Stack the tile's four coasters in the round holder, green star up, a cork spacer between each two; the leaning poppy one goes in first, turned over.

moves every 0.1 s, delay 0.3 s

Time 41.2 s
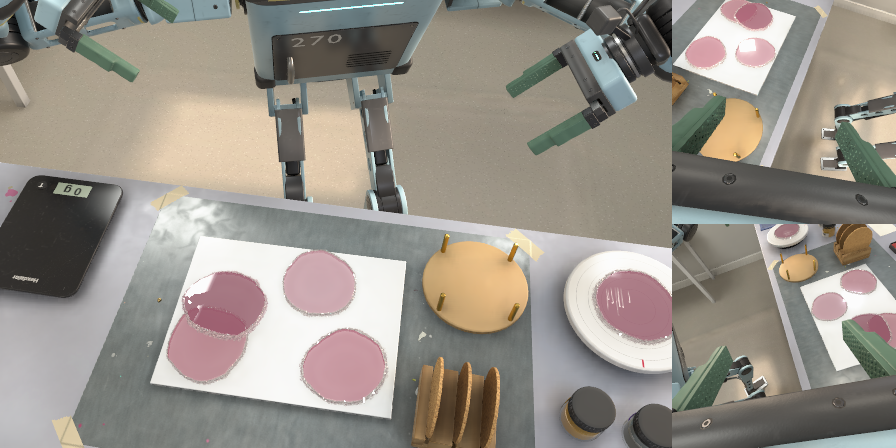C554 R441625411580556479473502404110e360652457 L561643398425565491496510599110e633655455

hold
B504502495
B515507483
B528513467
B540517454
B549520445
B553522440
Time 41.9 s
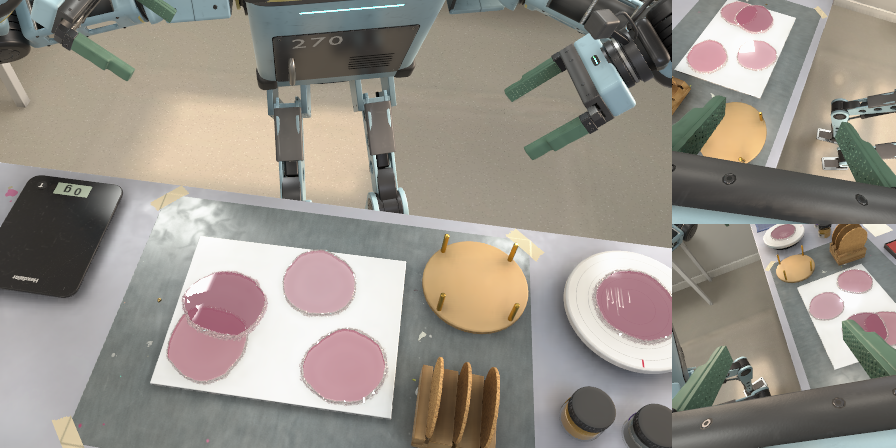C554 R439624411579556476469502405110e360652458 L559642394425565493500511599110e633655450

B552522441
B545519449
B534515460
B522509474
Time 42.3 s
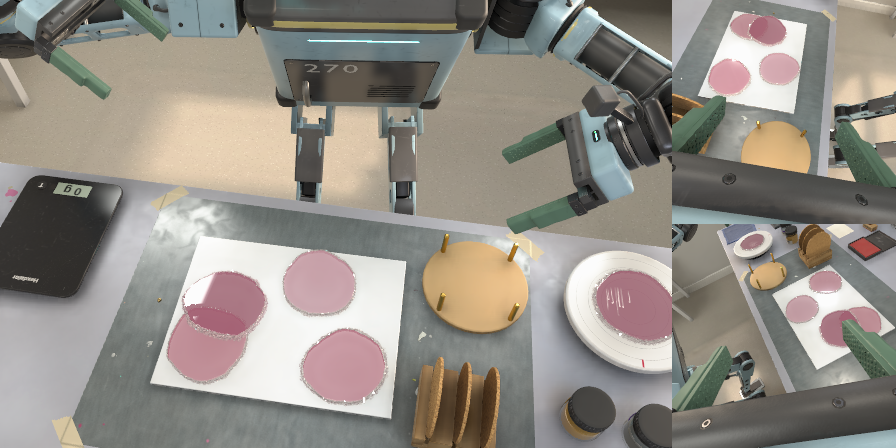C554 R436625401574556463454502411110e365652462 L550643364424565506516510598110e633655410

hold
hold
hold
hold
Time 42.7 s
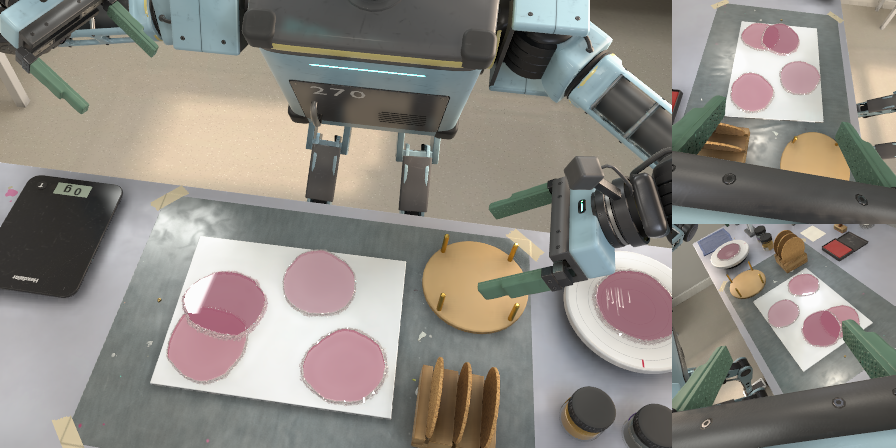C554 R432625395570556455445503417110e369652464 L543643346425565514527510596110e628655379

hold
hold
hold
R501499499500500498500 L500500502501500501500
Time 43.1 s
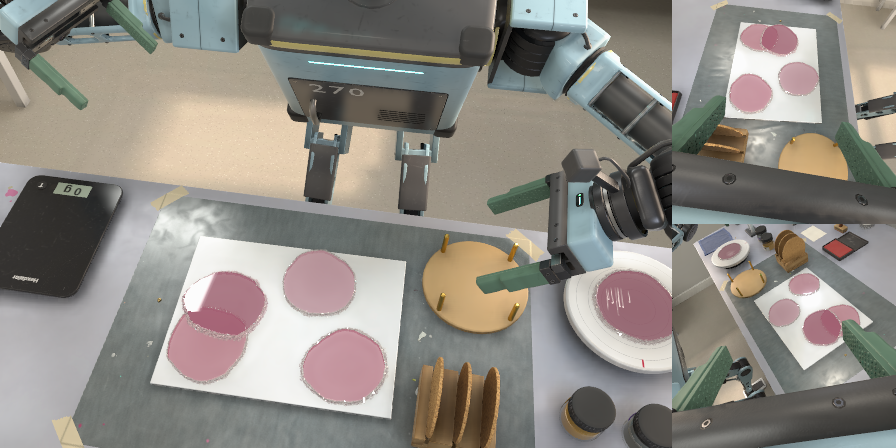C554 R432625396570556455445502417110e368652464 L542643347425565514526510596110e628655380

R508494492500499491500 L503502509508501505500
R516489484500498482493 L507504518516502510495
R521482477500498472500 L510504525523502515500
R521476472500499466495 L510501529529501518496
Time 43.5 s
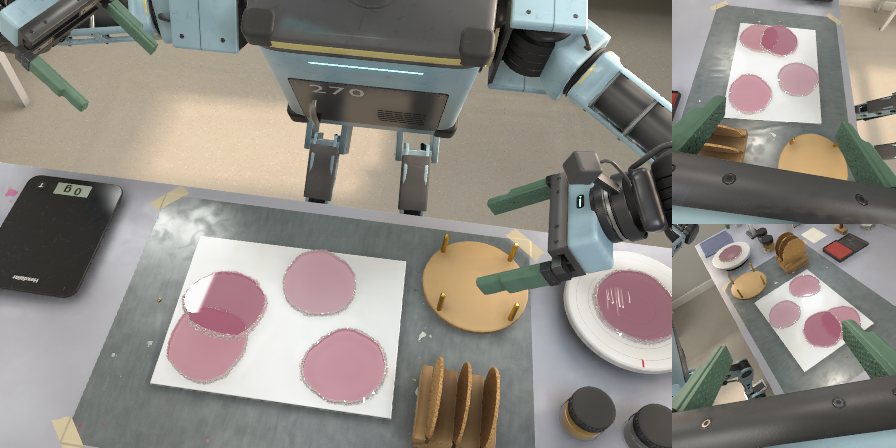C554 R432624396570555455445503417110e369652464 L542643348425565514526510596110e628655380

R515472469500502463500 L509495527531499518500
R508470468501506462495 L507489522532497518495
R500470467503509463500 L504485515533495517500
R492472466504511465493 L501484508534493516496e515508526
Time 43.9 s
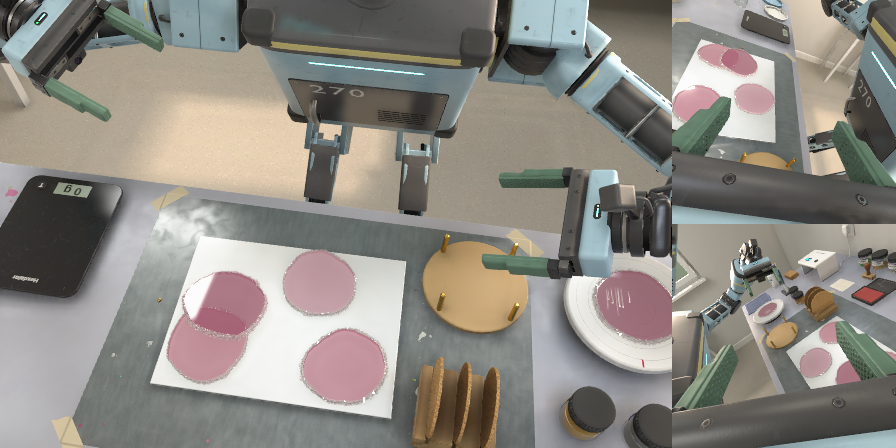C554 R441616384588519457453526416098e369656461 L546644359413535536530479593101e635664388

R486476467506513466500 L498484501534492514500
R482481468507514468494 L495485495534491511495
R481487471509515472500 L491488490534490509500
R481492475511515475495 L487493486535490507495
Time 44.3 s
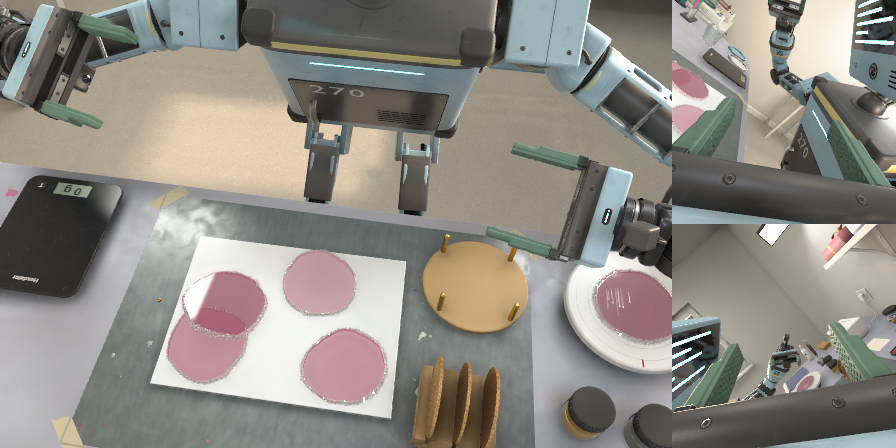C554 R440604370579474444463553424086e371666455 L547637365406494535531443576092e643670400

R485496481510513481500 L484498484534490505500
R488500486509510486495 L482502483533490504493
R489503489510509488500e498478505 L478507481533490502500
R491507490511510490495e498489501 L474511480535490501493
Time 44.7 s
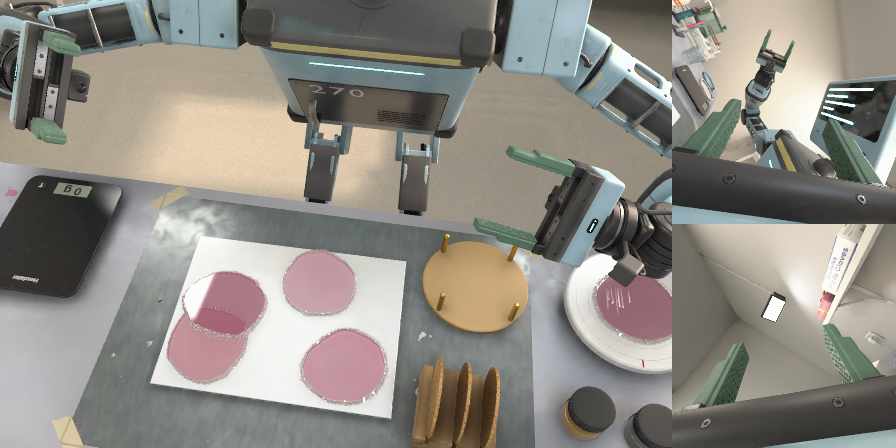C554 R432599358550457425475575439075e369657459 L543633360405470511531415542082e646671407

R494512491513509493500e499493498 L470513480535489500500
R497514493514508495493 L466516481535489499493
R500518494516507497500 L464516483532489498500
R503523495518506500492 L462518484529488496493e479483462
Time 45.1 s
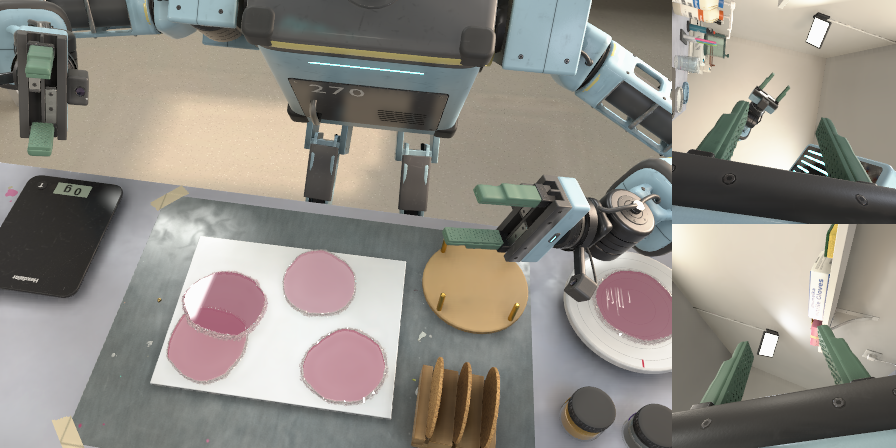C554 R428600354534460415480585452065e368647461 L534635353406469485531405505068e646671406

R506530496520504503500 L460520483527487492500e469486456
R509536497522502507494 L457522484526487489494
R512544498525499511500 L456525485524487485500
R514551498528495515500 L455530485523486480500
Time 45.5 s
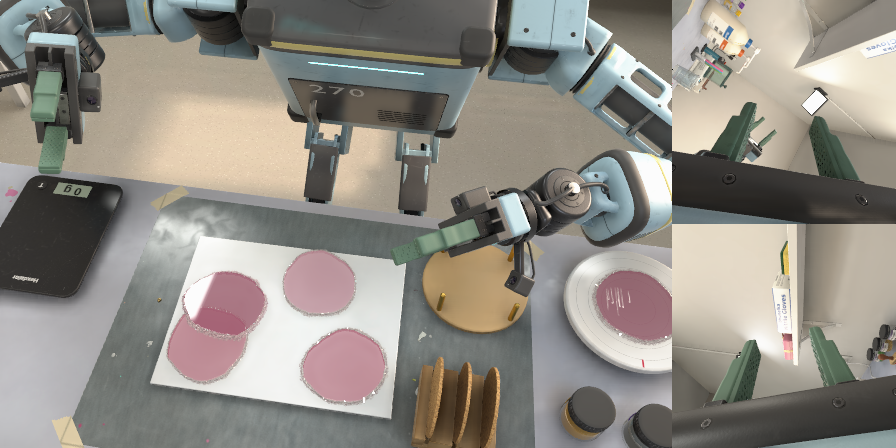C554 R427610351521484403479596480050e368645459 L516644344412490455531414459054e639665393

R515555500528490518500 L459534487521487475500
R517558502528485519500 L464537491520488472500
R516558504527482518500 L472537497519490470500
R516557505527480517500 L477537503520493469500
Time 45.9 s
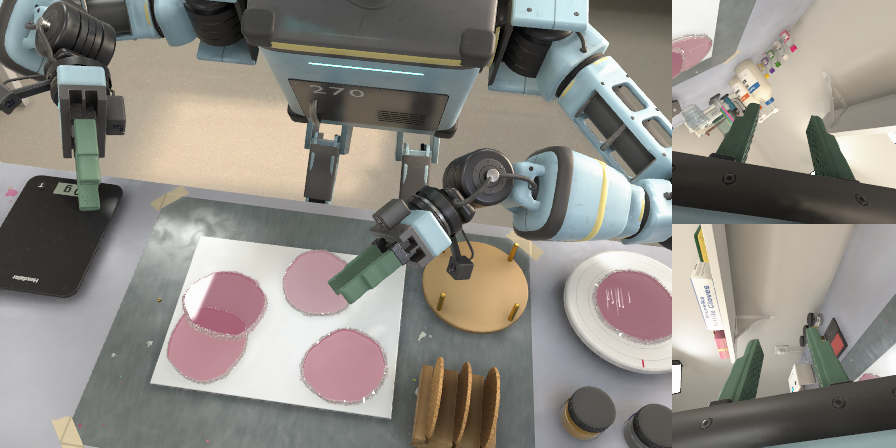C554 R433630350523526406462591516044e369645452 L497656338425529441522427436048e617659373

R514555508526478516500 L482534511522497470500
R512554510525475514500e510506471 L485532519525500472500
R510552512523474511500 L487527527527503475500
R508549514523474509500 L487521532529506479500
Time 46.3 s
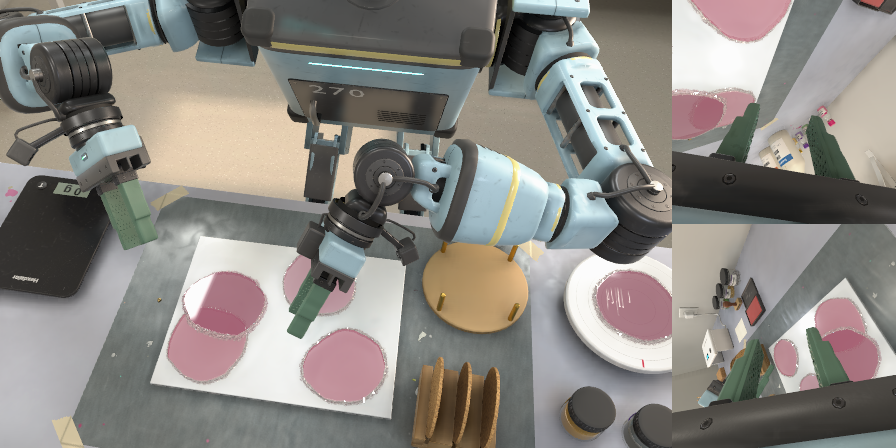C554 R440655352534568434433566534044e371648440 L485672337456574449501443418048e588647361

R506541513520477507500 L489514530526506485500
R504530510514482504500 L491508525520505491500
R502518507508490502500 L495504516513503495500
R500507503503497501500
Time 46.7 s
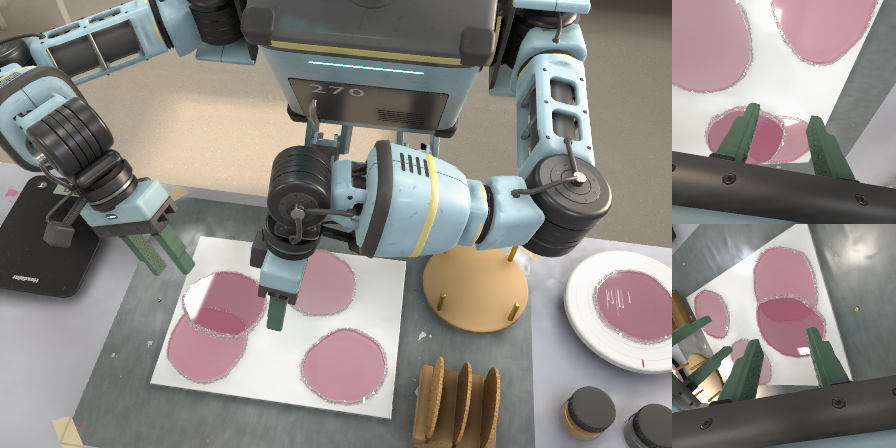C554 R444677358539589478413544524044e376652428 L479683349485598486481484403048e565643361

hold
R500499500500500500500
hold
hold
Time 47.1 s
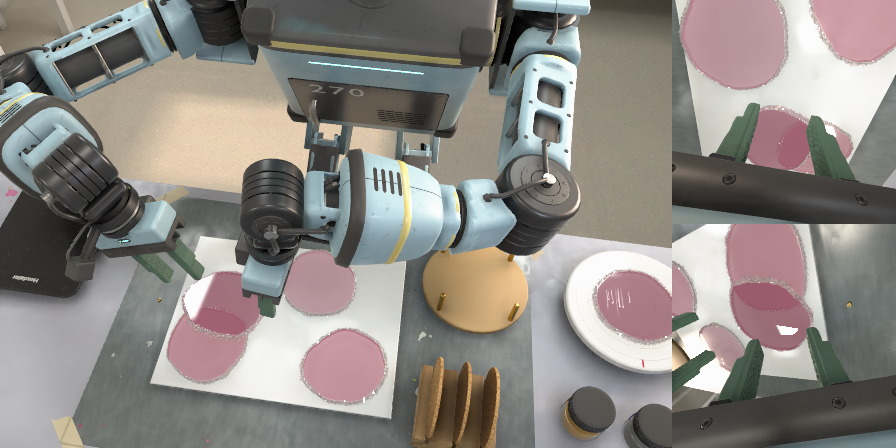C554 R445684361539592493410539517044e379655423 L478684354492600502477500403048e557644362

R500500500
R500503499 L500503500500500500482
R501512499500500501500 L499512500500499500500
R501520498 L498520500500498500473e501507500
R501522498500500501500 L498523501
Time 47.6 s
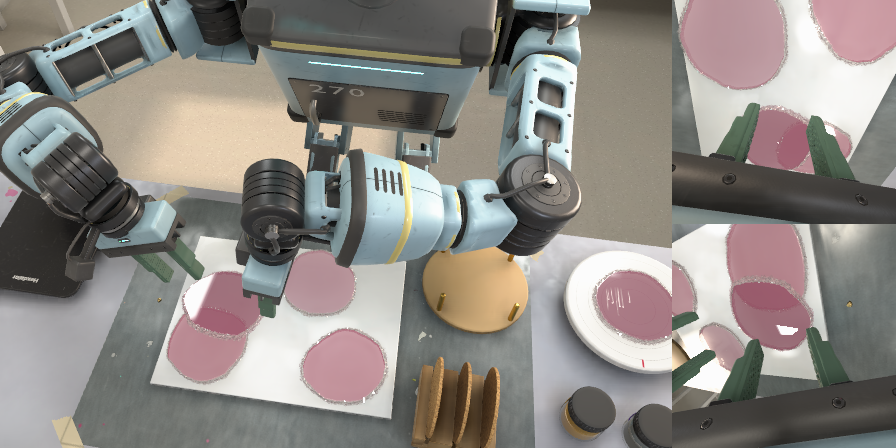C554 R445684361539592493410539517044e379655423 L478685354491600502477500403047e557644362

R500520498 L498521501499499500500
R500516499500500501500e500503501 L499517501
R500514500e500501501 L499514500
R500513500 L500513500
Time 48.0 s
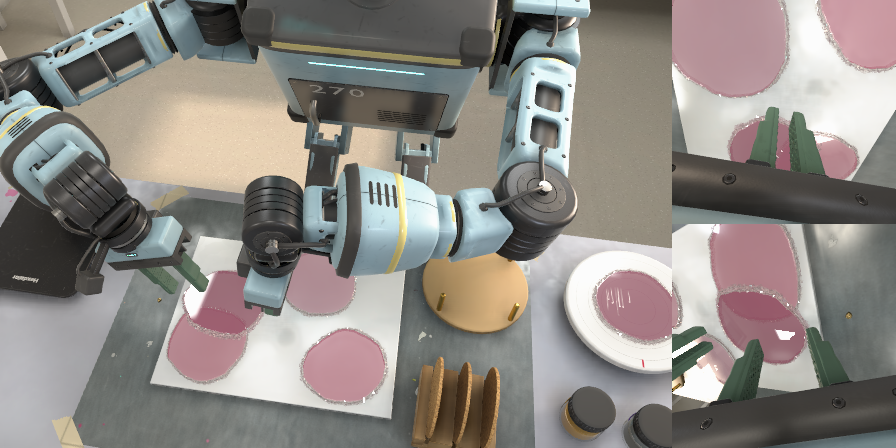C554 R445692360537593493409538517044e379657423 L477693355492600502479500402013e557648362

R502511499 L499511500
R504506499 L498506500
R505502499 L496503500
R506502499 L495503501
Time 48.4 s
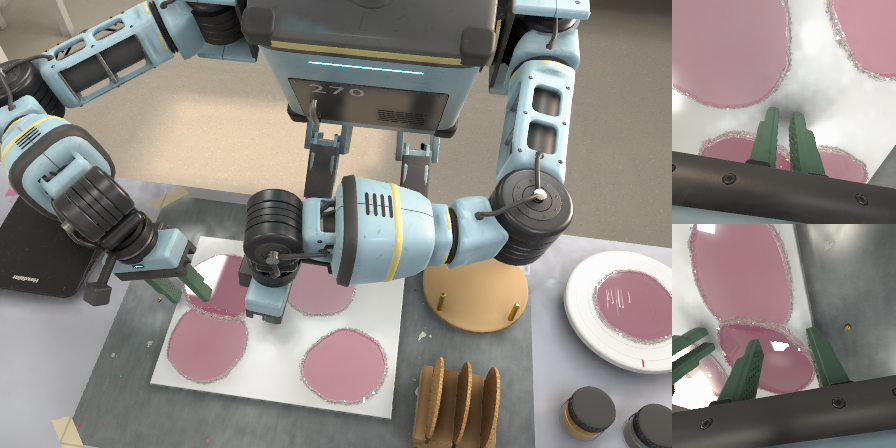C554 R445697360537593493409537516044e379659424 L477699355491600501479499402013e557651363

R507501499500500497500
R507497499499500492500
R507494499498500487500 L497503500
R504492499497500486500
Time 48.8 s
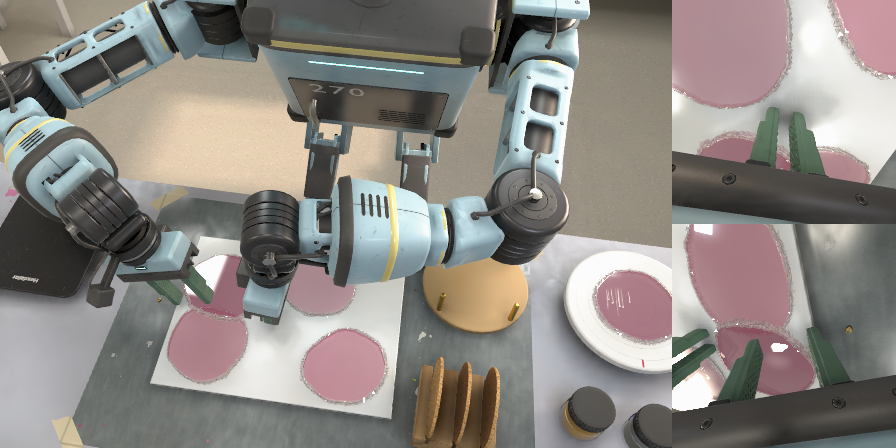C554 R445698360535593493408536517045e380659423 L476699355492600501479499402013e556651363

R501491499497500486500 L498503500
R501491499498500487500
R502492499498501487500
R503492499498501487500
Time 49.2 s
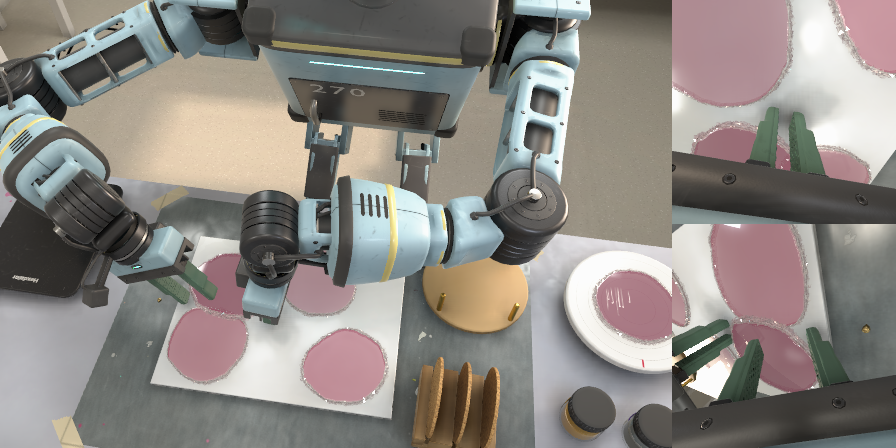C554 R448696359551586490416552515044e378661427 L476699355492600501479500402013e556651363

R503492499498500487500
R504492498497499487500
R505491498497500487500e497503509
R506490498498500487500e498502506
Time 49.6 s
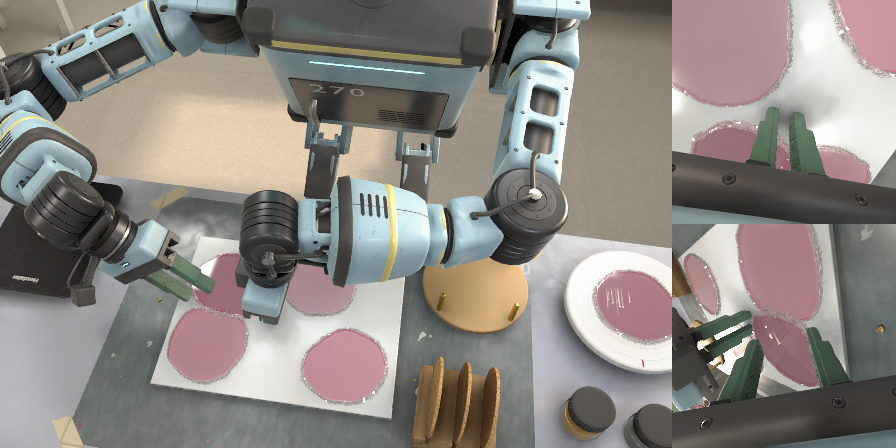C554 R449692359566574487428568514044e376663432 L476699355492600501479499402013e556651363

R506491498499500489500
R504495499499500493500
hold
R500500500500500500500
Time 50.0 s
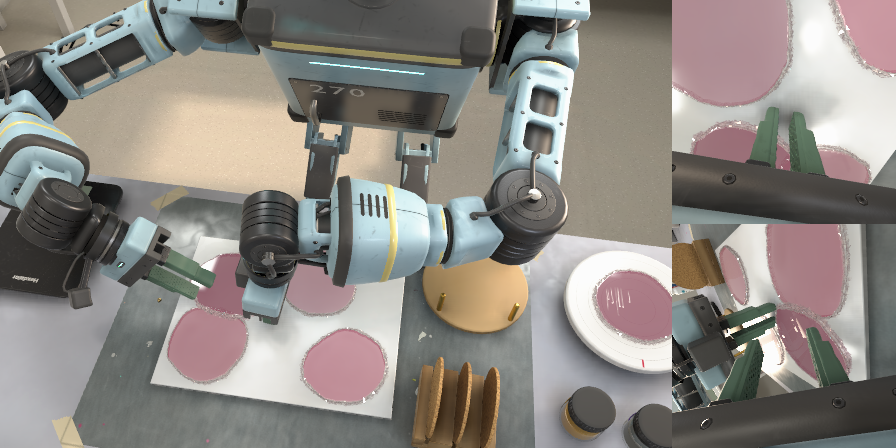C554 R451689359578561485440579511044e375664435 L476699355492600501479500402013e556652363

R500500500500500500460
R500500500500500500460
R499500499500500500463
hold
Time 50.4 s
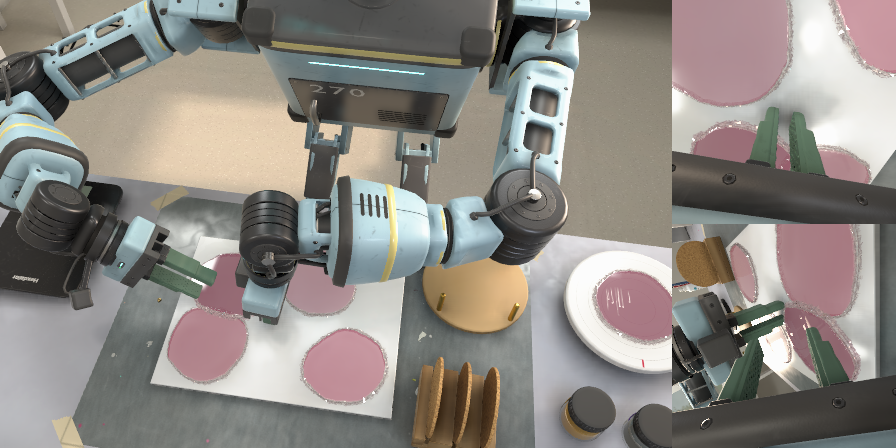C554 R453687358581556485445583510044e375665436 L476699355492600501479499402013e556652363

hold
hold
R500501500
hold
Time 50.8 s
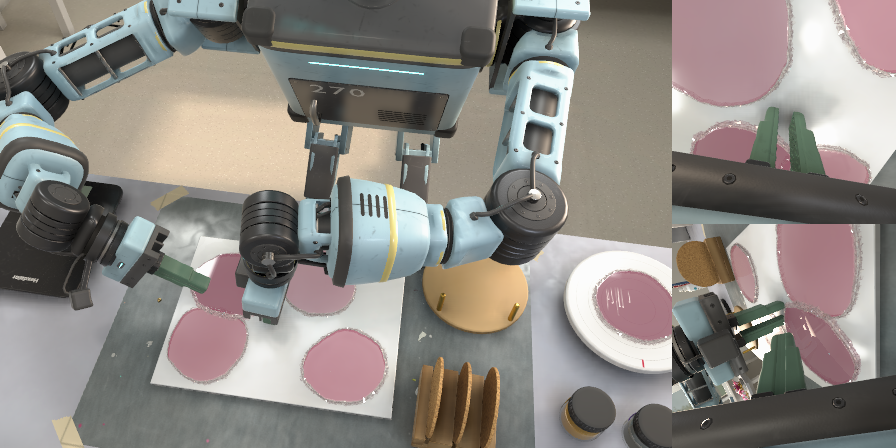C554 R452687358582556485445583510000e375665436 L476699355492600501479500402013e556652363

hold
R499499502504507501510 L499493500501499501500
R498498504509515501517 L500483499501498501500
R496497507514523501500 L500479498502495501500
R496497509517528502511 L499483499504491500508
R496497509518529502500 L498489499506487500500
R496498509518530502510 L496492499508484500509
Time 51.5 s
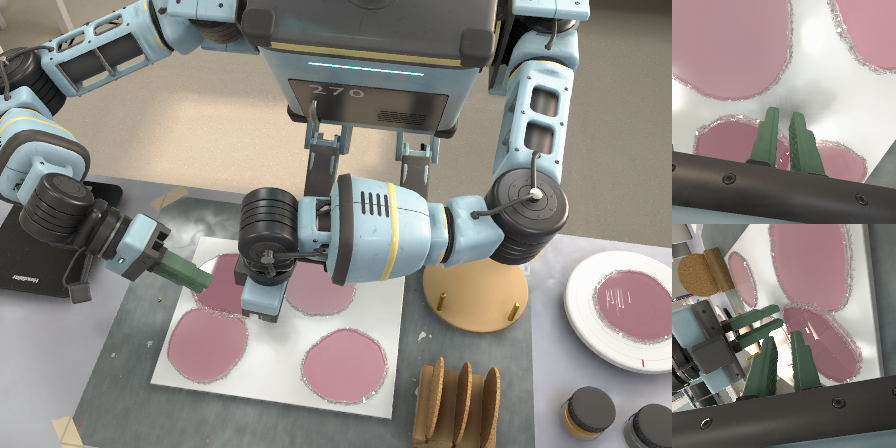C554 R452687359579558479446581521017e374663438 L475696355491600502481500402013e556650363

R497498509518530502500 L495495499509484500500
R497499510519531502510 L495495500508484501505
R496500510519531502500 L495495500508483501500e498498500
R496500511518530502500 L495495499508483500505
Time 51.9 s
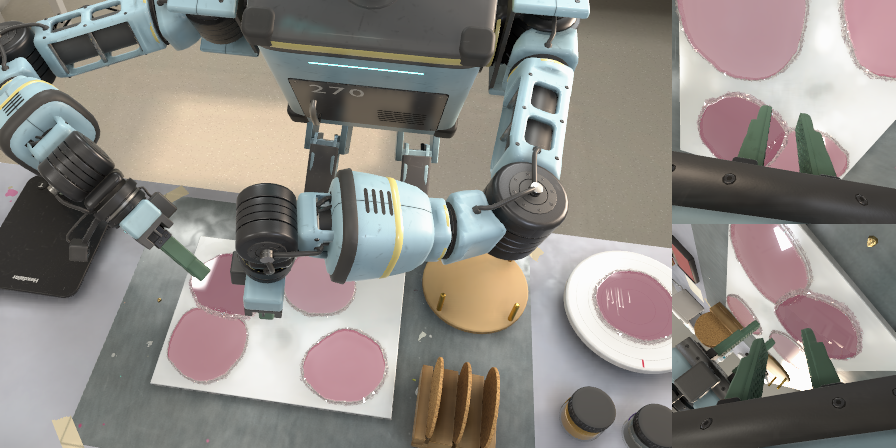C554 R450686362566566465459571557035e371656445 L475691354490599508496507400026e554649363

R497501511519531502500 L494495498508483500500
R498501512519531502500e506496478 L494495499508483500504
R498502512518530502500e508495476 L495495499509483500500
R498502513518530502500 L495494499508483501504
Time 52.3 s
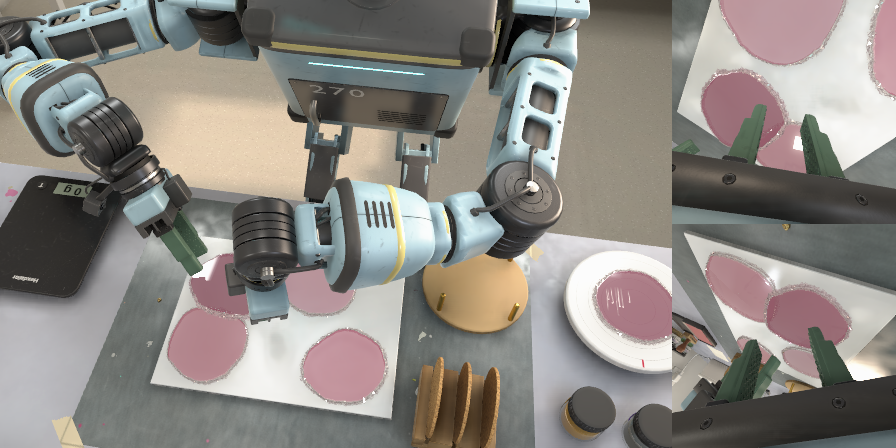C554 R449685367543580458496548588048e371654443 L472688354486597519524522405036e553648364

R498502513519531502500 L495495499508485501500
R499501513519531502500 L495496499507487500500
R500502513518530502500 L497498500504492500500
R500502514517528502500
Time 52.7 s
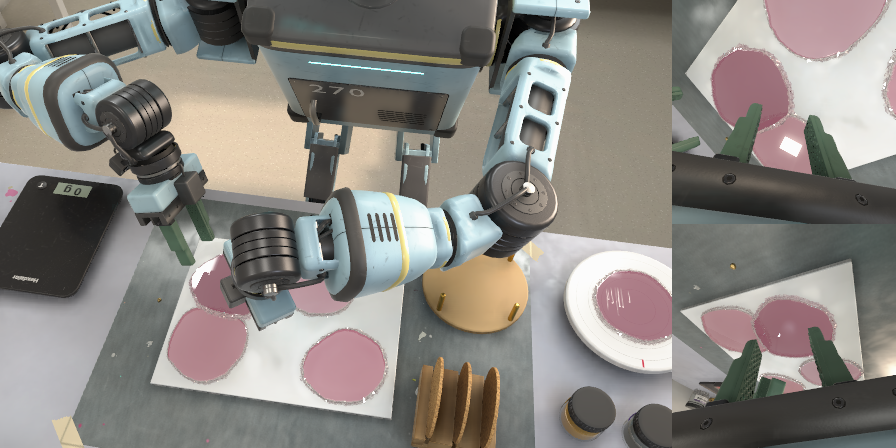C554 R448685373522591466537524590048e374653433 L470686353480594527547533418044e552649364

R501502512514523502500
R501501508510516502500
R500500504505508501500
hold
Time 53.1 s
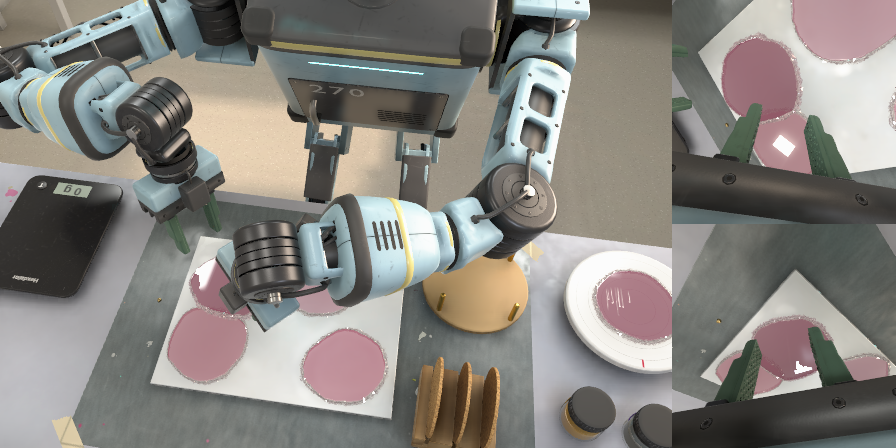C554 R447686378508599485573505568048e379652423 L469684353476592530557539427044e552650364

hold
hold
R500510499500499499496 L499508504
R500520498500499499492 L497516508499500499500
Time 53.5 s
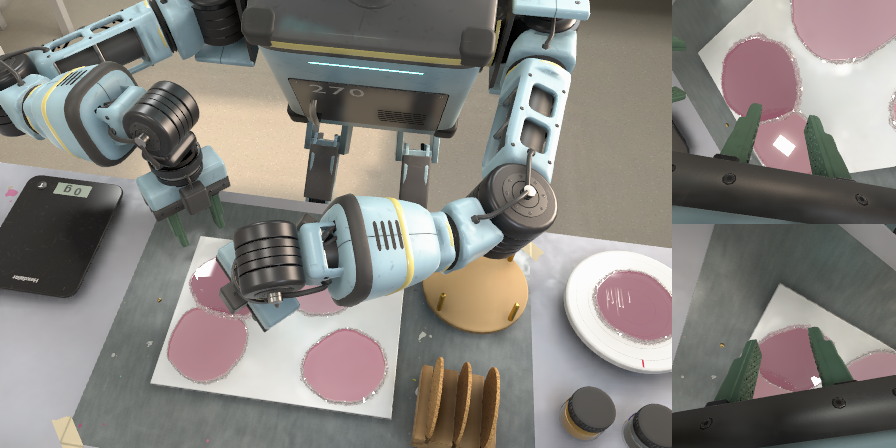C554 R448686381504600493583500556048e380652420 L469684353476592530556538427044e552650364

R500524498500498500500e498507504 L496518508
R500522498 L497516507499500499500
R500517499 L499515505
R501514499500499499500 L499513503
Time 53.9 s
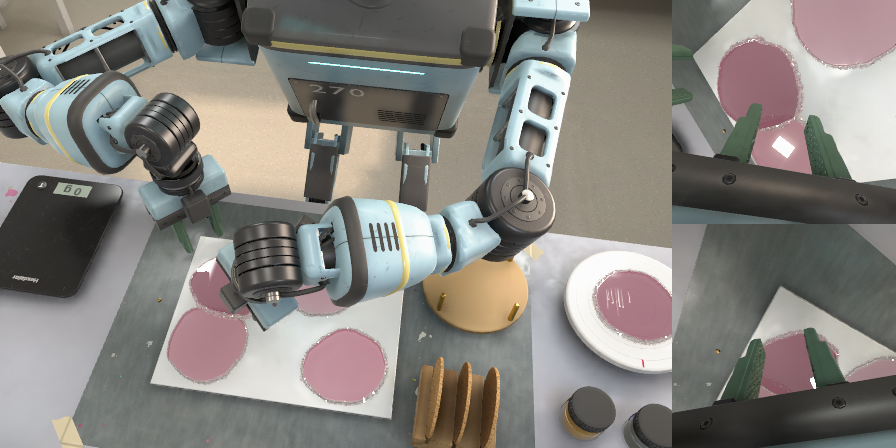C554 R448692380505600493582500557040e380654421 L468689355477593529557537427044e552652364

R501513500 L500512501
R500512500 L500511500
R500507500 L500507500
hold
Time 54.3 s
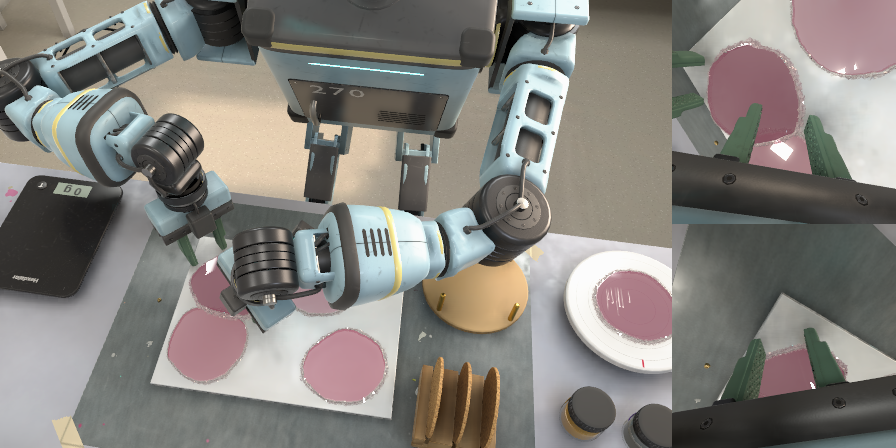C554 R448698380506600493581499559040e380657422 L467694357477593529557537427044e552656365

hold
R501504499 L498503502
R502503497 L497502504
L496502505
R502503497500500499500 L496501504502501501500
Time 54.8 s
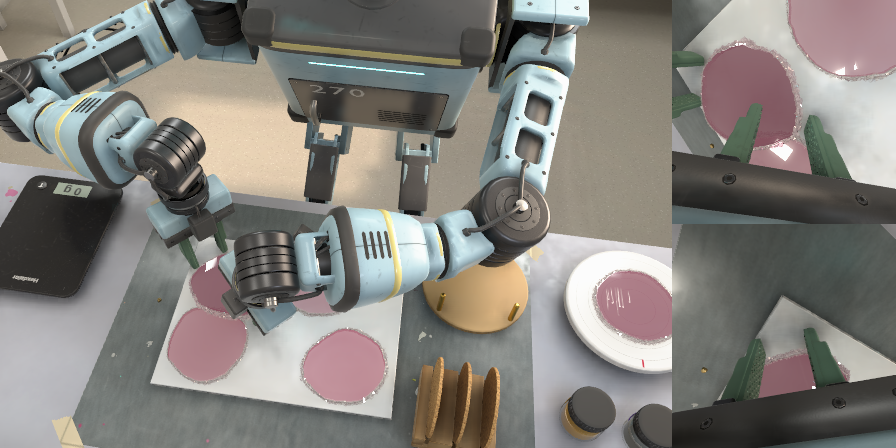C554 R448700380505600493581500559040e380658422 L467697357477593528557536426044e552657365

L497498503505501504500
L498495502509500507500e506504499
R502502498 L498492502511500508500
L497491502512500509500
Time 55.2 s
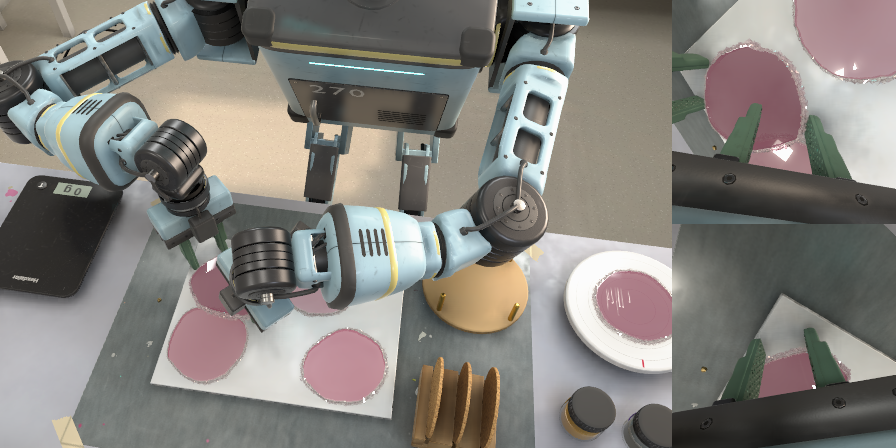C554 R448700379505600493581500558040e380658422 L466697358478593529557536426044e551657365

L497491504512500509500
L497492505512500509500
L496492505511500509500
L497492504511500509500
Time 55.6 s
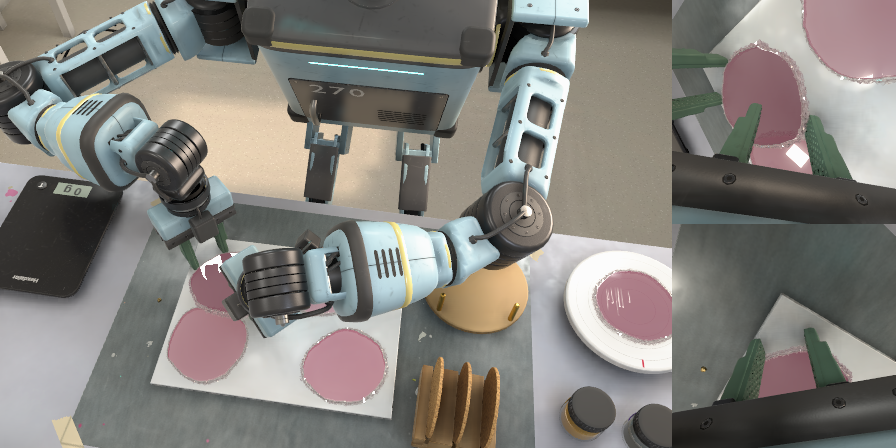C554 R448701379505600494581500559040e380658421 L466694358468585541552552432045e554659365

L496491504511500509500
L495491505511500509500
L495490506511500508500
L495491506510500507500
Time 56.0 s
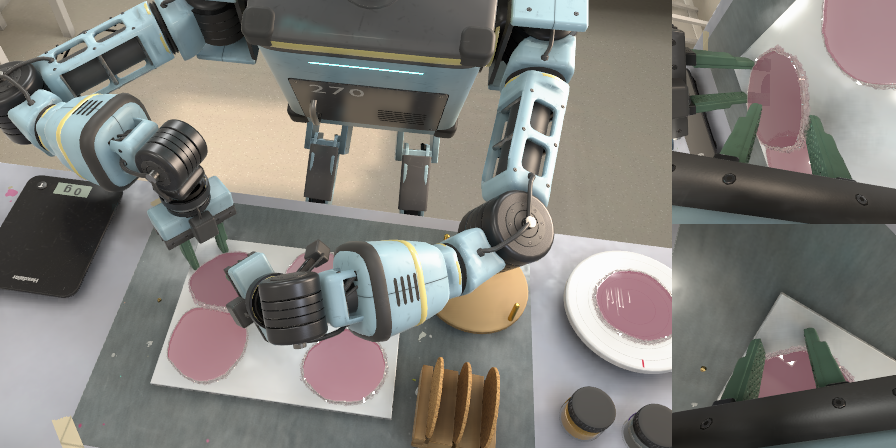C554 R448700379505600493581500559040e380658421 L465690360458573554545568442044e555664365

L497494504506500505500
hold
hold
L500500499500500500460
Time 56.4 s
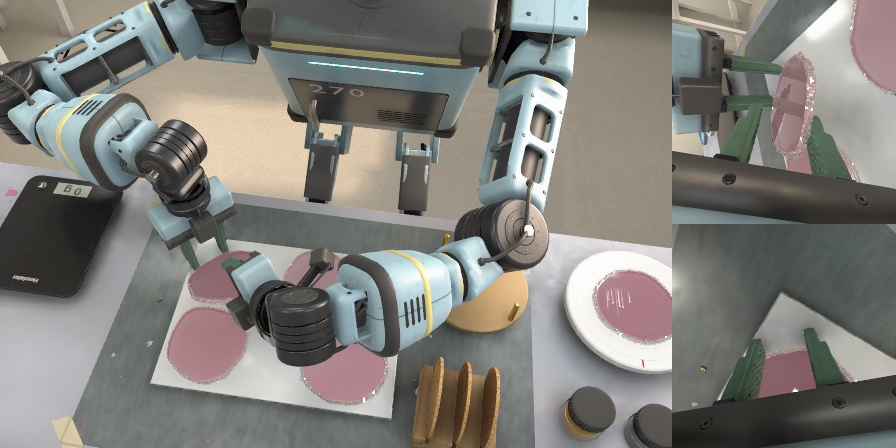C554 R448700379505600493581500558040e380658421 L463686363450558565535582454044e555668367

L500500499500500500460
L500500499500500500463
hold
hold
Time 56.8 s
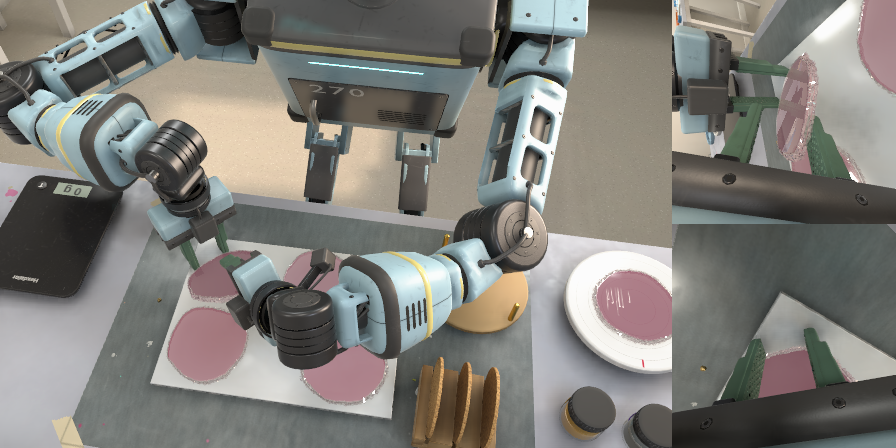C554 R448700379505600493581500558040e380658421 L463686363449556565534583456043e555669367

hold
hold
hold
R498493503
R495482507 L500498500
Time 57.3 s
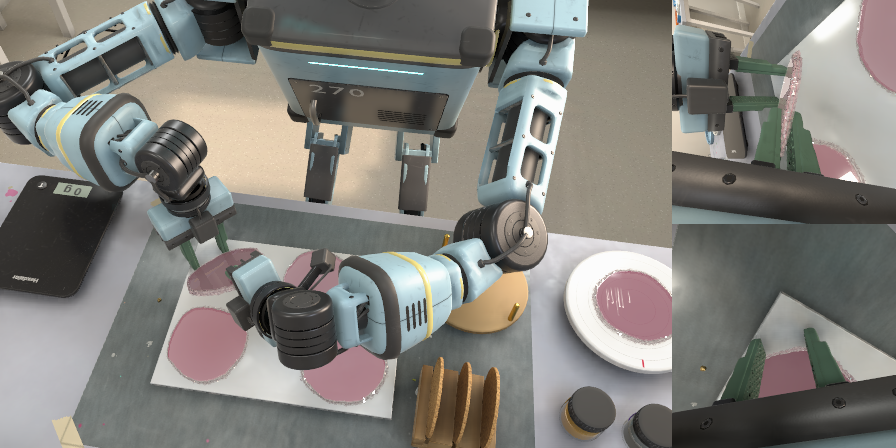C554 R448700379505600493581500558040e380658421 L463686363449556565534583456008e555669367

R493467508 L502488499500500499500
R495457505499498500500 L504477498500500498500
R502449497499494499500 L510472498498500493500
R509446489499490497500 L518472499496500487500
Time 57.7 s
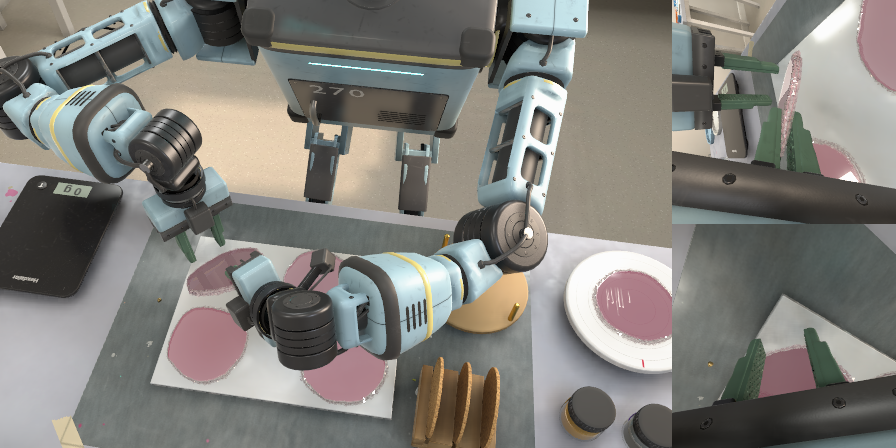C554 R447695381506600493581499559040e379656423 L463685363449556565534583456008e555669367

R516449480498485495500e513478477 L527474501494499478500e506462491
R522457474496480494500e515475477 L535474503492499470500
R526475469495476493500e516485478 L540474503490499466500e504446496
R528493466494473492500e518501478 L543475503489499465500e505436500
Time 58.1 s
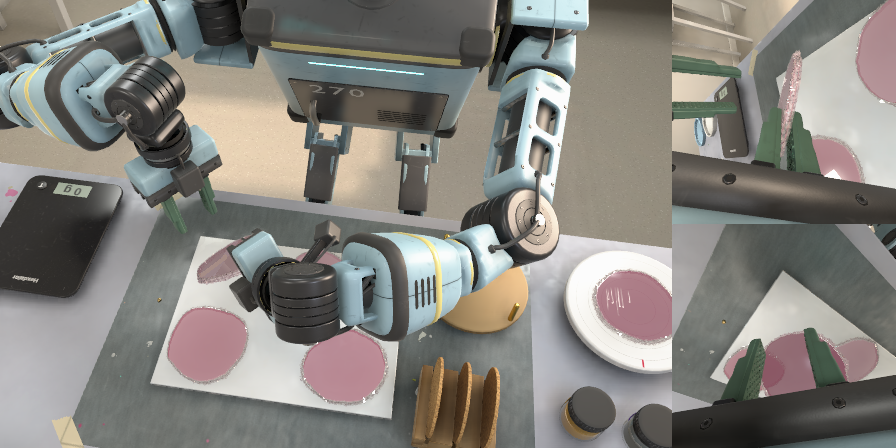C554 R449673378510599492574498567040e381648419 L469673362458566563546575452008e556661365

R528507465494472492500e518512479 L547479503486498465500e508431505
R526514469494474492500e517516482 L549488502484497466500e511434511
R521515476495479494500 L552495502482496467500e511438515
R514511484497486496500 L553500503480495469500e510443519
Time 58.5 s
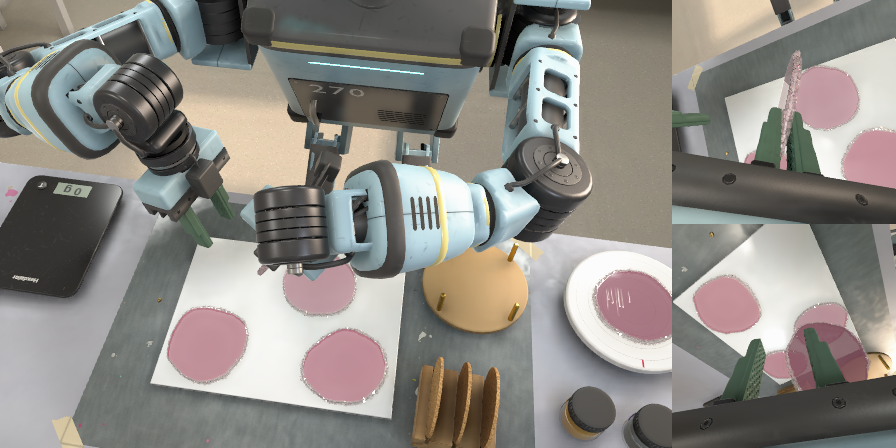C554 R460664364524597492544497590040e388642409 L486663364496587549576534445008e558637362

R507507491498493497500 L554505503478495470500e508454519
L555509503476495471500e505467516
L554512503475496472500e502478512
L552514503475496473500e498484510
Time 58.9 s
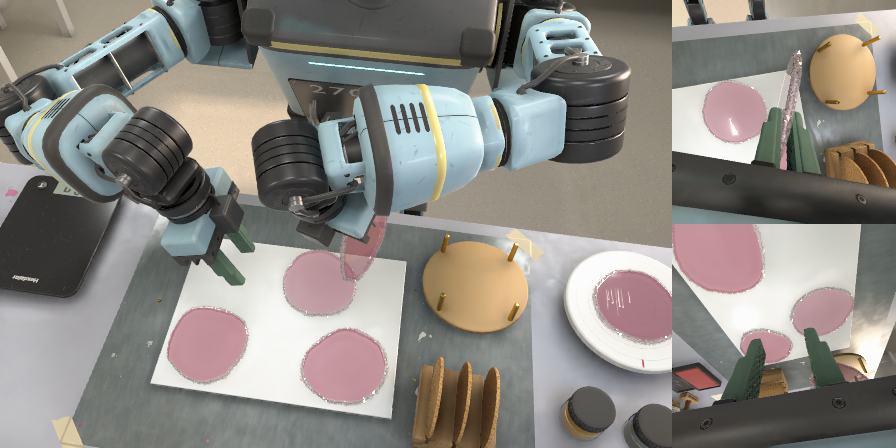C554 R467669355533594495518499598040e394648402 L506661365533590528584486447008e563610368

L550516503476496475500e494489508
L545515504479497478500e490494506
L535512504483498483500
L522509502488499489500
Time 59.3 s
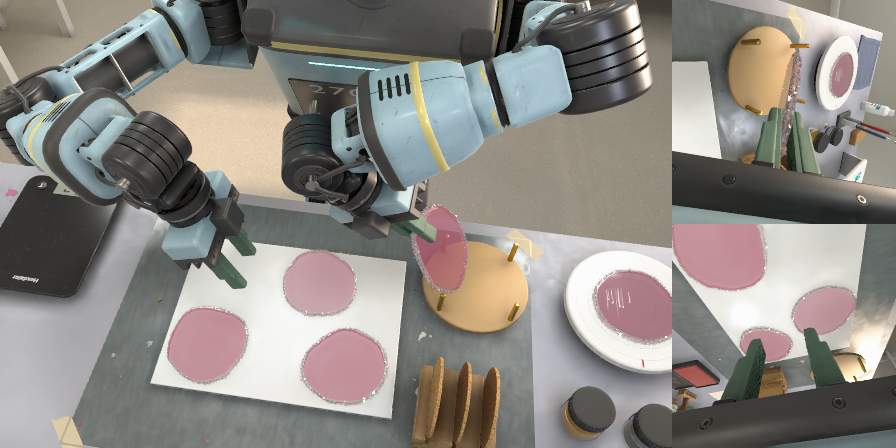C554 R468670355535594494516500599040e394648402 L533667366571570497567431472008e564599374

L511505501494500494500
hold
hold
hold
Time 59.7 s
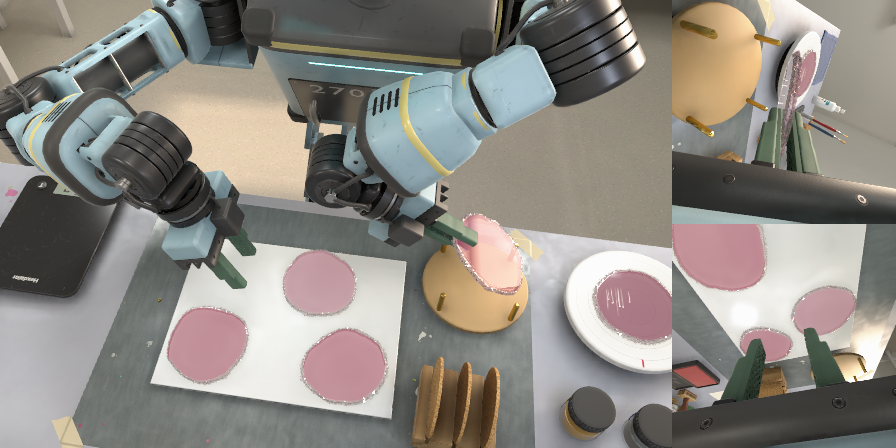C554 R468670355535594494517500599040e394649402 L546672367585551486550414492008e561597376

hold
hold
L499501500
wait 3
L501509503500500499500
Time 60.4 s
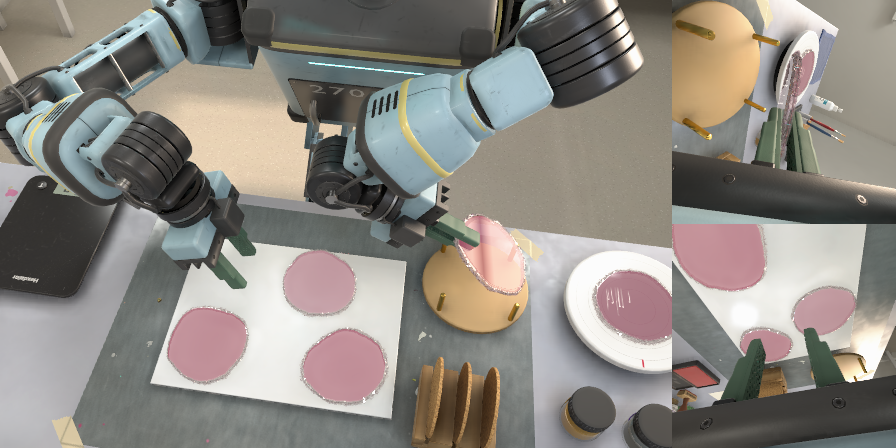C554 R468670355534594494517500599040e394649402 L547672367585550485550414492008e560597376

L503518505
L502523503
L500524501
L500520500
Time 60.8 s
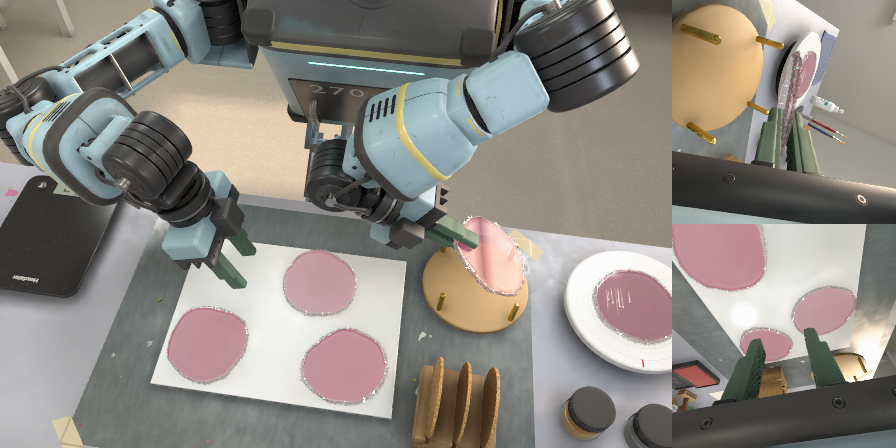C554 R468670355534594494517500599040e394648402 L547675368586550485549413492008e560598376

L500514500
L500510500
L500509500500500500533
L500506500
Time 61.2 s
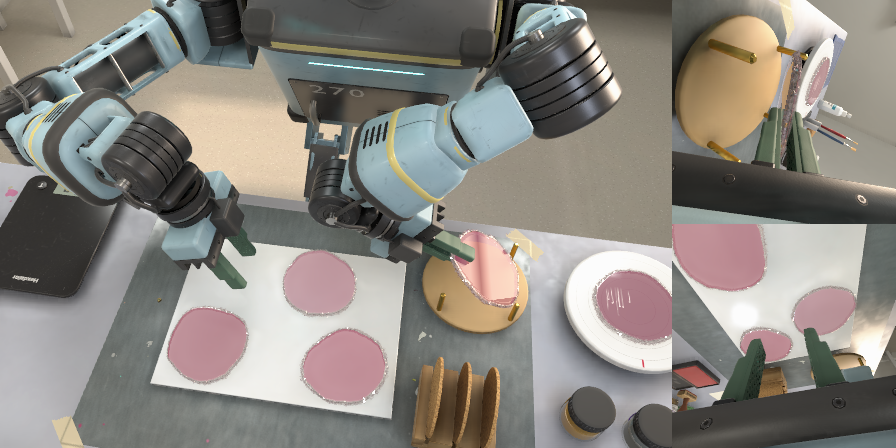C554 R468670354534594494517500599040e394649402 L547684369586550486549413492008e557604373

hold
hold
hold
hold
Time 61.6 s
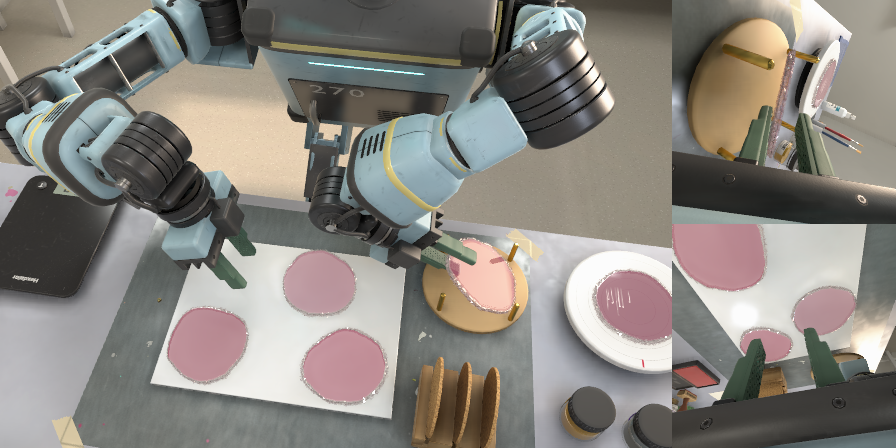C554 R468670355534594494517500599040e394648402 L547687369586550486549413492025e556607371

L499501500500500501500
L495505501501500506500
L492510502502500511500
L491511501502500514500e514497498
L493510501503500515500
L495509501503500515500
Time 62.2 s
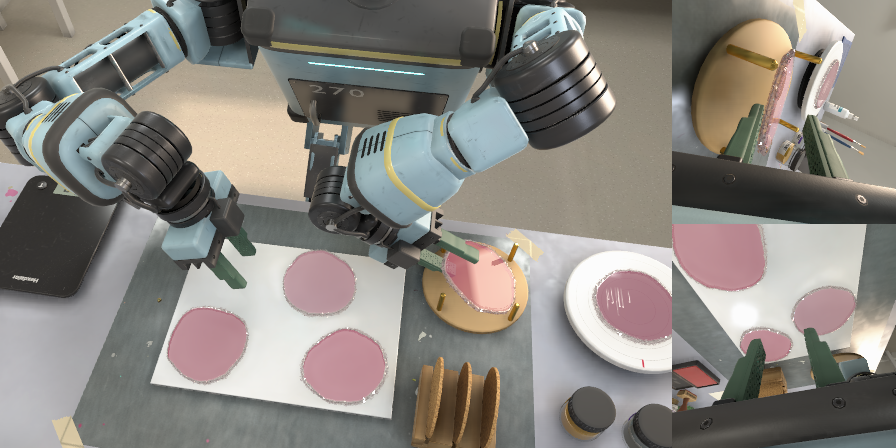C554 R468670355535594494517500599040e394649402 L546688369584553486552415491041e557607371

L495508501502500515500
L495505501502500511500
L494503501501500507500
L492501501501500504500
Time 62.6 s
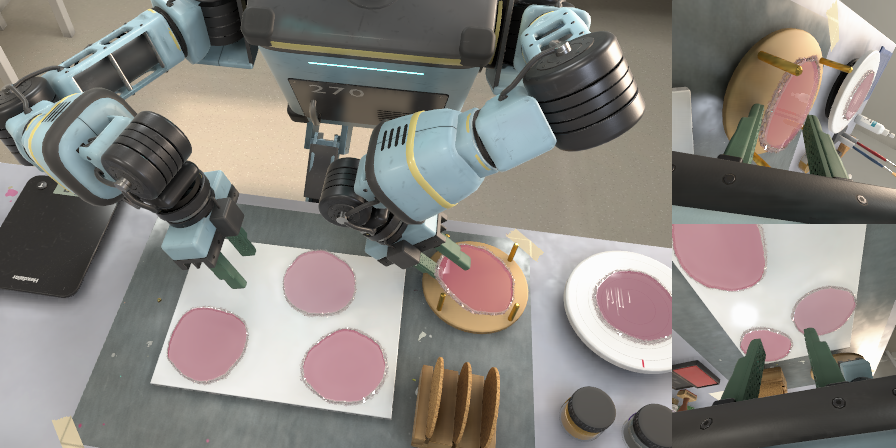C554 R468670355535594494517500599040e394648402 L543692369572568488567427488041e565606370

L491498501
L490493502
L490490502
L494492501
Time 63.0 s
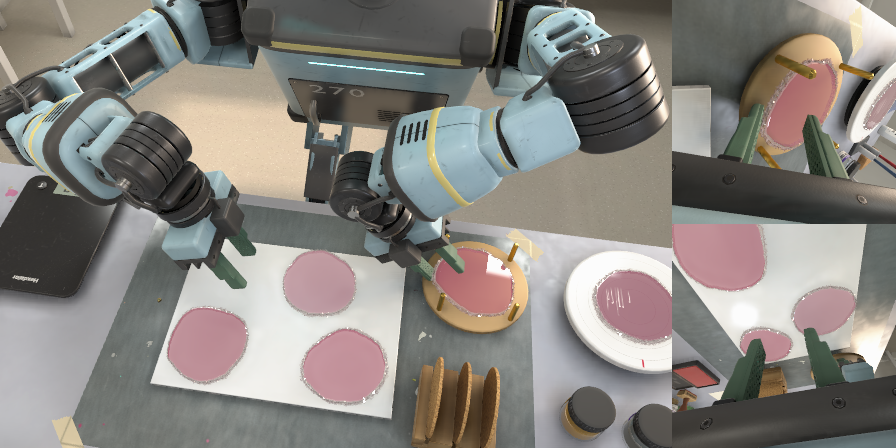C554 R468670355535594494517500599040e394648402 L540694370561579490577438487041e569606369

hold
hold
hold
hold
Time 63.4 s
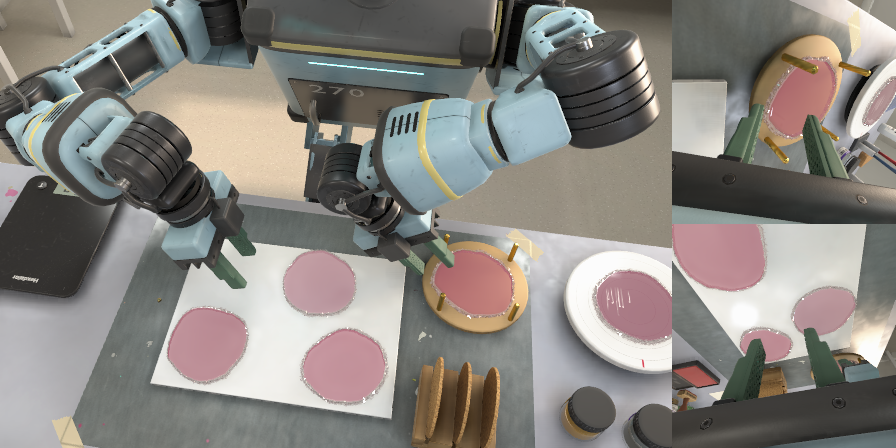C554 R468670355535594494517500599040e394648402 L537691371561579490578438487041e567605370

R505506510495501503505 L500488500
R510513520490502506508 L501476499500499501508
R512520528486503509500 L506473495501495504500e521484508
R513525530484503510500 L514475488503490507524
R512523526486502508500 L523482479504482512500e555504500
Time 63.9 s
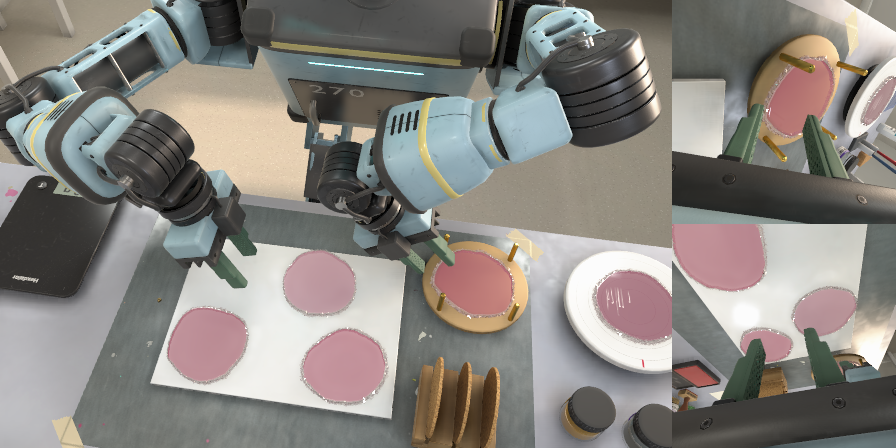C554 R469671356533594491517503598043e394649403 L537689370561579490577438487041e568604370

R509517518491501505500 L530490472506476516524e568520497
R505510509496501503500 L534494468507472519500
L533493467507471520527
R500500500 L531494466508470520500
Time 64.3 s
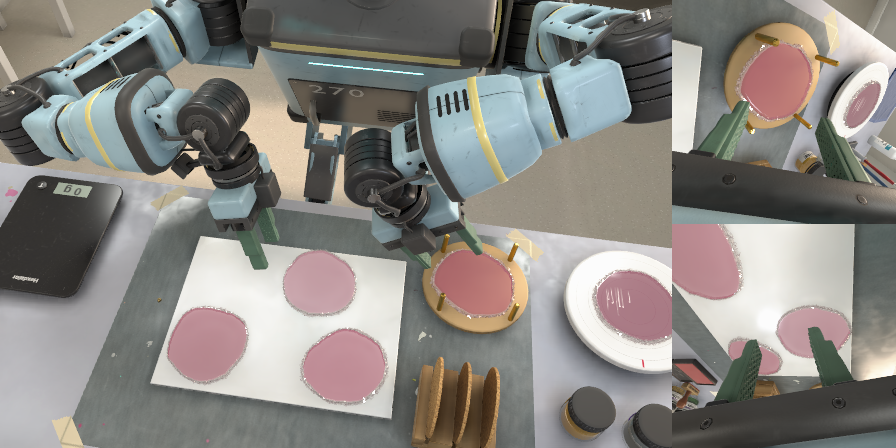C554 R474680368520593469519527594048e392651404 L542678365552585502585448497067e583601372

L529496465508470520509
L526498463507470520500
L522500463507471520500e525520508
L519504462507470521500e520521506
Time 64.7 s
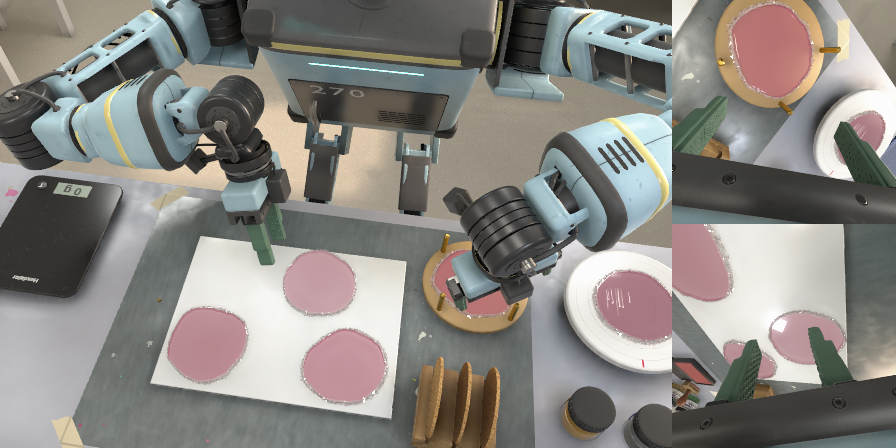C554 R476683370517592466519531593048e393652403 L555675353523594526591470527107e611611375

L515506462507470520500
L508508461507470520500
L498509462506471520500
Re500499500 L482510466506473519500e502533495
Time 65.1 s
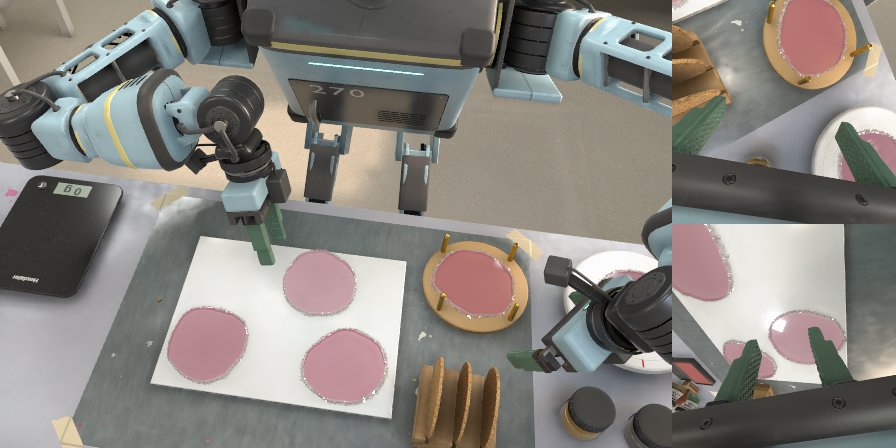C554 R476683370517592466519531593048e393651403 L566675335473589538573493568110e623621378

L469510471506476516500e499536494
L467508481504484511500e497528495
L473505491502491506500e497517497
L484501497500496503500
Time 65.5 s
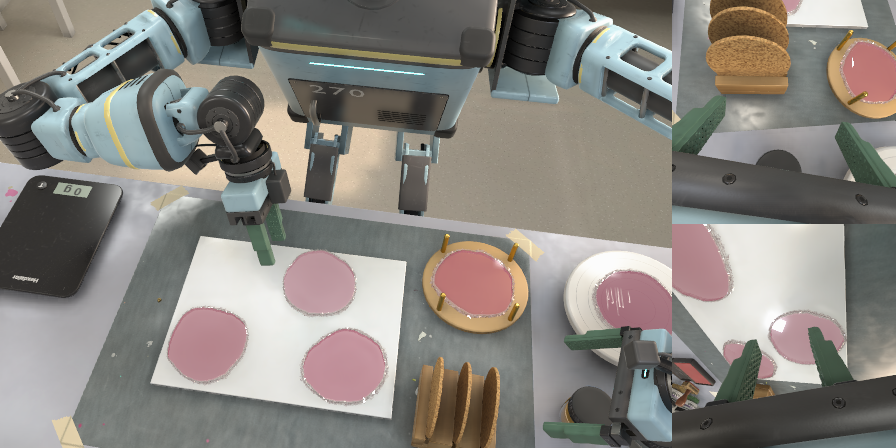C554 R476683370517592466519531593048e393651403 L565679318434571526537501593110e625634377

hold
hold
hold
L493507503
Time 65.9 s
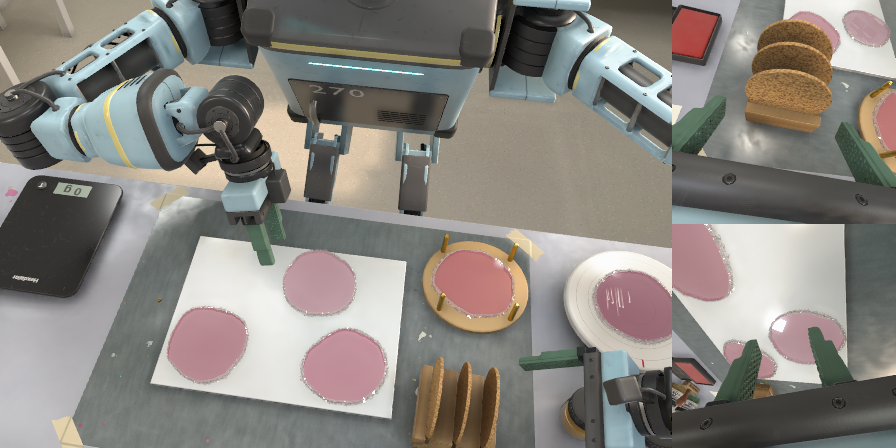C554 R475683370517592466519531593048e393651403 L555681313423562517521500598110e624642375

L487513505
L487514505
L489510504
L490507503
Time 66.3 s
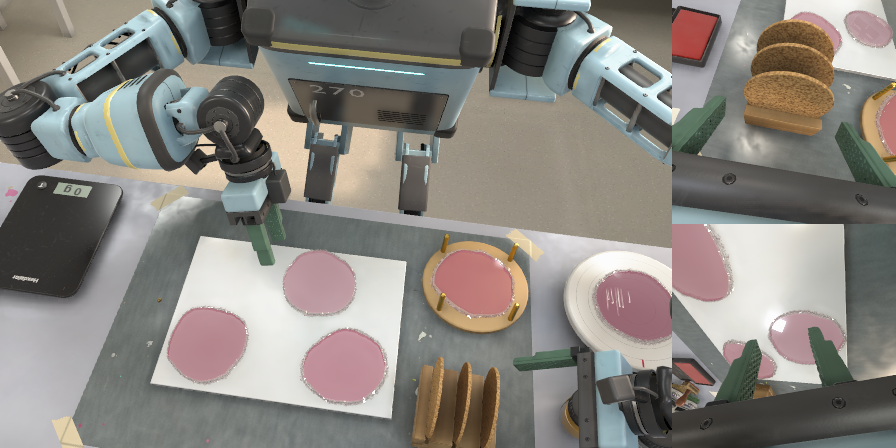C554 R476683370517593466519531593048e393651403 L552683313423562516521500598110e624642375

L490504503
L494502502
L498501500
hold
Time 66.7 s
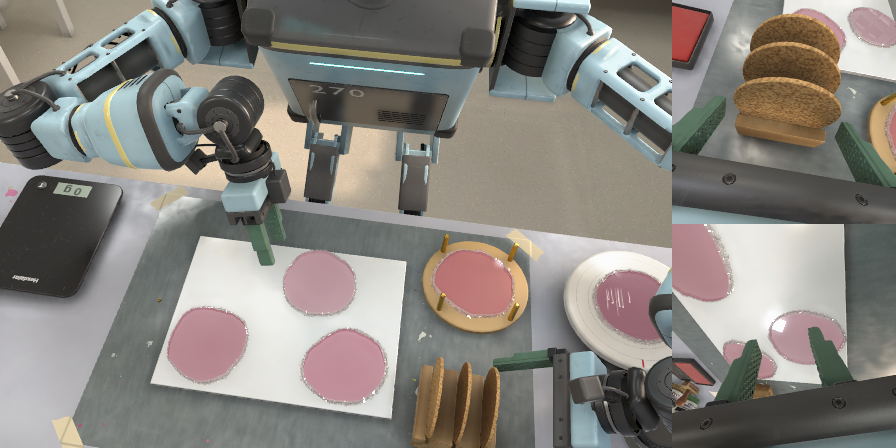C554 R476683370517593466519531593048e393651403 L548687315423562516521500598110e624645375

L500500500500500500486
hold
hold
hold
hold
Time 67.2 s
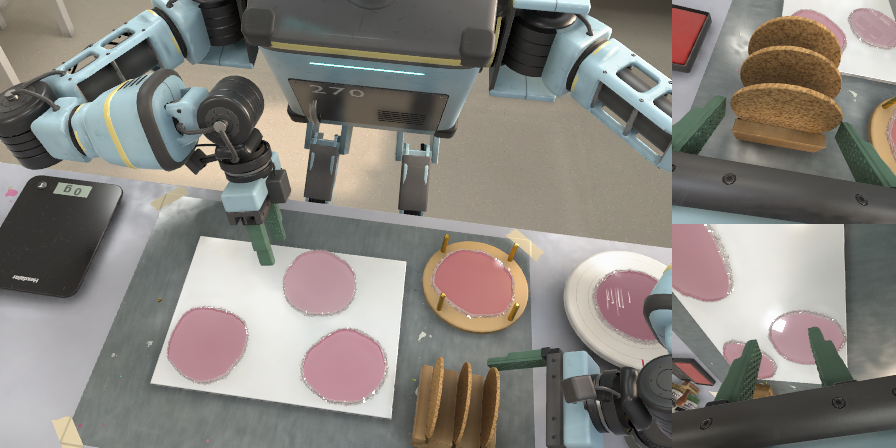C554 R476683370517593466519531593048e393651403 L547687315423562516521500598110e623645375

L501500500500500500496
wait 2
L500489500
L501477500
L502473502497503500500
L504476506493508501500
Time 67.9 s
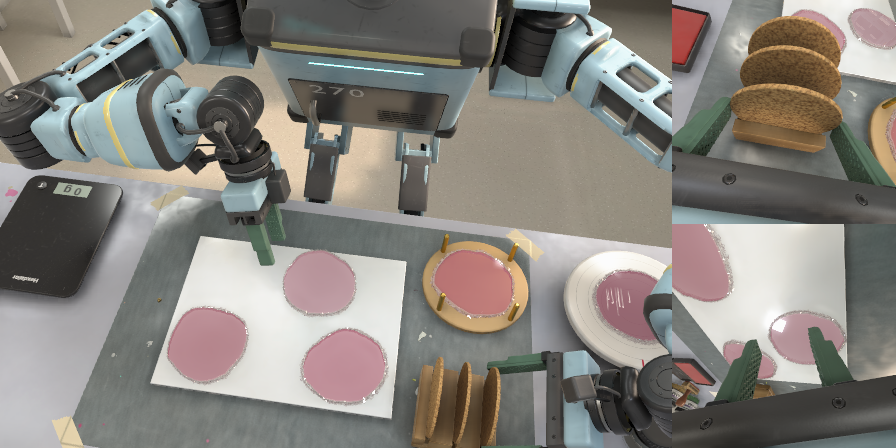C554 R475683370517593466519531593048e393651403 L547687315423562516521500598099e623645375

L507484512486515502500e507492505
L510490518480521502500
L511493520476524503500
L511493520474526503500
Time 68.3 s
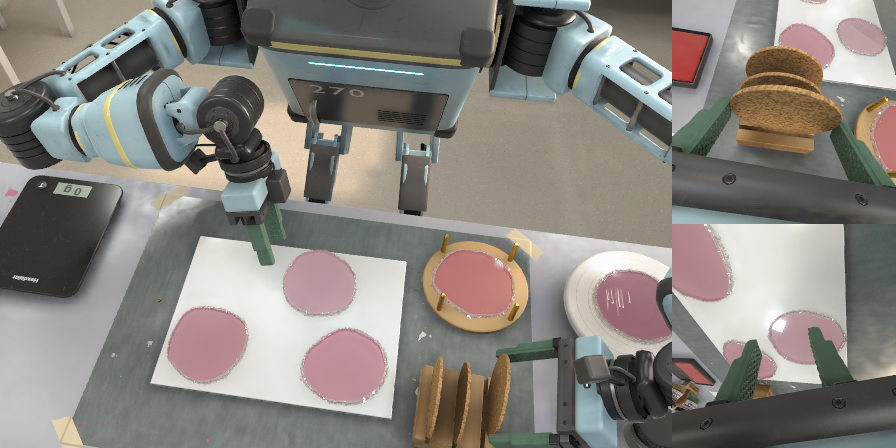C554 R475683370517592466519531593048e393651403 L548677316424562517526505596099e625641376

L511493520475526503500
L511494520475527503500
L509496521474527503500e512499511
L507499521474526503500e513498513
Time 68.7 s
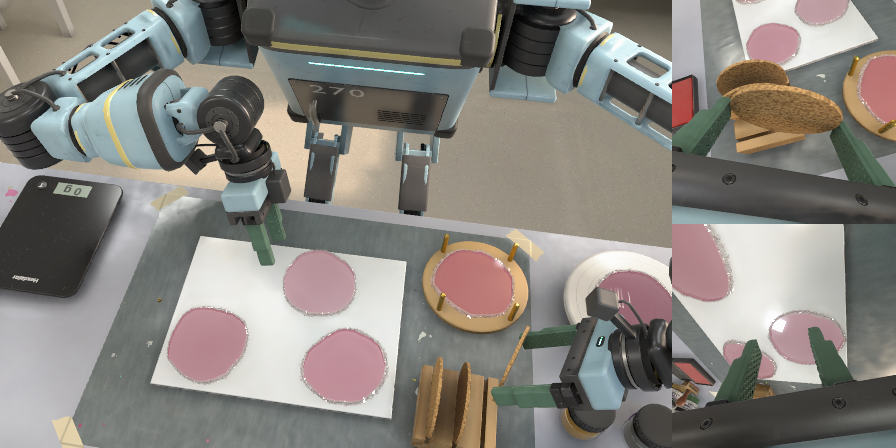C554 R476683370517593466519531593048e393651403 L552673325428566520556538574099e630640380

L505501522474526503500
L503502522475527503500
L500505522475527503500
L499506522474526503500
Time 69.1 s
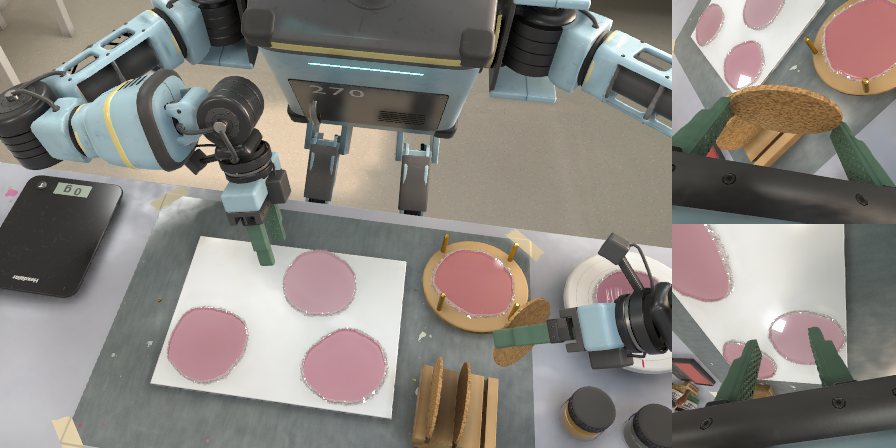C554 R475683370517593466519531593048e393651403 L556672334433571521574562527099e636640385

L498507522474526503500
L497508522474526503500
L495510522474527503500e510501514
L494510522474527503500
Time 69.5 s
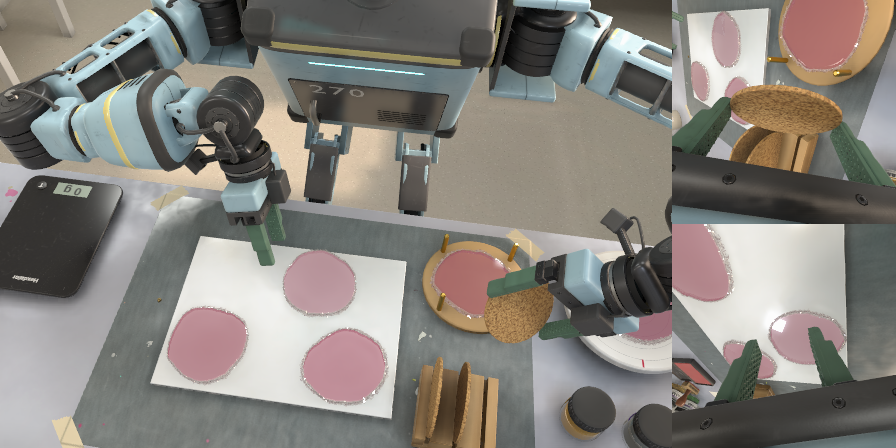C554 R475683370517593466519531593048e393651403 L557674344438576518571565471099e641642391

L494511522474527503500
L493513522475526503500
L492512523475526503500
L491512522476525503500
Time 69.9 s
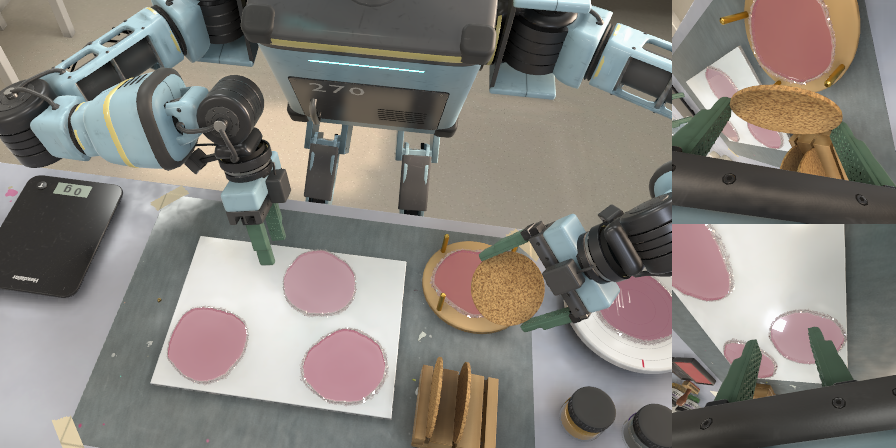C554 R476682370517592466519531593048e393651403 L555677352440579512550549429099e646643397

L493510518481520502500
L495508513487514502500
L497504507493507501500
hold
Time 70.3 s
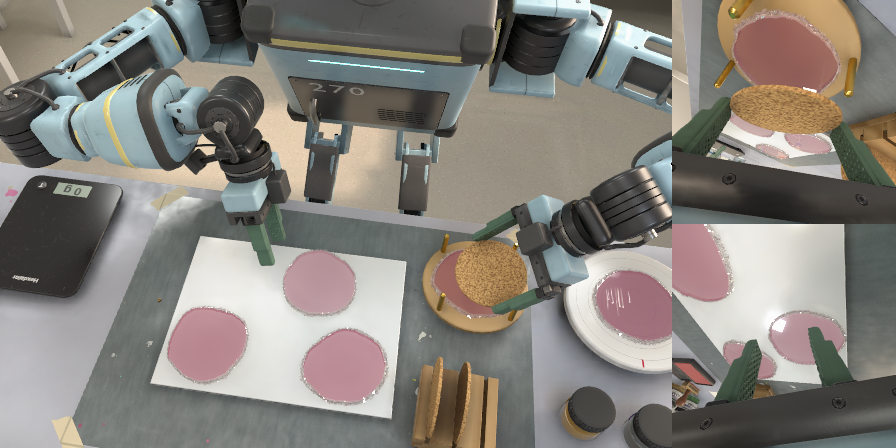C554 R475683370517593466519531593048e393651403 L551683363440580504510513401099e649645403

hold
L500500500500500500500
L500502500
L502510502
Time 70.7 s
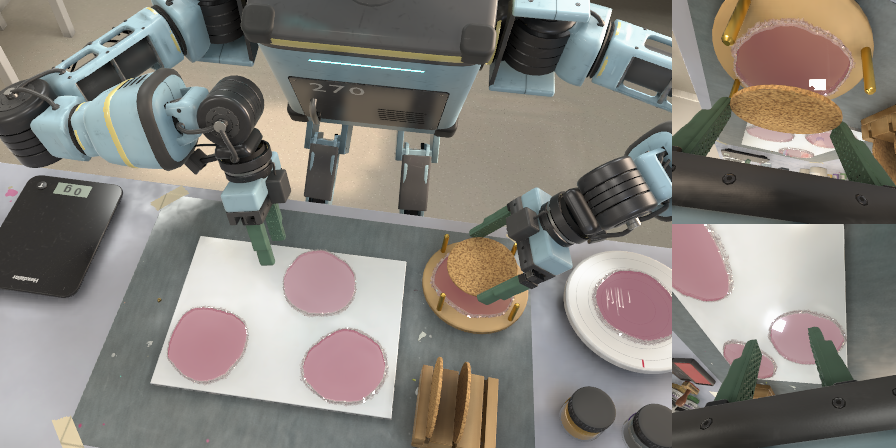C554 R475683370517593466519531593048e393651403 L550685367439579502497500400099e650646405

L503518503
L502519502
L501517500
L500514499
L500510500500500500510
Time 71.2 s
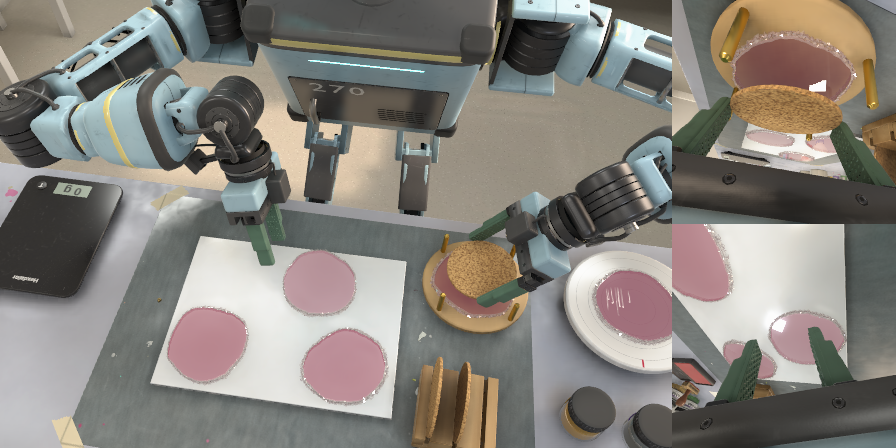C554 R475683370517593466519531593048e393651403 L551689367439579502497500400099e650647406

L500505501
hold
hold
hold
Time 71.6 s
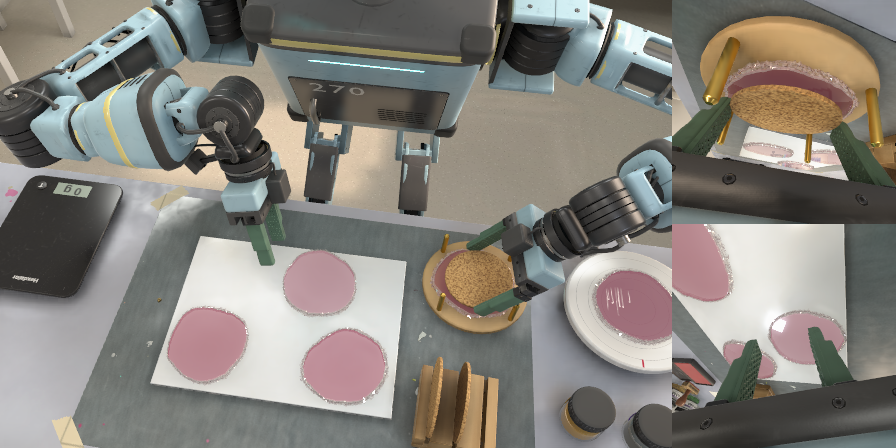C554 R475683370517593466519531593048e393651403 L551695367438579502497500400099e650649406

hold
L500491500
L500479500
L497466499500500499500e499490495
L492462499500500497469e492487485
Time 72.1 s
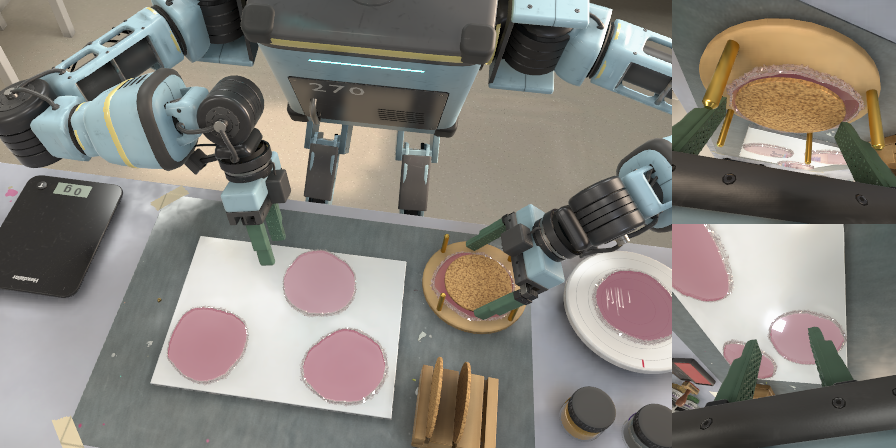C554 R475683370517593466519531593048e393651403 L551695367438579501497499400109e651649406

L478472499500501492500e479489465
L464486497499502486460e464489446
L457497496499503483462e451487439
R499500500501500500500 L455501496499503483500e443483443
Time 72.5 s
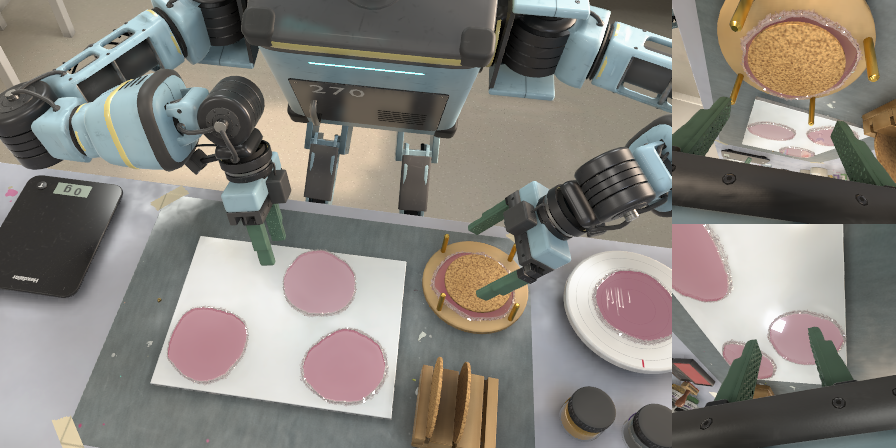C554 R476683370517593466519531593048e393651403 L548681367441581502497500400093e649645403

R500502500505500501500 L457504497499502483500
R501503500511500503500 L458506497498502483500
R501504500516500504500 L459508497498502484500
R500505499518500505500 L462509497499502486500
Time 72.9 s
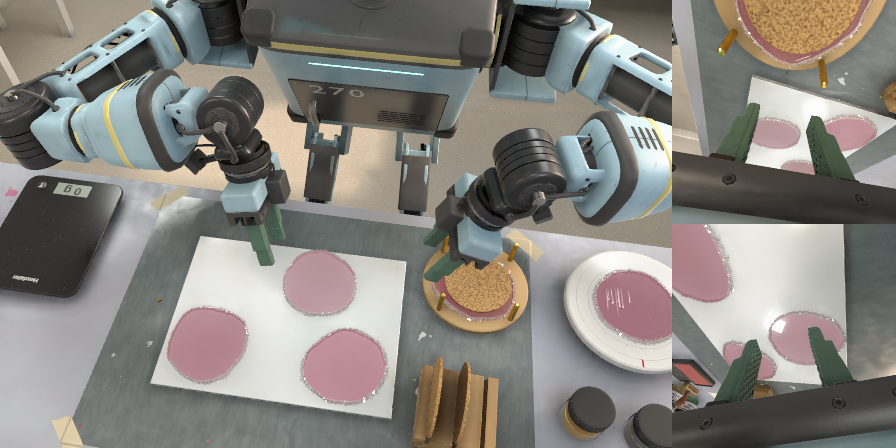C554 R475683370517593467519530593048e393651403 L532680366460592503493500400048e629639379

R500505500515500504500 L471507498499502489500
R500503500512500503500 L480505499499501492500e465491492
R500502500507500502500 L490502499
L497500500500500499500
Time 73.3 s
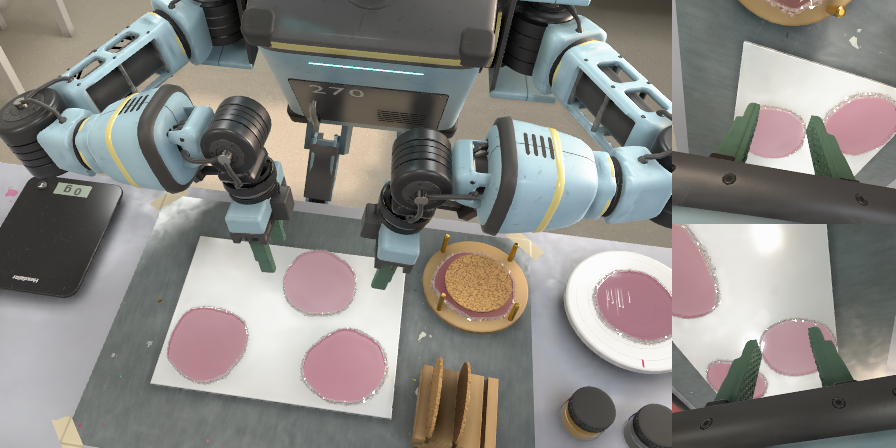C554 R475685370511599490518508598048e398650398 L513683365486599502490500401048e600633364

hold
hold
hold
hold
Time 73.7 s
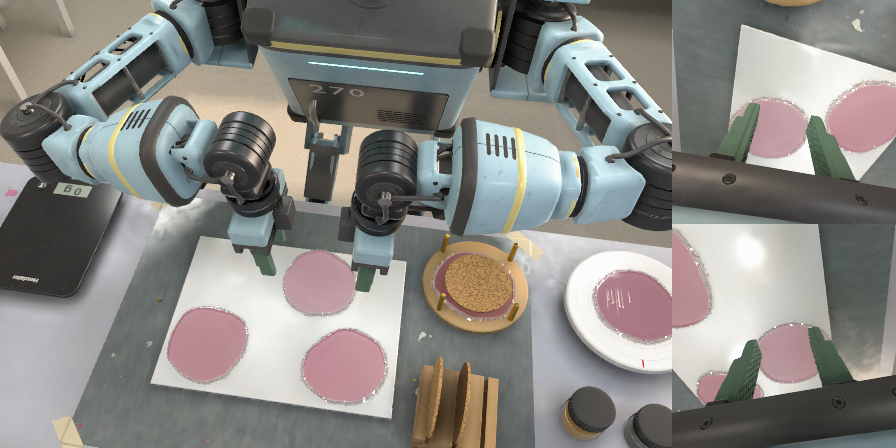C554 R475686370509600499518500598048e401650396 L509684364491600501489500401048e591631362

R500510500 L501511501
R499521499 L501522501
R498524499 L501525501
R498522499 L501523502500499500500
R499518499 L501519502
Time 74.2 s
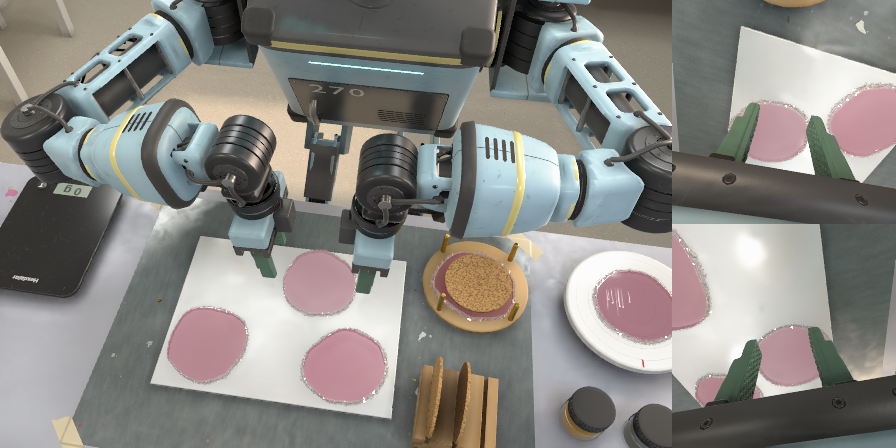C554 R475689370509600499518500598048e401651397 L510688365491600501489500401048e591632362

R500514500 L500514501
R500512500 L500512500
R501511500 L500512500
R504507499 L497508500
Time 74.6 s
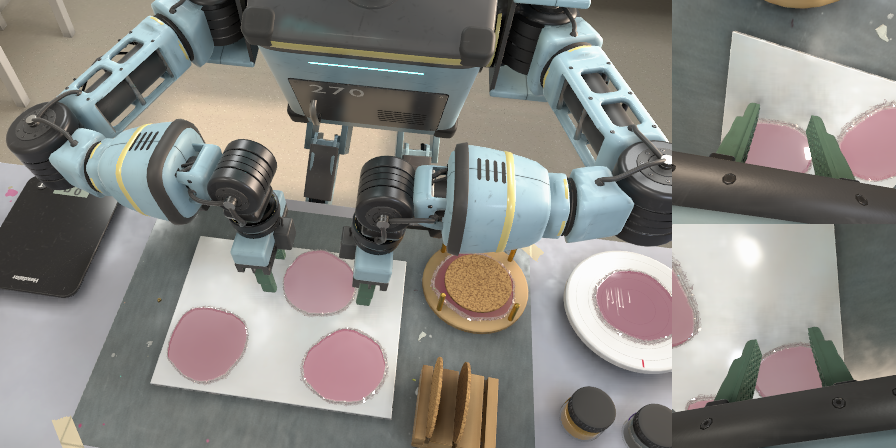C554 R475698370508600499518500598048e400657398 L510697365491600501490500400048e591638362

R506502499500499500500 L494504501
R507502498 L492504501
R506502498 L492504501
R504502499500500499492 L494504501500500501492
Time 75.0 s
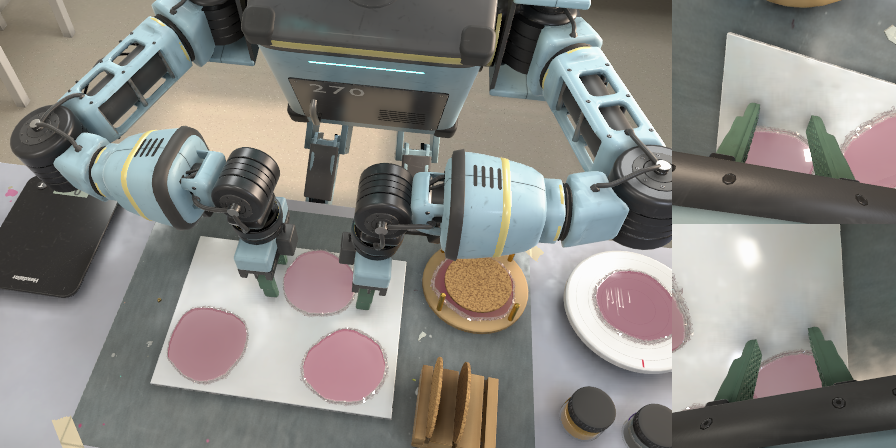C554 R475701370508600499518500598048e400659398 L510699365492600501490500400048e591640362

hold
hold
hold
hold
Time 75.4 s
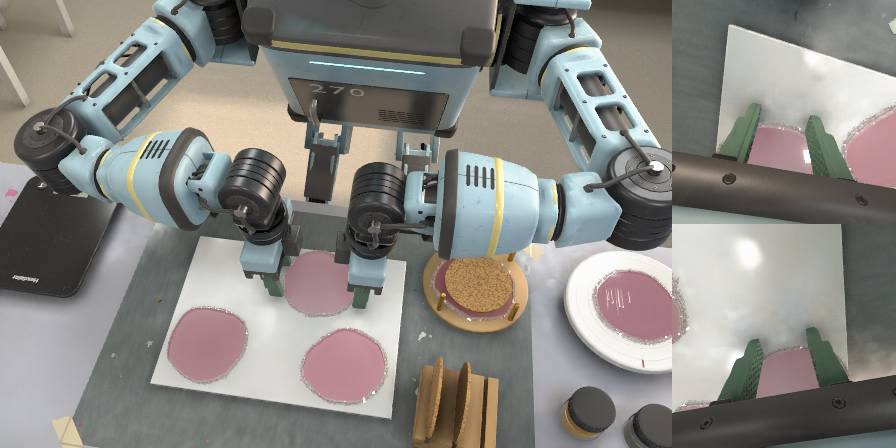C554 R477701369507600499517500599044e402659397 L508699366493600501491500400046e589640361

hold
R503499499 L495500500e500497500
R503492499 L495494500
R503482499 L495483501
R503472500 L496472502
R503470500e501482496 L496469502
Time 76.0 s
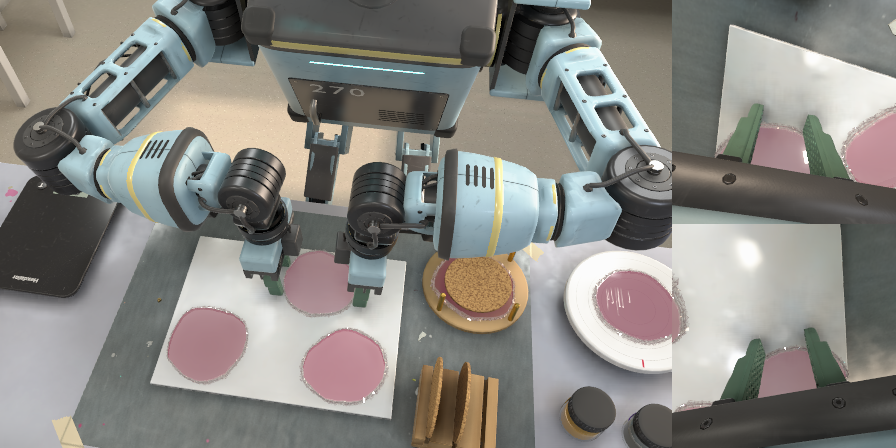C554 R477701369507600499517500599041e402659397 L508699365493600501491500400041e589639361

R503471500 L497471501
R503480499 L497479501
R503489499 L497489501
hold
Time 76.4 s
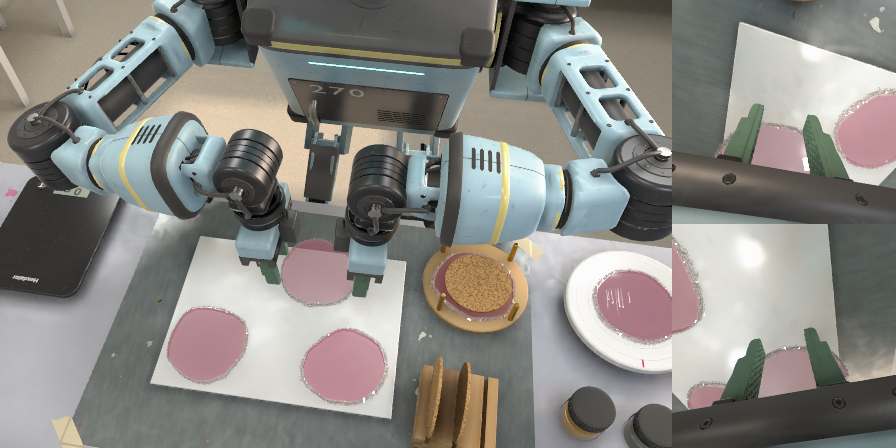C554 R476691369507600499517500599041e402653396 L508690365493600500491500400041e589634362

hold
hold
R514498499 L506498501
R526498499 L517497501e520498504
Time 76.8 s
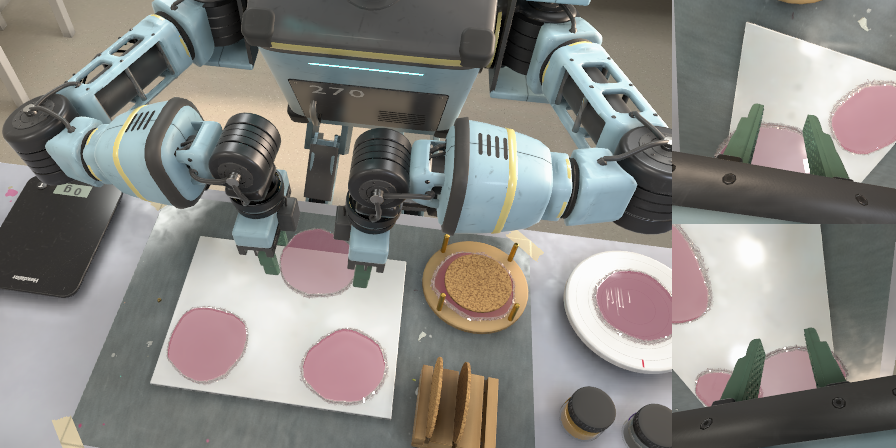C554 R476686369508600499517500599041e402650395 L508685365493600500491500400041e589632362

R538497499 L529497501e531499507
R546497500 L537497501e540501510
R550497500 L542498501e545503514
R552497500 L544497500e546504518
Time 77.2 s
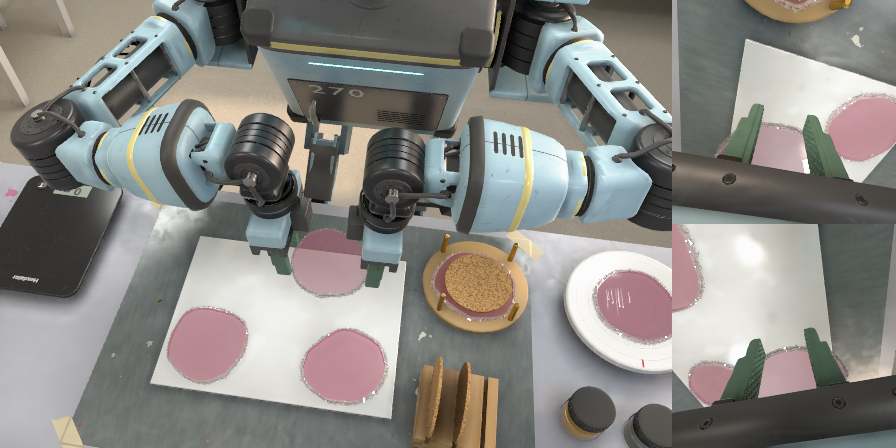C554 R482685369507600499517500599041e406650393 L514684365493600500491500400041e593632363

R553498500 L545498500e546505521
R553499500 L545499501e544504526
R554499500 L546499501e543506529
R553499501 L545500500e542507531
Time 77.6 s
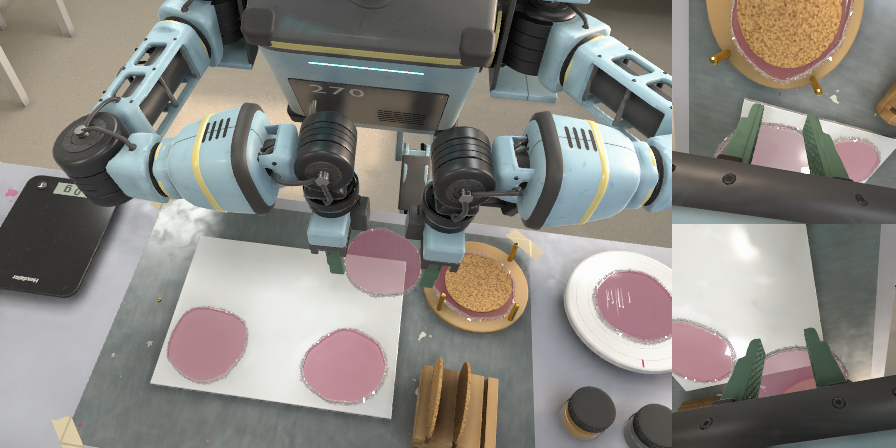C554 R502685369507600499518500598041e423648384 L534684365493600500490499400041e612632369

R550500501 L542500500e537507532
R545500501 L538500500e531506530
R536500501 L528500500e523505525
R527500500 L519500500e516503517
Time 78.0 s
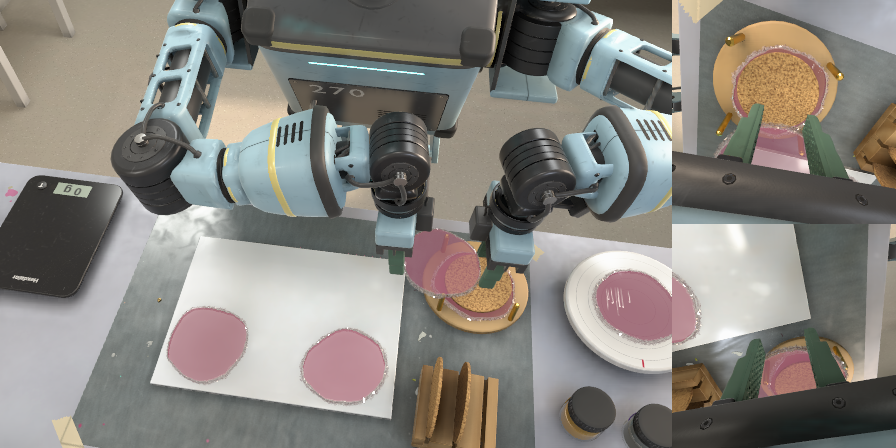C554 R521685369507600499518500598040e443647379 L552684365493600500490500400041e631635381

R516499500 L509500500e508501510
hold
hold
R504499501
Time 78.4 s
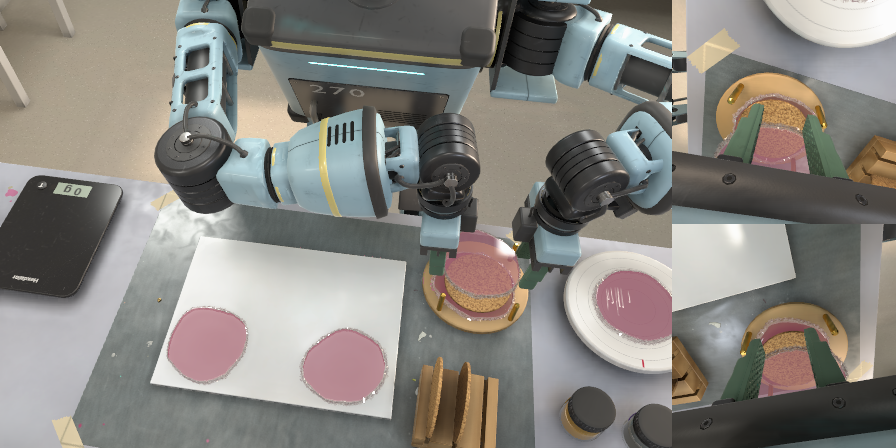C554 R536685368507600498518500598040e456645379 L567685364493600500490500400040e642637392

hold
R504505501 L496504500
R504512501500500498500 L496512500500501502500
R504517501 L496517500
R504518501 L496518500
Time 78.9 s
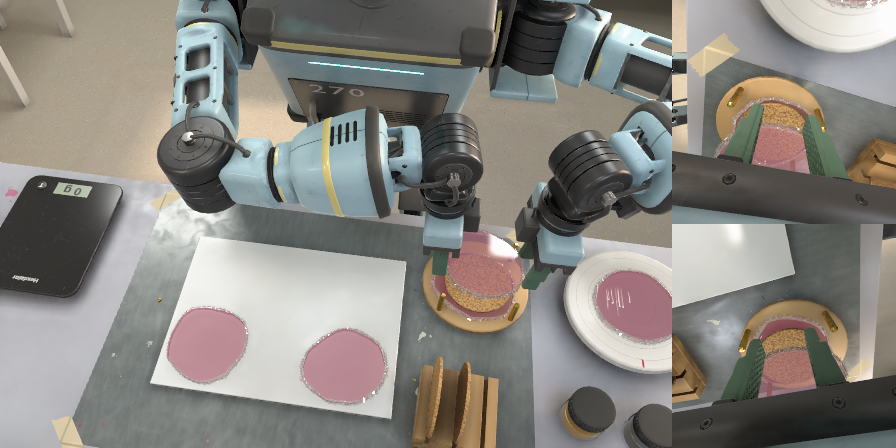C554 R536685368507600498518500598041e457645379 L567685364493600500490500400040e642637393

R504514501 L496515501
R504509501 L496510501
R504508501 L496507500
R504507500 L496507500
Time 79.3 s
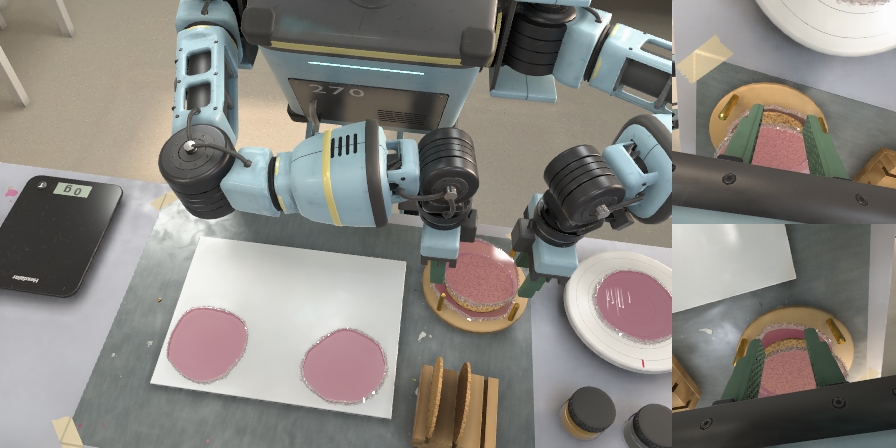C554 R536691368507600498518500598040e457649379 L567690364493600501489500401040e643640393

R504504500 L496505500
hold
R502499501 L498500500
R500499501 L500500500
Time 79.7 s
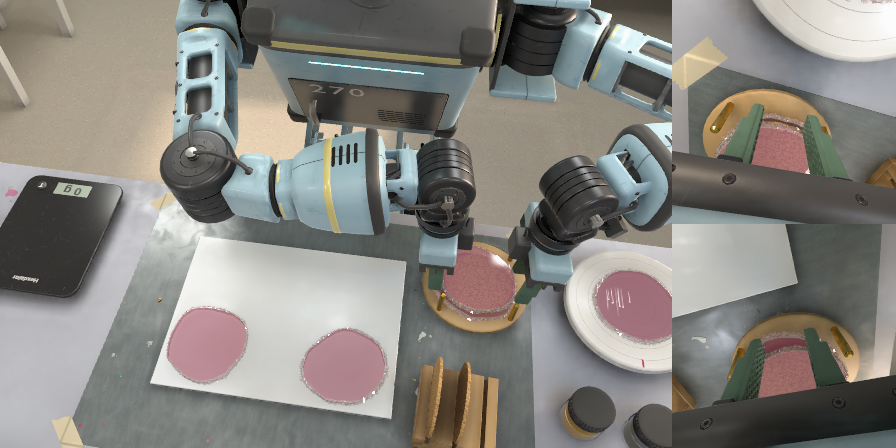C554 R536696368507600498518500598040e457652380 L567696364493600501489500401040e643641393

R497499501 L503499499
R494498501 L507498499
R494498501 L506498499
hold
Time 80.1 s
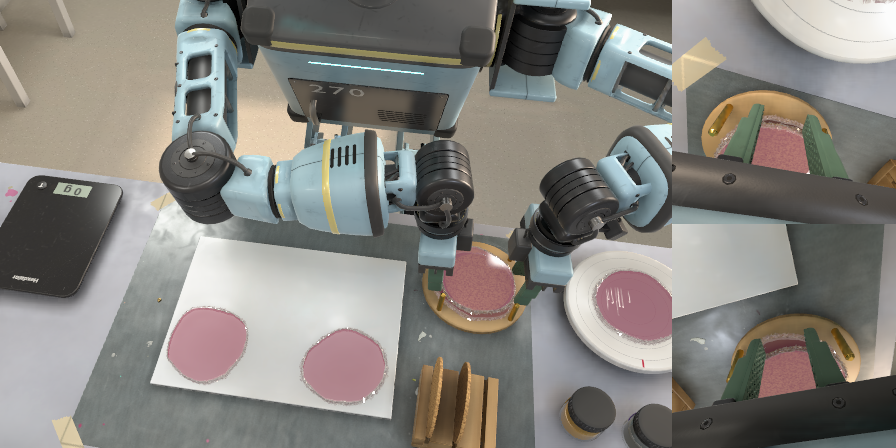C554 R536697369508600498518500598040e456652380 L567696364492600501489500401040e643642394

hold
hold
hold
R500487500 L500487500
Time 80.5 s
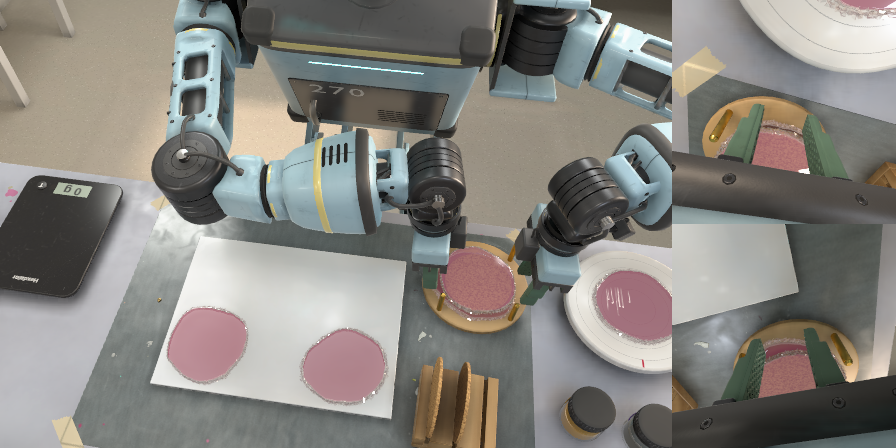C554 R534696369509600498518500598040e454652379 L569695364491600500489500401040e644642395

R498473499 L500473500501500500500
R491465494497501499500 L499466499502498500500e497486496
R482465488493502498505e491489499 L499466497503494499513e495485495
R469474479488502496500e464484501 L499476493507487498500e491489491
R458488472485503495503 L498489489511480498519
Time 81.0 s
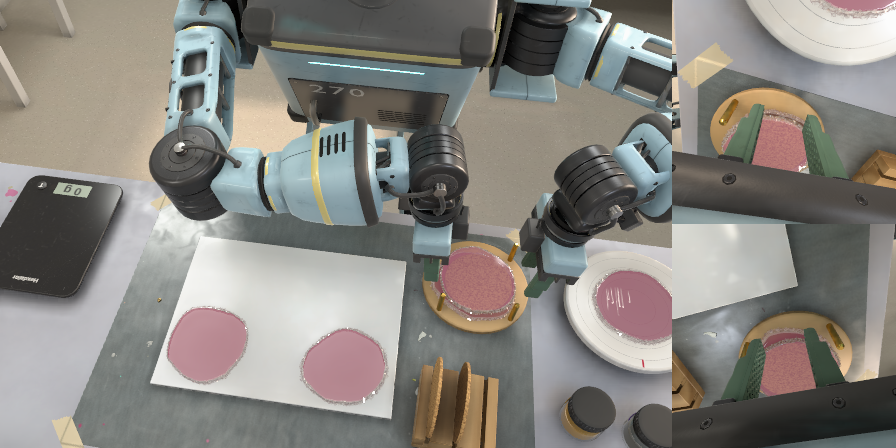C554 R533689369509600498518501598040e454649379 L569688364491600501490500401040e644640395

R453495469483504494500 L497495486515473498500
R454499469483503494500 L496496484517468497514
R454501469483503494500 L496497483518466497500
R454502469483504494500 L496497483518466497515e487498487
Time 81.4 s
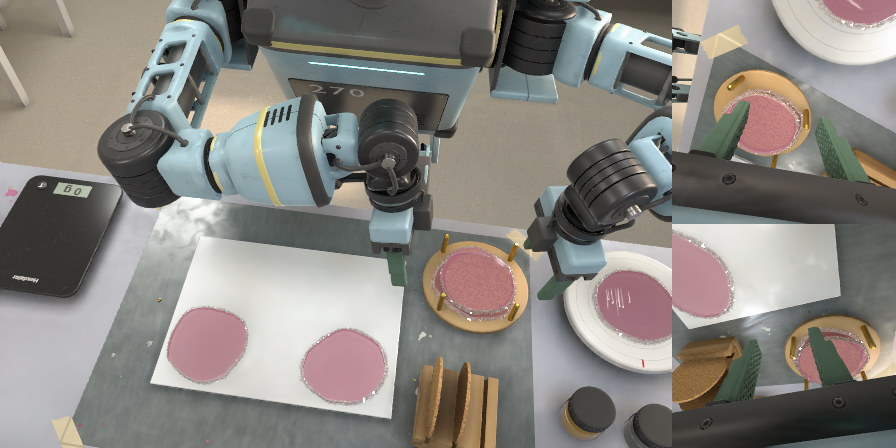C554 R518679359514597478523518596048e439643380 L569679360492599512513513402067e641635391

R455503470484504494500 L495498483518466497500e489498489
R457504472485503495500 L494497482518466497515e489500489
R466504478487503496500 L493498481518466497500e489501490
R476503485491502497500 L492498480518466497500
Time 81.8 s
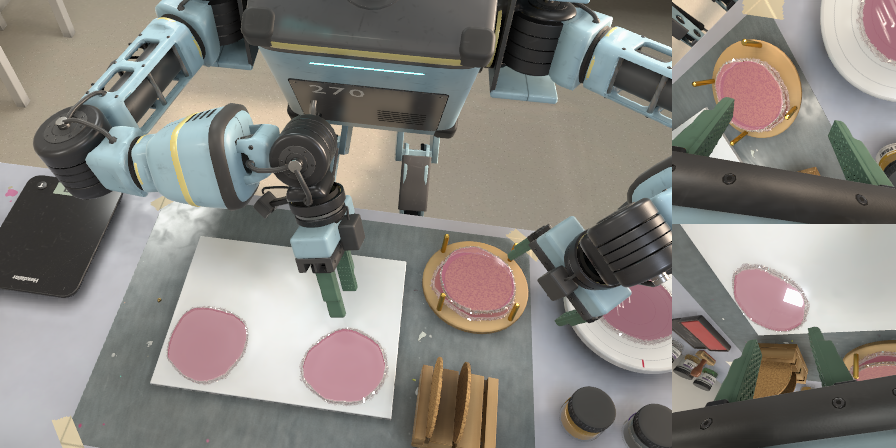C554 R498680346521586454530540587048e416648387 L567678353484593533560536428096e635635385

R488501492495501499500 L492499480518466497500
L491500479518466497500
L490500478518465497500
L489500478517466497500e495500496
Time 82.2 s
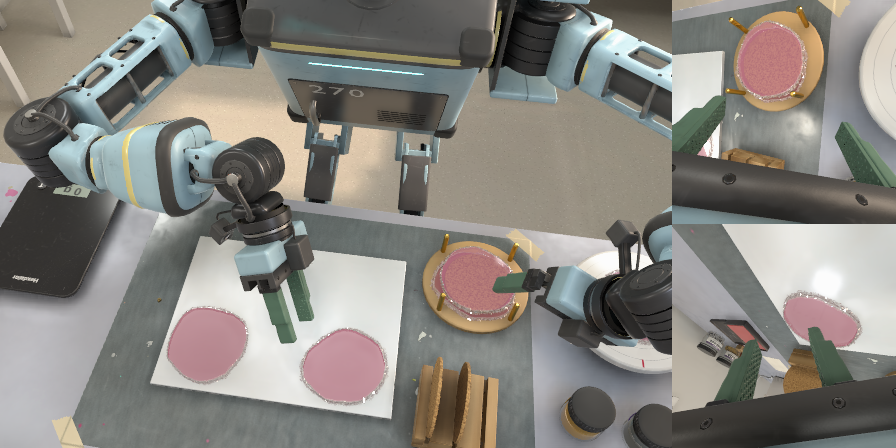C554 R484681337523576439535552578048e401653396 L564676345468583546586546478110e630635380

L490502478517466497500
R500501500 L489502477518466497500
R500501500 L489504477518466497500
L487503475518466497500
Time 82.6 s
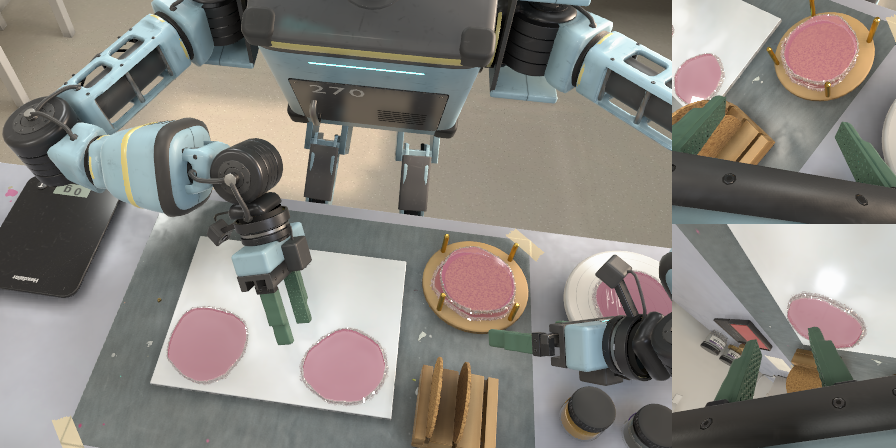C554 R484681337523575439535552578048e401653397 L559676335447572545584539537110e627637377

L484506474518466497500
L482509474517468497500
L484509477514473498500
L486508483510480498500e497506498
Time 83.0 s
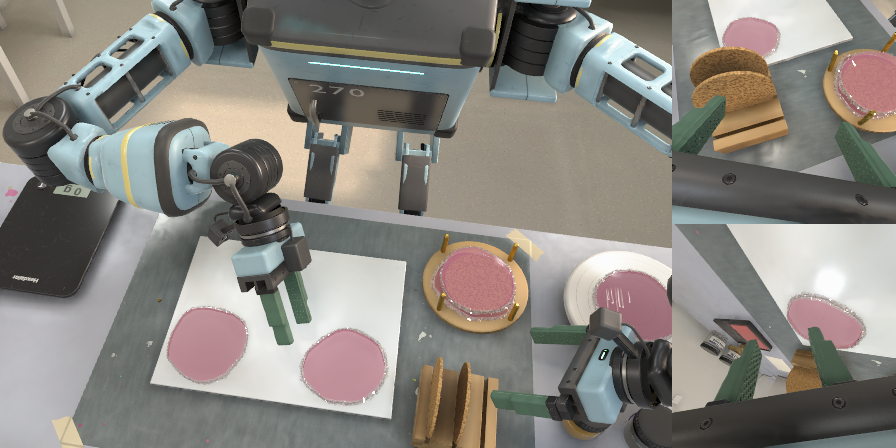C554 R484681337523576439535552578048e401653397 L554678324430564532554518582110e625639376

L492505491505489499500e499508499
L498501497e501504501
hold
hold
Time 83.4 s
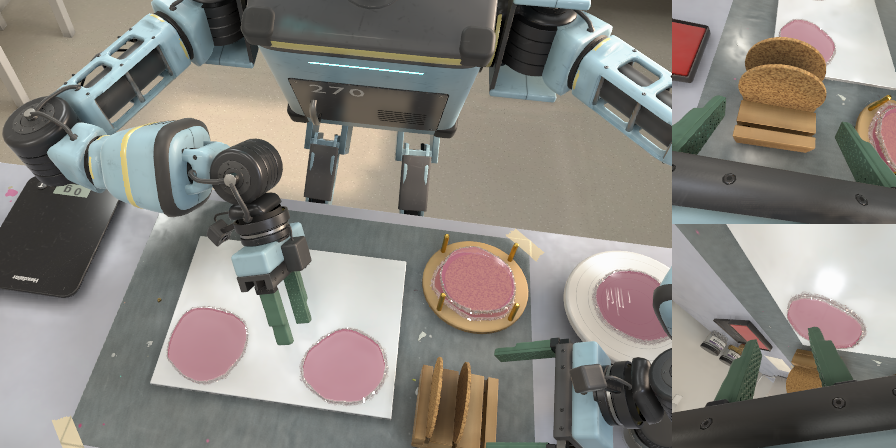C554 R484681337523576439535552578048e401653397 L547682316423562517522499598110e623641375

hold
hold
L492506502
L485512503
L484512503500501500500
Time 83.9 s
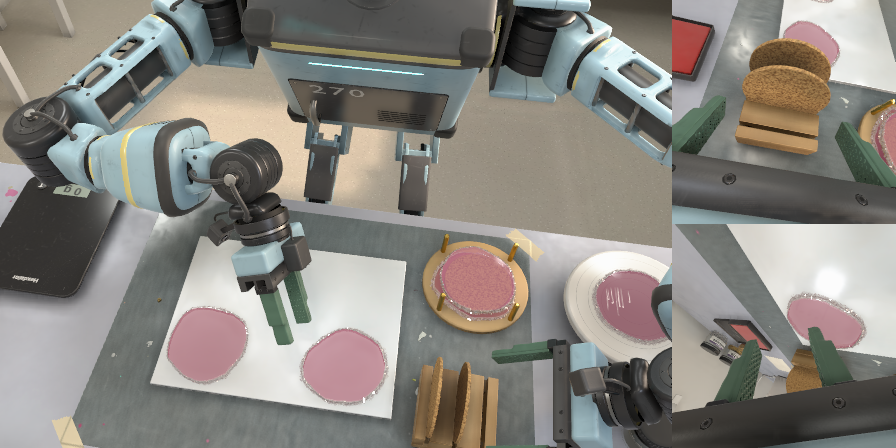C554 R484681337523576439535552578048e401653397 L547681315423562516521500598110e624642375

L487508503
L488506503
L490505502
L494503501
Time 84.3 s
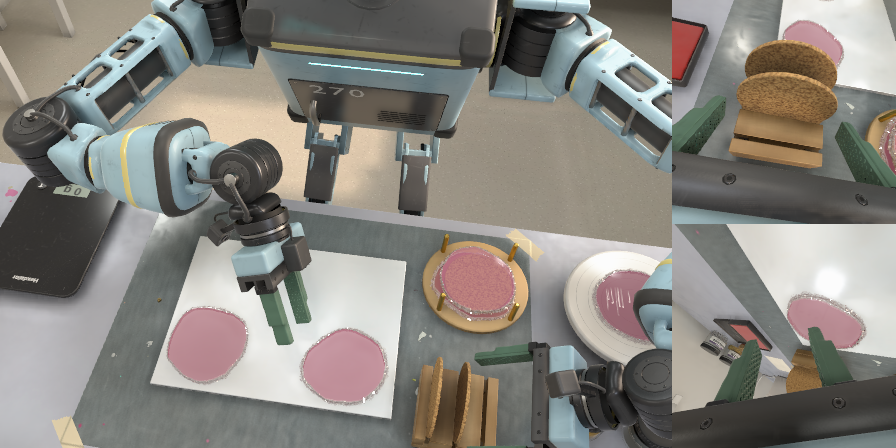C554 R484681337523576439535552578048e401653397 L541685316423562517521500598110e622644374

hold
hold
L500500500499500500486
hold
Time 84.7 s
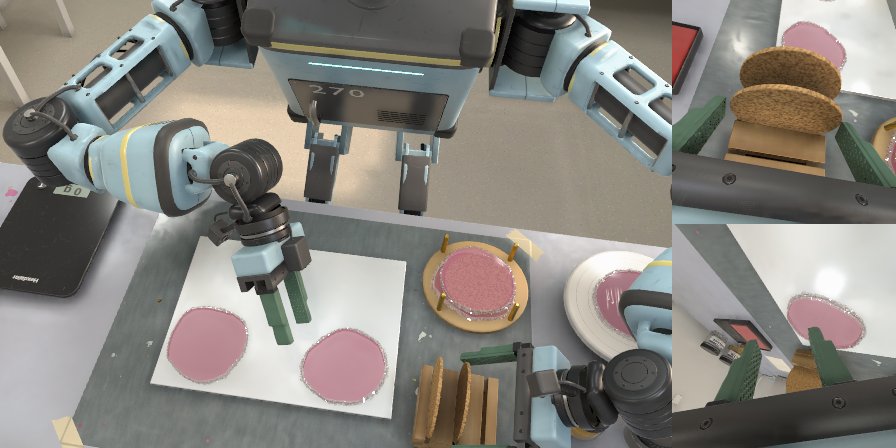C554 R484681337523576439535552578048e401653397 L538687317423562517521500598110e620645373

L501500500500500500500
hold
hold
L500500500500500500496
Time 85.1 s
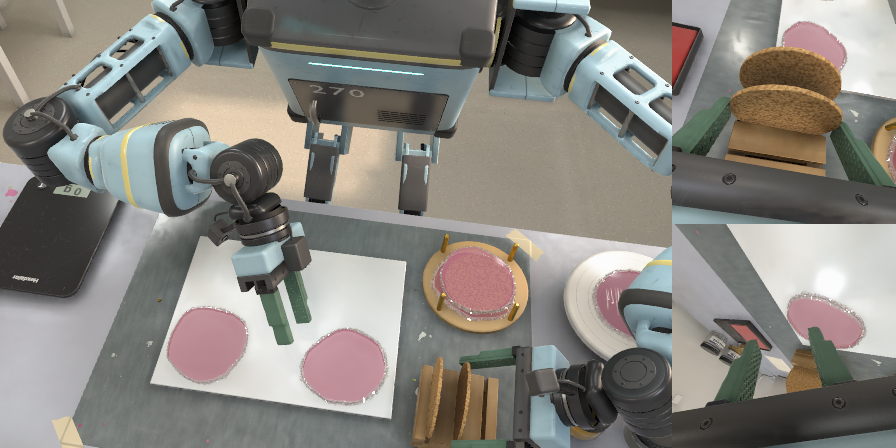C554 R484681337523576439535552578048e401653397 L538687317423562517521500598099e621645373

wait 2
L500488500
L500477500500501500500
L502473503497503500500e502486501
L504477507493507501500e505489503
L507483512486514502500e508493505
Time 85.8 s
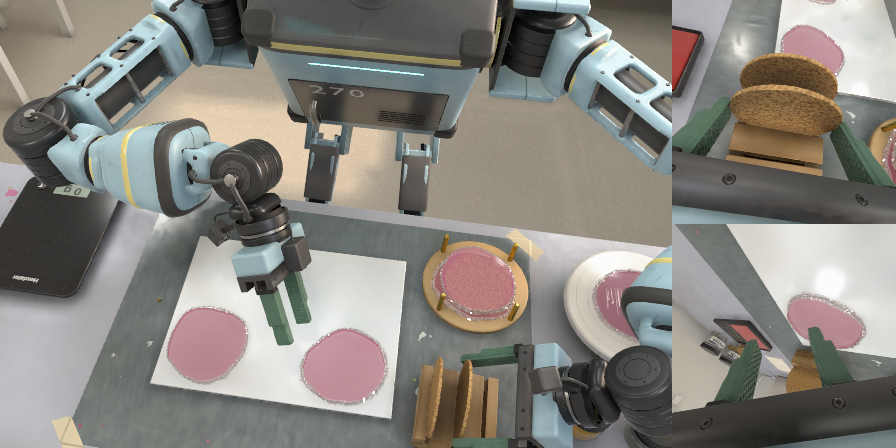C554 R484681337523576439535552578048e401653397 L538684317423562517522500598099e621645373

L509491517480521503500e511498508
L510493520476525503500
L510493521475526503500
L510494520474526503500
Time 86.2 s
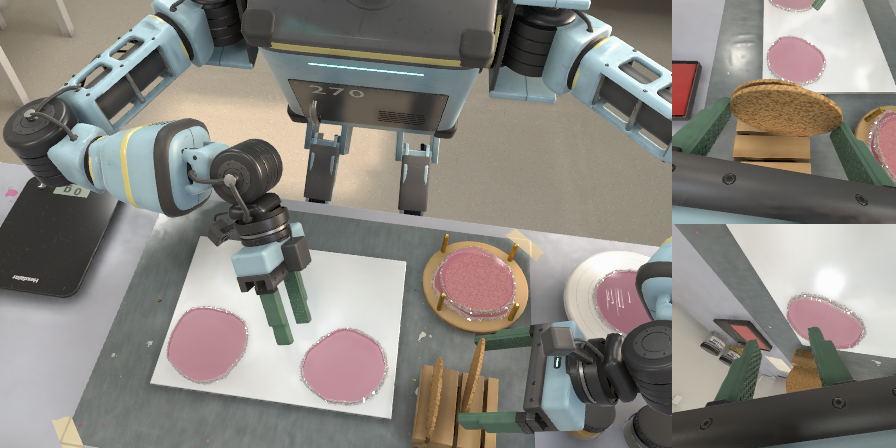C554 R484681337523576439535552578048e401653397 L540675321425563519537516592099e623640375

L509494520474527503500
L508496521474527503500
L508498521475526503500e513498512
L507501521475526504500
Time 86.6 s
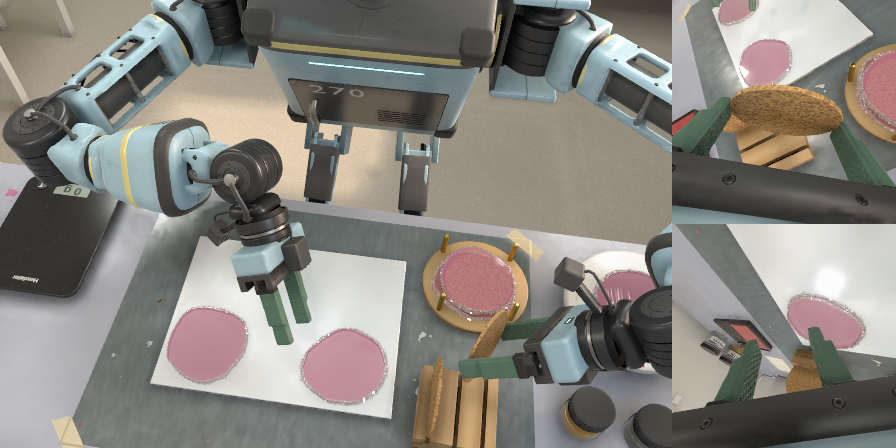C554 R484681337523576439535552578048e401653397 L545672330430568522565549558099e629640379

L506503521474527503500
L505505521474527503500
L504505521474526503500
L503507521474526503500
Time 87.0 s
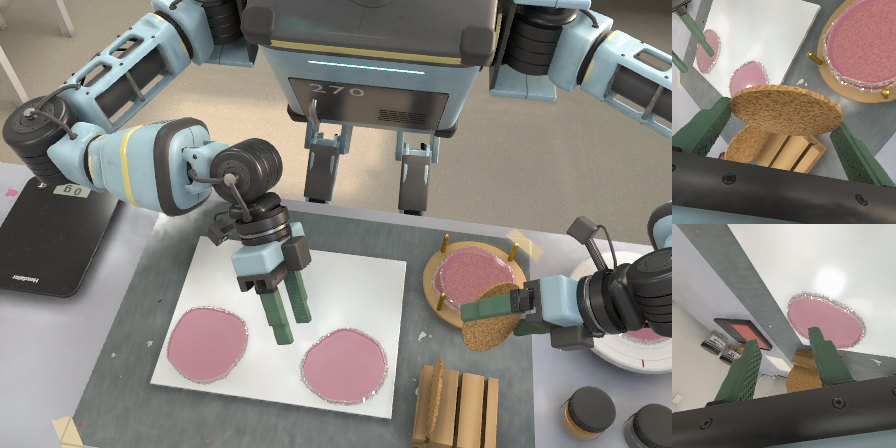C554 R484681337523575439535552578048e401653397 L548672339435573521575566506099e634640384

L502509521474527503500
L502510520475527503500e513502515
Re499498500 L502510521475526503500
L501510521475526504500
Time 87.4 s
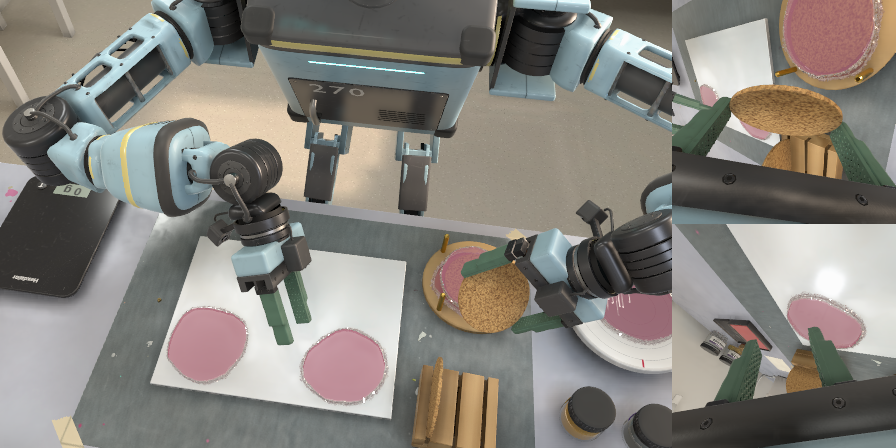C554 R484681337523576439535552578048e401653397 L550675349439578516564560451099e640643389

L500511521474527504500
L499513521474526503500
L499513520476524503500
L499511517481520502500
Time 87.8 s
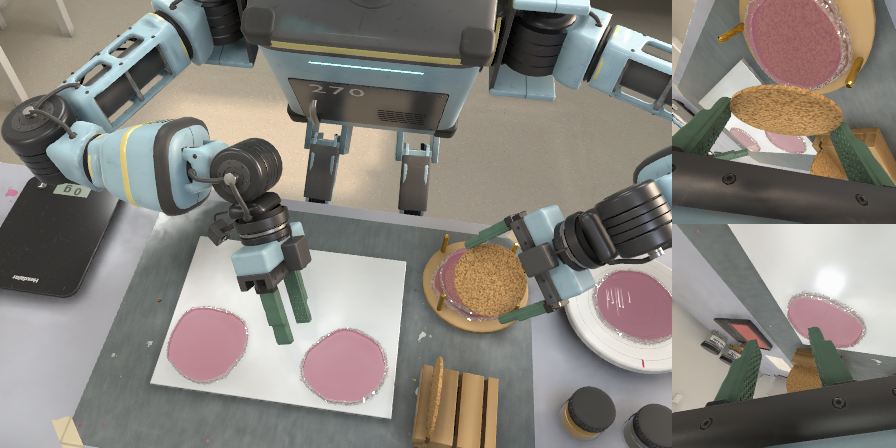C554 R484681337523575439535552578048e401652397 L550679358440579509532535412099e645644396

L500507512486514502500
L500503506493507501500
L500501501498502500500
hold
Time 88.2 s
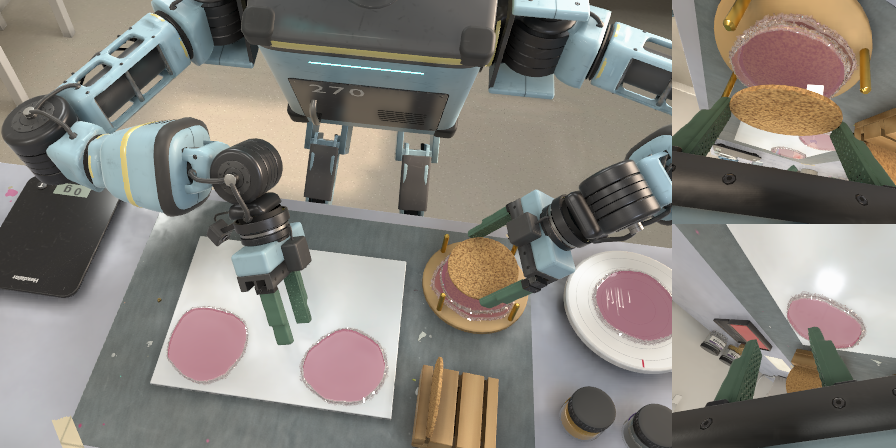C554 R484681337523575439535552578048e401652397 L550684366439579503500504400099e649646403

hold
hold
hold
hold
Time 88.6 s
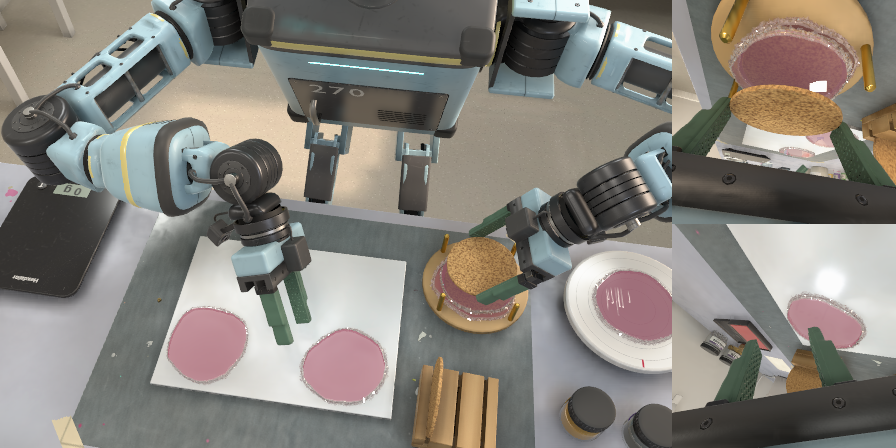C554 R484681337523576439535552578048e401652397 L550685367439579502496500400099e650646404

L501500500
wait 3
L500507502
L501513504
L501514503
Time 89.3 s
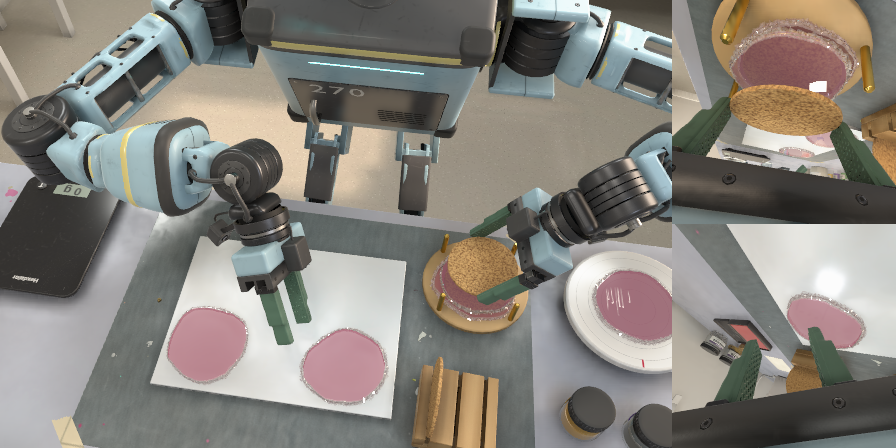C554 R484681337523575439535552578048e401652397 L550685367439579502496500400099e650646404

L500511501
L500509500
L500508500500500500510
hold
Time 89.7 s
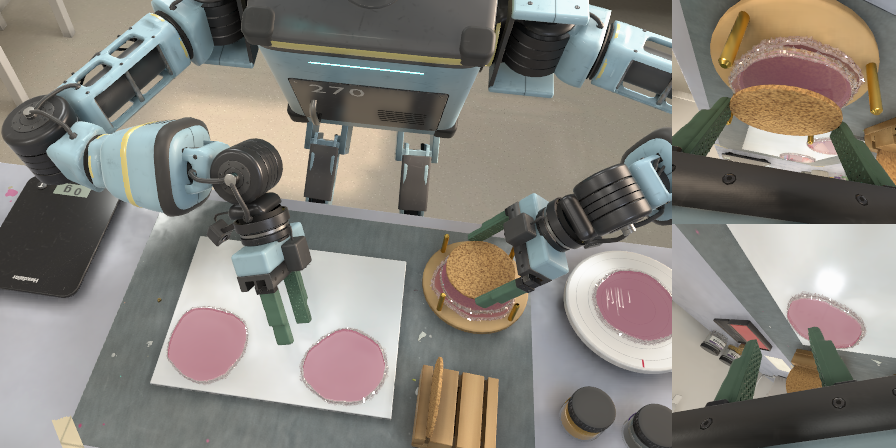C554 R484681337523576439535552578048e401652397 L550690368439579502496500400099e650647405

hold
hold
hold
hold
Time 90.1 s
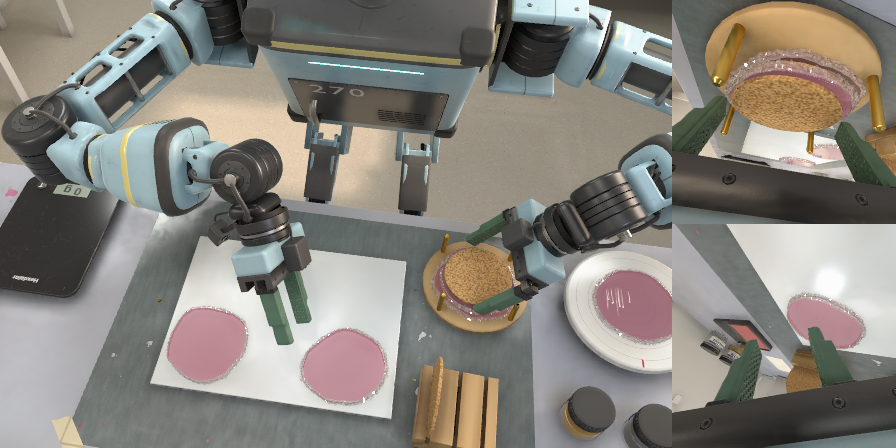C554 R484681337523576439535552578048e401652397 L550692368438579502496500400109e650648405

L500489500
L499477499500501500487
L493470493499501497500
L486471484499502493469e483490469
L478481475499504489500e470489454
R500501499502500500500 L472493468498505486466e457488446
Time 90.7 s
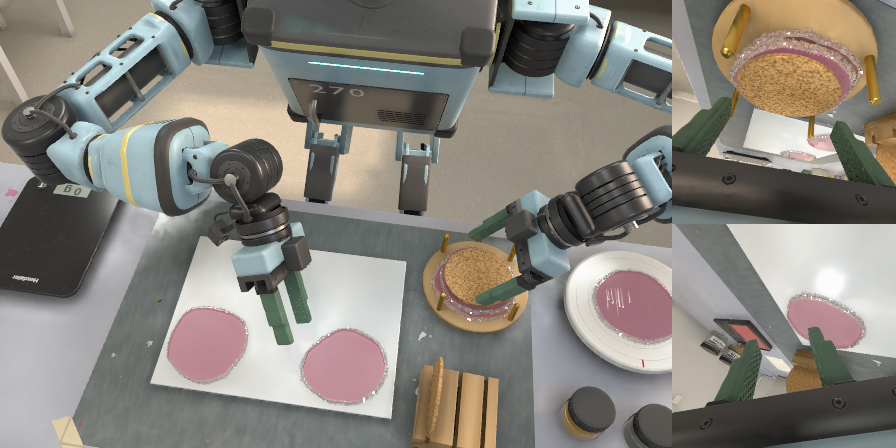C554 R484681337523575439535552578048e401652397 L550686367439579502496500400096e650647405

R500502499508500501500 L469501465498505484500
R500503499515500504500 L469503464498505484500
R500505499521500506500 L470505465498505485500
R501506500524500506500 L471506465497505485500
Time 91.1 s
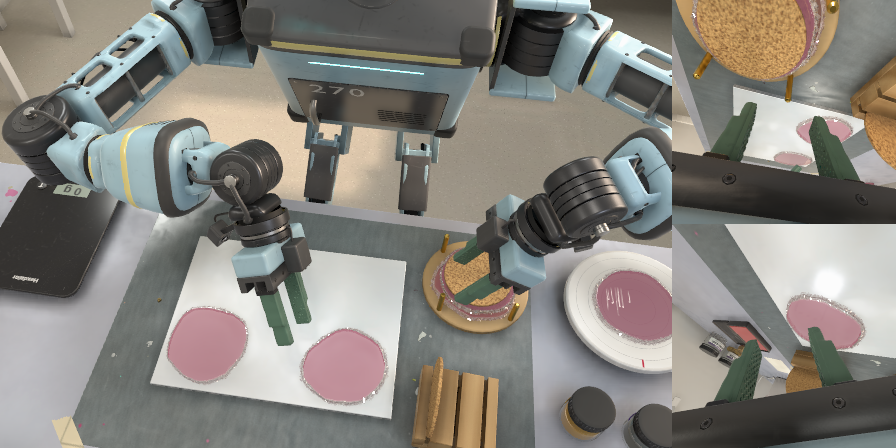C554 R484681337523576440535551578048e401652397 L541679358451587504490499400054e638643387

R501506500525500507500 L472508467497505485500
R501506500525499507500 L473508469497505486500e445489479
R501504500521499506500 L479508475498504489500
R500503500516500504500 L487505482498502492500
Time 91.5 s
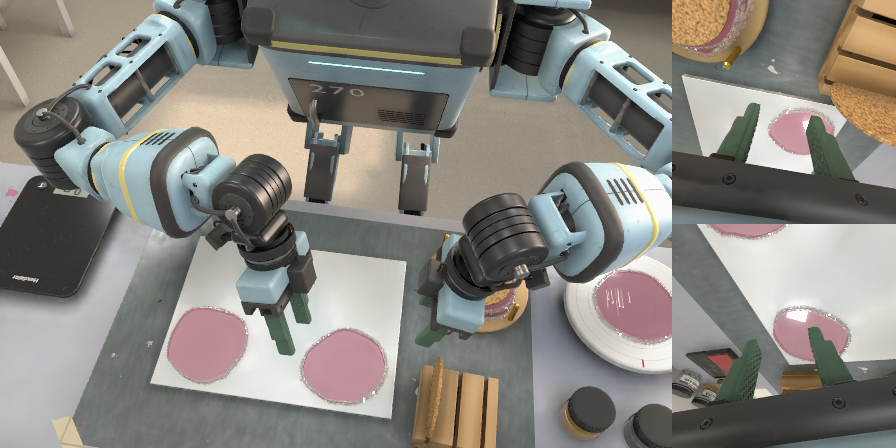C554 R485684337516594469532525591048e408648391 L527681340476597504481499402048e613638369

R500501501509500502500 L493503491
L498501497
R500500500
hold
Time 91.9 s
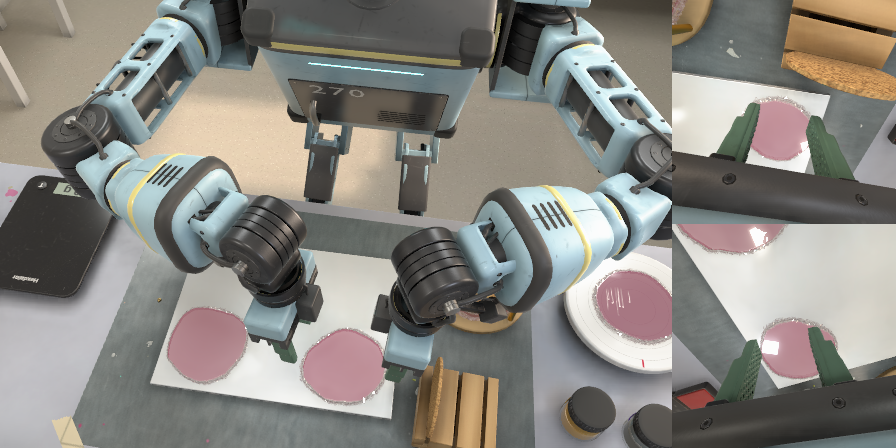C554 R485685337509600497531500595048e420646385 L518684331492600502476500403048e593635362

R500502499 L500502500
R499511500499501501500 L501511501
R498521500499502501500 L502521501
R498524500 L502524501
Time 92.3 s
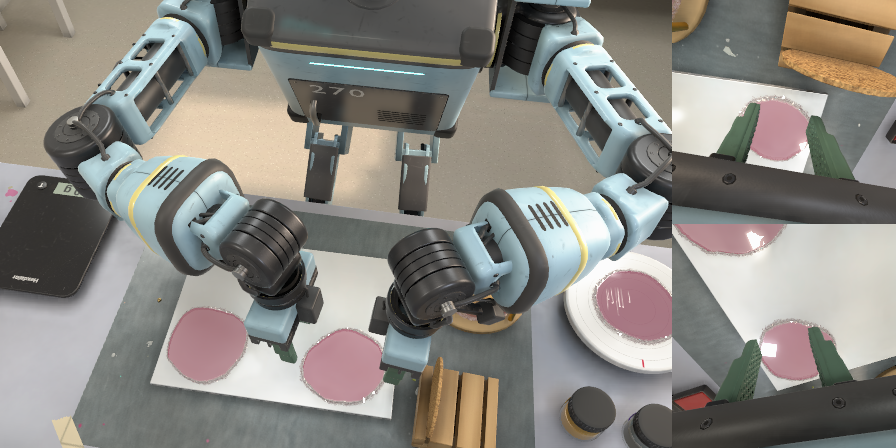C554 R485686337509600498530499595048e421646385 L518684331491600502477499403048e592635362

R498523500500501500500e497510502 L501523501
R498519500500501500500e497506502 L501519501
R499514500 L500514500
R500512500 L500512501
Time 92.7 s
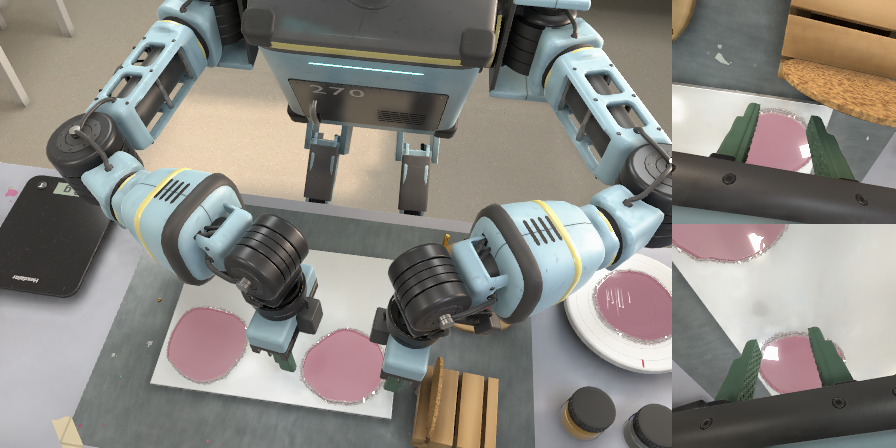C554 R484694337508600497532500595048e420649385 L519692331491600502477499403048e593639362

R501511500 L499511501
R503507499 L497507500
R506503499 L494502501
R507503499 L493502501
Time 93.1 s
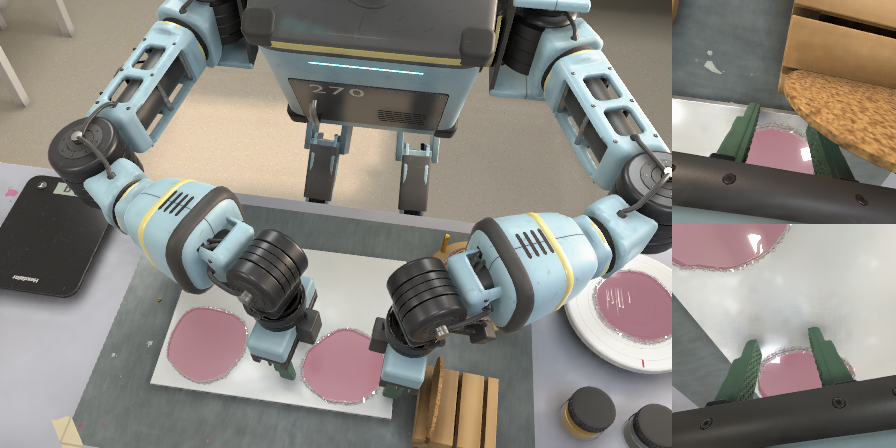C554 R484700337508600497533500594048e419652386 L519699331491600502477500403048e594643362

R506503499 L493503501
R505503499499501500492 L496503501501501500493
R504503499
hold
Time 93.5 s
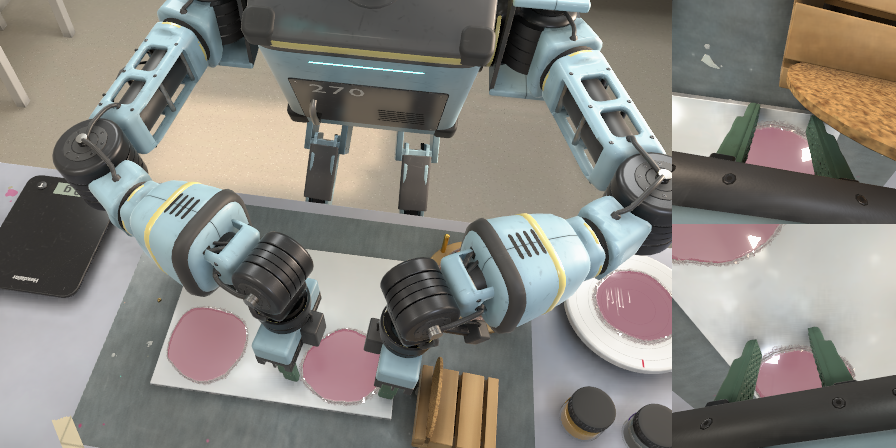C554 R485701337507600497533500595048e421653385 L517699331492600501477499403048e592643362

L495503501501500502500
hold
hold
R505502498 L495502502
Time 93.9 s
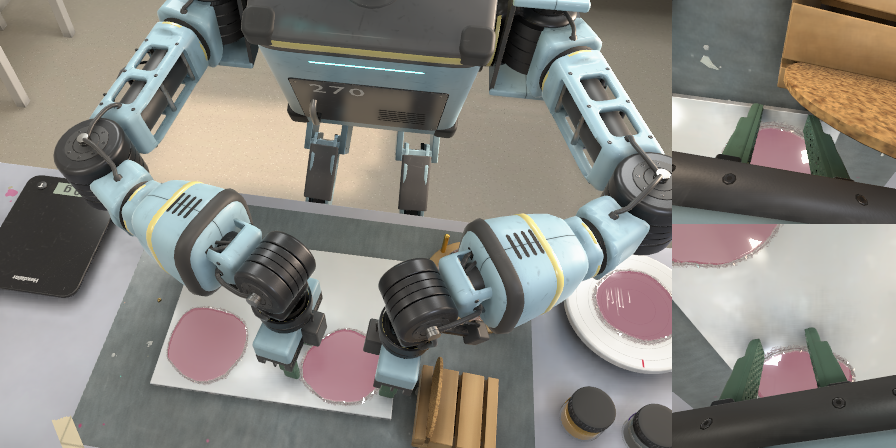C554 R485701337506600497534500594042e421652385 L518699331493600501477499403042e592643362

R505496498 L495496502e499495500
R505489498 L495488502
R505477499 L495476502
R505470500 L495470503
R505469500 L496470502
R505474500 L495474502
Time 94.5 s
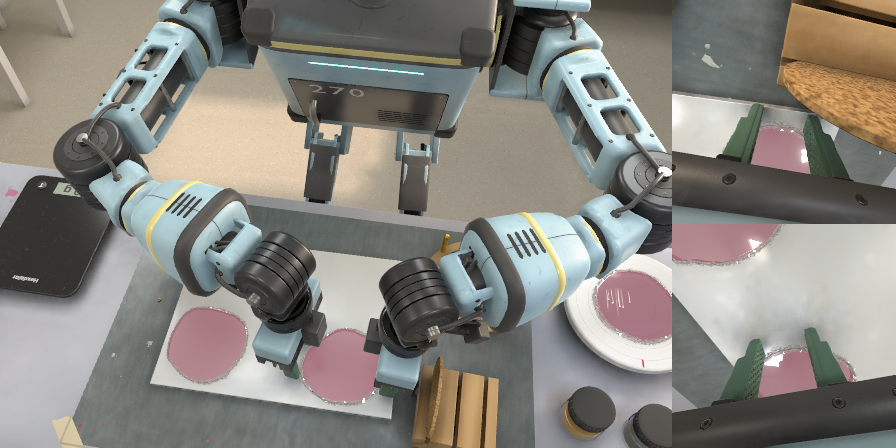C554 R485700337506600498534500594041e421651385 L518698331493600501477500403041e592641362

R505484500 L495484502
R505494500
hold
hold
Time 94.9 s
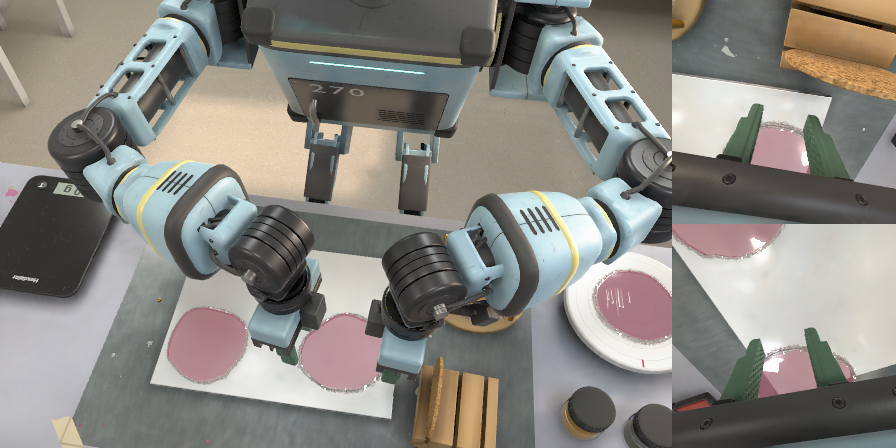C554 R485688337506600497534501594041e422646385 L518687331493600501477499403041e592636362

R512498507 L503498509
R521498515 L511498517e518497504
R530497523e508498497 L520497524e529497508
R536497529e512497496 L526497530e536499510
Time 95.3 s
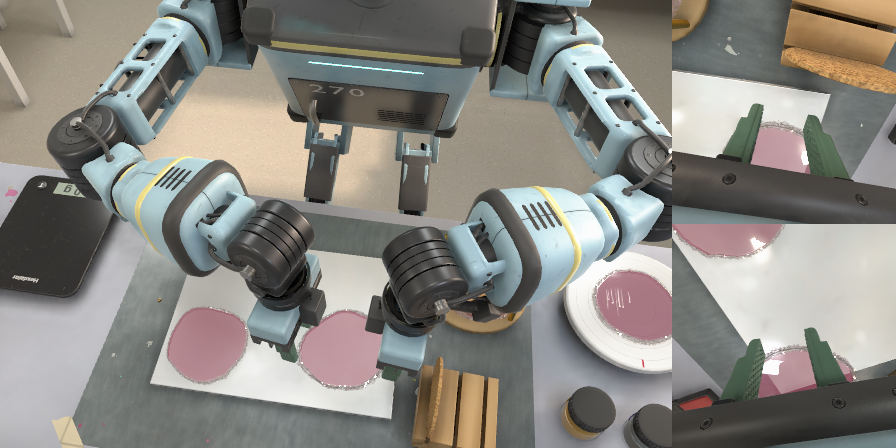C554 R485686337506600497534501594041e422645385 L518685331493600501477500403041e591636362

R540497532500499498500e518499494 L530497532e538500515
R542498532e523501493 L533498532e539501518
R544498531e526499493 L535498531e541501520
R545499530 L536498530
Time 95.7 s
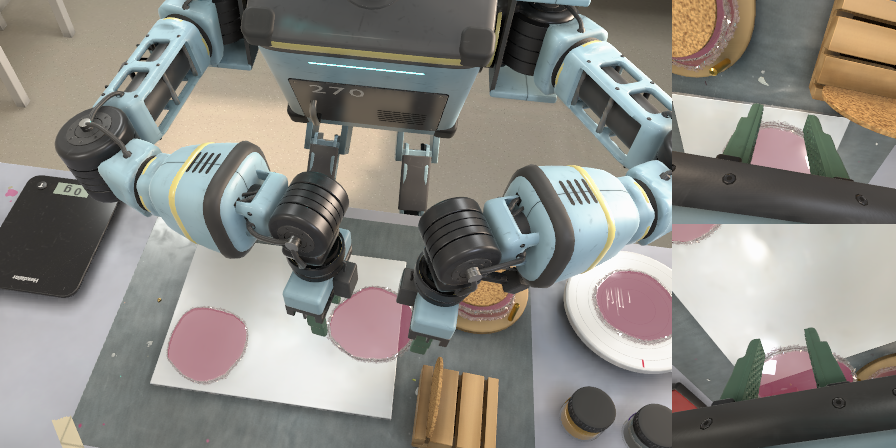C554 R496686347506600497534501594041e425645383 L529684342493600501477499403041e604635365

R546499528 L538498528
R547499525 L539499525
R547500522 L539501521
R544501518 L536501517
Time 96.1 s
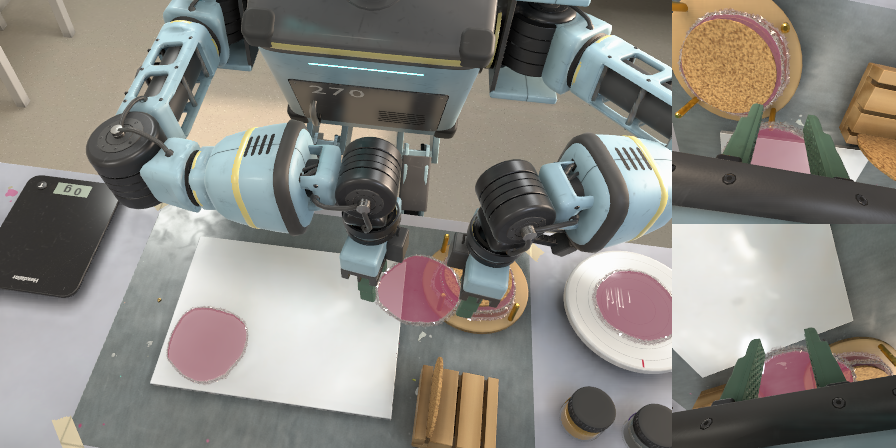C554 R511686358506600497534501594041e435645381 L544684353493600501477500403041e621635374

R536501513 L528501512
R526500508 L518500508
R516499504 L508500504
R508499502500499498500
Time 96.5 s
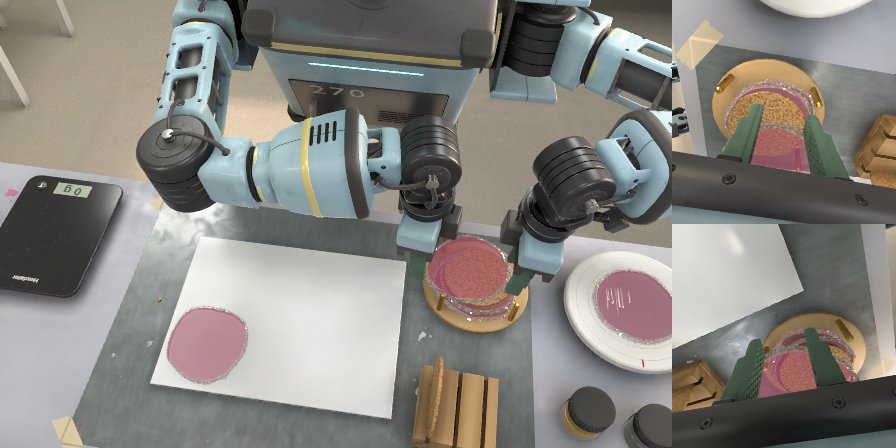C554 R531686368506600496534501594041e451644379 L563684363493600502477500403041e638638387

hold
hold
R505507501 L497508501e499499500
R505515501 L497515501
R504515500 L496516500
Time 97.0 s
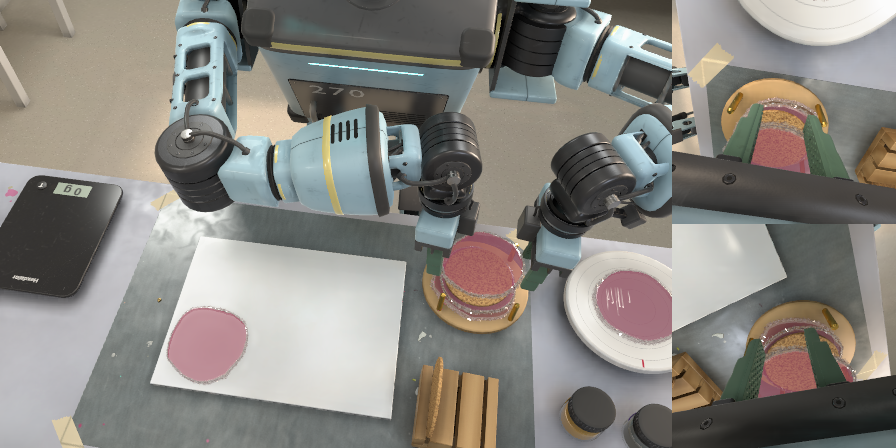C554 R535686369506600497534501594041e457644379 L568684364493600502476500403041e642639392

R504511500 L496513500
R504509500 L496509501
R504507501 L496507501
R504503501 L496505501
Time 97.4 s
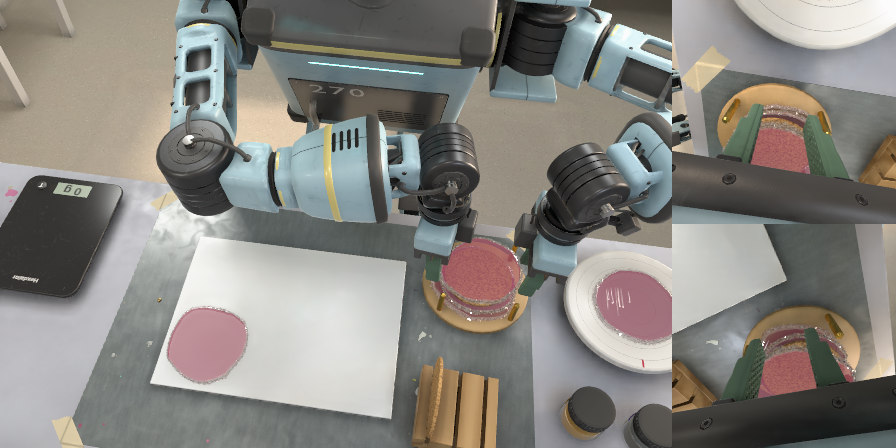C554 R535691369506600497534501594041e456647379 L568689364493600502477500403041e642640393

L497502500
R502502501 L499500500
R499502501 L501499500
R496501502 L504499499
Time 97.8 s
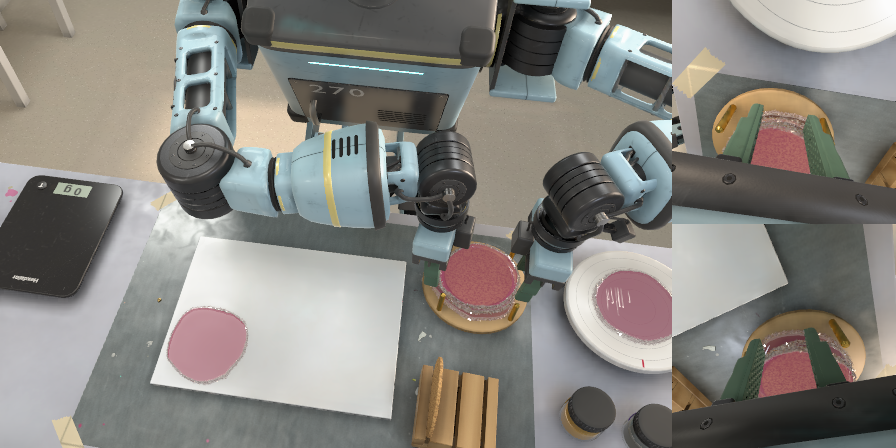C554 R535694369506600496534501594041e456649379 L568693364493600502477500403041e642641393

R494499501 L506498499
R496498501 L505498499
hold
hold
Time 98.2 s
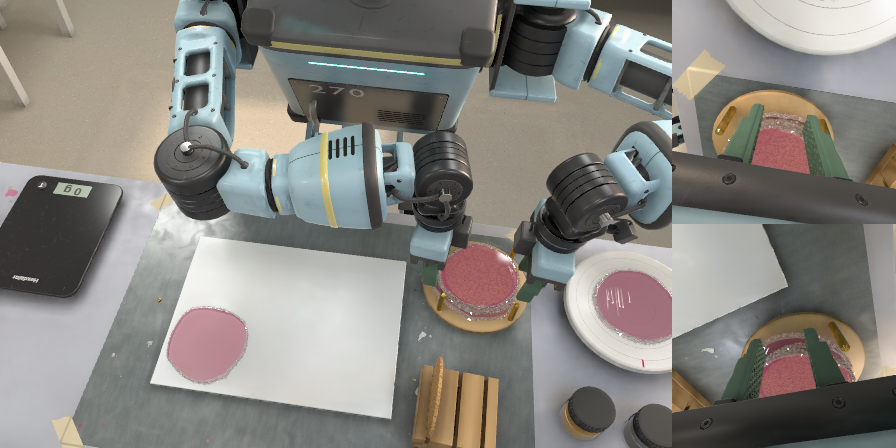C554 R535695369507600496533501594040e455649379 L568693364492600502477500403041e643641394

hold
R499488500e501489499 L499487500
R498475499 L499474500501499500500
R488468497498499501500 L499470498503495499500
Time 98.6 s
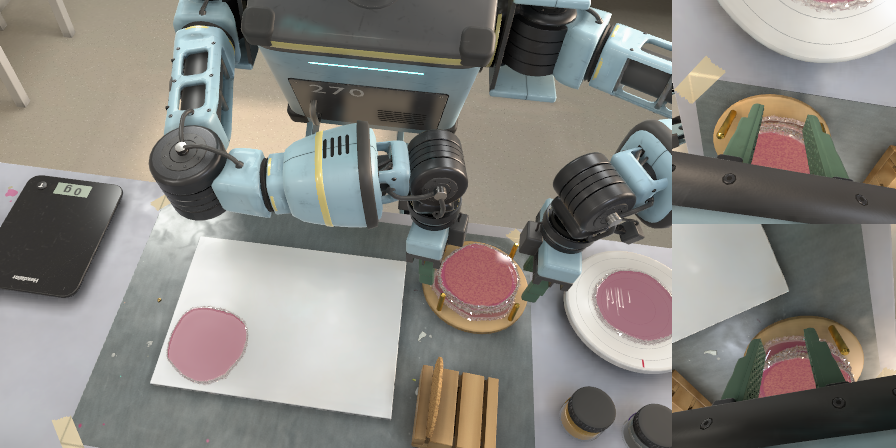C554 R534694370508600496533501594040e454649379 L570692363491600502477500403041e644641395

R477469493496498501503 L498474495505490499516e493488491
R463479489493497502500 L496484491510482498500e489490486
R453491486491496502500 L494493488514475497526e486494482
R449498485491496503500 L493498486516470496500e484498481
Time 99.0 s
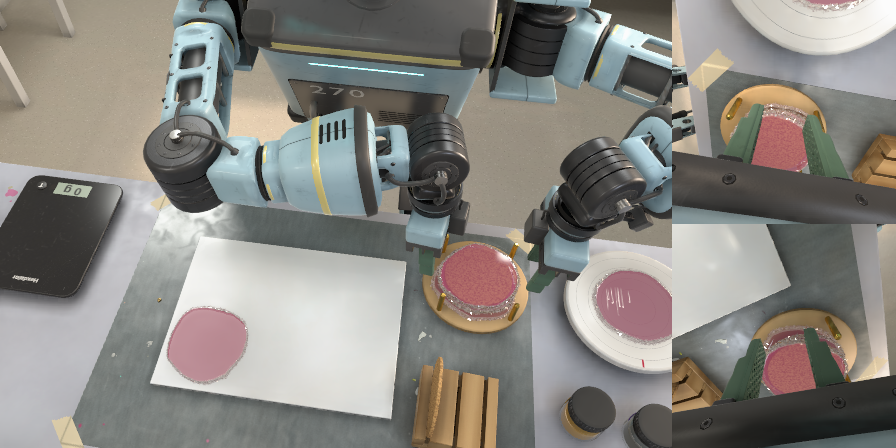C554 R532685369507600495533502594040e452644379 L570683363492600503480502402041e643639394

R449497485491496503504 L493497485517467495514e484498482
R451497486491496503500 L492497486518466496500e484499483
R450498486490496502500 L492497485518466496514e486499486
R449499485490497502500 L491497484518466496500e486500487
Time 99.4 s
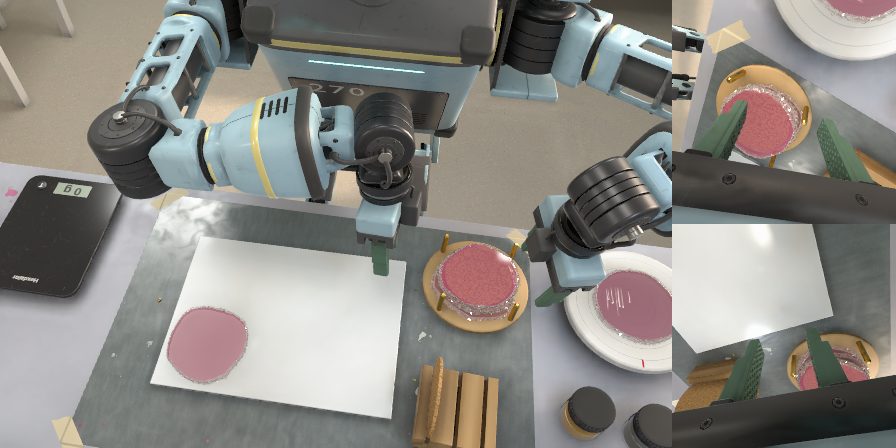C554 R513679364505599484528514595043e435639381 L567679358492598519515520403071e637636387

R450499485491497503500 L489497484518466496512e488499489
R451500485491496503500 L488498483518466496500
R450501485490496503500 L488498481517466495500
R450501485490496502500 L487499481518466495500
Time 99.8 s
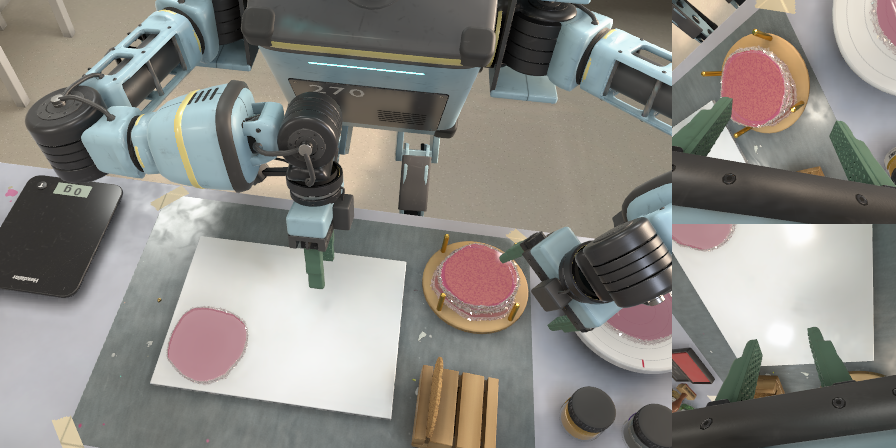C554 R490678358503595470521529593047e414639388 L564677351482590539561542433098e631635381

R450501485490496502500 L486500481518465496500
R450501485490497503500e463504537 L486501480518465496500
R451502486491497503500e467503538 L485501479517466496500
R453502486491496502500 L485501479517466496500
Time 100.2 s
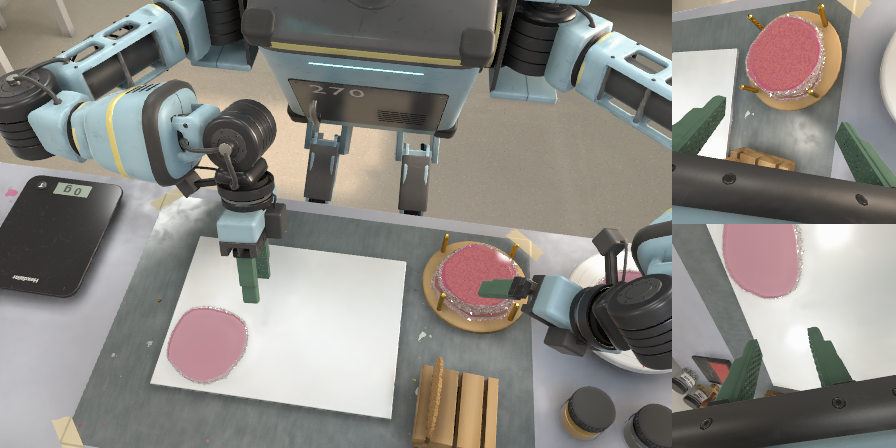C554 R471679352501591458515541590047e396641400 L559676345467581549585548477110e625636377

R455503487491497502500 L485502479518465496500e499500499
R465501490493498502500 L485503478518466496500
R477501493496498502500 L483503476518466496500
R489500496498499501500 L481507475518466496500e498509498
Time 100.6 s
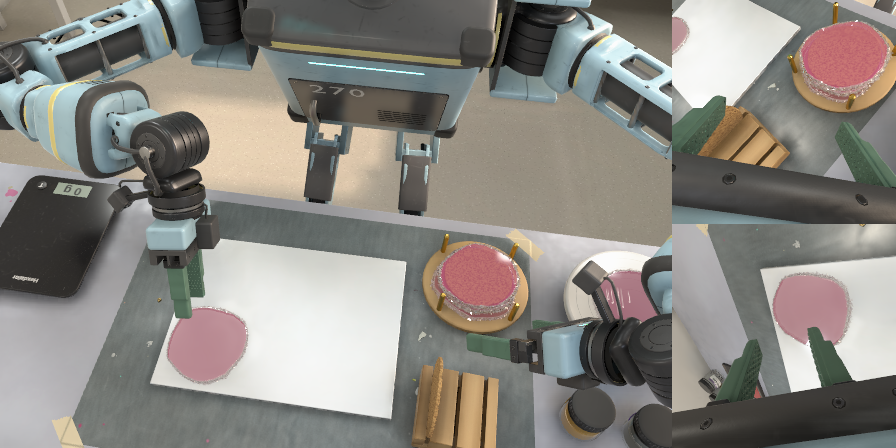C554 R449679346501584446508554584047e382644417 L552676336446570547584541535110e623638375

R497500499499500500500 L480509475517467496500
R500500500 L482509478513473497500
L486507483510480497500
L492505491506489498500
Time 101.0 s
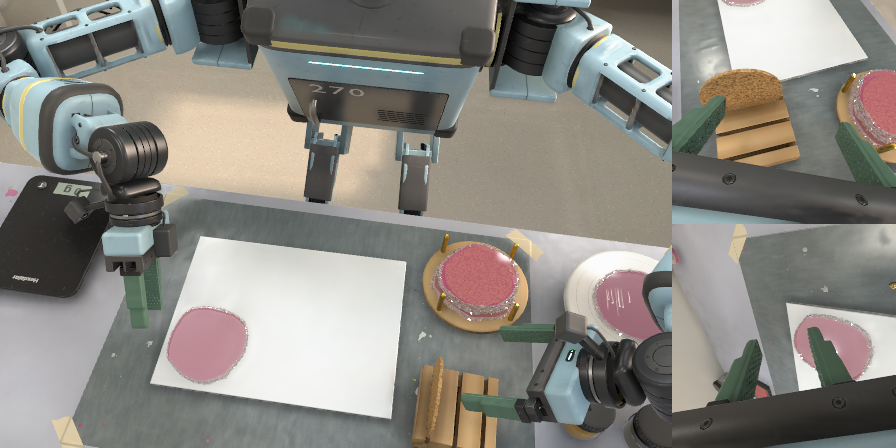C554 R435680342501579439504561579047e377645425 L544678324428562530550516585110e622640374

hold
hold
hold
L494506501499500500500
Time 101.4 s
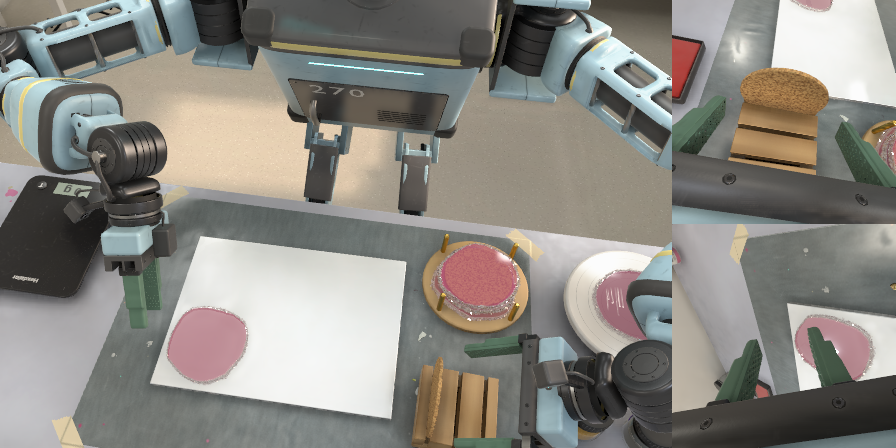C554 R435680342501579439504561579047e377645425 L538681317423562517521499598110e620641373

L487511503
L486511503
L488508502499500501500
L490507502
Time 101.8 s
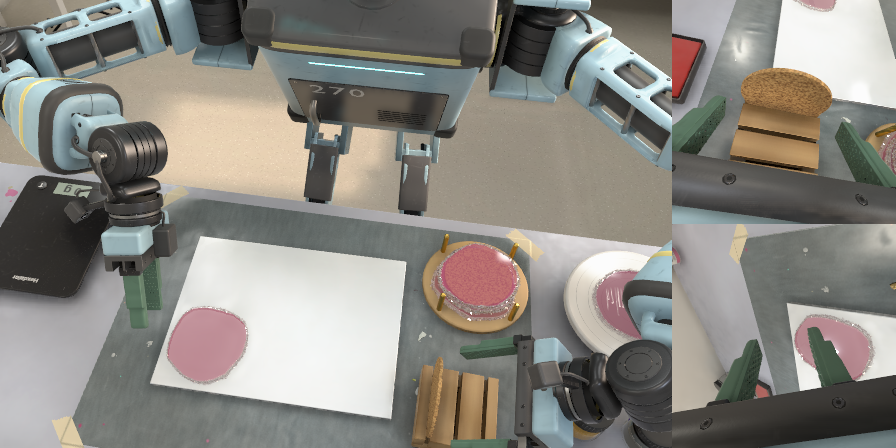C554 R435680342501579439504561579047e377645425 L536683317423562517521500598110e620641373

L491505502500500500500
hold
L498501501
hold
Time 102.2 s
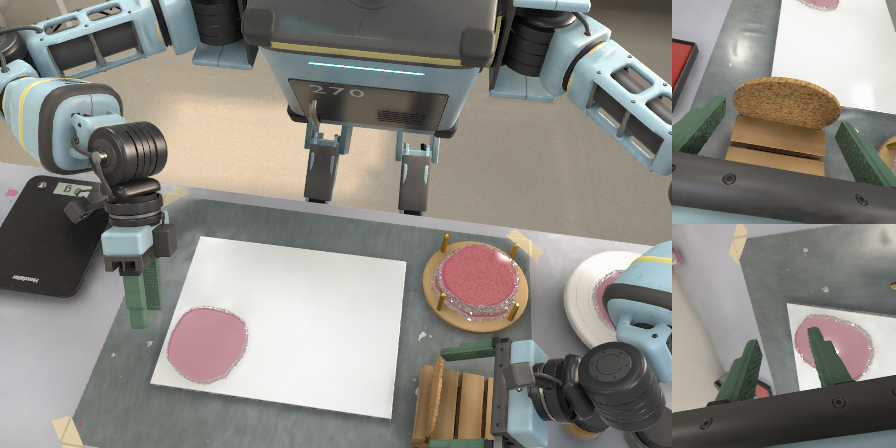C554 R435680342501579439504561579047e377645425 L531687318423561516521501598110e618644372

L500500500500500500486
hold
hold
hold
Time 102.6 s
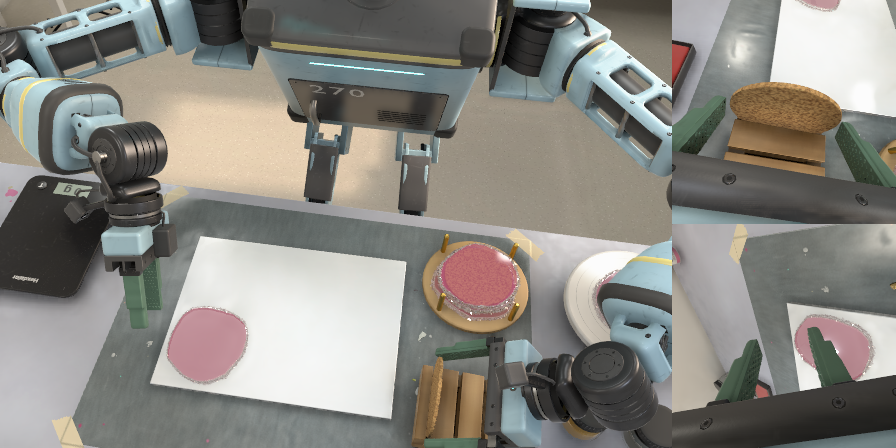C554 R435680342501579439504561579047e377645425 L530687319423561516521501598110e618644371

hold
L500500500500500500496
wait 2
L500488500
L501477501499501500500
L502474503496504500500
L503479506493507501500
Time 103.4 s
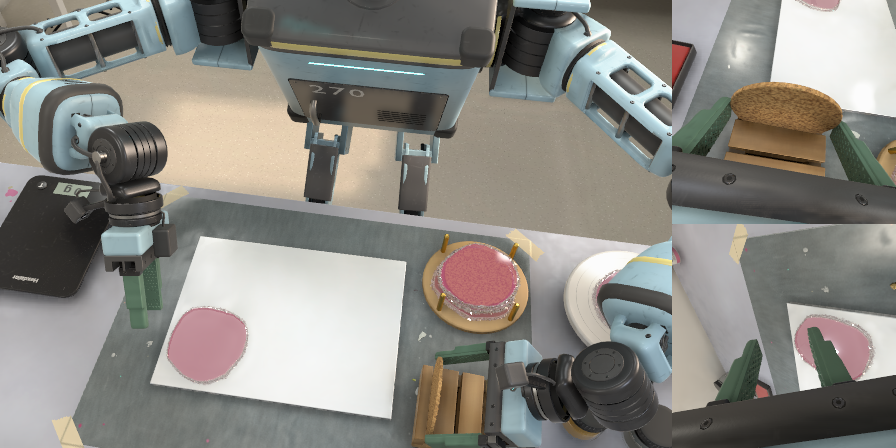C554 R435680342501579439504561579047e377645425 L530687319423561516521501598099e618644371

L506486512486514502500
L508493518480521503500
L508497521476525503500
L508498521475525503500
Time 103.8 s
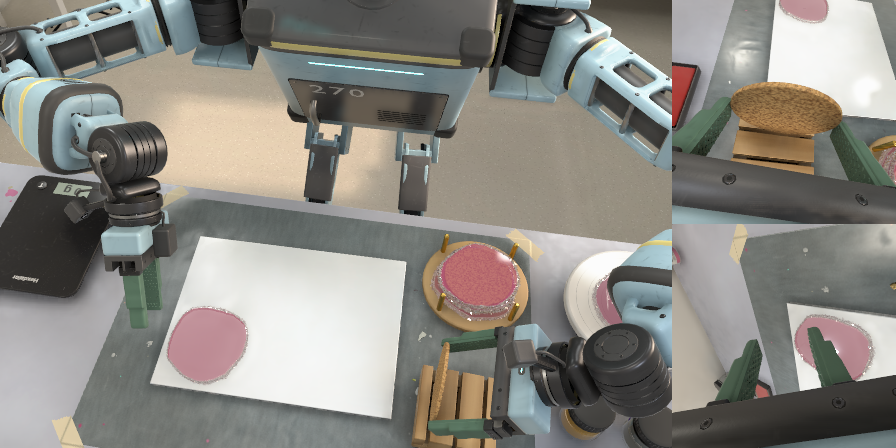C554 R435680342501579439504561579047e377645425 L531677320423562517527507596099e619640372

L508497521474526503500e512498509
L509497521474527503500
L509498521474527503500
L509502521474527502500
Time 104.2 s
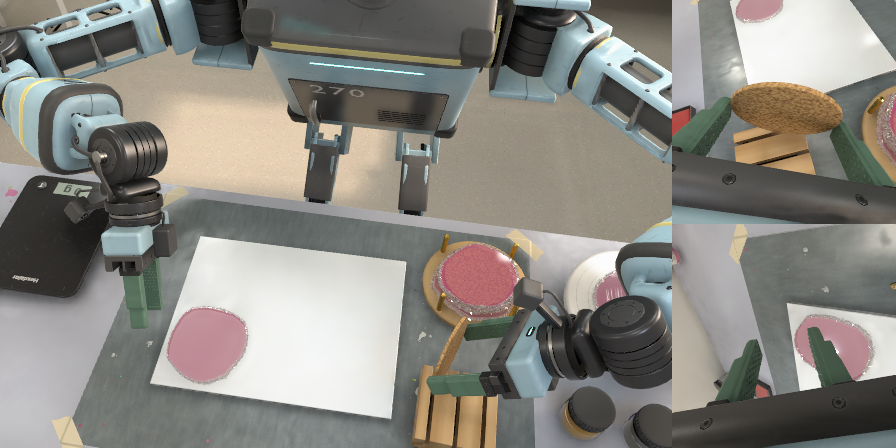C554 R435680342501579439504561579047e377645425 L534675328427565521555538574099e624641375

L509502520474526503500
L509503521474526503500
L508504521474526503500
L508505520474527503500e512500512
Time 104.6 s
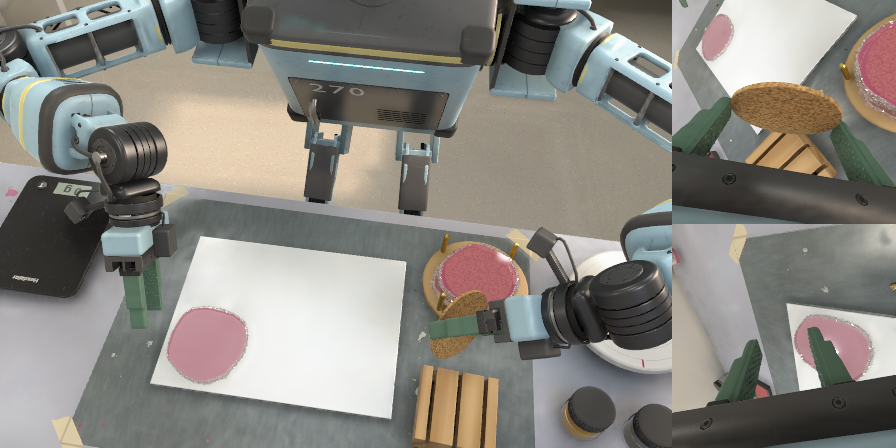C554 R435680342501579439504561579047e377645425 L538675338433571522574562526099e630641380

L508506519474527503500
L508506519474526503500
L508507520474526503500
L508507519475526503500
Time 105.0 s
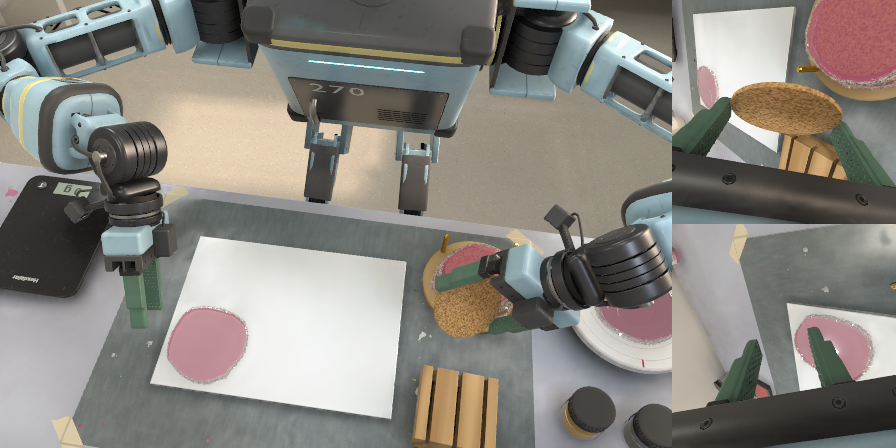C554 R435680342501579439504561579047e377645425 L542676347437576518570565470099e636643385

L508508519474527503500
L508509520474526503500
L508508520475526503500
L507508519476525502500
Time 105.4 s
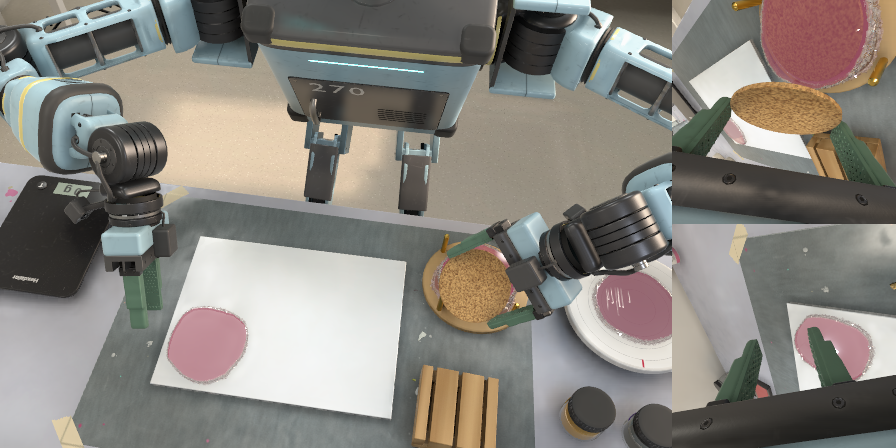C554 R435680342501579439504561579047e377645425 L545679355439579511546546424099e642644392

L506507515481519502500
L504506511486514502500
L502503506493508501500
hold
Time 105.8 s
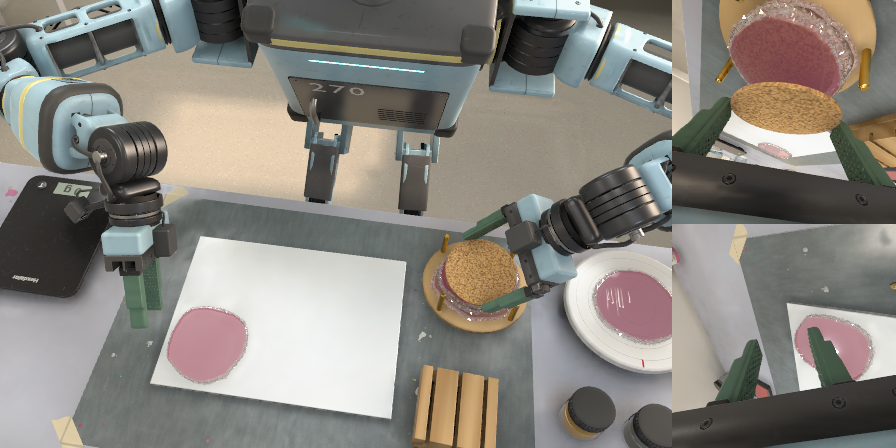C554 R435680342501579439504561579047e377645426 L549683364439579504509513401099e648646401

L500500500500500500500
hold
L500501500
L500506501
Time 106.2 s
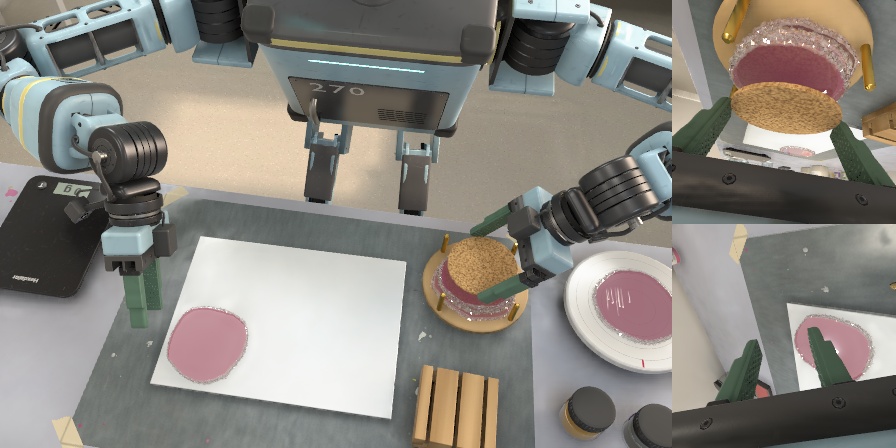C554 R435680342501579439504561579047e377645426 L550685367438579502496500400099e650646405

L500511502
L500511502
L500508501500500499510
L500505500
hold
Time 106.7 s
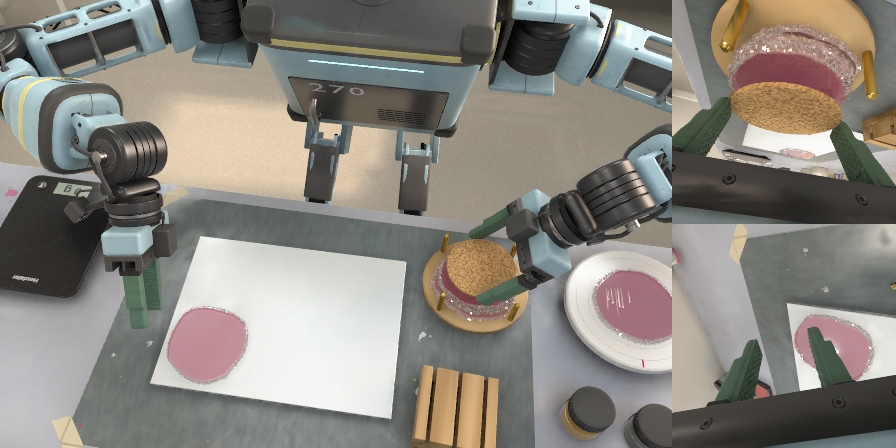C554 R435680342501579439504561579047e377645425 L550686367438579502496500400099e650647405

hold
hold
hold
L500488500
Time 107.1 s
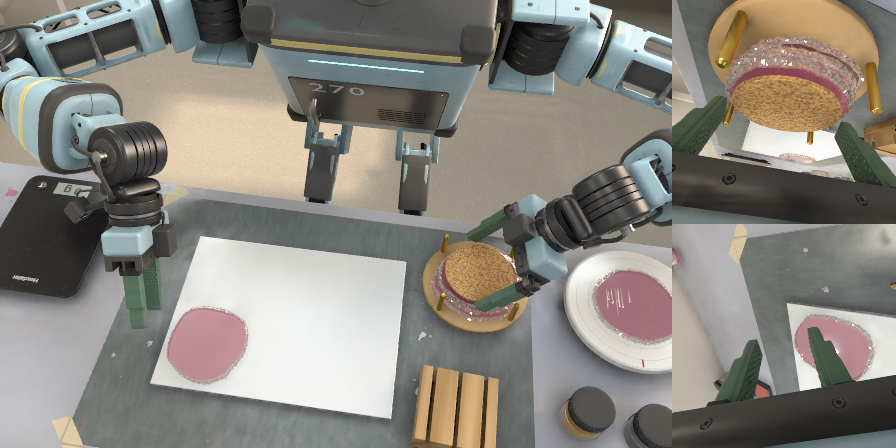C554 R435680342501579439504561579047e377645425 L550689367439579502496500400109e650648405

L497477499500500500487e498491495
L484476495500500497500
L470481490500500494481
L460488487500501492500
L456496485499501491481
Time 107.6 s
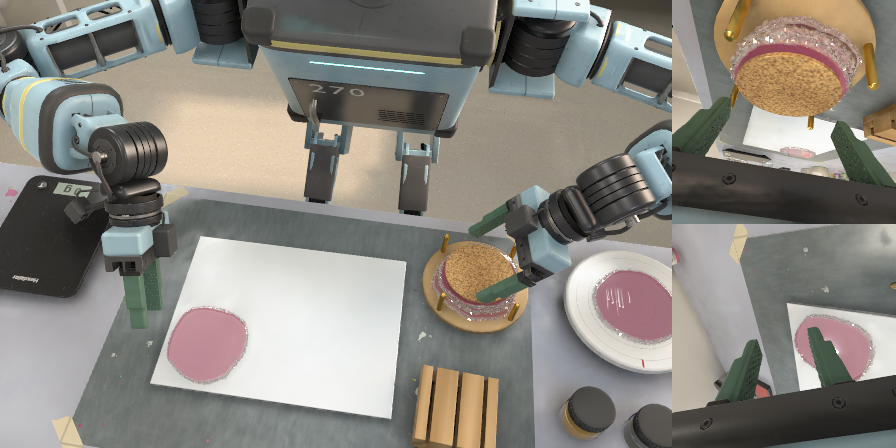C554 R436680342501579439504561579047e377645425 L549683367439579502496500400096e650646404

L455499486499501491500e452491453
L455499486499501491481e447486458
L455501486499501491500
L454502485499501491500
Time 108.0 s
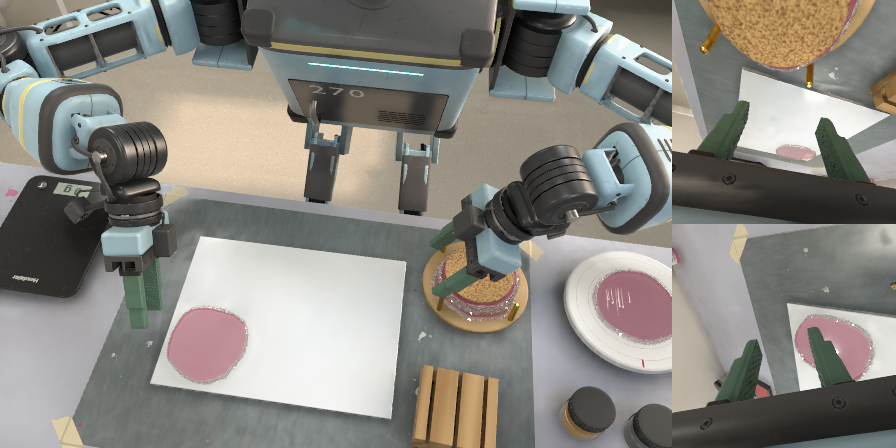C554 R435680342501579439504561579047e377645425 L531679361450586502495499400063e635643384

L454502485499501491500
R500500500501500500500 L455503486499501491500
R500502500508500499500 L456504486499501491500e441488486
R500504499515500498500 L455504486499501491500
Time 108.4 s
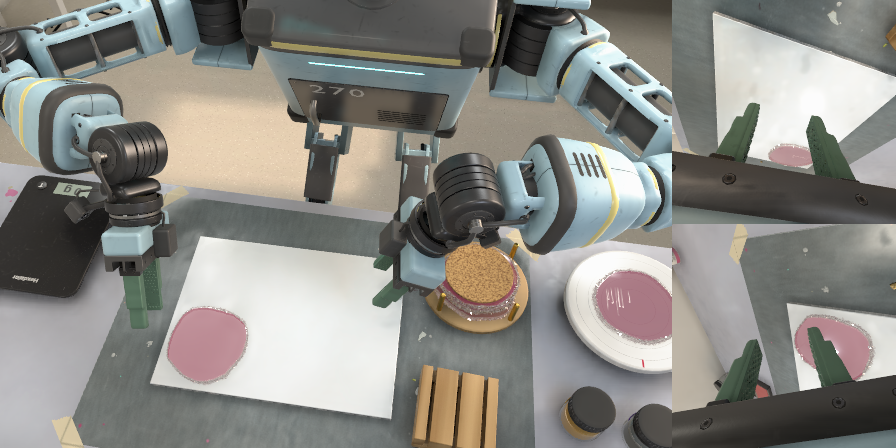C554 R435680342501579439504561579047e377645425 L511679355462593502493499400048e611638368

R500507499521500497500 L455505485499501491500
R500509500525500497500 L456507486499501491500
R500506500526500497500 L457505486499501491500
R500506501525500497500 L461504487499501492500
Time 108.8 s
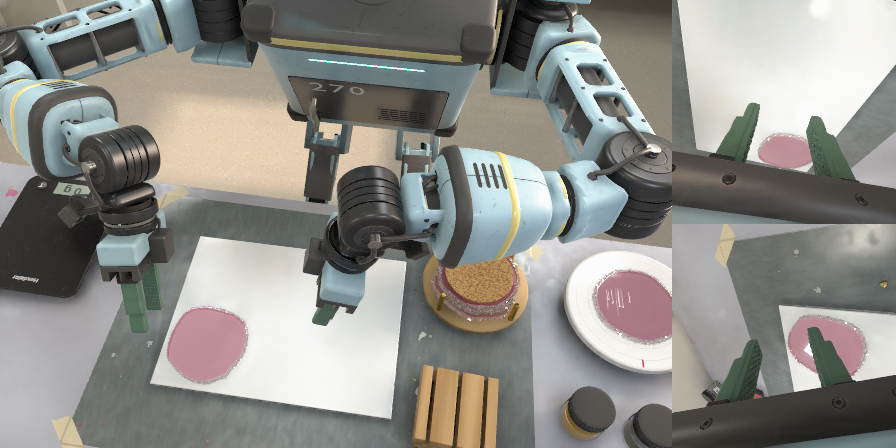C554 R435682342502588452505548587047e378644422 L492681349476597502491500400048e584633361

R501505501522500497500 L469503490499501494500
R501504500516500498500 L480503493499500496500
R501502500509500499500 L490501496
hold
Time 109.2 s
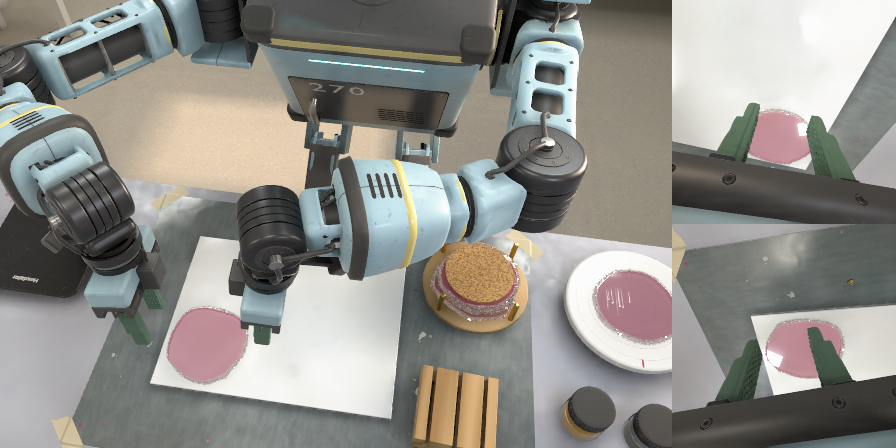C554 R435685343508599488507512599047e386642412 L474683343489599502490501401048e556633363

hold
hold
R498511500 L500512500
R496522501500499501500 L501523501
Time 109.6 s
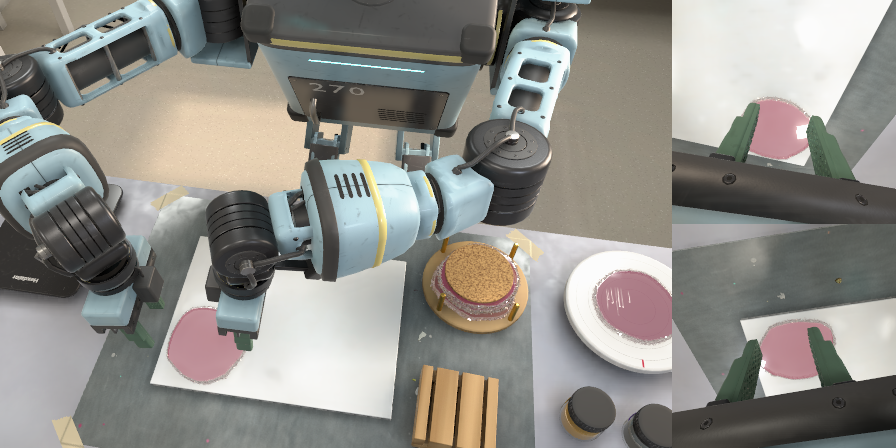C554 R436685343509600500507500600047e390642407 L470684342491600501490500401048e547633366

R496526501 L501527502
R497523500 L501523501500499500500
R498518501 L501519502
R499514500499499500500 L500515501
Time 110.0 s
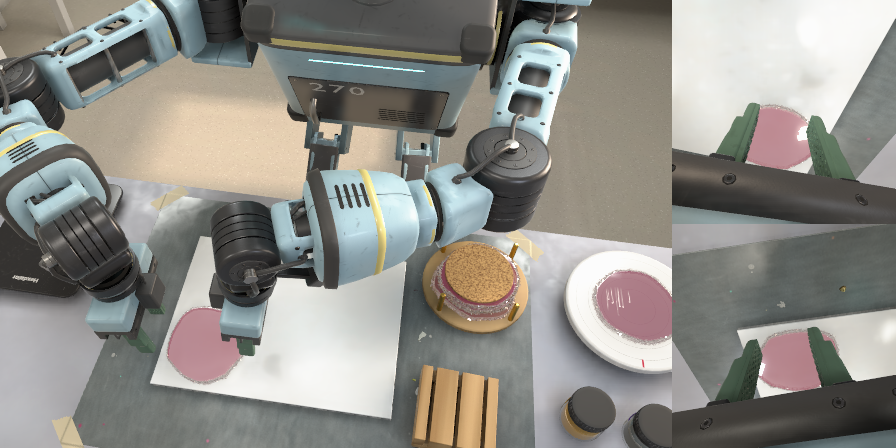C554 R435690343509600500507500600047e389645407 L470689342491600501490500401048e548636365

R500513500 L500513500
R501511500500500500500 L499511500
R503507500500502500500 L497507500
R506502500500502500500 L494503500
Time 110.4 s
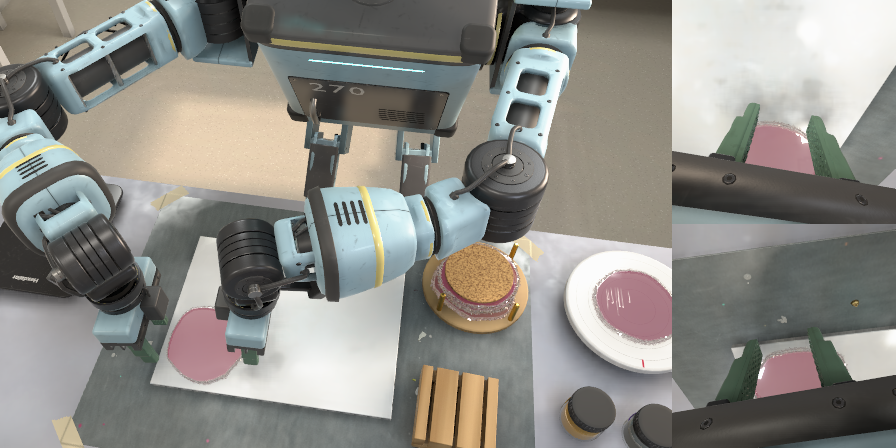C554 R434699343508600499505500600047e388648408 L470698343491600501491500400048e549641365

R507502500 L493503500
R505502500 L493503500
R505502500
R503502500500501500493 L497503501500501501492
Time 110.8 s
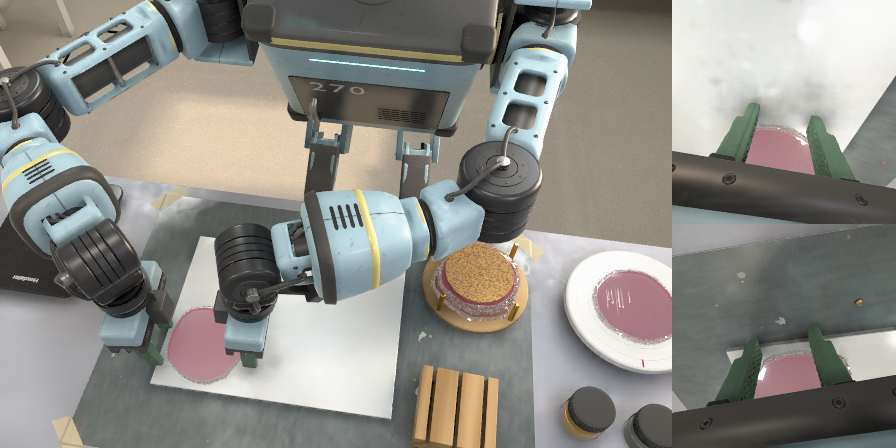C554 R435701343508600499507500600047e389650408 L469699343492600501491500400048e547642365

hold
hold
hold
L497503500500500501500
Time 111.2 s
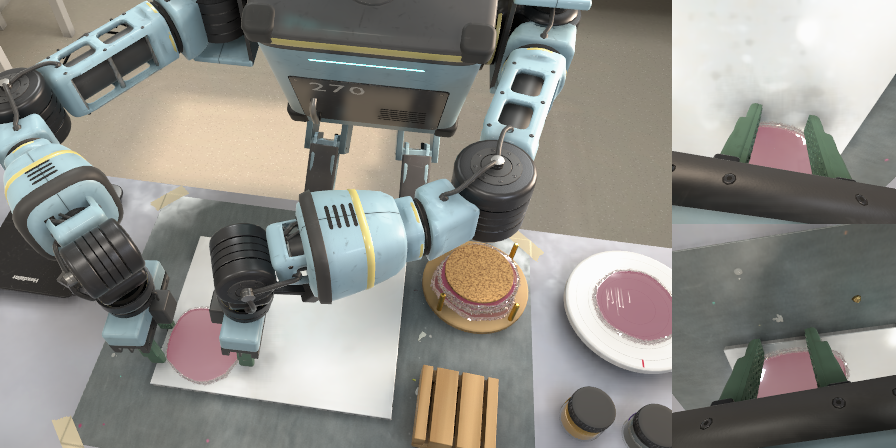C554 R436701344507600500507500600042e389650407 L468699343492600501491500400044e546642366

hold
R503501498 L497502500
R503495499 L497497500e500495500
R503487499 L497489500
R503477499e500487499 L497477501
R503470500 L498469502
R503470500 L498469502
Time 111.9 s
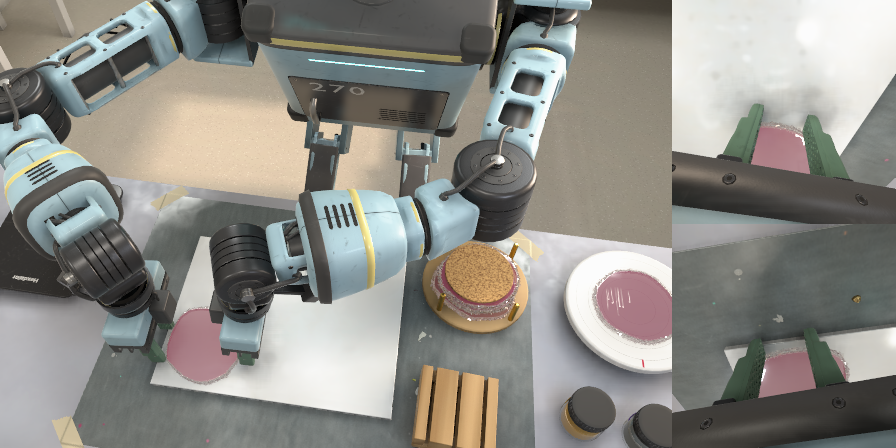C554 R436701344507600500508500600040e389649407 L468699342492600501491500400041e546642366

R503475500 L498475501
R503484499 L497485501
L497493501
hold
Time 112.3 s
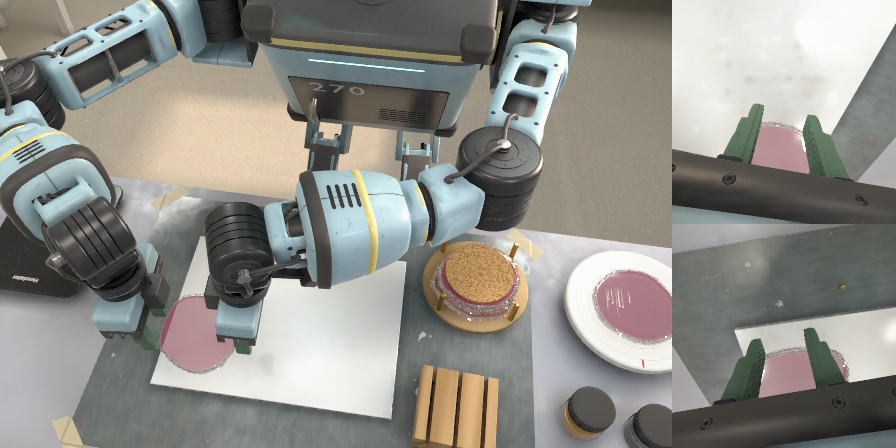C554 R436691343507600499508500600040e389644407 L469690342492600500491500400041e546636366

hold
R514499503 L508499504
R527498506500501499500 L520498506500501501500
R541498510500502499500 L533498508500502502500e539496488
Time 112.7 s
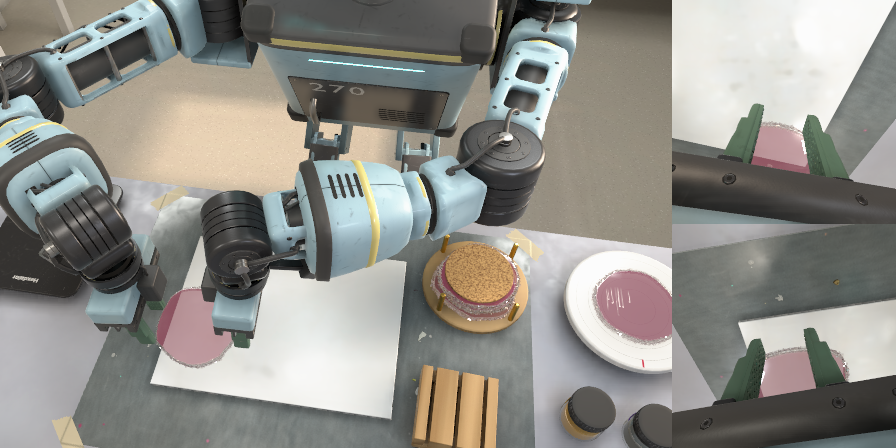C554 R436686343507600499508500600040e390643407 L469685342492600501491500400041e546634366

R550498513500503499500e515497485 L542497510500503502500e548496489
R555498514500503498500e520495482 L547497512501503501500e553497492
R557496514500502498500e523496480 L549496512501502501500e554498497
R557499516501502498500e527500479 L548499513501502501500e553500498
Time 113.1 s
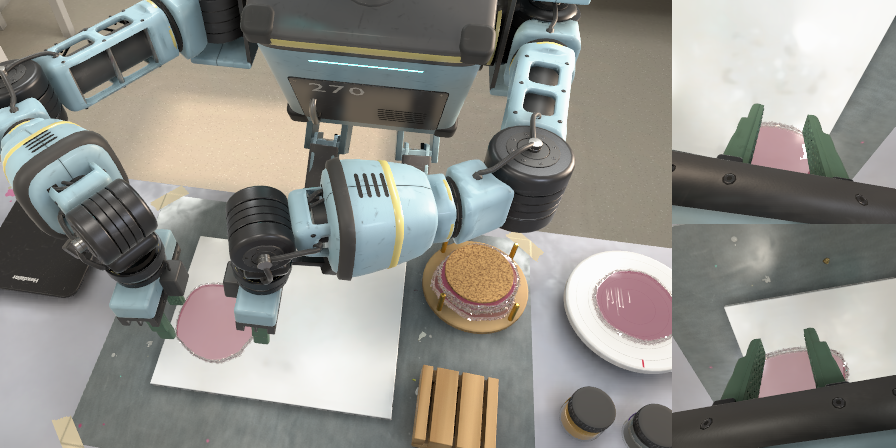C554 R445686346507600499509500600040e392643404 L477685344492600500489499401041e556634363

R558498516500502498500e531499478 L549498512500503502500e554500502
R558499515500502498500e532498479 L549497512500503502500e552500507
R558499516500502498500 L549498512500502501500e552501510
R557499515500502498500 L548498512501502501500e549502513
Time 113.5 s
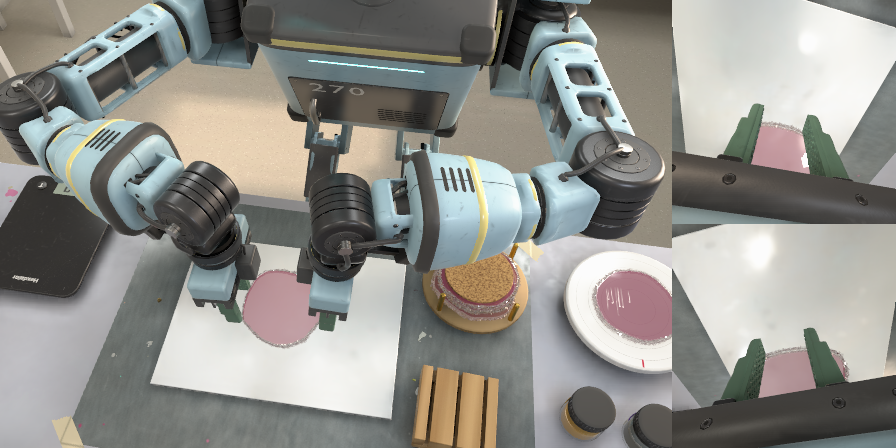C554 R467685351507600499514500599040e402642396 L500684349493600501485500401041e580633361

R557500516500502498500 L549499512501502501500e550502517
R558499515500502498500 L549499512500502502500
R557499515500502498500 L548500511500502502500
R557499515500502498500 L548500511500503501500
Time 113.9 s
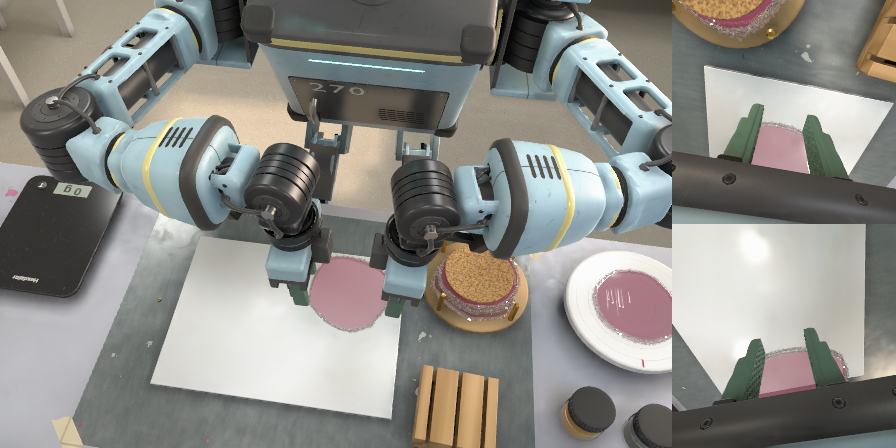C554 R490685357506600498518500598040e416641387 L522684354493600501481500402041e602633365

R557500515501502498500 L548500511500502501500
R555501515500502498500 L546500511500502502500
R551501514500501498500e545498497 L543500511500502502500e536502536
R541500511500501498500e534496500 L533500509
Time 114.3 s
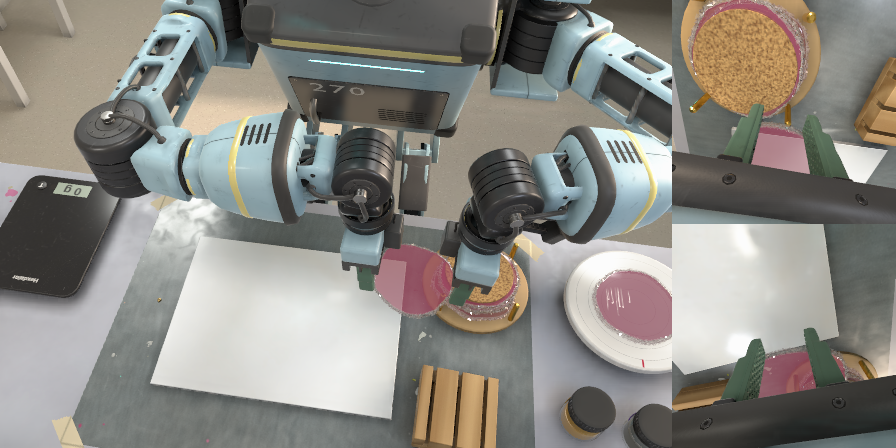C554 R513686363506600498522501598040e435640381 L545684359493600502477500403041e623635375

R529499508 L520499506500500501500
R517499504 L508499502500500501500
hold
L497499500
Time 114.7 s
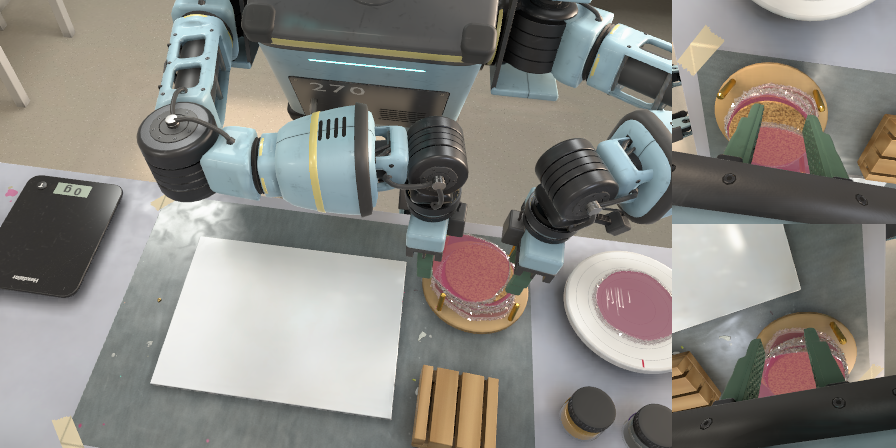C554 R533686368506600498525501597040e453639379 L564685363492600502474500404041e639637389

hold
R505500501 L496500500
R505505501 L496506500
R504511501 L496512500
R504512501 L496512500
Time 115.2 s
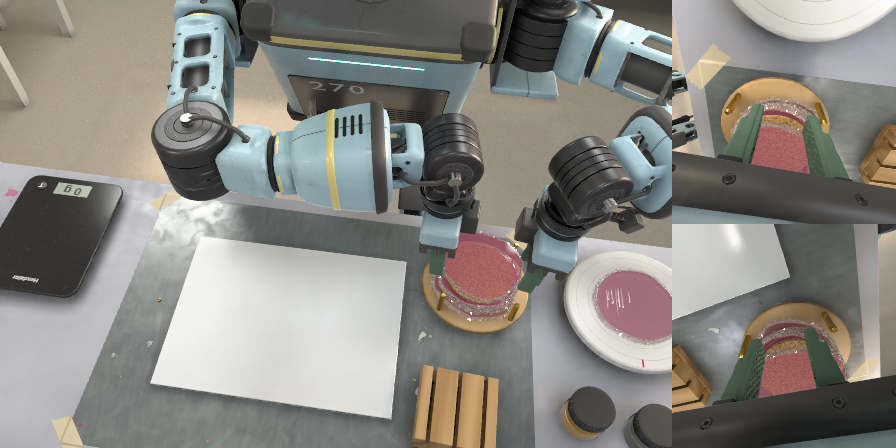C554 R536686369506600498525501597040e457639379 L567685363493600502473500404041e642637392

R504509501500500498500 L496509499
R505504501 L496504500
R504501501 L497501500
R502501501 L499501499
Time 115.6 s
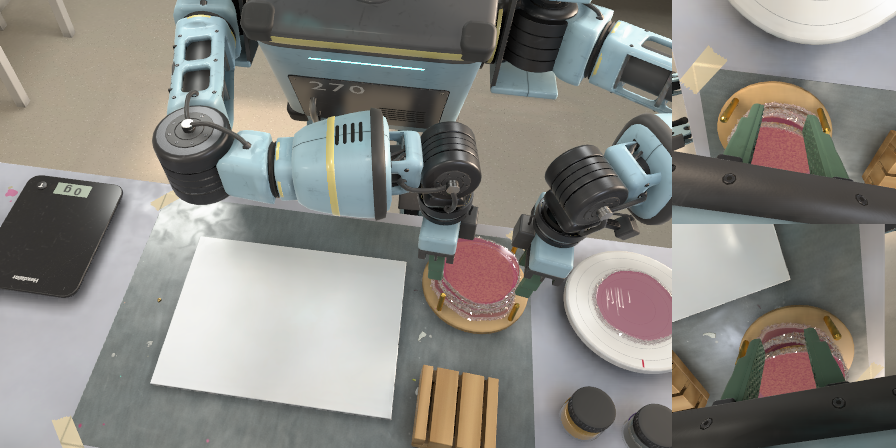C554 R536690369506600498525501597040e456641379 L567689363493600502473500404041e642638392

R500501501 L501500499
R497500502 L504499498
R494499502 L506498498
R495498501 L505498499
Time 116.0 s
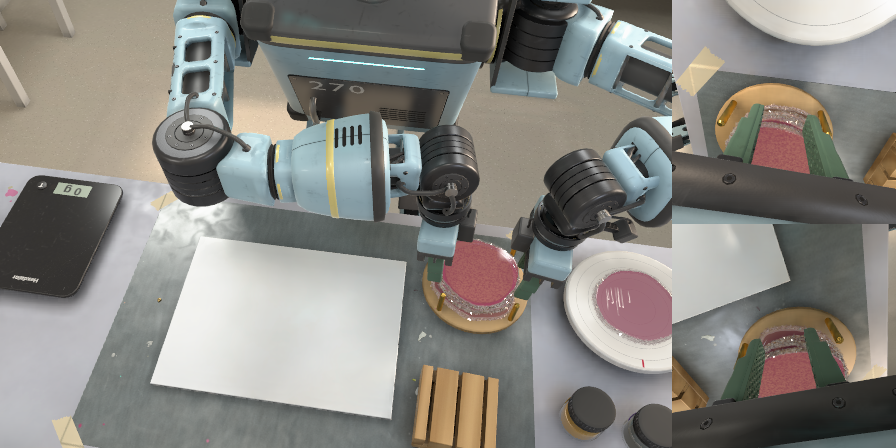C554 R536691369506600497526501597040e456642379 L567690363492600502473500404041e642639392

R498499500
hold
hold
R500489500 L500489500
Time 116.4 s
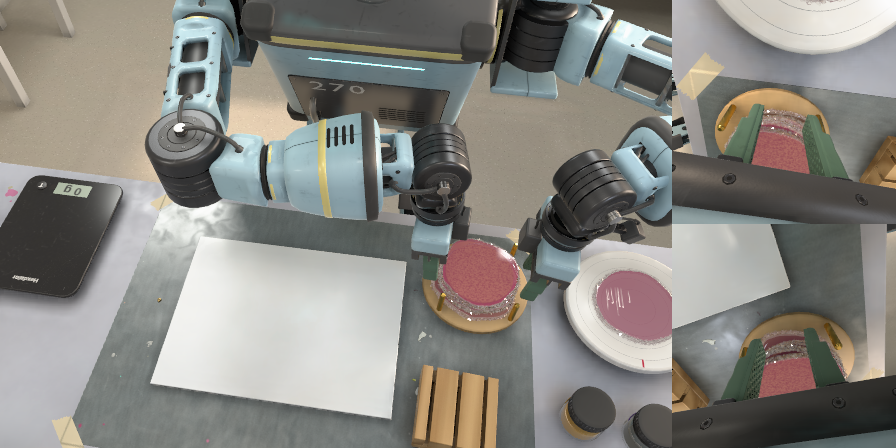C554 R534691370508600498525500597040e454642379 L569690363491600502473500404040e643639394

R499477500499500499513 L501477500500500501513
R495469501496500494500 L504470500498500506500
R491467502493500490530e472485501 L508466499496500512532
R488467503489500486500 L512467498495500518500
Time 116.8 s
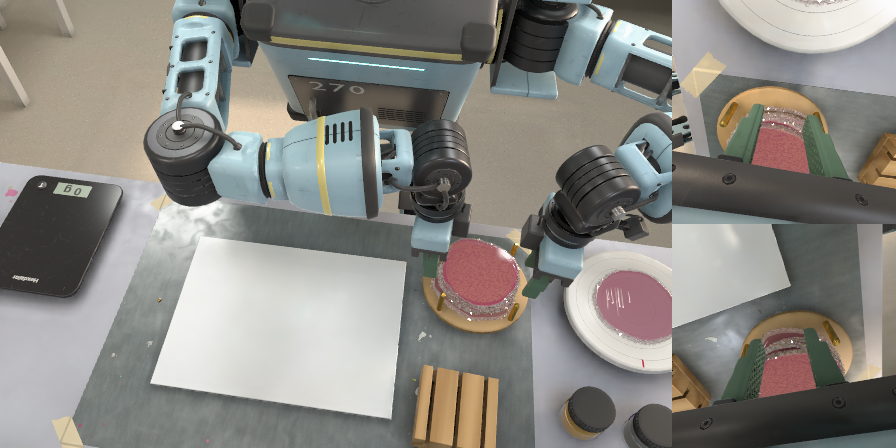C554 R534688370508600497525500597040e454641379 L569686363491600502473500404040e643639394

R486469503487500483530 L515470497494500521530
R485471503487500481500 L516471497493500522500
R485473503488499481520 L515472497493500522520
R487476502489499485500 L513476498495500519500
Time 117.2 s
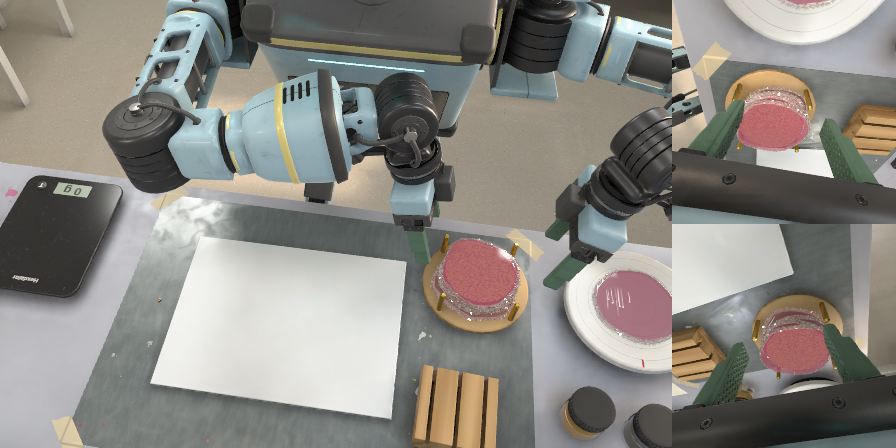C554 R531675370522597487526507596075e443636380 L572674362475597497474490404076e650637404

R490481502491500488500 L511481498496500514500
R495490501 L506489498498500508500
R498497500499500498500
L500501500500500500500
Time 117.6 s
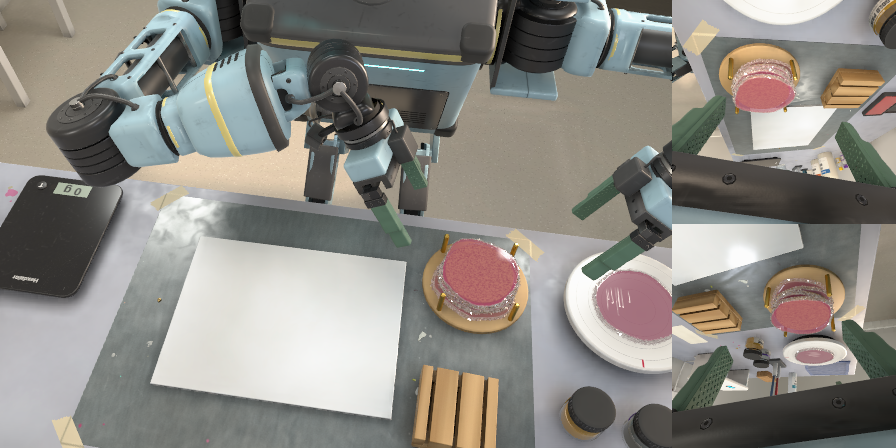C554 R524662372548582468529520594110e425637384 L579661361444582488481473406110e657640422

hold
hold
hold
hold
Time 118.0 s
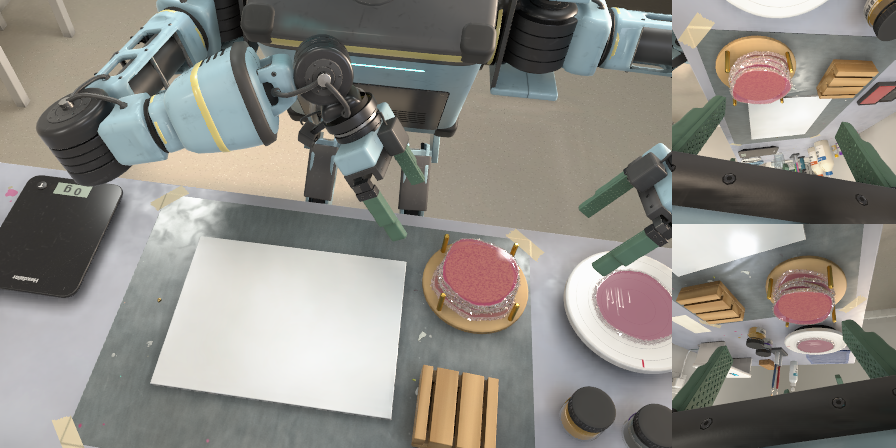C554 R523661372551579466530521593110e421638385 L580659361440579487482471406110e658640426

hold
hold
hold
hold
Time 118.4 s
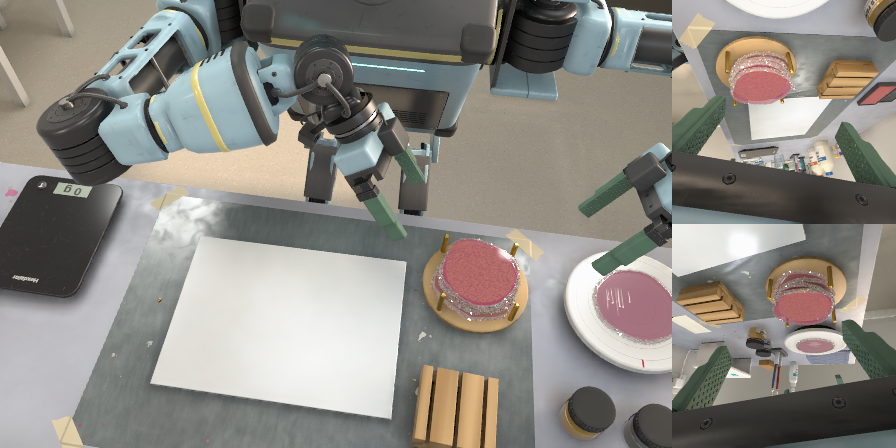C554 R523661372551579466530521593110e422638385 L580659361441579487482471406110e658640426

hold
hold
hold
hold
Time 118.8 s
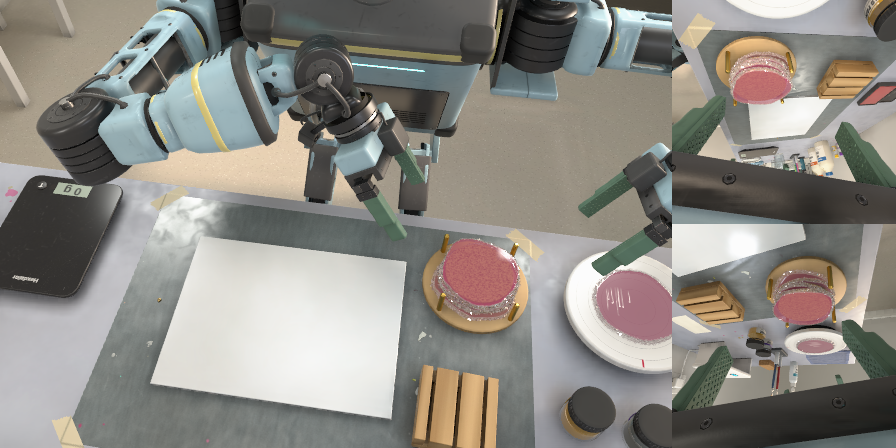C554 R523661372551579466530521593110e422638385 L580659361441579487482471406110e658640426

done
